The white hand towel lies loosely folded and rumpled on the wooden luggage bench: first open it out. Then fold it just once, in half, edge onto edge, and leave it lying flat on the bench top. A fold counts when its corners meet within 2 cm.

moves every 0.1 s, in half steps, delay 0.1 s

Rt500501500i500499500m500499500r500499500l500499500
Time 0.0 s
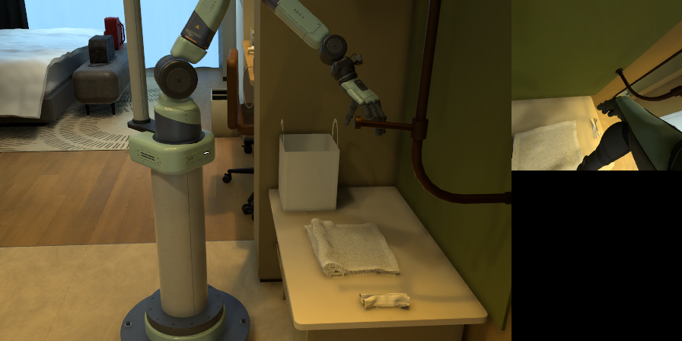C523 R575617618500600500575500434096t515488623i521606624m504606625r487607622l472604602e482507661

R507526490t500512501i500488501m500488500r500488500l500491505
R517566475500498500500t500512501i500486501l500492504
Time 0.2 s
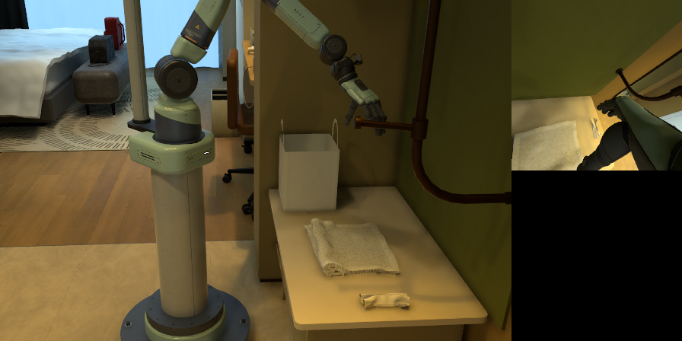C523 R575617618500600500575500434096t515489623i521604625m504605625r487605622l472603603e482507661

R528604460500496502500t500514501i500487500m500488500r500489500
R533622452t500513500i500488500m500488500r500488500l501489503
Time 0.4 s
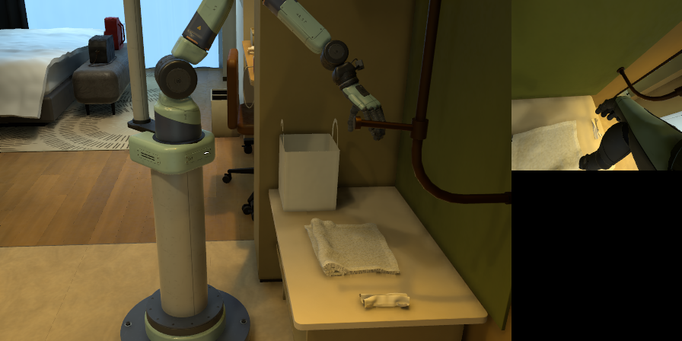C523 R577622615500600500576500435079t515499624i521592625m504595625r488595622l472595607e485508661

R533630450502496500500t500511500i500495500m500488500r500488500l500494502
R533630450502496500500t500505500i500495500m500495500r500496500l500495501
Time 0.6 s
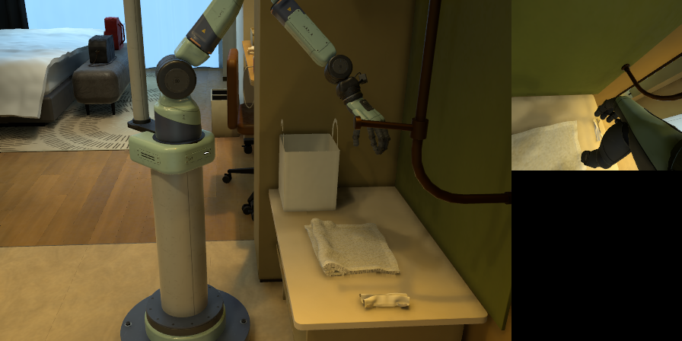C523 R580633612499600500576501435063t515508625i521585625m504587625r488588622l473588610e493513659

R533632448502494500500i500499500r500497500l499499499
R535630450t500507500i500495500m500499500l499500499
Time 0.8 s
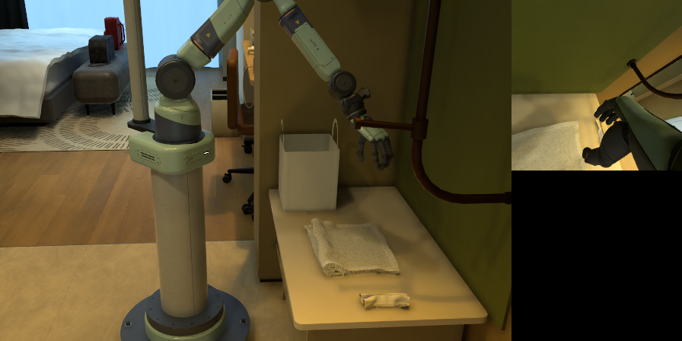C523 R583643608499600501577501437058t515511625i521584625m504584625r488585622l473583611e501520656

R533632450500496500500t500499500i500499500m500499500l499502498
R533630450500496500500t500507500i500495500m500497500
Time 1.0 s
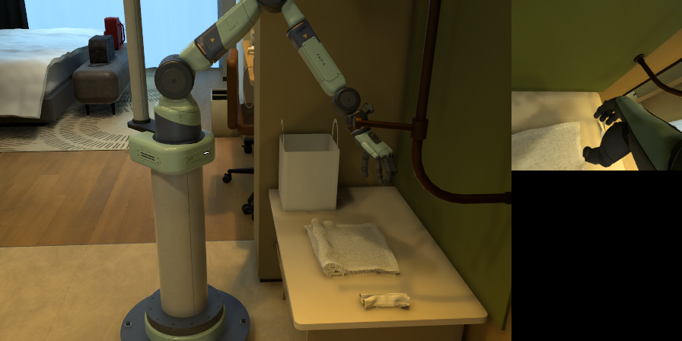C523 R586654603499600501578502438054t515514625i521581625m504584625r488583622l473582611e508527651

R533630448500496500500t500498500i500501500m500498500l499503499
R533630450502496500500i500501500m500499500l500501499
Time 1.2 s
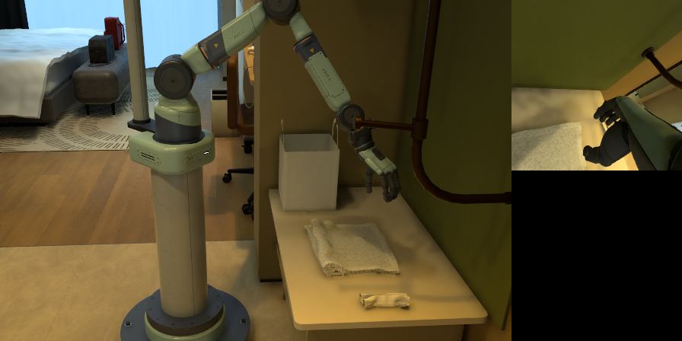C523 R588665599498600501579502439051t515515625i521580625m504582625r488583622l473584610e515536648

R533630450502496500500
R533630450500494500500
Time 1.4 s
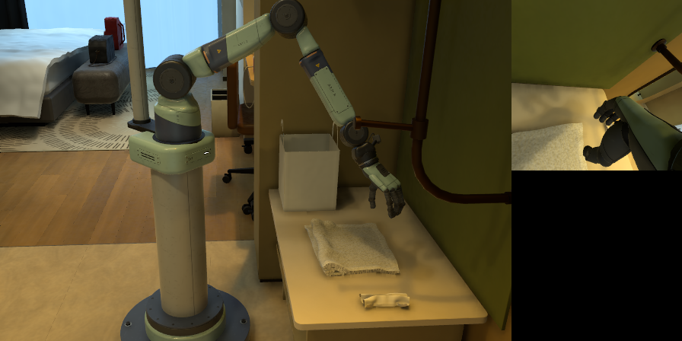C523 R591675595498600501580503439054t515513625i521581625m504582625r488583622l473584609e520545643

R533626452500494500500
R531618454
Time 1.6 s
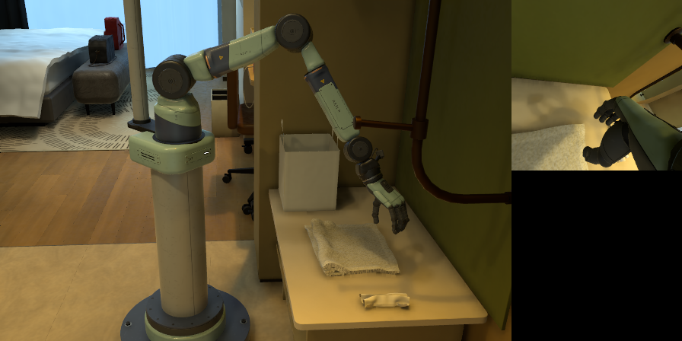C523 R594686591498600502581503441054t515512625i521582625m504582625r488583622l473584609e524554638

R528604458500496500500
R522588467
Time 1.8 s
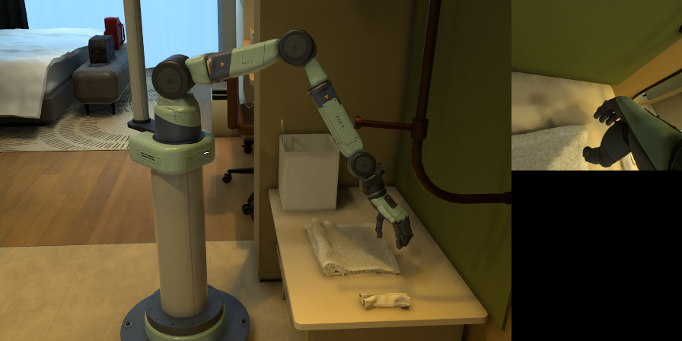C523 R597696588497600502581503442054t515512625i521582625m504582625r488583622l473584609e526564633

R515562477500498500500
R509534485
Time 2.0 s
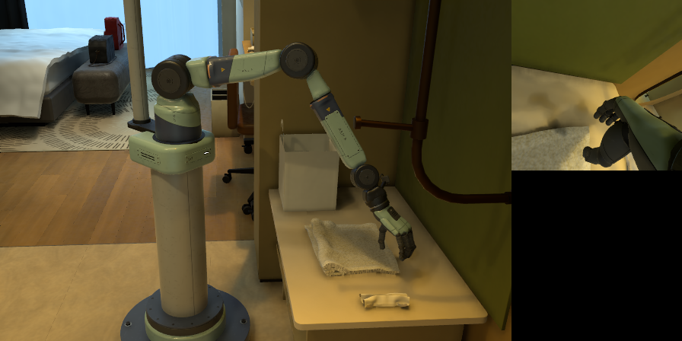C523 R599703585497600502582504443054t515512625i521582625m504582625r488583622l473584609e527572629

hold
R502504498
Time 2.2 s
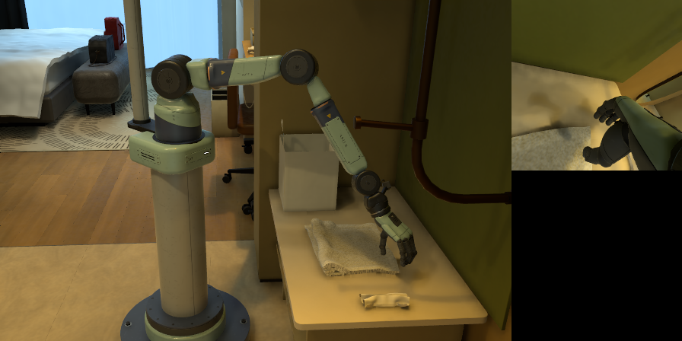C523 R599705584497600502582504443054t515512625i521582625m504582625r488583622l473584609e528577627

hold
hold
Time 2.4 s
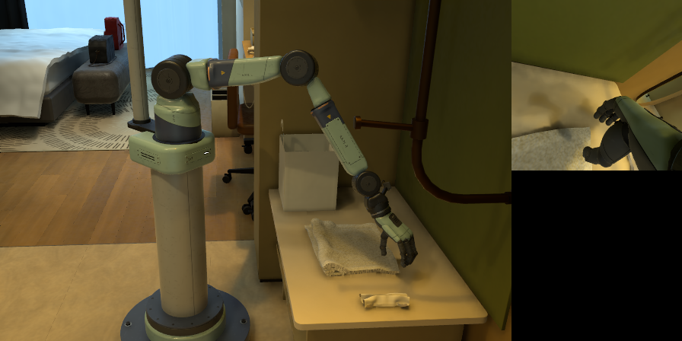C523 R599706584497600502582503443054t515512625i521582625m504582625r488583622l473584609e528577626

R500522496
R500542494
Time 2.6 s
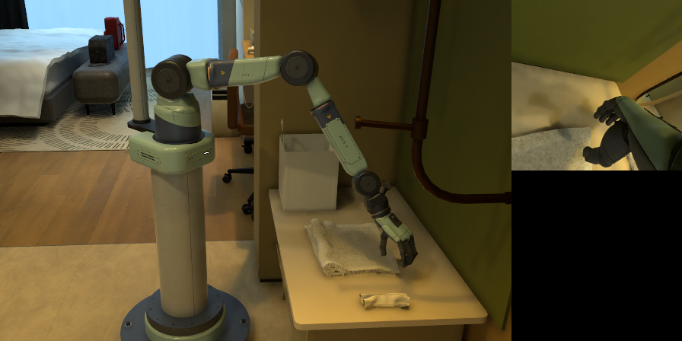C523 R599706584497600502582503443054t515512625i521582625m504582625r488583622l473584609e528577627

R500552492
R502546492
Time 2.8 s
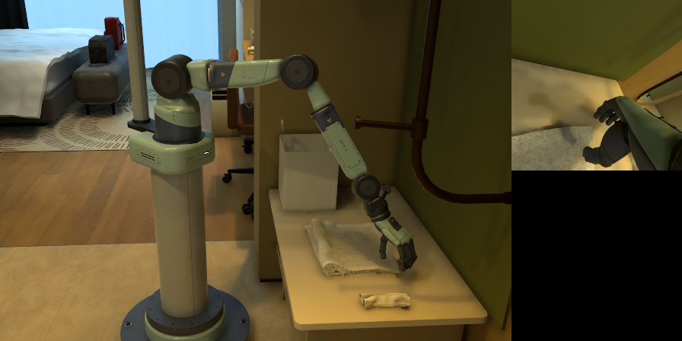C523 R599710583497600502582504443054t515512625i521582625m504582625r488583622l473584609e528580626

R502532494
hold
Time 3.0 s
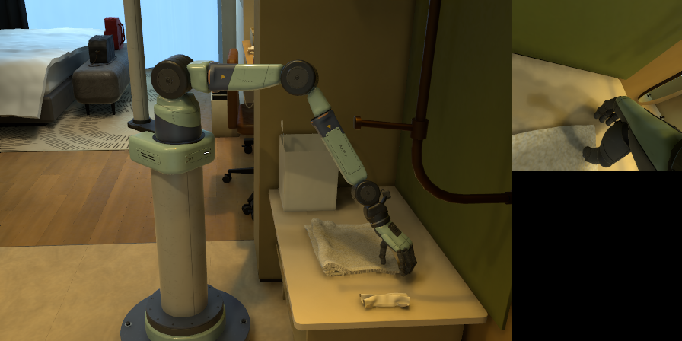C523 R600713582497600502582504443054t515512625i521582625m504582625r488583622l473584609e528584625

hold
hold
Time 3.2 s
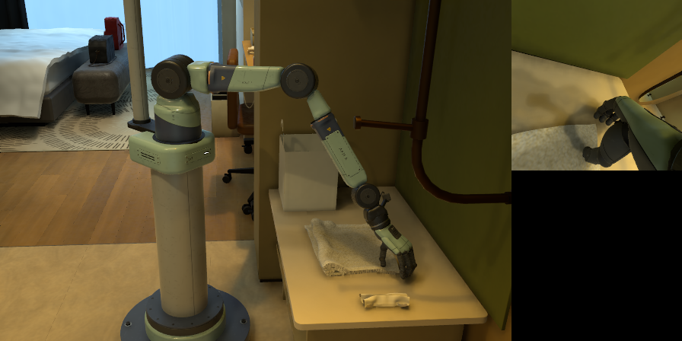C523 R600715582497600502582503443055t515512625i521582625m504582625r488583622l473584609e528586625

hold
Rt500505500i500495500m500495500r500495500l500494500
hold
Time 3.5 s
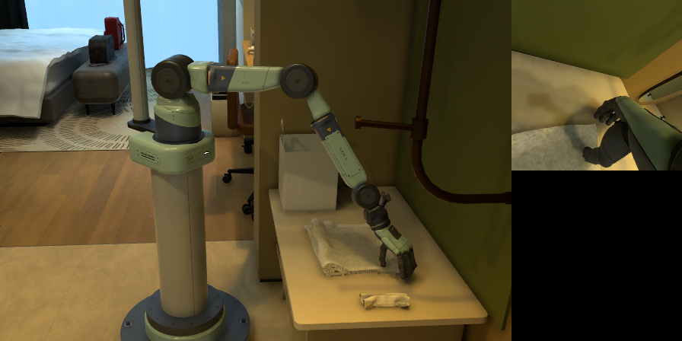C523 R600715582497600502582503443055t515512625i521581625m504582625r488583622l473584609e528586625

Rt500505500i500495500m500495500r500495500l500494500
Rt500504500i500495500m500495500r500495500l500494500
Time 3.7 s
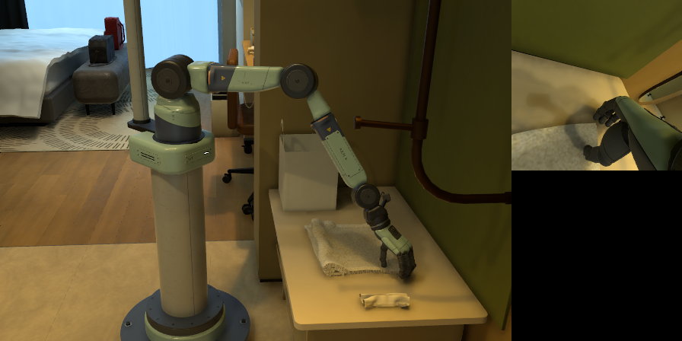C523 R600715582497600502582503443047t515515625i521577625m504577625r488578622l473578609e528586625

Rt500504500i500495500m500495500r500495500l500494500
Rt500505500i500495500m500495500r500495500l500494500
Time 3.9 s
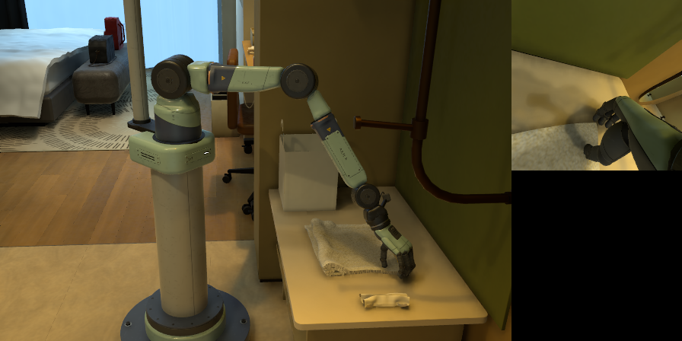C523 R600715582497600502582503443043t515516625i521574625m504574625r488575622l473575609e528586625

Rt500505500i500495500m500495500r500495500l500495500
Rt500506500i500495500m500495500r500495500l500495500
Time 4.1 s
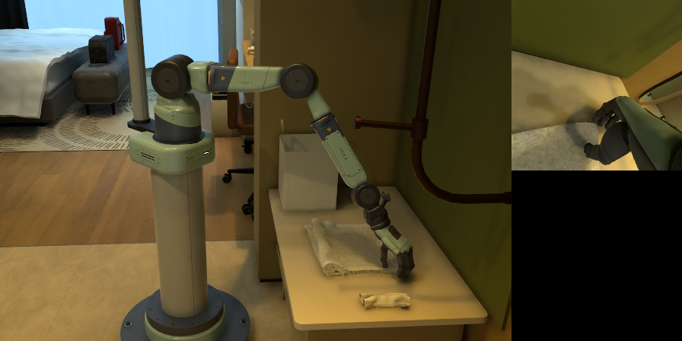C523 R600715582497600502582503443038t515518625i521571625m504571625r488572622l473571609e528586625

Rt500506500i500495500m500495500r500495500l500495500
Rt500507500i500495500m500495500r500494500l500495500
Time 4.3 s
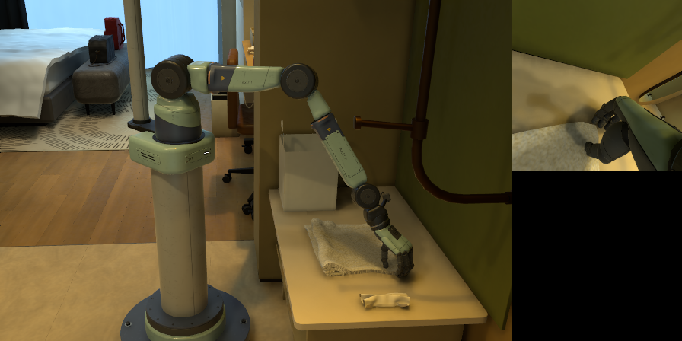C523 R600715582497600502582503443032t515521625i521568625m504568625r488569622l472568609e528586625

Rt500507499i500495500m500495500r500494500l500495500
Rt500508499i500494500m500495500r500494500l500495500
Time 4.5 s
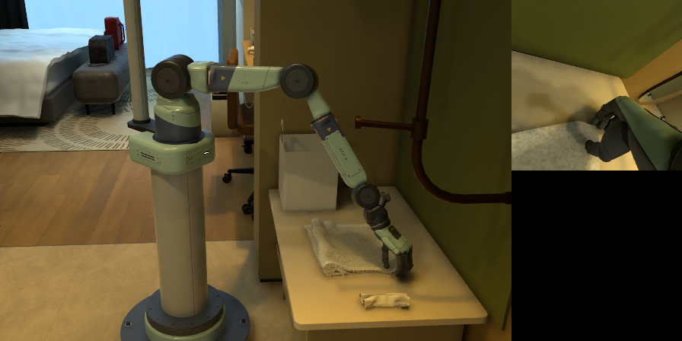C523 R600715582497600502582503443026t515524625i521565626m504565626r488565622l472564609e528586625

Rt500507500i500494500m500495500r500494500l500495500
R500500500t500506500i500494500m500494500r500494500l500495500
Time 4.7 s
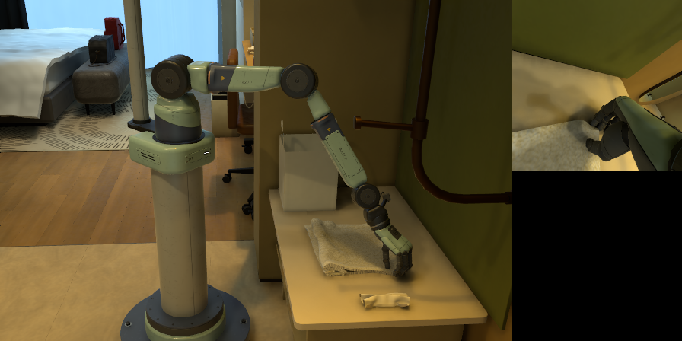C523 R600715582497600502582503443019t515527625i521561626m504562626r488561622l472561609e528586625

Rt500507500i500494500m500494500r500494500l500495500
Rt500508499i500494500m500494500r500494500l500495500
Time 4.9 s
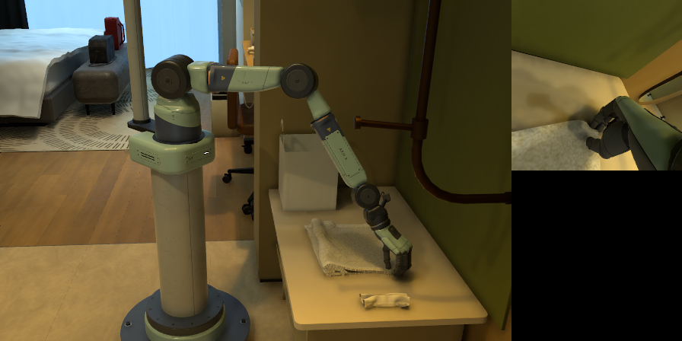C523 R600715582497600502582503443014t515529625i521558626m504558626r488557622l472558609e528586625

Rt500509499i500493499m500494499r500494500l500495500
Rt500508499i500493499m500494499r500494500l500495500
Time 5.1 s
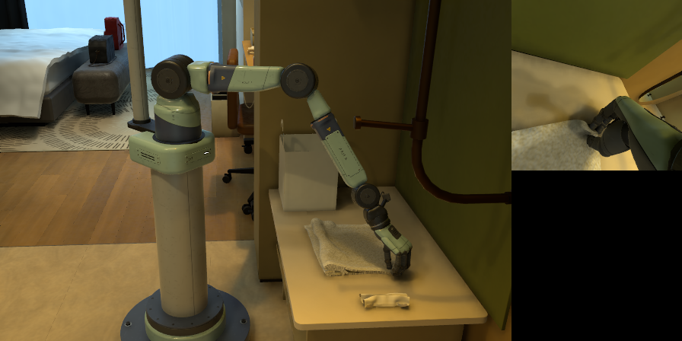C523 R600715582497600502582503443007t515532625i521554626m504554626r488554622l472555609e528586625

Rt500508500i500494499m500494500r500494499l501495500
Rt500503499m500495500
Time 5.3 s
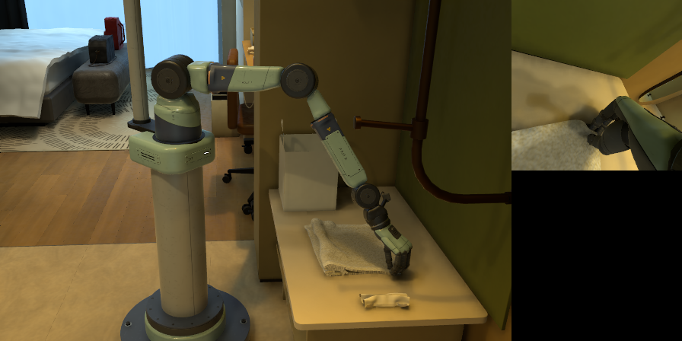C523 R600714582497600502582503443002t516534625i521552626m504551626r487550622l472552609e528586625

Rt500509497i499494498m500498499
Rt500516495i499491497m500496497
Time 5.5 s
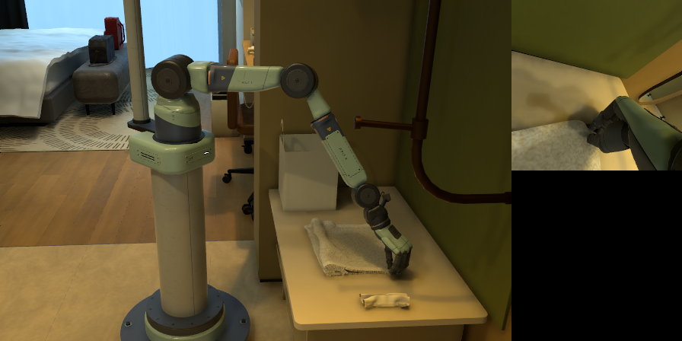C523 R600714582497600502582503443002t516533626i521551626m504550627r487547621l473549609e528586625

Rt501522493i499489496m501495497
hold
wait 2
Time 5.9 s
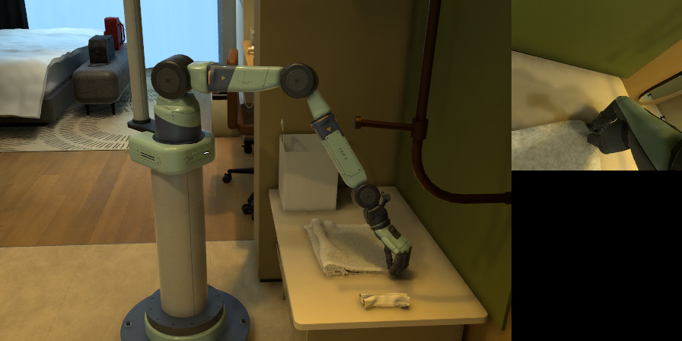C523 R600714582497600502582503443001t516535626i522551626m505550626r487547621l473549609e528586625

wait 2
R494488504
R486474509
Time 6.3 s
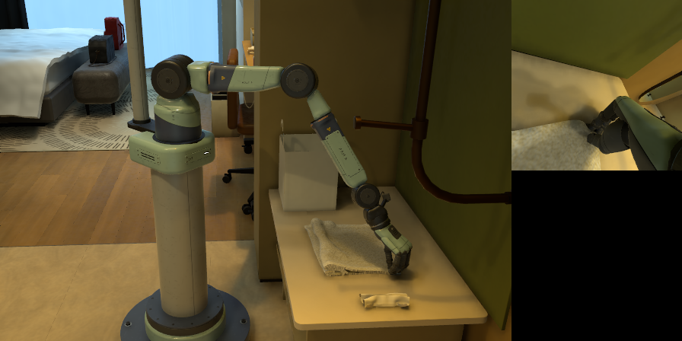C523 R600714582497600502582503443001t516535626i522551626m505550626r487547621l473549609e528586625

R483464513
R479460513
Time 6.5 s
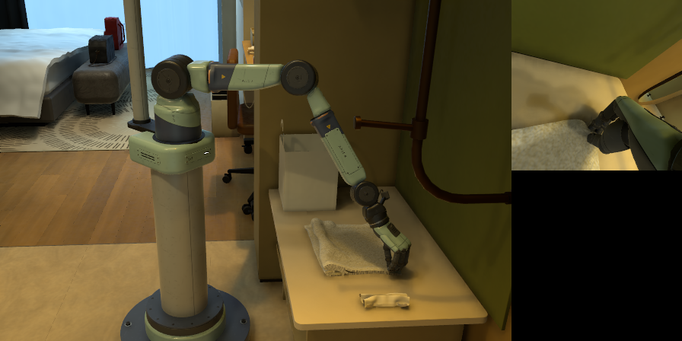C523 R598712583497600502582503443001t516535626i522551626m505550626r487547621l473549609e528584626

R479458515
R481460515
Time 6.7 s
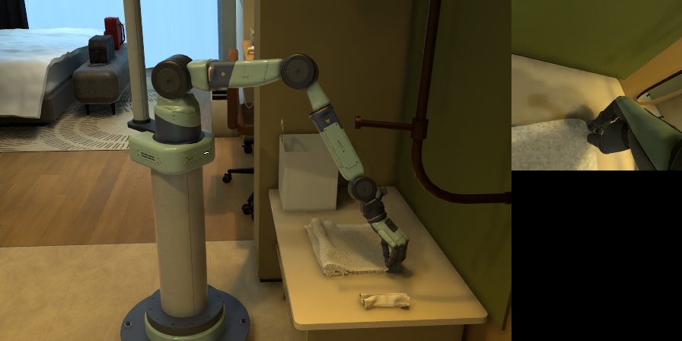C523 R597709584497600502582503443001t516535626i522551626m505550626r487547621l473549609e528580627

R487470511
hold
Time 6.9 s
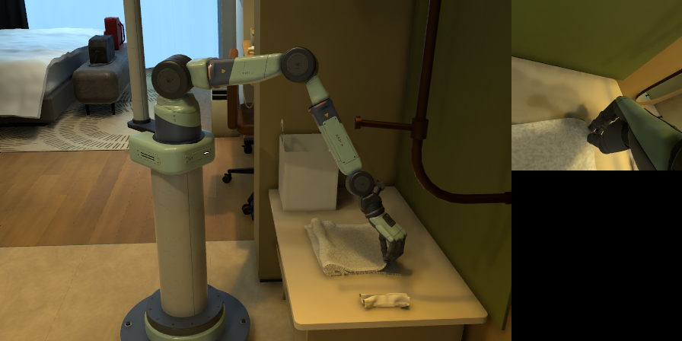C523 R595706586497600502582503443001t516535626i522551626m505550626r487547621l473549609e528576629

hold
hold
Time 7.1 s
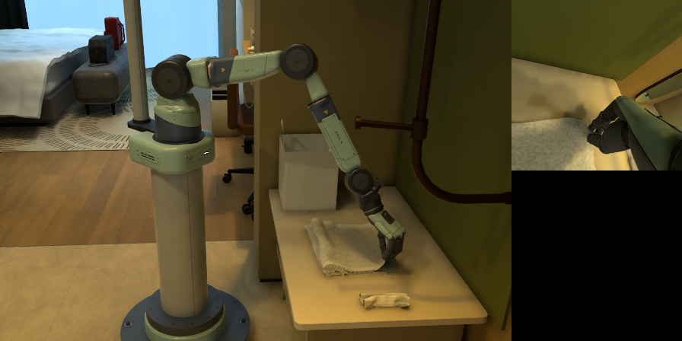C523 R595704586497600502582503443001t516535626i522551626m505550626r487547621l473549609e528574630

hold
R477496515500484502500
R456494533500468502500
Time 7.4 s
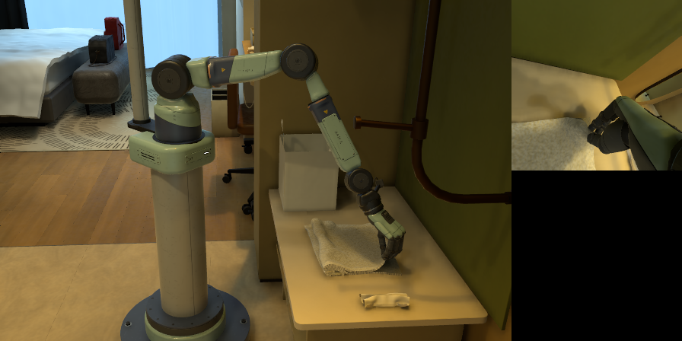C523 R594704586497600502582503443001t516535626i522551626m505550626r487547621l473549609e528573630

R437490546502456502500
R433488552502452502500e475446453
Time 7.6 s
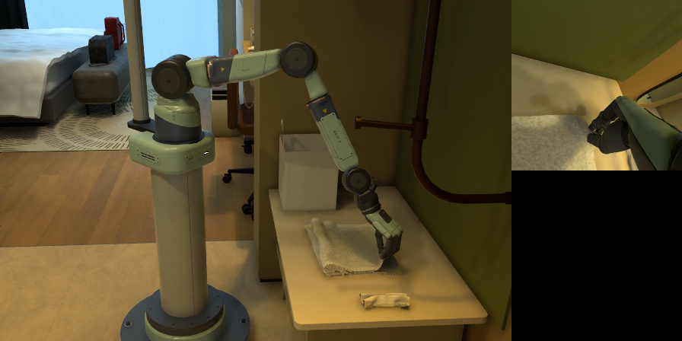C523 R592704587496600501586504448001t516535626i522551626m505550626r487547621l473549609e527571628

R431488552502450502500
R431488554502450504500
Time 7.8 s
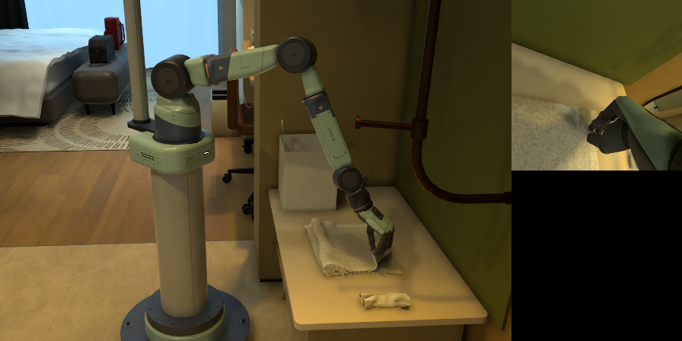C523 R586703591496600501592504460001t516535626i522551626m505550626r487547621l473549609e525566624

R429490554502450504500
R431488554502450504500
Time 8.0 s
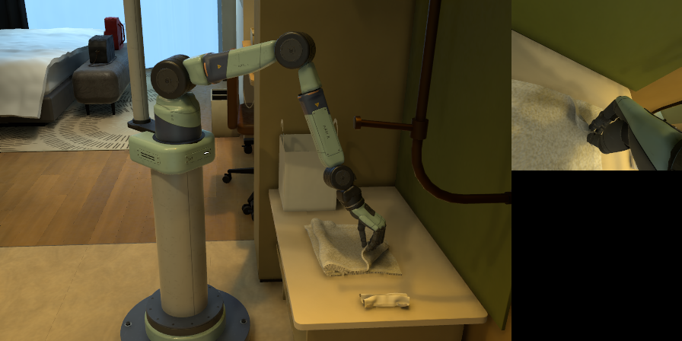C523 R580702596495600500596505474001t517535626i522551626m505550626r487547621l473549609e523562621

R431488554502450504500
R431488552500450504500
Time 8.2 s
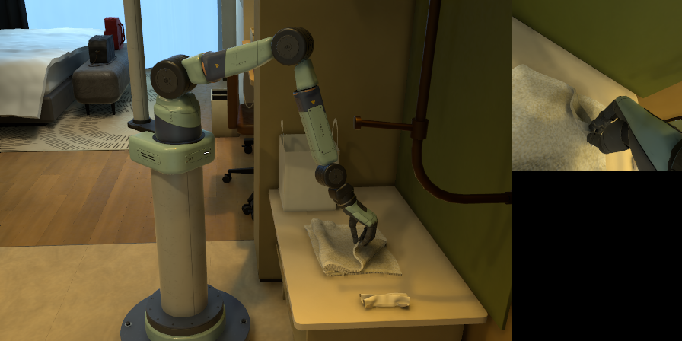C523 R575701600494600500599506487001t517535626i522551626m505550626r487547621l473549609e521559617

R431490550500450502500e476472469
R429492554502450502500e481478475
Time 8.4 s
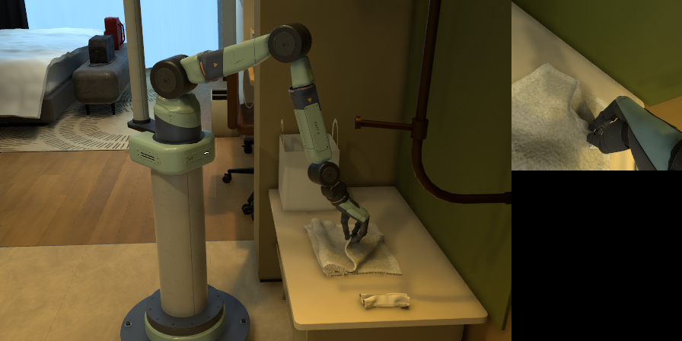C523 R569700604493600499600507501001t517535626i522551626m505550626r487547621l473549609e519556614

R427494554502452504500e485480485
R425496560502456504500e492482498
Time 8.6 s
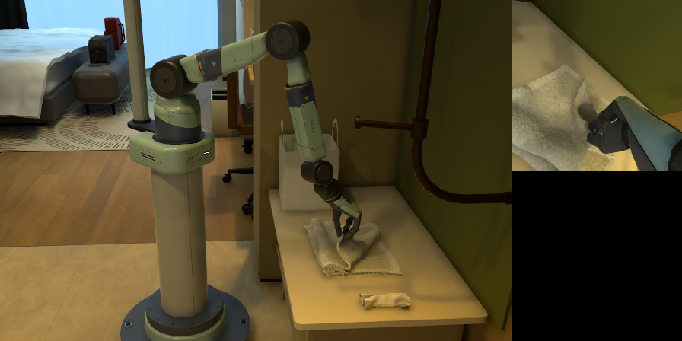C523 R563699608493600498598507516001t517535626i522551626m505550626r487547621l473549609e518554612

R418500569500468506500
R410504579500478506500
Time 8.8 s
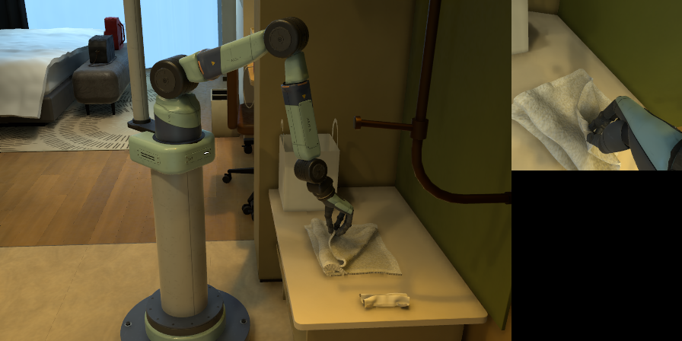C523 R557699613492600497595508529001t517535626i522551626m505550626r487547621l473549609e517553612

R405508586498486506500
R401512586498490506500
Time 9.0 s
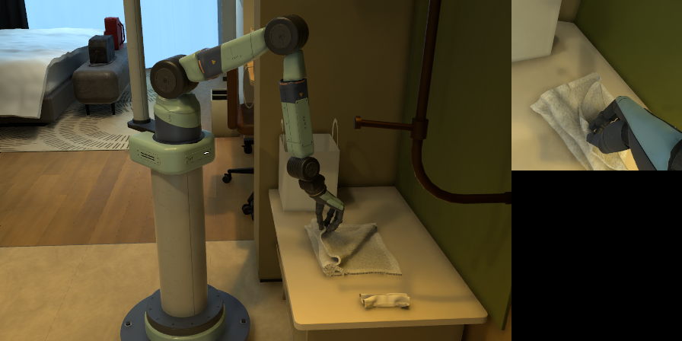C523 R550699619491600496593510535001t517535626i522551626m505550626r487547621l473549609e517551615

R394512578498492506500e524506575
R388512565498492506500
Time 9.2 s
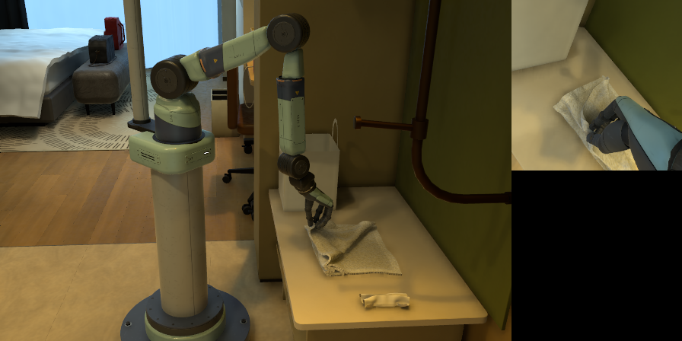C523 R542700626490599496592511539001t517535626i522551626m505549626r487547621l473549609e519551621

R380510541496498508500
R375506517496504508500
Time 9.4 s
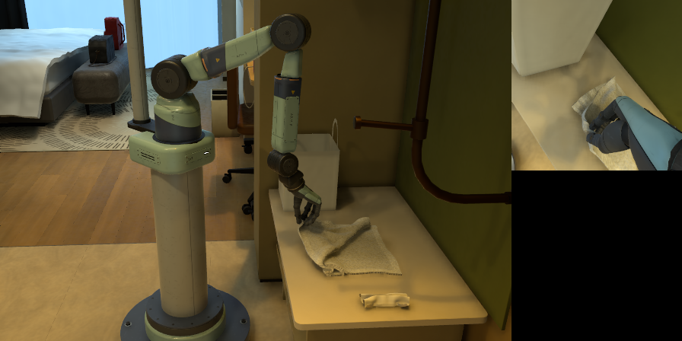C523 R533701631488599495591513540001t517535626i522551626m505549626r487547621l473549609e521552627

R372504495496508508500
R372502477496510508500
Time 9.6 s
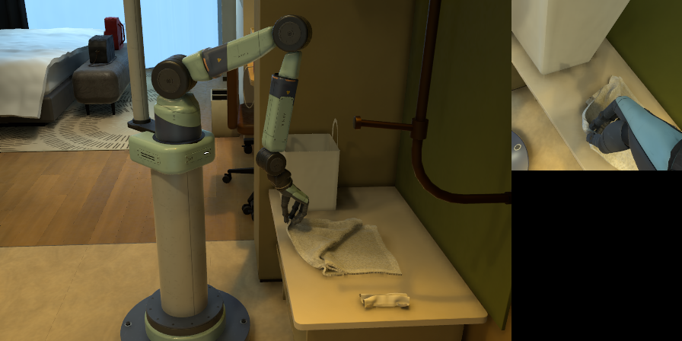C523 R522702633486599494590515540001t517535626i522551626m505549626r487547621l473549609e522553630

R374504463497510510500e506536470
R379504451497512510500e504540458
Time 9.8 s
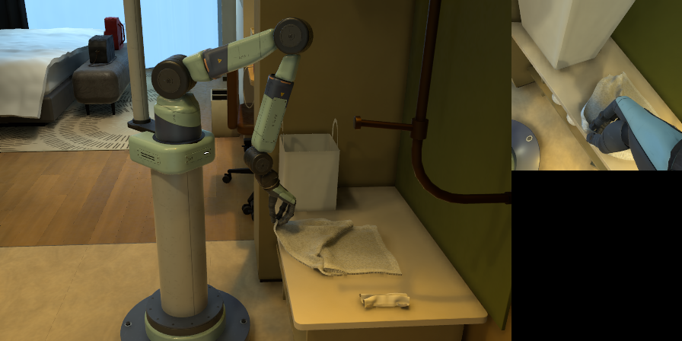C523 R512702632484598493591517537001t517535626i522551626m505549626r487547621l473549609e523556629

R384508441497516514500e499540446
R390510430497520518500e492536436
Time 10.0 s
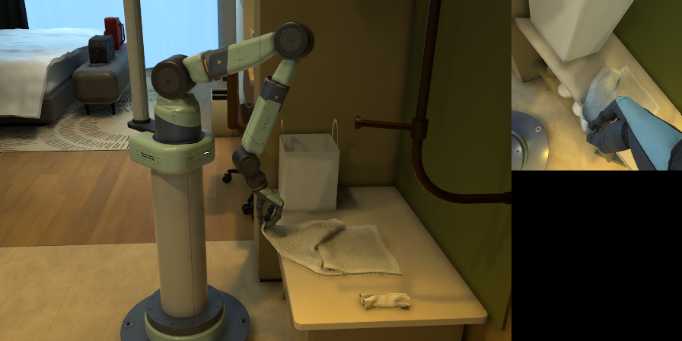C523 R502702628481598493592520534001t517535626i522551626m505549626r487547621l473549609e523559626

R395514424495524522500e488534431
R399516418495526522500e482532427
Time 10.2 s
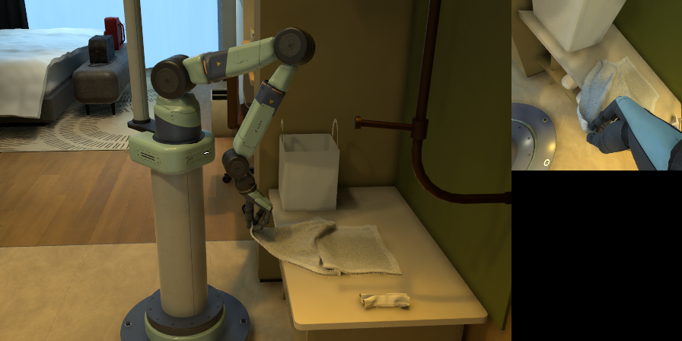C523 R493703623477597493592524529001t517535626i522551626m505549626r487547621l473549609e523562621

R405518411495526522500e478528425
R410516405495526522500e471526422
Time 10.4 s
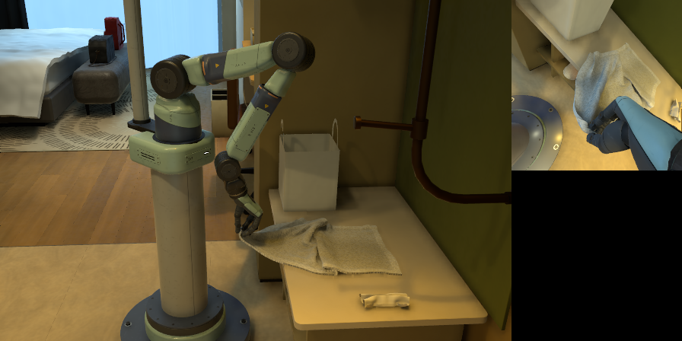C523 R484704616470595494593531522001t517535626i522551626m505549626r487547621l473549609e522565615

R414516401497524520500e463522416
R420514396497524514500e455518410
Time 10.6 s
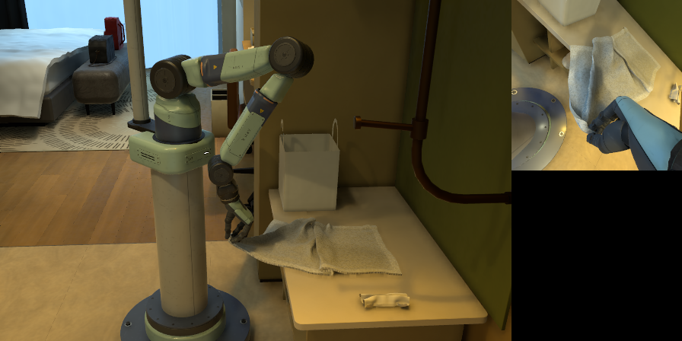C523 R476706608464593495592536515001t517534626i522551626m505549626r487547621l473549609e520567608

R427512388498522508500e444514405
R435512386498520504500
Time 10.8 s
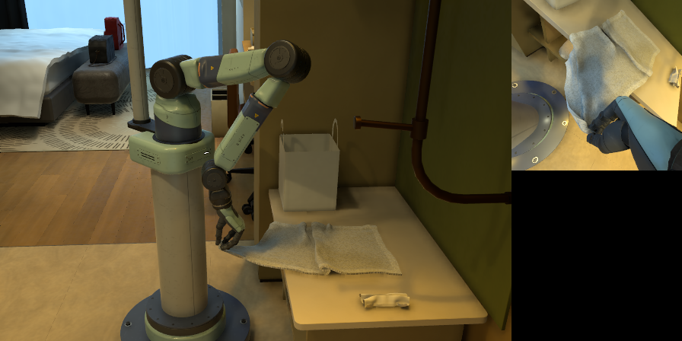C523 R470707600459591497591541508001t517534626i522551626m505549626r487547621l473549609e517568601

R443510385498518502500
R450508391498518502500
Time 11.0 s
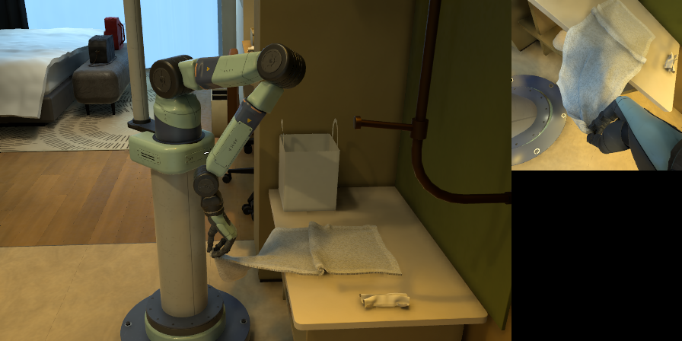C523 R464708591458591499591542503001t517534626i522551626m505549626r487547621l473549609e512569593

R456506404500516500500e442502435
R463506420500514500500
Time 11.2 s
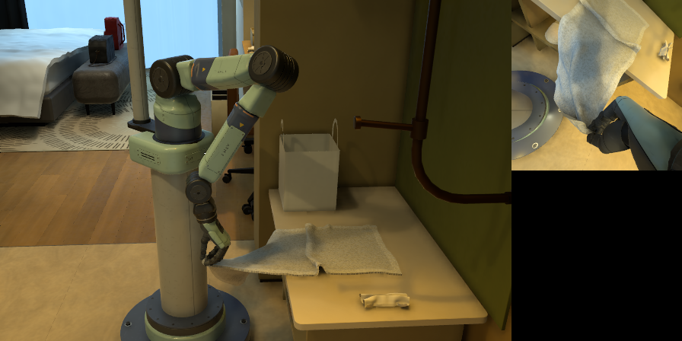C523 R460709581458591501591542498001t517534626i522551626m505549626r487547621l473549609e506570586

R477504447
hold
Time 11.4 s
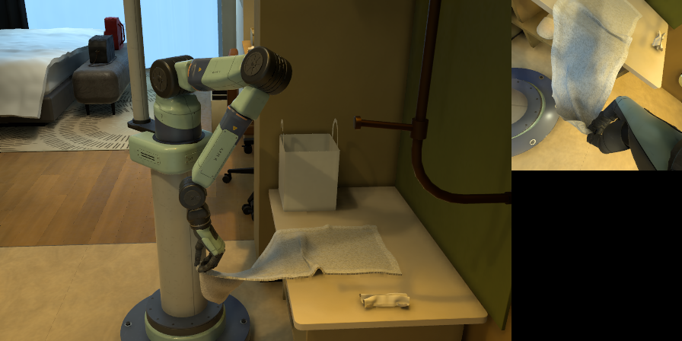C523 R457709574458591503590542494000t517534626i522551626m505549626r487547621l473549609e502570581

R497500490
hold
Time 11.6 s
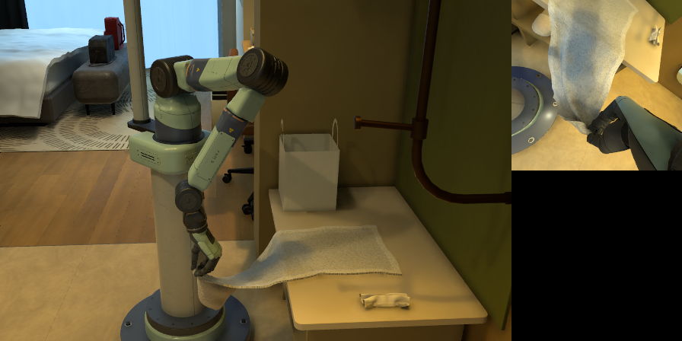C523 R456709571458591504590542493000t517534626i522551626m505549626r487547621l473549609e500570579

hold
hold
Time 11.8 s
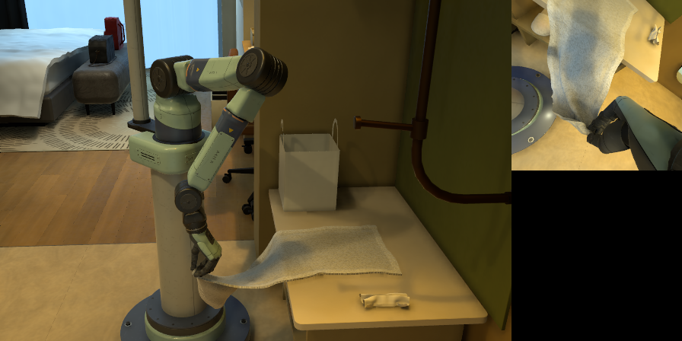C523 R456709571458591504590542492000t517534626i522551626m505549626r487547621l473549609e500570579

R500500500
hold
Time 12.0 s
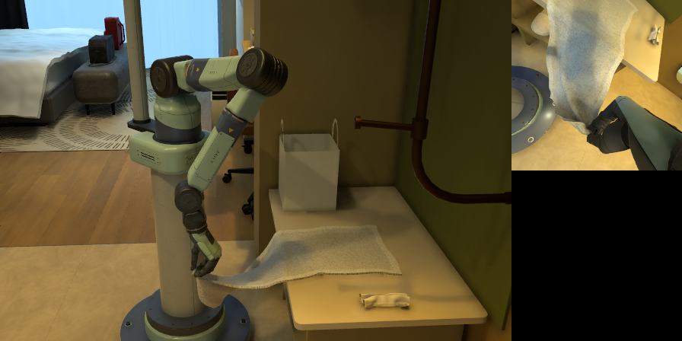C523 R456709571458591503590542492000t517534626i522551626m505549626r487547621l473549609e500570579

hold
hold
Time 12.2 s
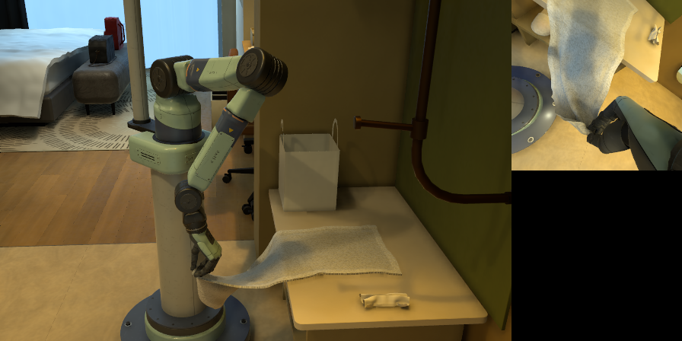C523 R456709571458591503590542492000t517534626i522551626m505549626r487547621l473549609e500570579

R516456501500504496500
R532412502500508492500e494404528
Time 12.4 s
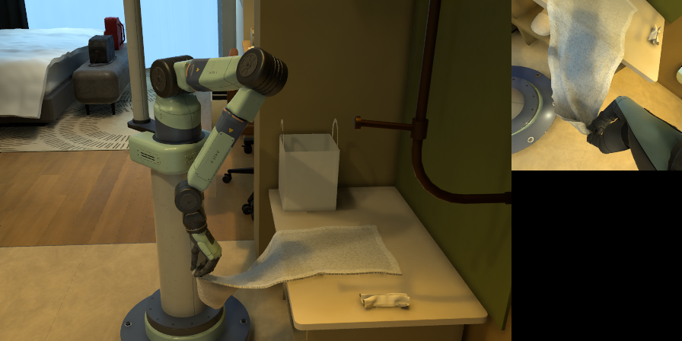C523 R456709571458591503590542492000t517534626i522551626m505549626r487547621l473549609e500570579

R548376501497512488500e489366547
R554366503497514486500e483356559
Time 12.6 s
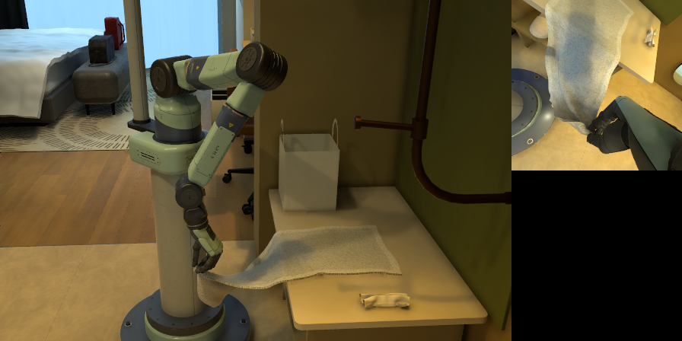C523 R458704571459591504591541491000t516534626i522551626m505549626r487547621l473549609e500564580

R562368504497512486500e480356571
R570372506499512488500e475360582
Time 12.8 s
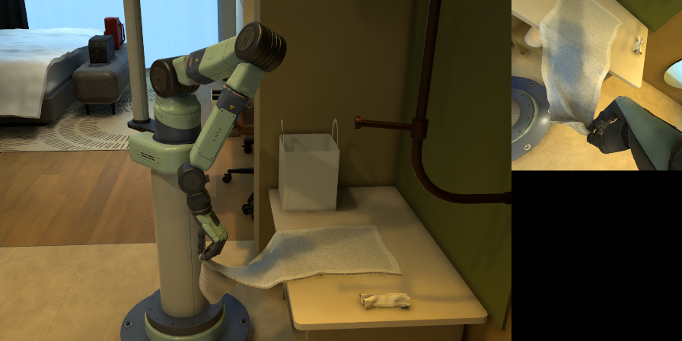C523 R462693571463593504592537487000t516535626i522551626m505549626r487547621l473549609e499552585

R583380507499510488500e473368592
R591386507499512490500e470378600
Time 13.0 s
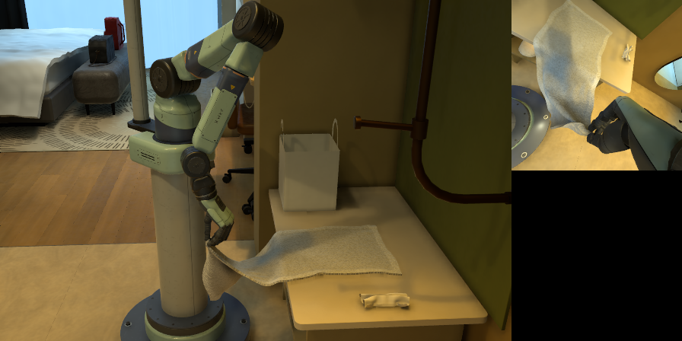C523 R468682572467594505593533484000t516535626i522551626m505549626r487547621l473549609e497540591

R599394506497510490500e468392602
R609402506497510490500e468406600
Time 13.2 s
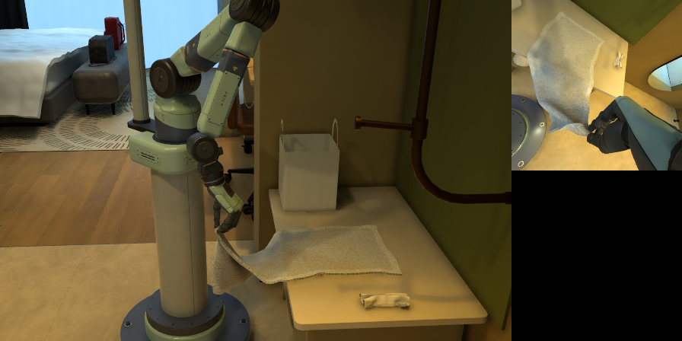C523 R475673572470595506593530481000t516535626i522551626m505549626r487547621l473549609e494530599

R617412507497510488500e471424594
R625424509497510488500
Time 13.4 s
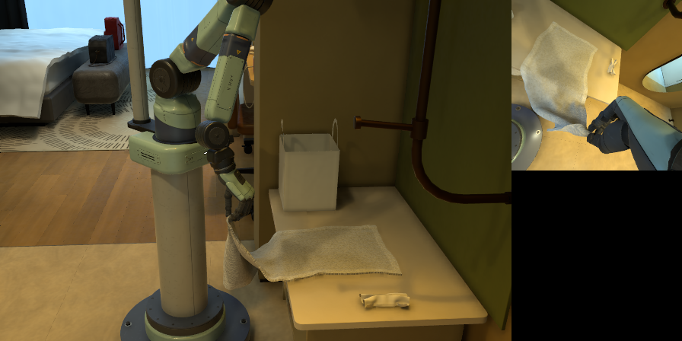C523 R484665573473596506593528478000t516535626i522551626m505550626r487547621l473549609e492522608

R631436508497510490500
R635446508497510490500
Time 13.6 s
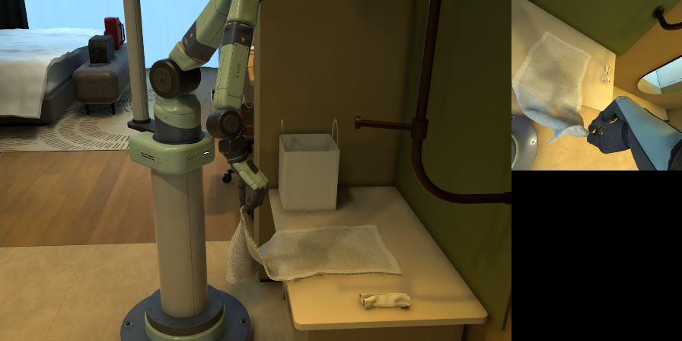C523 R494658574476597506594524475000t516535626i522551626m505550626r487547621l473549609e489516615

R639458510497512490500
R643472510497512488500
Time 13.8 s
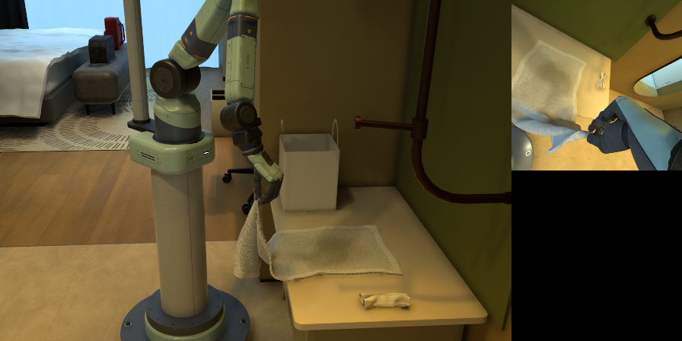C523 R505653575479598506594522472000t516535626i522551626m505550626r487547621l473549609e488513621

R645486510495510488500
R647498509495510488500
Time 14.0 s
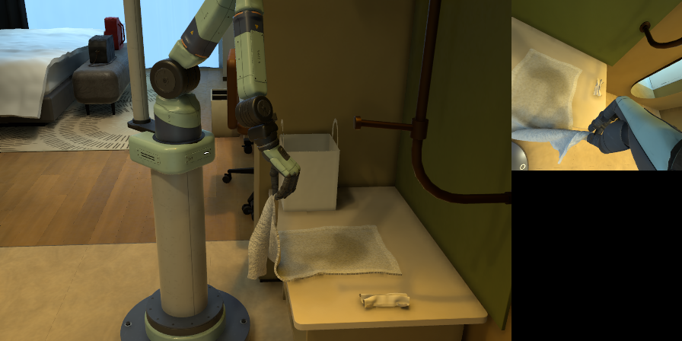C523 R516651576482598506593519469000t516535626i522551626m505550626r487547621l473549609e489512624

R645510512495510488500
R643522512495510488500e557544519
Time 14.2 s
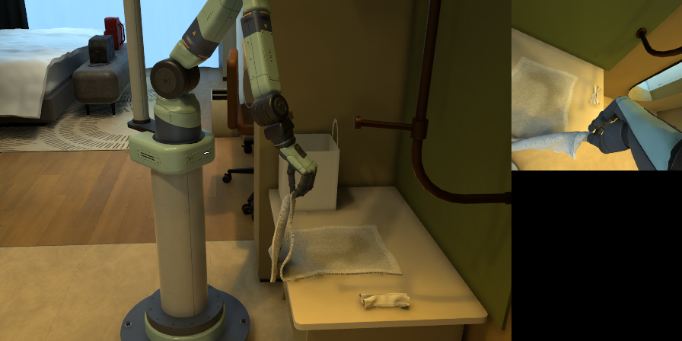C523 R528650576485599505593516466000t516535626i522551626m505550626r487547621l473549609e492514626

R639538512495510488500e567556516
R637550510495510488500e573568514
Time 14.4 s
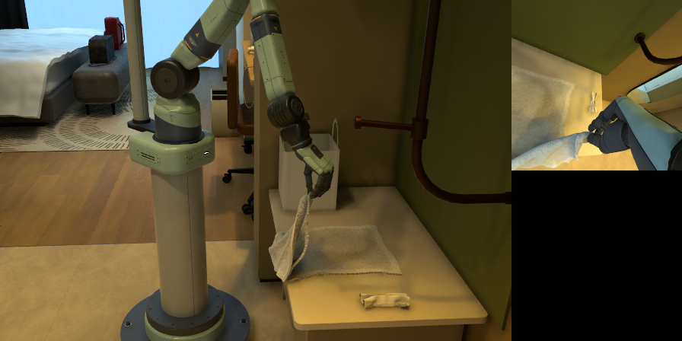C523 R540651578488599504592512463000t516535626i522551626m505550626r487547621l473549609e496517628

R633562508495510488500e577578516
R627572509495510490500e581590521
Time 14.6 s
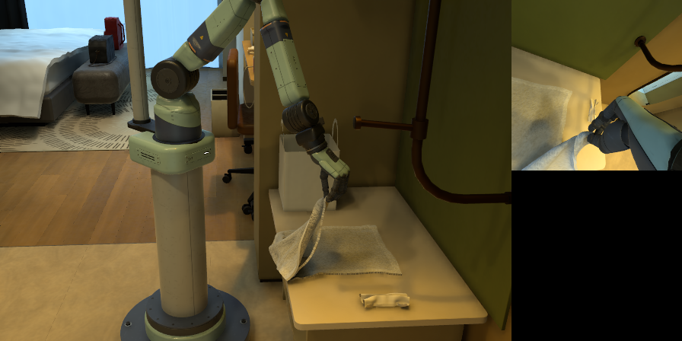C523 R551655579491600504591509461000t516535626i522551626m505550626r487547621l473549609e502522629

R619584507493512490500
R611594508493512488500
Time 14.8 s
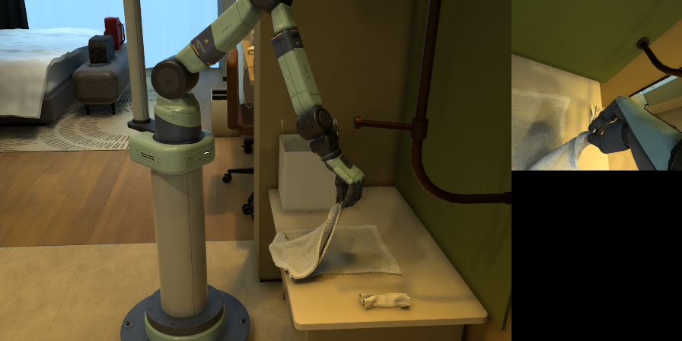C523 R562661579494600503591506458000t516535626i522551626m505550626r487547621l473549609e508529630

R603604506493510488500
R595610507493510488500
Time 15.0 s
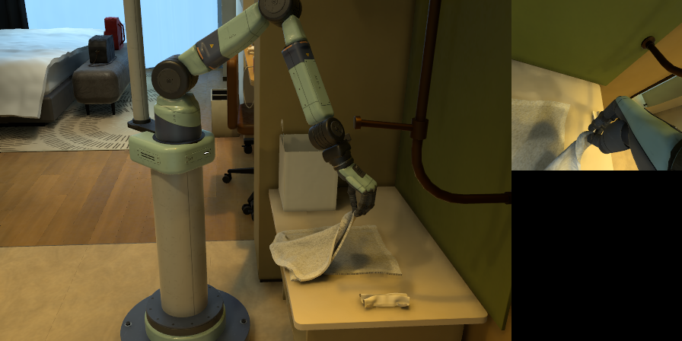C523 R572668580497600501589503455000t516535626i522551626m505550626r487547621l473549609e515537633

R589618507493510490500e567648552
R580620505493510490500e557654553
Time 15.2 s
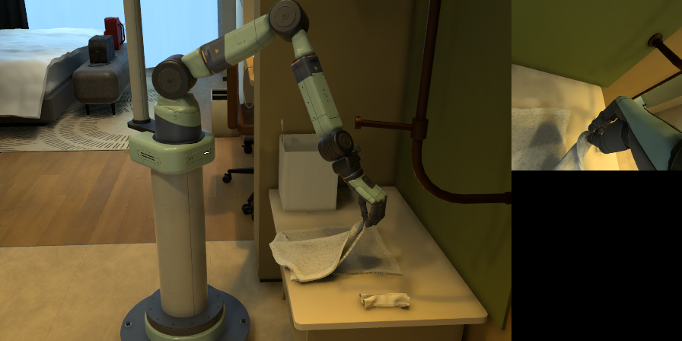C523 R580677581500600500588500452000t516535626i522551626m505550626r487547621l473549609e521548636

R572620504493508490500e545654547
R564614502493508490500e532646538
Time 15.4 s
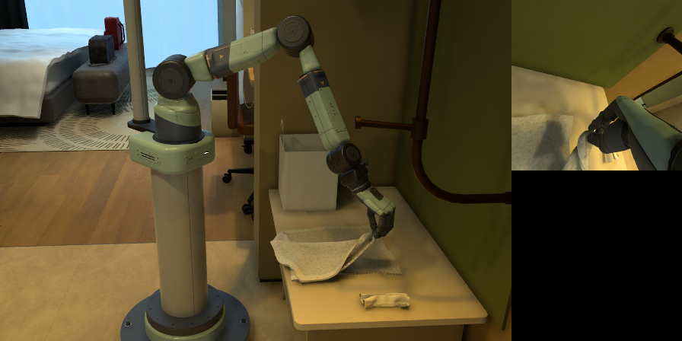C523 R587686582502600499586497450000t516535626i522551626m505550626r487547621l473549609e526560640

R552600503496506492500e520630531
R542582504496506494500e511608523
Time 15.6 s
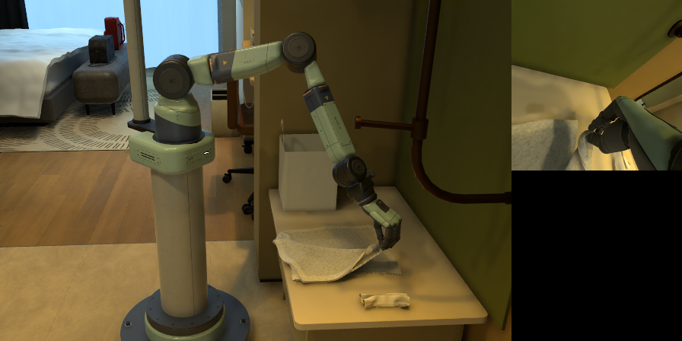C523 R592696582505600497585495448000t516535626i522551626m505550626r487547621l473549609e529572642

R526552502
R514528501
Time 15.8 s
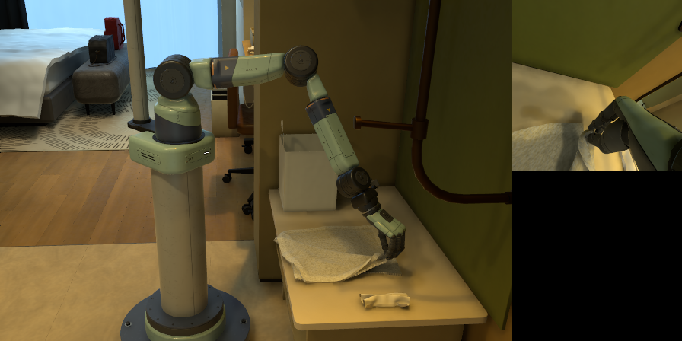C523 R596703582506600496584493447000t516535626i522551626m505550626r487547621l473549609e530581644

hold
hold
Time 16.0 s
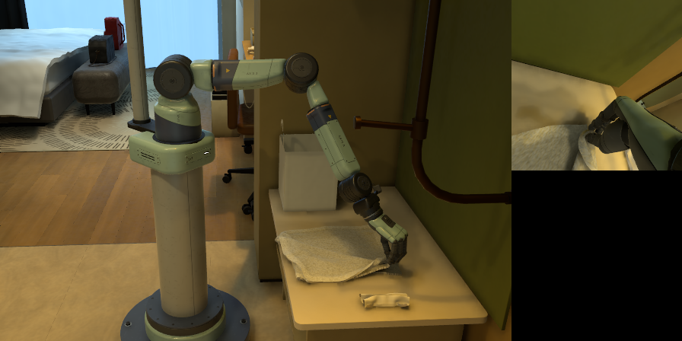C523 R598707583507600495584492446000t516535626i522551626m505550626r487547621l473549609e530585645

hold
hold
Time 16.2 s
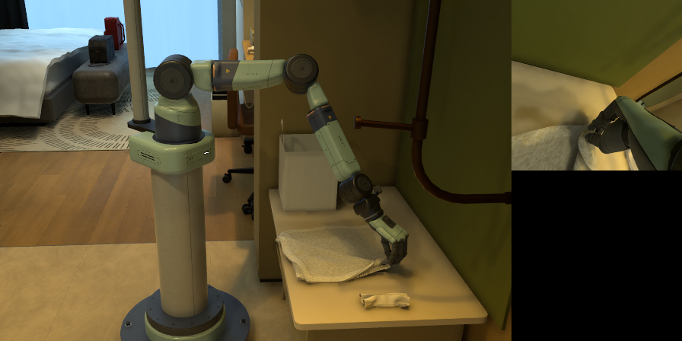C523 R598707583507600495584492446000t516535626i522551626m505550626r487547621l473549609e530586645

hold
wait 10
R512502491
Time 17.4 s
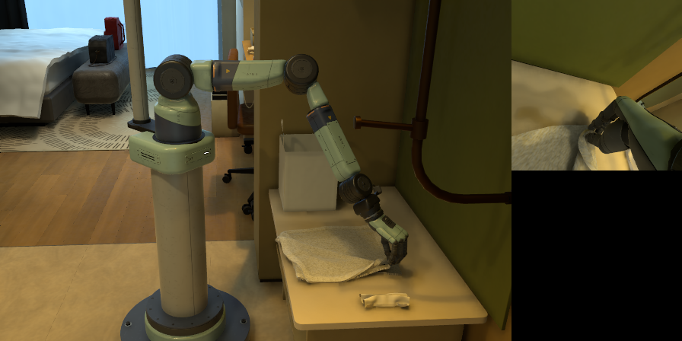C523 R598707582507600495584491446000t516535626i522551626m505550626r487547621l473549609e530586645

R521506485502500502500
R521512485
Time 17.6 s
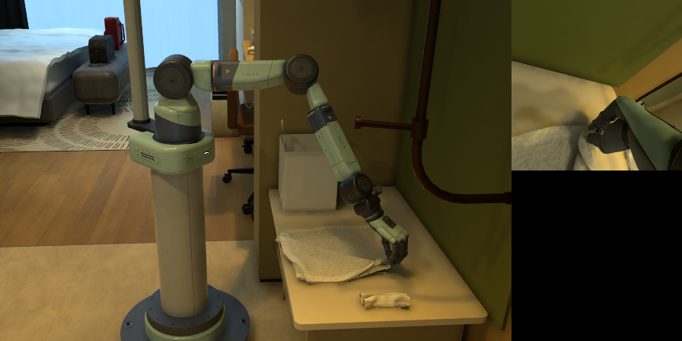C523 R599707582507600495584492446000t516535626i522551626m505550626r487547621l473549609e530586645

R512518491
R500522500
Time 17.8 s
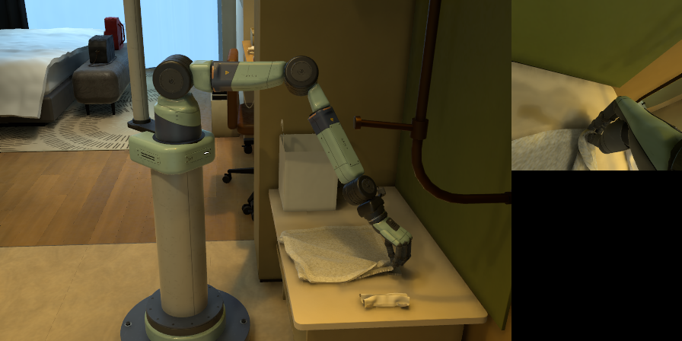C523 R601708581506600496584493446000t516535626i522551626m505550626r487547621l473549609e530586640

R494522504
R494516504
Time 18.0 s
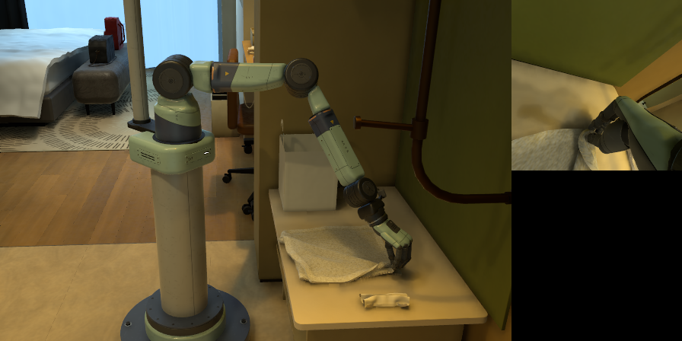C523 R601710581506600496584493446000t516535626i522551626m505550626r487547621l473549609e530587639

R496508502
hold
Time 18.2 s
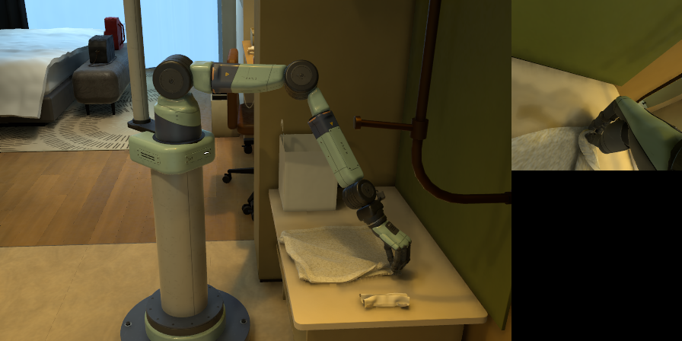C523 R600711581506600496584493446000t516535626i522551626m505550626r487547621l473549609e530589640

hold
hold
hold
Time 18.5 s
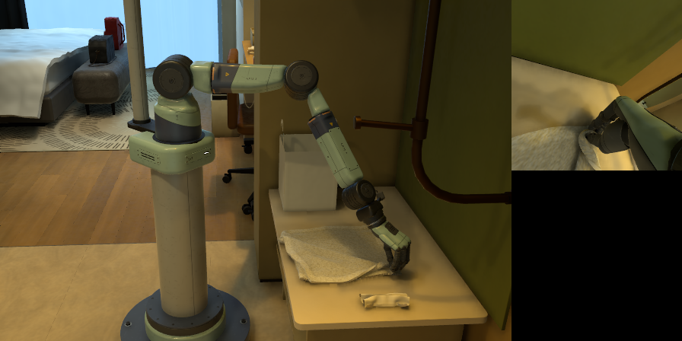C523 R600711581506600496584493446000t516535626i522551626m505550626r487547621l473549609e530589640

hold
Rt501518494i498491497m500496498r500502501l499502500
Rt500508497i499500499m499504499r499509501l498508501
Rt500497499i499511501m499513500r500513501l499517501
Rt500493499i499515501m500513500r500515500l500513500
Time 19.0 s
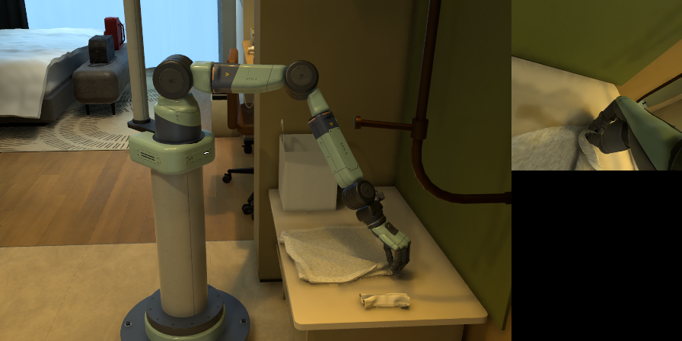C523 R600711581506600496584493446001t515535625i522551626m504551626r487550622l472552609e530589640

Rt500492499i499516499m500511500r501511499
Rt500495500i500511499m500505500l501505499
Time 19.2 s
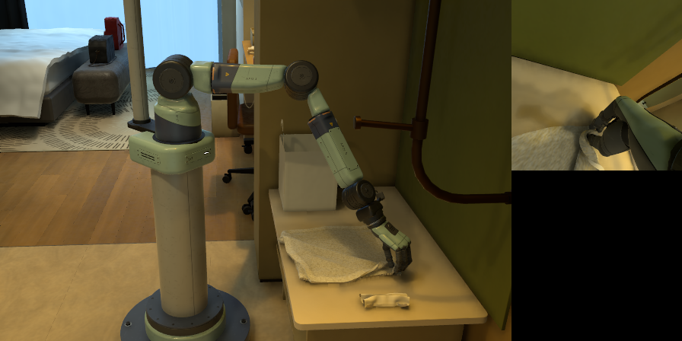C523 R600711581506600496584493446012t515533625i521558628m504561626r487560622l471563610e530589640

Ri500503499r500502500
hold
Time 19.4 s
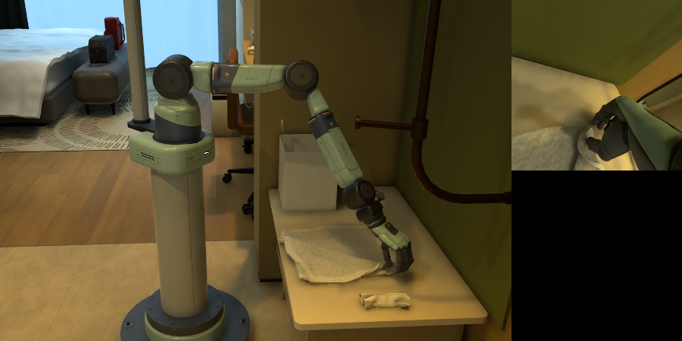C523 R600711581506600496584493446023t515528624i521567626m504566625r488565621l472566609e530589640

Rt500501500i500498499
hold
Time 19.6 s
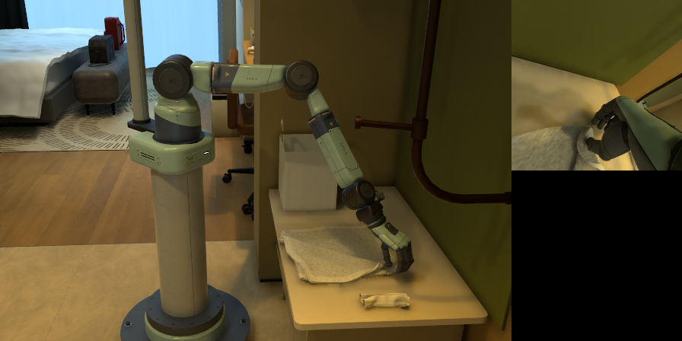C523 R600711581506600496584493446022t515528624i521566625m504566626r487566622l472568609e530589640

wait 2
R500486500500500502500t500490500i500510500m500510500r500510500l500510500
R500468500502500504500
R500444500
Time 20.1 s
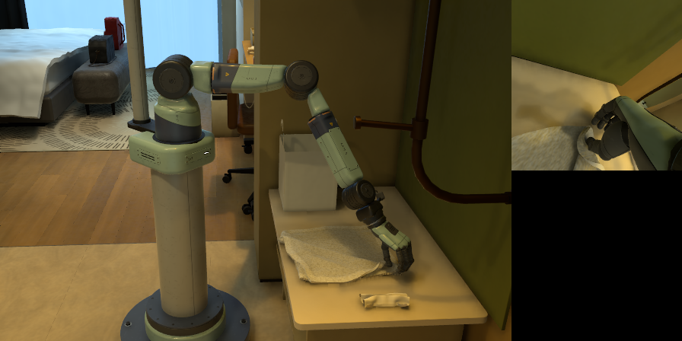C523 R600711581506600496584493446027t515526624i521568625m504568626r487568622l472571609e530589640

R502432500504500504500
R500446500
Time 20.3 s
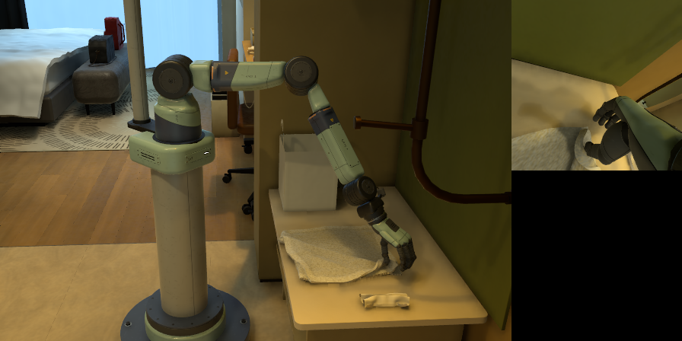C523 R600707581505600497584494446040t515519624i521575625m504575626r487575622l472578609e530584638

R502468500502500504500
hold
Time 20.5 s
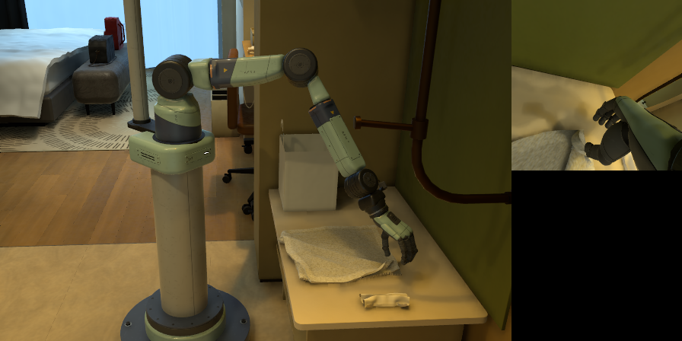C523 R600702581504600497584495446042t515519624i521576625m504576626r487576622l472578609e529577635

hold
hold
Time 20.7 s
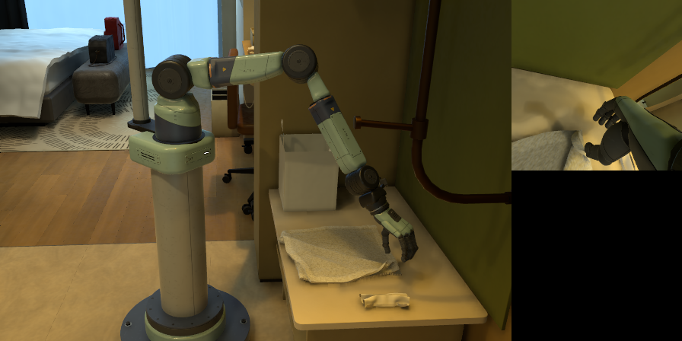C523 R600701581503600498584496446042t515519624i521576625m504576626r487576622l472578609e528575633

hold
R455500491500474500500e498488498
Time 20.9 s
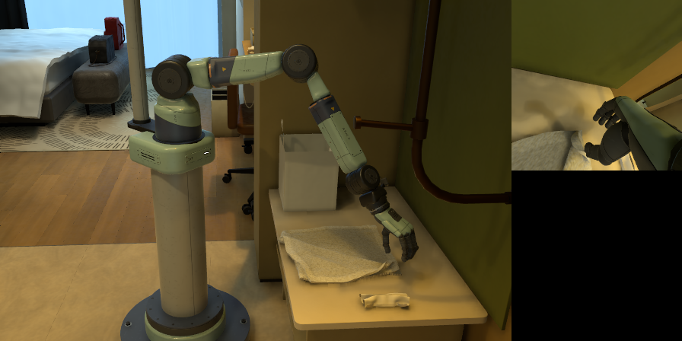C523 R600701581503600498584497446042t515519624i521576625m504576626r487576622l472578609e528575632

R411498481500448502500e495478488
R370496474500428504500e490474473
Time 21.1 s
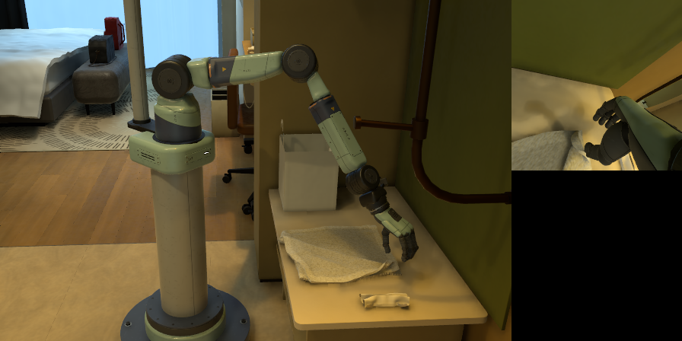C523 R599701581503600498585496448042t515519624i521576625m504576626r487576622l472578609e528575632

R360496474502420504500e487478455
R356496474502418504500e485486441
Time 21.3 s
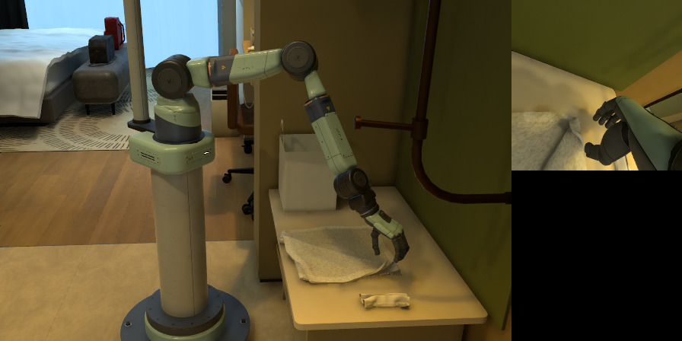C523 R589700579502600498594497465042t515519624i521576625m504576626r487576622l472578609e528573631

R356496474502418504500e482494433
R354496474502418504500e482502431
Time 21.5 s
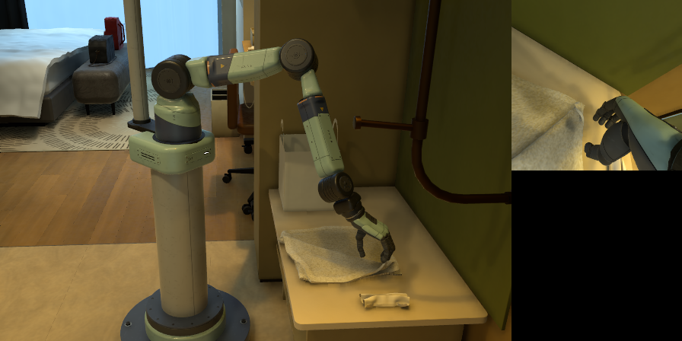C523 R578700576502600498599498487042t515519624i521576625m504576626r487576622l472578609e527571627

R362496474504422504500e482510435
R399498482504444504500
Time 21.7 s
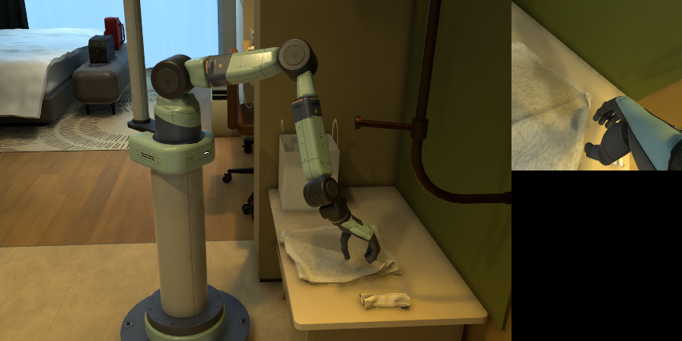C523 R567699574501600498599499510042t515519624i521576625m504576626r487576622l472578609e525571622

hold
hold
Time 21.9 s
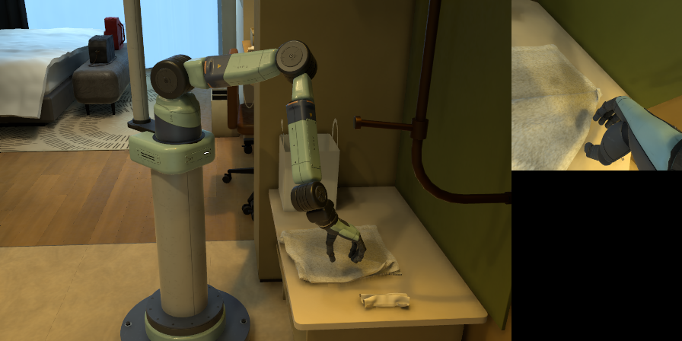C523 R556699572500600499596500529042t515519624i521576625m504576626r487576622l472578609e524572617

R494500498500496500500
hold
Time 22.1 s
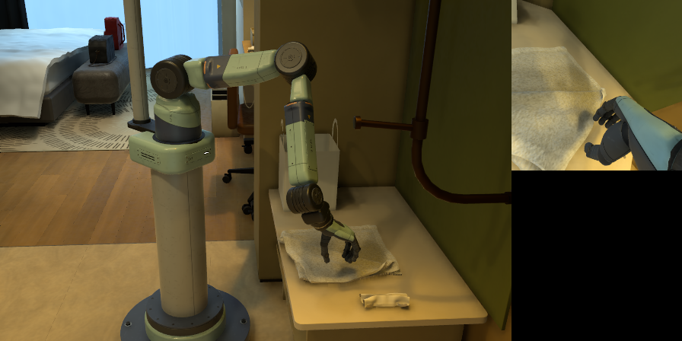C523 R554699572500600500594500534042t515519624i521576625m504576626r487576622l472578609e524572616

hold
hold
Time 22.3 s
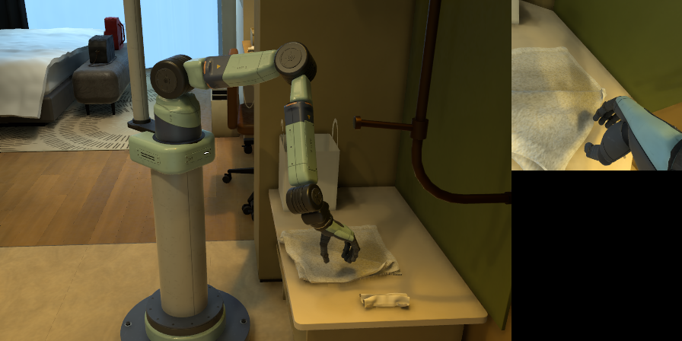C523 R554699571500600500594500534042t515519624i521576625m504576626r487576622l472578609e524572616

R482508495504476496500
R461514492508450492500
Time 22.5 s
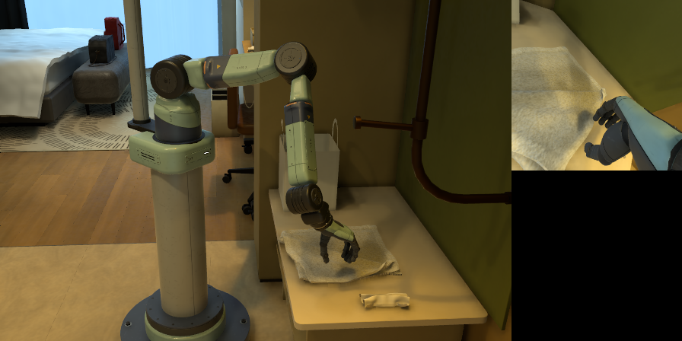C523 R554699571500600500594500535042t515519624i521576625m504576626r487576622l472578609e524572615

R445520487509430489500
R439520488511422487500
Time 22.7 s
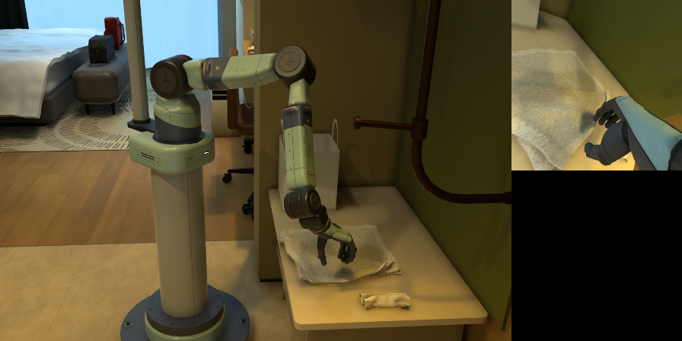C523 R550700571503600502587497549042t515519624i521576625m504576626r487576622l472578609e523574612

R439520488511420487500
R441520487511424487500
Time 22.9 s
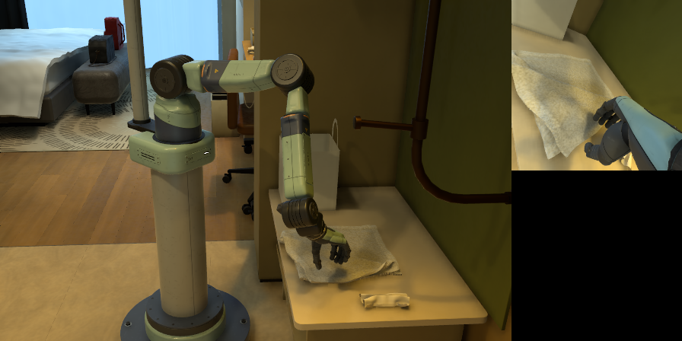C523 R546702570505600506574492567042t515519624i521576625m504576626r487576622l472578609e521579607

R457514490508446492500
R474508494
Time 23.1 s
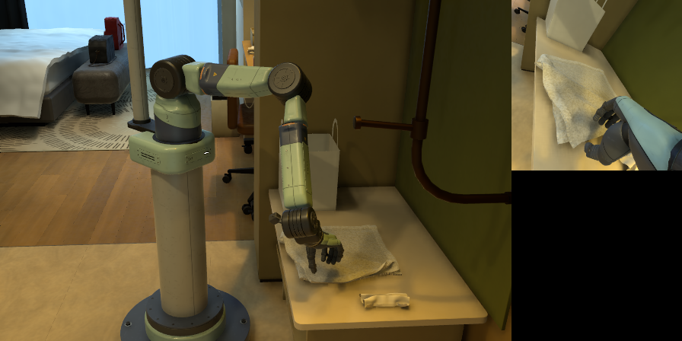C523 R541704569507599510558488581042t515519624i521576625m504576626r487576622l472578609e519584602

hold
hold
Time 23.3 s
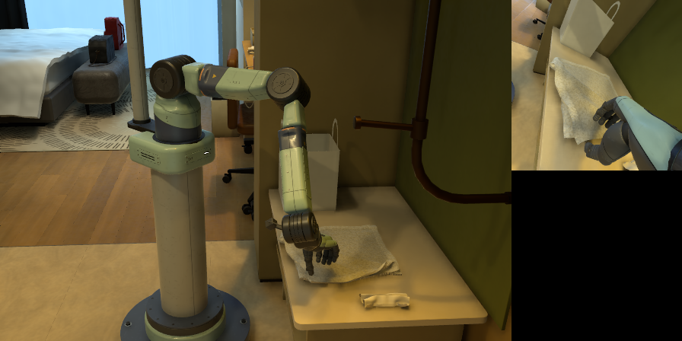C523 R539704568507599511551487585042t515519624i521576625m504576626r487576622l472578609e518587600

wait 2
R502516500504500498500
R500532500510500495500
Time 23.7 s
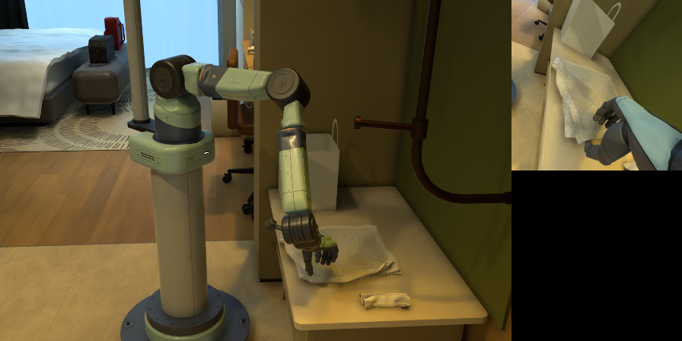C523 R539704568507599512551486585042t515519624i521576625m504576626r487576622l472578609e518587600

R500546500512500493500
R498548498512500493500
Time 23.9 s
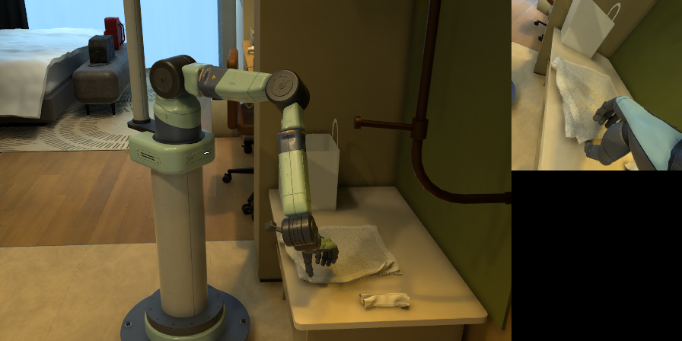C523 R539706568508599513551484585042t515519624i521576625m504576626r487576622l472578609e517589599

R500542498510500493500
R498534498508500494500
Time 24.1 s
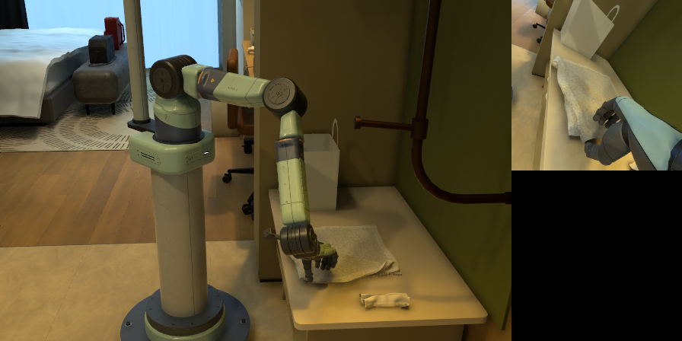C523 R539710568510598517550481584042t515519624i521576625m504576626r487576622l472578609e516594596

R498522500506500496500
hold
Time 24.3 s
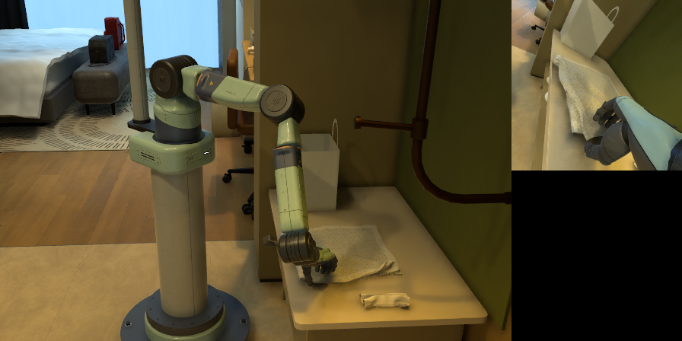C523 R539713568511597519550477584042t515519624i521576625m504576626r487576622l472578609e514597594

hold
hold
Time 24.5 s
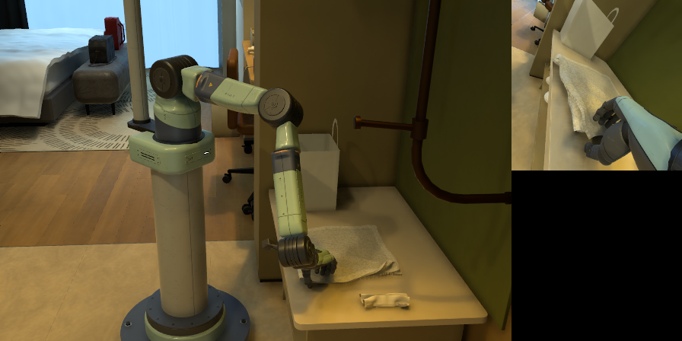C523 R539714568512597521550476583042t515519624i521576625m504576626r487576622l472578609e513599593

Rt500505500i500495500m500494500r500495500l500494500
hold
Rt500505500i500495500m500494500r500495500l500494500
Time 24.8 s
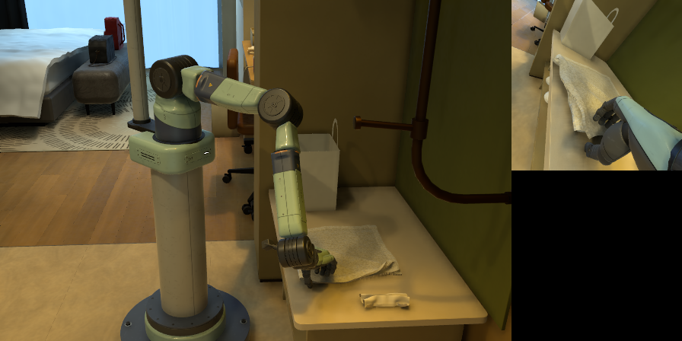C523 R539714568512597521550476583040t515520624i521574625m504574626r487574622l472576609e513599593

Rt500504500i500495500m500494500r500495500l500495500
Rt500504500m500494500r500495500l500495500
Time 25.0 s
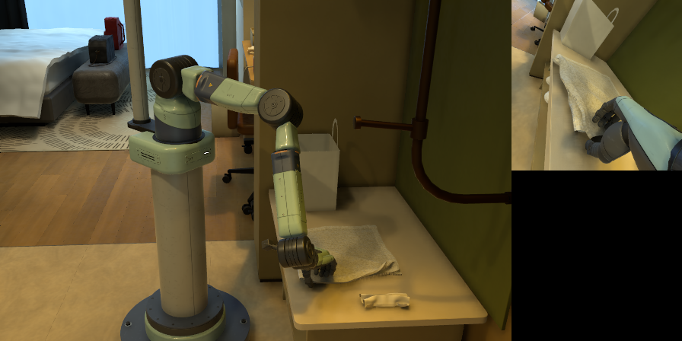C523 R539715568512597521550476583031t515524624i521570625m504569626r487570622l472571609e513599593

Rt500504500i500495500m500494500r500495500l500495500
Rt500504500i500495500m500494499r500495500l500495500
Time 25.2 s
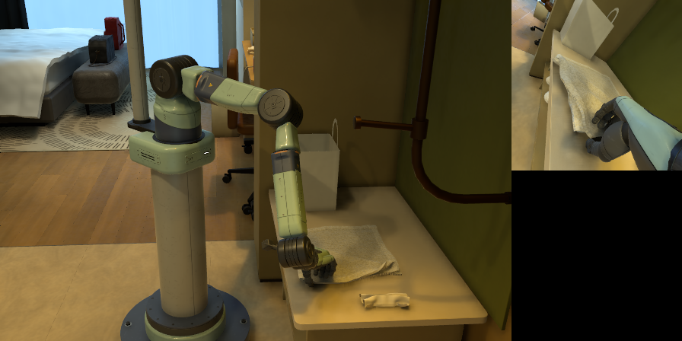C523 R539715568512597521550476583026t515526624i521568625m504566626r487567622l472569609e513599593

Rt500504500i500495500m500494499r500495500l500495500
Rt500504500i500495500m500494500r500495500l500495500
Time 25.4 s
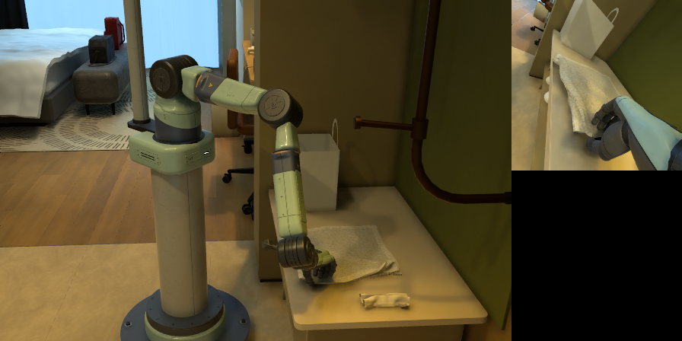C523 R539715568512597521550476583021t515528624i521565625m504563626r487564622l472565609e513599593

Rt500504500i500495500m500495500r500495500l500495500
Rt500505500i500494500m500495500r500495500l501495500
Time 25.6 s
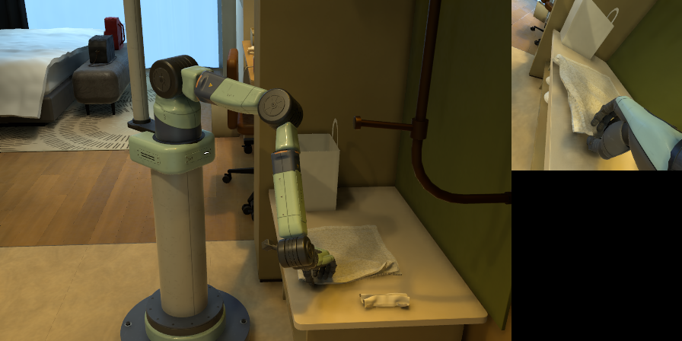C523 R539715568512597521550476583015t515530624i521563626m504559625r487561622l472562609e513599593

Rt500505500i500494500m500494500r500495500l501495500
R500500500t500505500i500493500m500495500r500494500l500495500
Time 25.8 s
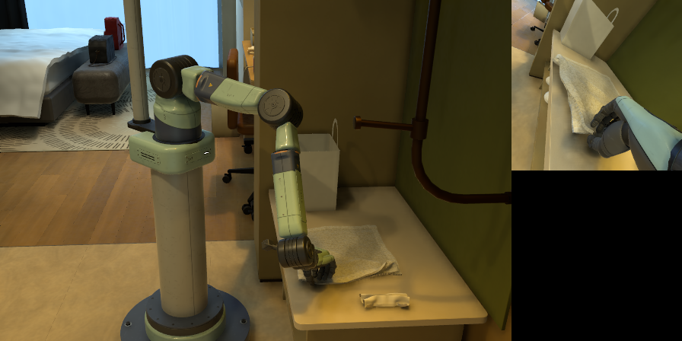C523 R539715568512597521550476583010t515533624i521560626m504556625r487558622l472559609e513599593

Rt500505500i500492499m500494500r500494500l500495500
Rt500505500i500491499m500494500r500494500l500495500
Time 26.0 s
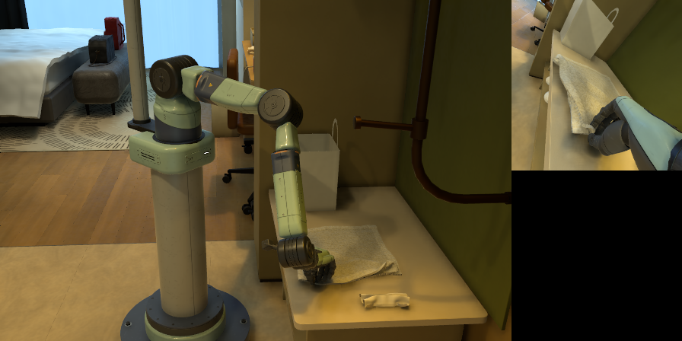C523 R539715568512597521550476583004t515536625i521557627m504553626r487554622l472556609e513599593

Rt500506500i500491498r500495500l500495500
Rt500508499i500493498m500497499
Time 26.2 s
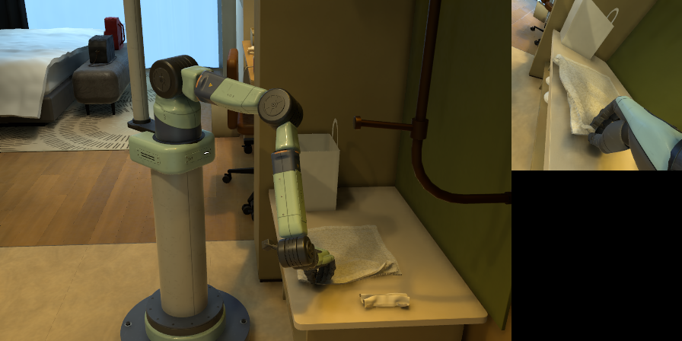C523 R539714568512597521550476583000t515537625i521555627m504549626r487550622l472553609e513599593

Rt500509499i500497499
Rt500510497i499494498m500498499
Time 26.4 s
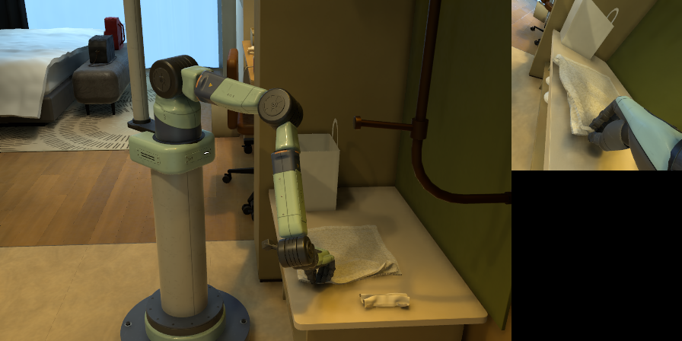C523 R539714568512597521550476583000t515538626i522552626m504547626r487548622l472550609e513599593

Rt501515495i499491497m501497499
Rt502519493i499488496m501496498
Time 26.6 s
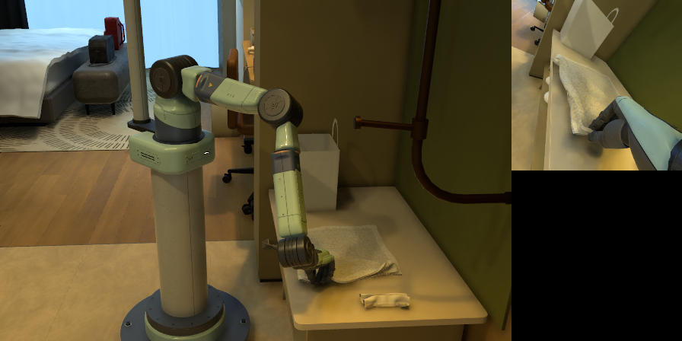C523 R539714568512597521550476583000t515539626i521552626m504546625r487547622l472549609e513599593

hold
Rt501518493
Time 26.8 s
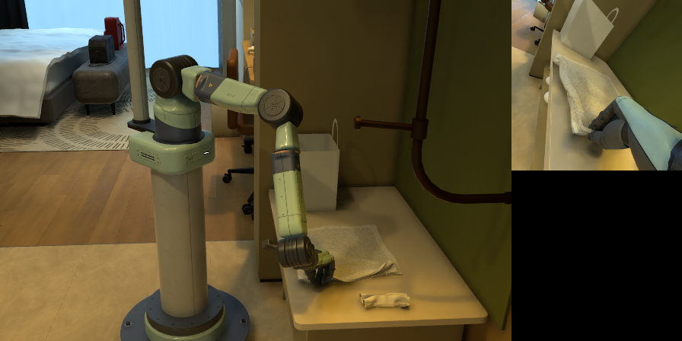C523 R539714568512597521550476583000t515541625i523551626m504545625r487547622l472549609e513599593

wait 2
R504482506498500502500
R507462512496500502500e521464525
R511446515494500502500
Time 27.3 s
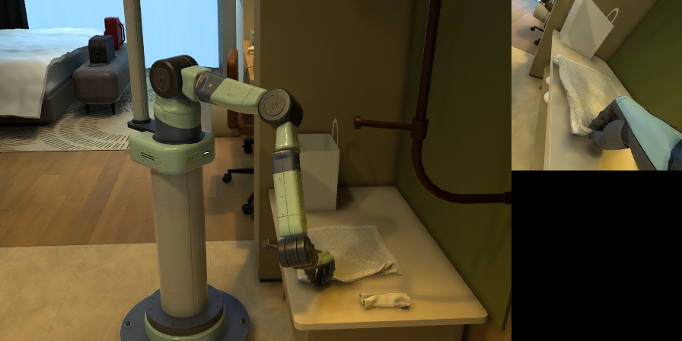C523 R539714568512597521550476583000t515541625i523551626m504545625r487547622l472549609e513598593

R509444516
R507460512496500502500
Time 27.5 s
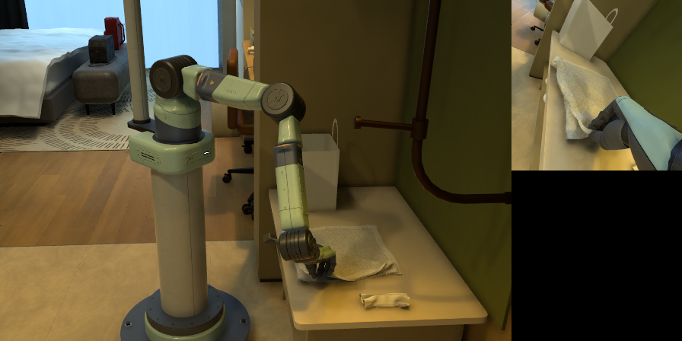C523 R540710570512597519550478584000t515541625i523551626m504545625r487547622l472549609e516594596

R504478506
R502492502
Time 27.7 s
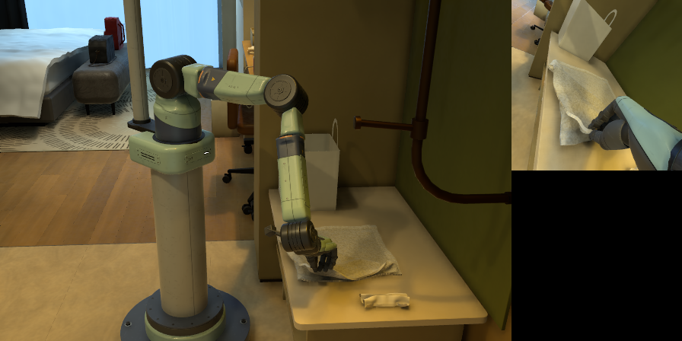C523 R540706571511598518550479584000t515541625i523551626m504545625r487547622l472549609e517590598

hold
hold
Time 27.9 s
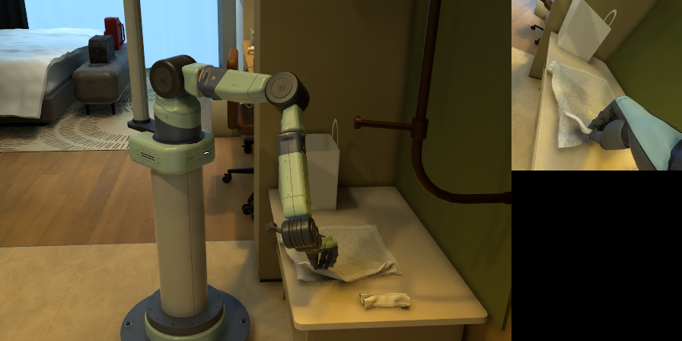C523 R541705571511598517550480584000t515541625i523551626m504545625r487547622l472549609e518589599

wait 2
R509464521
R521428543498502502500
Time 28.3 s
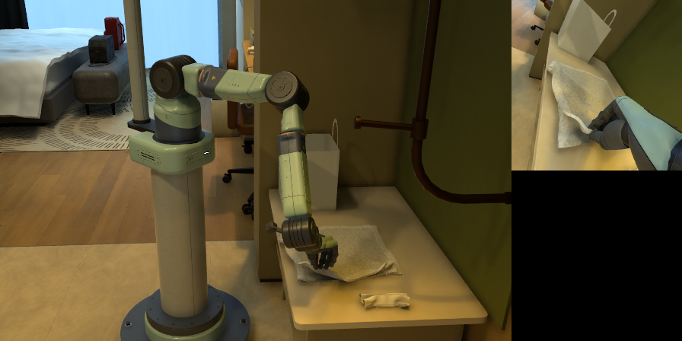C523 R541705571511598517550480584000t515541625i523551626m504545625r487547622l472549609e518589599

R530396562
R532390568496502502500i497489496
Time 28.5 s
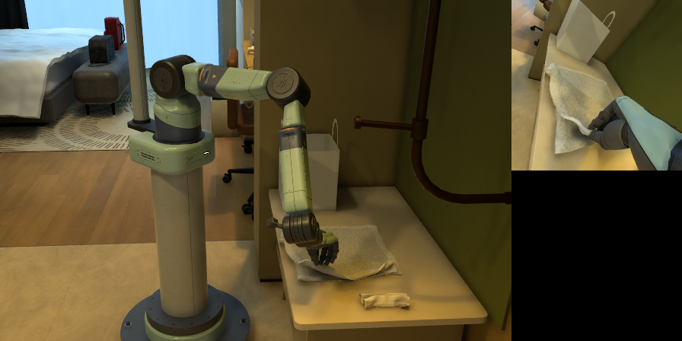C523 R542700574511598517551480584000t515541625i523551626m504545625r487547622l472549609e519584601

R538392574496502502500
R547400577496502504500e515402591
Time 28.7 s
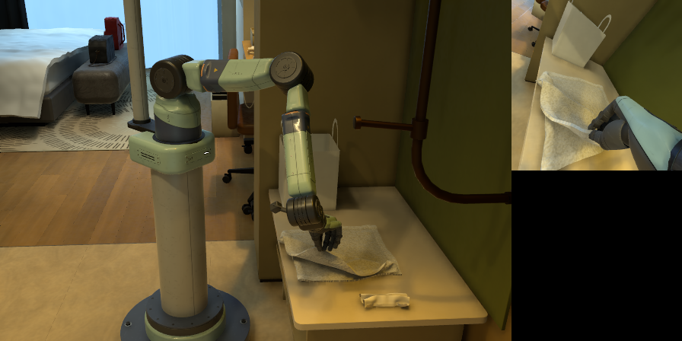C523 R544691579510598516551481584000t515541625i522551626m504545625r487547622l472549609e521575608

R559412583496504504500e511416593
R569424588e507428594
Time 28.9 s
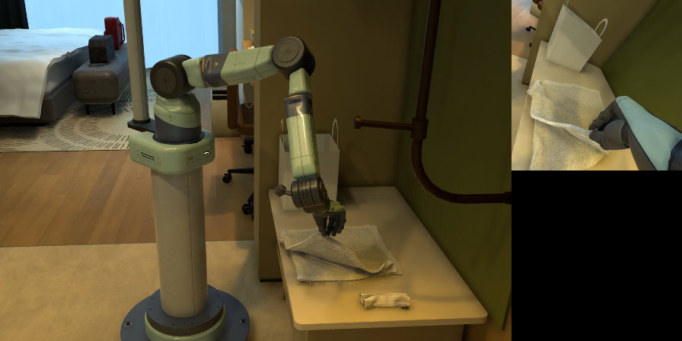C523 R548683585510598514552483584000t514541625i521551626m504545625r487547622l472549609e522566615

R578440596496504502500e505440592
R584454597496504502500e503454588
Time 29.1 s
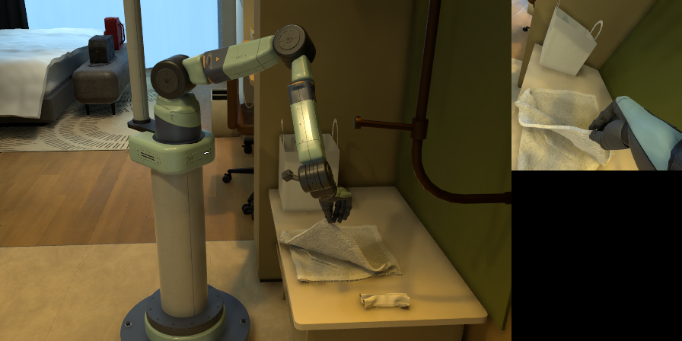C523 R553676592509599513553484583000t514541625i521552626m504545625r487547622l472549609e523560623

R588472601496504504500e505468584
R588488603e505484578
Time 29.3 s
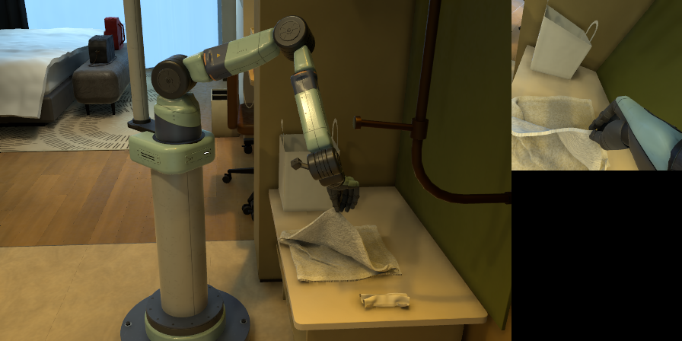C523 R559672600508599512554485583000t514541625i521552626m504545625r487547622l472549609e523556630

R590502603496504502500e508498574
R588518601496504502500
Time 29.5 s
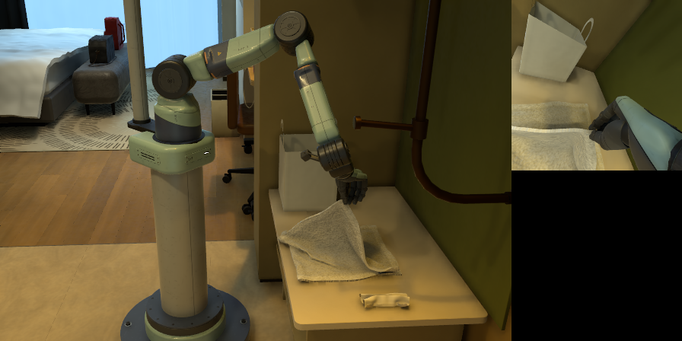C523 R566670608507599511555487583000t514541625i521552626m504545625r487547622l472549609e523554637

R586534599496504502500
R582550595496504502500
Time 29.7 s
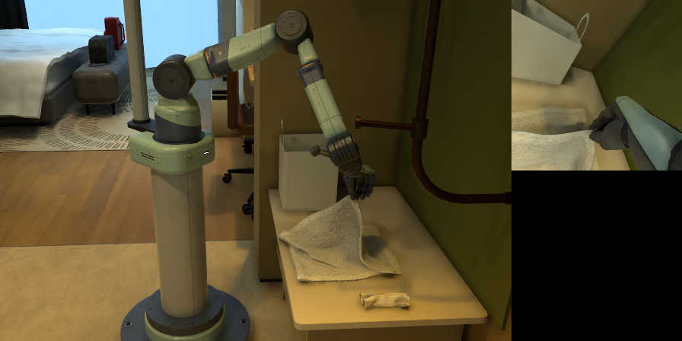C523 R573671617506599510556488582000t514541625i521552626m504545625r487547622l472549609e524554642

R577564590496504502500
R573578586496504502500
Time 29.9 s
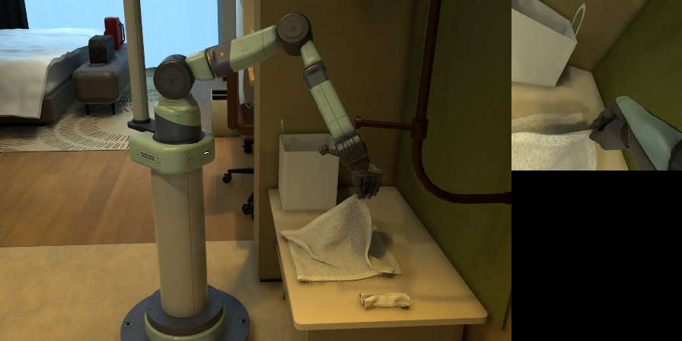C523 R580675625506599509557490582000t514541625i521552626m504545625r487547622l472549609e525557647

R565590578496504502500
R556600571e518588533
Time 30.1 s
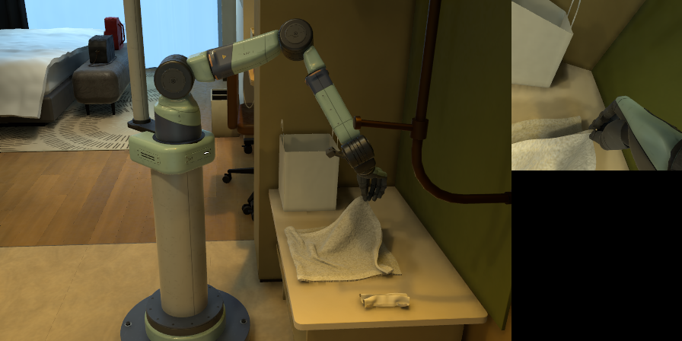C523 R586681632505600508558491581000t514541625i521552626m504545625r487547622l472549609e527562650

R546602559496502500500e515592525
R537600550496502500500
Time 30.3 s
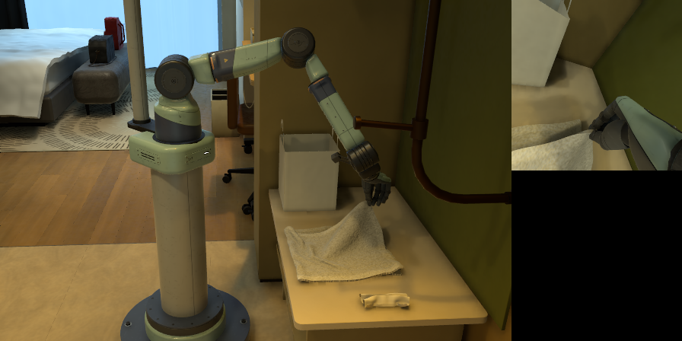C523 R591689638504600507559493581000t514541625i521552626m504545625r487547622l472549609e528569652

R528588538496502500500
R524574533
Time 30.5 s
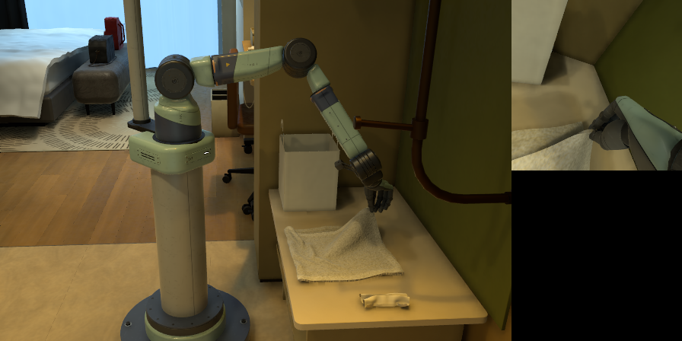C523 R594697643503600505559494581000t514541625i521552626m504545625r487547622l472549609e529577654

R515548521498502500500
hold
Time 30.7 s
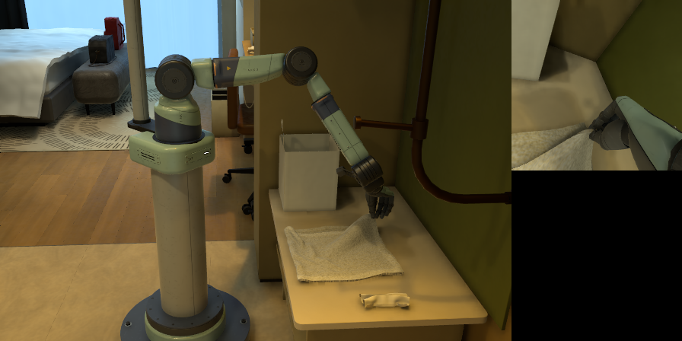C523 R596704645503600505559495580000t514541625i521552626m504545625r487547622l472549609e530583655

hold
hold
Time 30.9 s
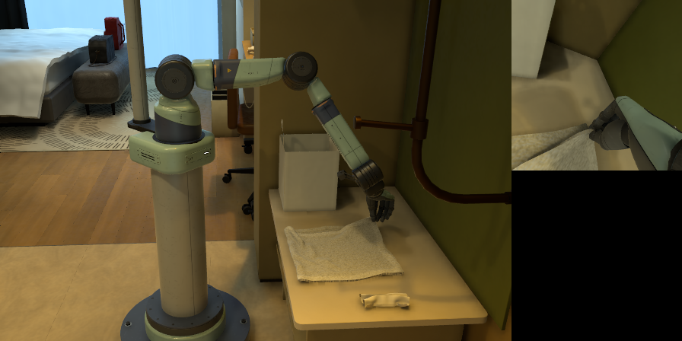C523 R597707647503600504560495580000t514541625i521552626m504545625r487547622l472549609e530585655

hold
hold
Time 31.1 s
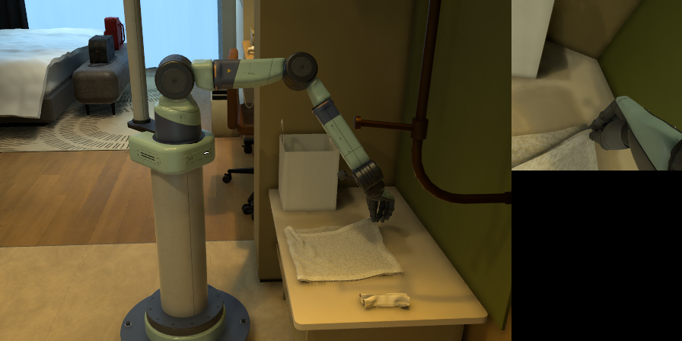C523 R597707647503600504560495580000t514541625i521552626m504545625r487547622l472549609e530586655

R500500500
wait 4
R515496513
R525496525
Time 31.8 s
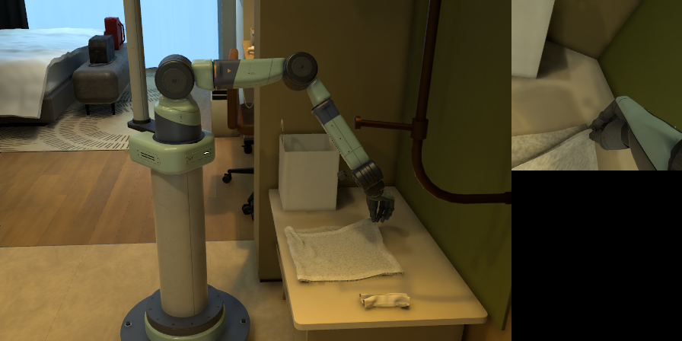C523 R597707647503600504560495580000t514541625i521552626m504545625r487547622l472549609e530586655

R530508530
R523524525
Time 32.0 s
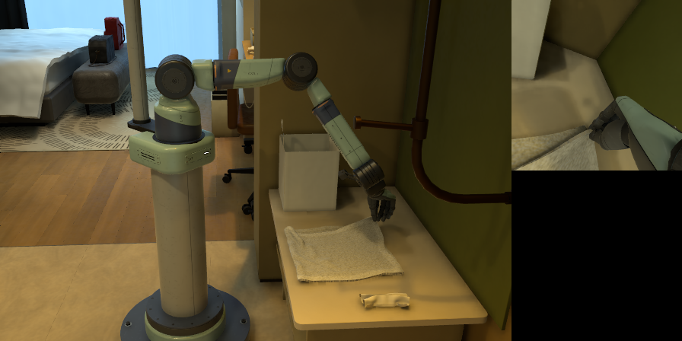C523 R599706649503600504560495580000t514541625i521552626m504545625r487547622l472549609e530586656

R515536515
R508536508
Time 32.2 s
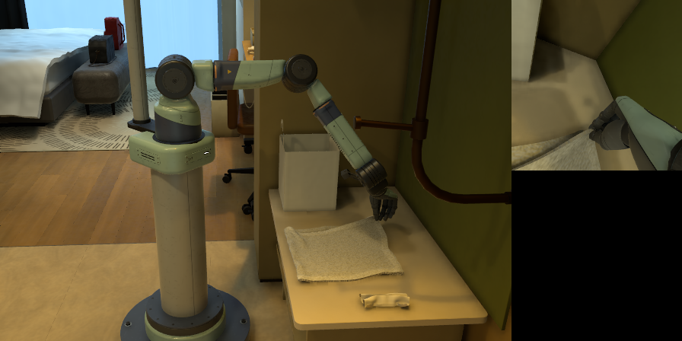C523 R601708651503600504560495580000t514541625i521552626m504545625r487547622l472549609e530588656

R502528502
hold
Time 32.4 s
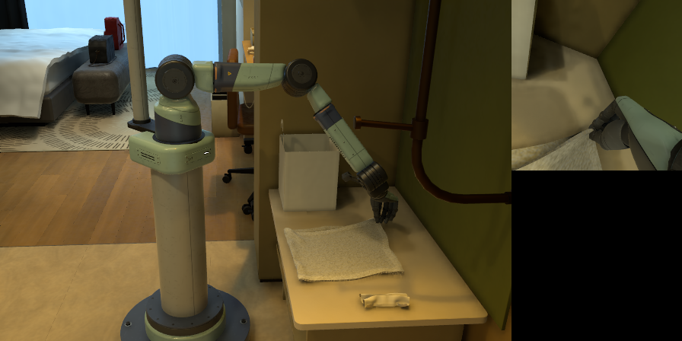C523 R602711652503600504560495580000t514541625i521552626m504545625r487547622l472549609e529592656

hold
hold
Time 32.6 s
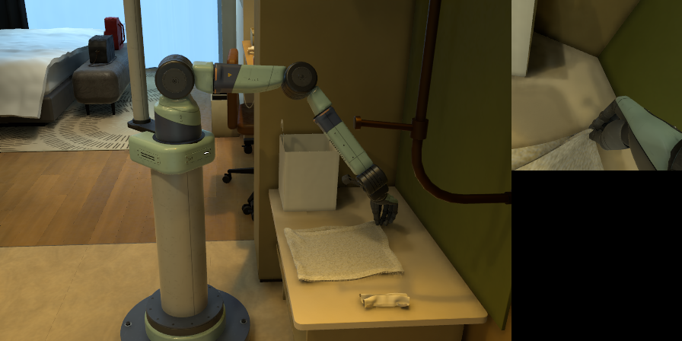C523 R602713652503600504560495580000t514541625i521552626m504545625r487547622l472549609e529593655

hold
Rt502514495i499491497m500499499r500501500l500501500
Rt501503498i500500499m499508501r500508500l500506501
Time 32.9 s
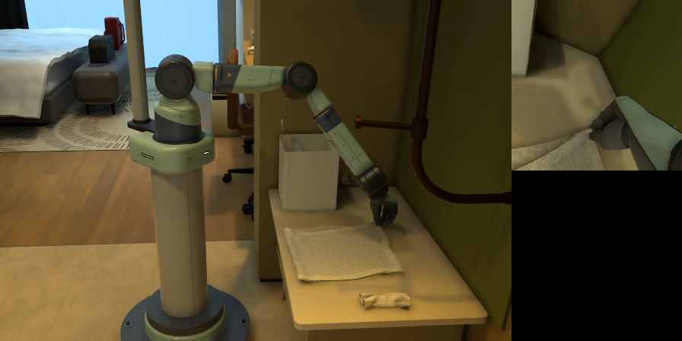C523 R602713652503600504560495580000t514541625i521552626m504545625r487547622l472549609e529593655

Rt501491500i500511501m500514501r500515500l499514501
Rt501488500i500513500m500515501r500516500l500516500
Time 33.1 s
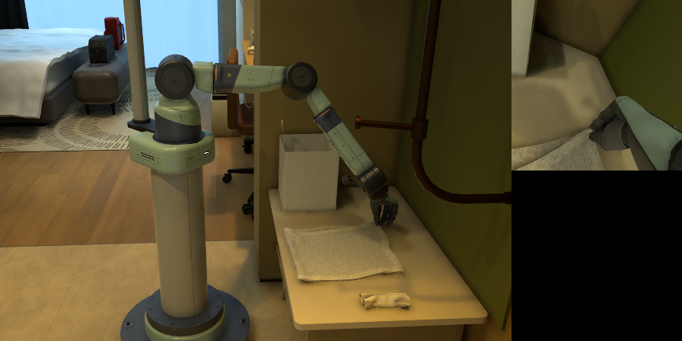C523 R602713652503600504560495580000t513539625i521552626m504550625r487552622l472553610e529593655

Rt502489500i500516500m500513500
Ri500508498l501506499
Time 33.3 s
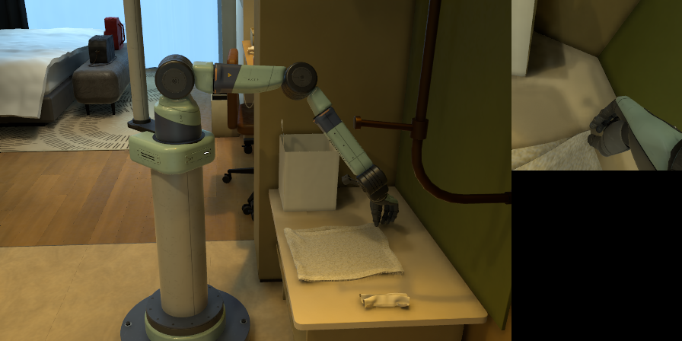C523 R602713652503600504560495580013t515532625i521560627m504560626r487563622l472564610e529593655

Rt500498500i500503499
hold
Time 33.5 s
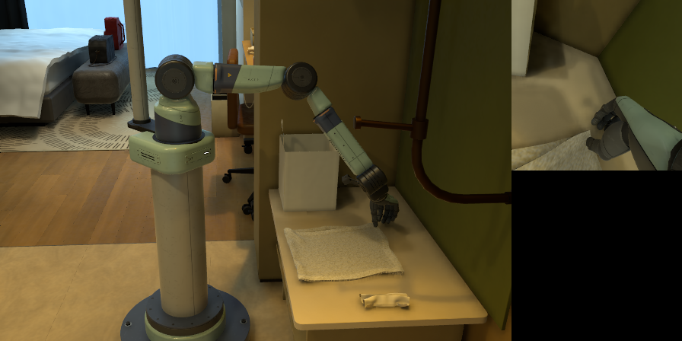C523 R602713652503600504560495580023t515528625i521566626m504565625r487565622l472567609e529593655

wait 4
R500486500500502500500t500489500i500510500m500511500r500511500l500511500
R500468500500504500500i500511500
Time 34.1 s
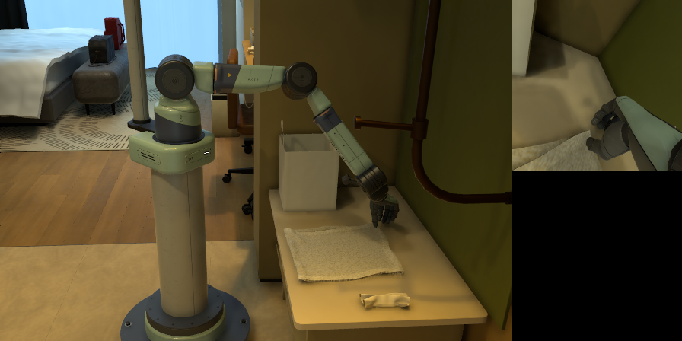C523 R602713652503600504560495580024t515527625i521566626m504566625r487566622l472568609e529593655

R502444500500508500500r500509500
R500434500500510500500l500503500
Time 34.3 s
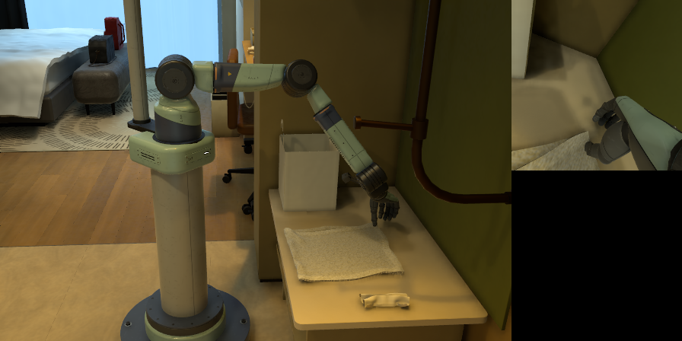C523 R602710652503600504561495579041t515519625i521575626m504575625r487575622l472578609e530591656

R500446500
hold
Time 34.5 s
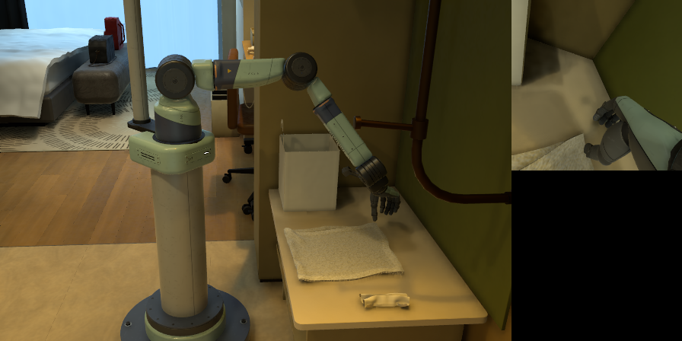C523 R602704652504600504563495577044t515517625i521577626m504576625r487577622l472579609e529586657

hold
R500498500
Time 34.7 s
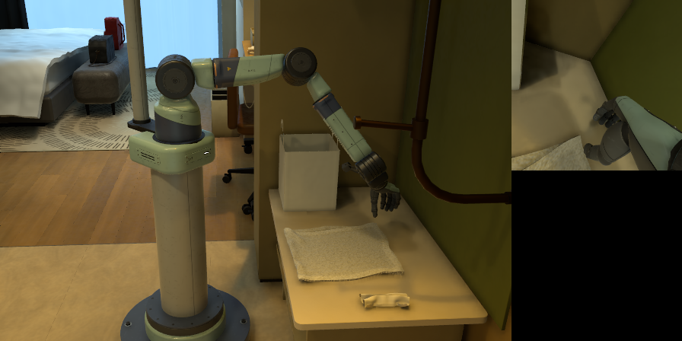C523 R602702652504600504564495577045t515517625i521577626m504577625r487577622l472580609e529583658

hold
hold
R487460483500510500500
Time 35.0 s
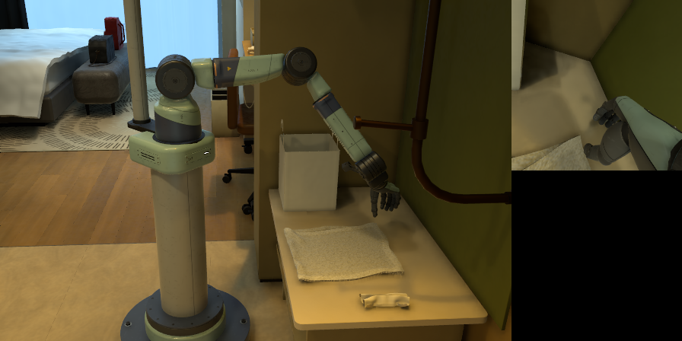C523 R602702652503600504564495577045t515517625i521577626m504577625r487577622l472580609e529582658

R472420468498520502500e487412517
R461388450498530502500e479380519
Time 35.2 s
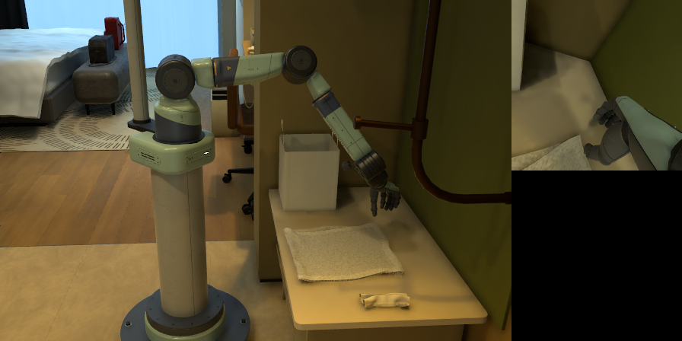C523 R601699650503600504566495575045t515517625i521577626m504577625r487577622l472580609e529581658

R455386443498534502500
R452398433498538504500
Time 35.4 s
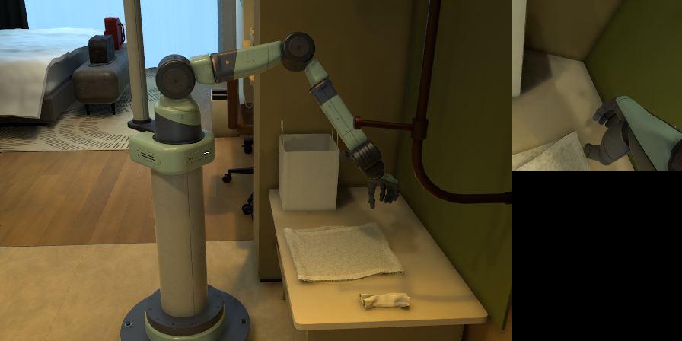C523 R598690646503600503572496569045t515517625i521577626m504577625r487577622l472580609e528572660

R454414429498542504500
R453428421498546504500
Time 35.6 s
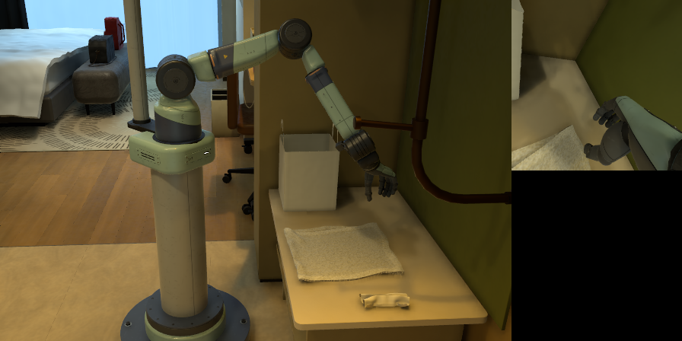C523 R594682641503600502579496561045t515517625i521577626m504577625r487577622l472580609e525562660

R453436417498548502500e474430496
R451438415498548502500e474436496
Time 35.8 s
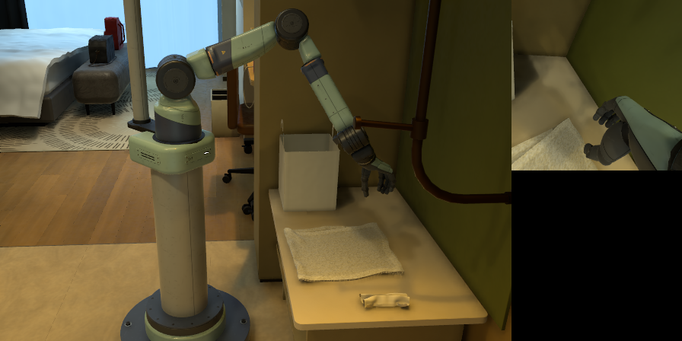C523 R590676634502600501587497550045t515517625i521577626m504577625r487577622l472580609e523555660

R453440415498548502500e472440496
R453440413500548504500e471442492
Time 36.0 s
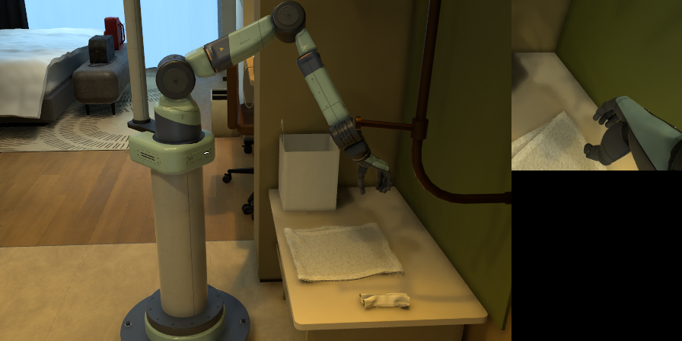C523 R587671627502600501593498538045t515517625i521577626m504577625r487577622l472579609e521549659

R453440413500548504500e471444490
R453440411498548504500e469446490
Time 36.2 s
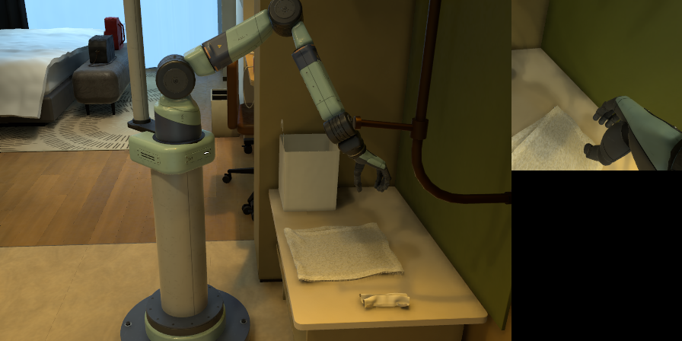C523 R583666620501600501597499525045t515517625i521577626m504577625r487577622l472579609e519544659

R455444418498546502500e471450492
R466460440498532502500e478464493
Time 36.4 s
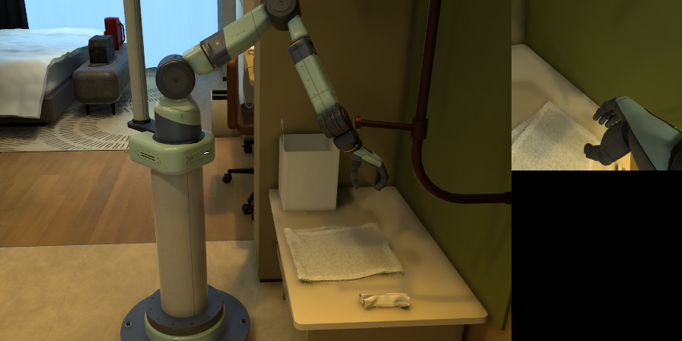C523 R579661613500600500599500511045t515517625i521577626m504577625r487577622l472579609e516540658

Re488482497
R493492488
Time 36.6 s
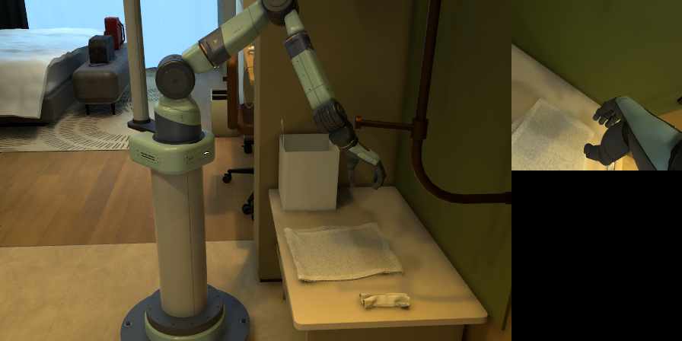C523 R576658608500600500600500502045t515517625i521577626m504577625r487577622l472579609e514536657

R498498496500502500500
hold
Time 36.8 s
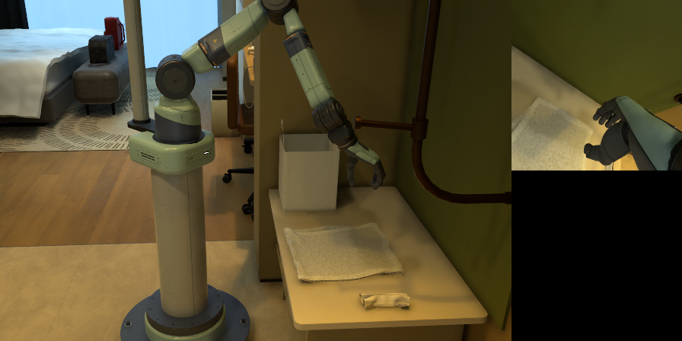C523 R576657607500600500600500501045t515517625i521577626m504577625r487577622l472580609e514535657

hold
hold
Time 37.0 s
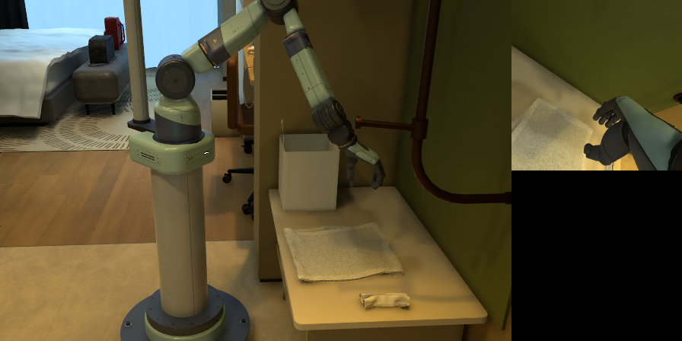C523 R576657607500600500600500500045t515517625i521577626m504577625r487577622l472579609e514535657

hold
hold
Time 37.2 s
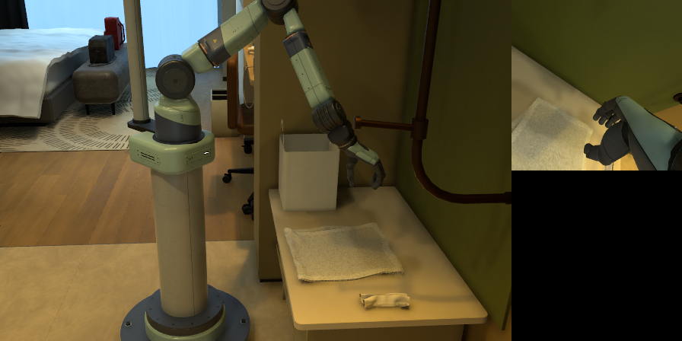C523 R576657607500600500600500500045t515517625i521577626m504577625r487577622l472580609e514535657

hold
hold
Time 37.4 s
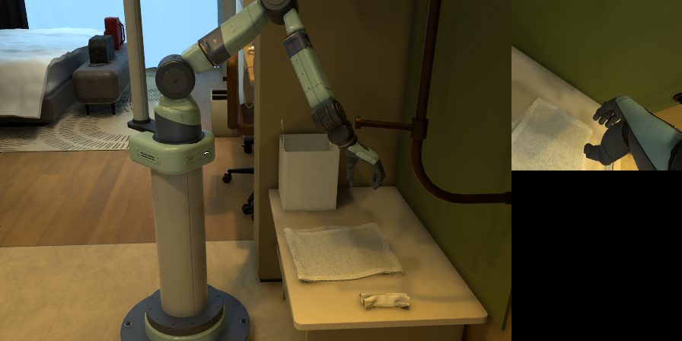C523 R576657607500600500600500500045t515517625i521577626m504577625r487577622l472580609e514535657

hold
hold
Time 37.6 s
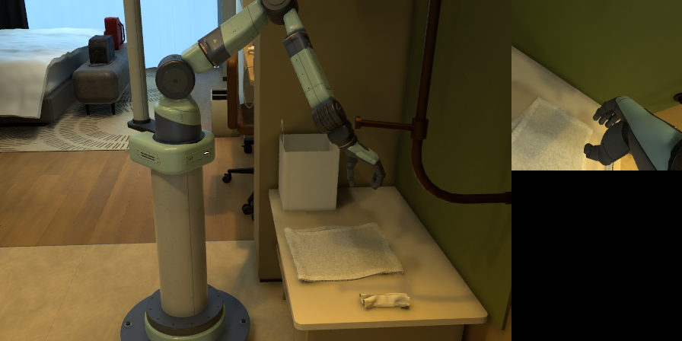C523 R576657607500600500600500500045t515517625i521577626m504577625r487577622l472580609e514535657

done
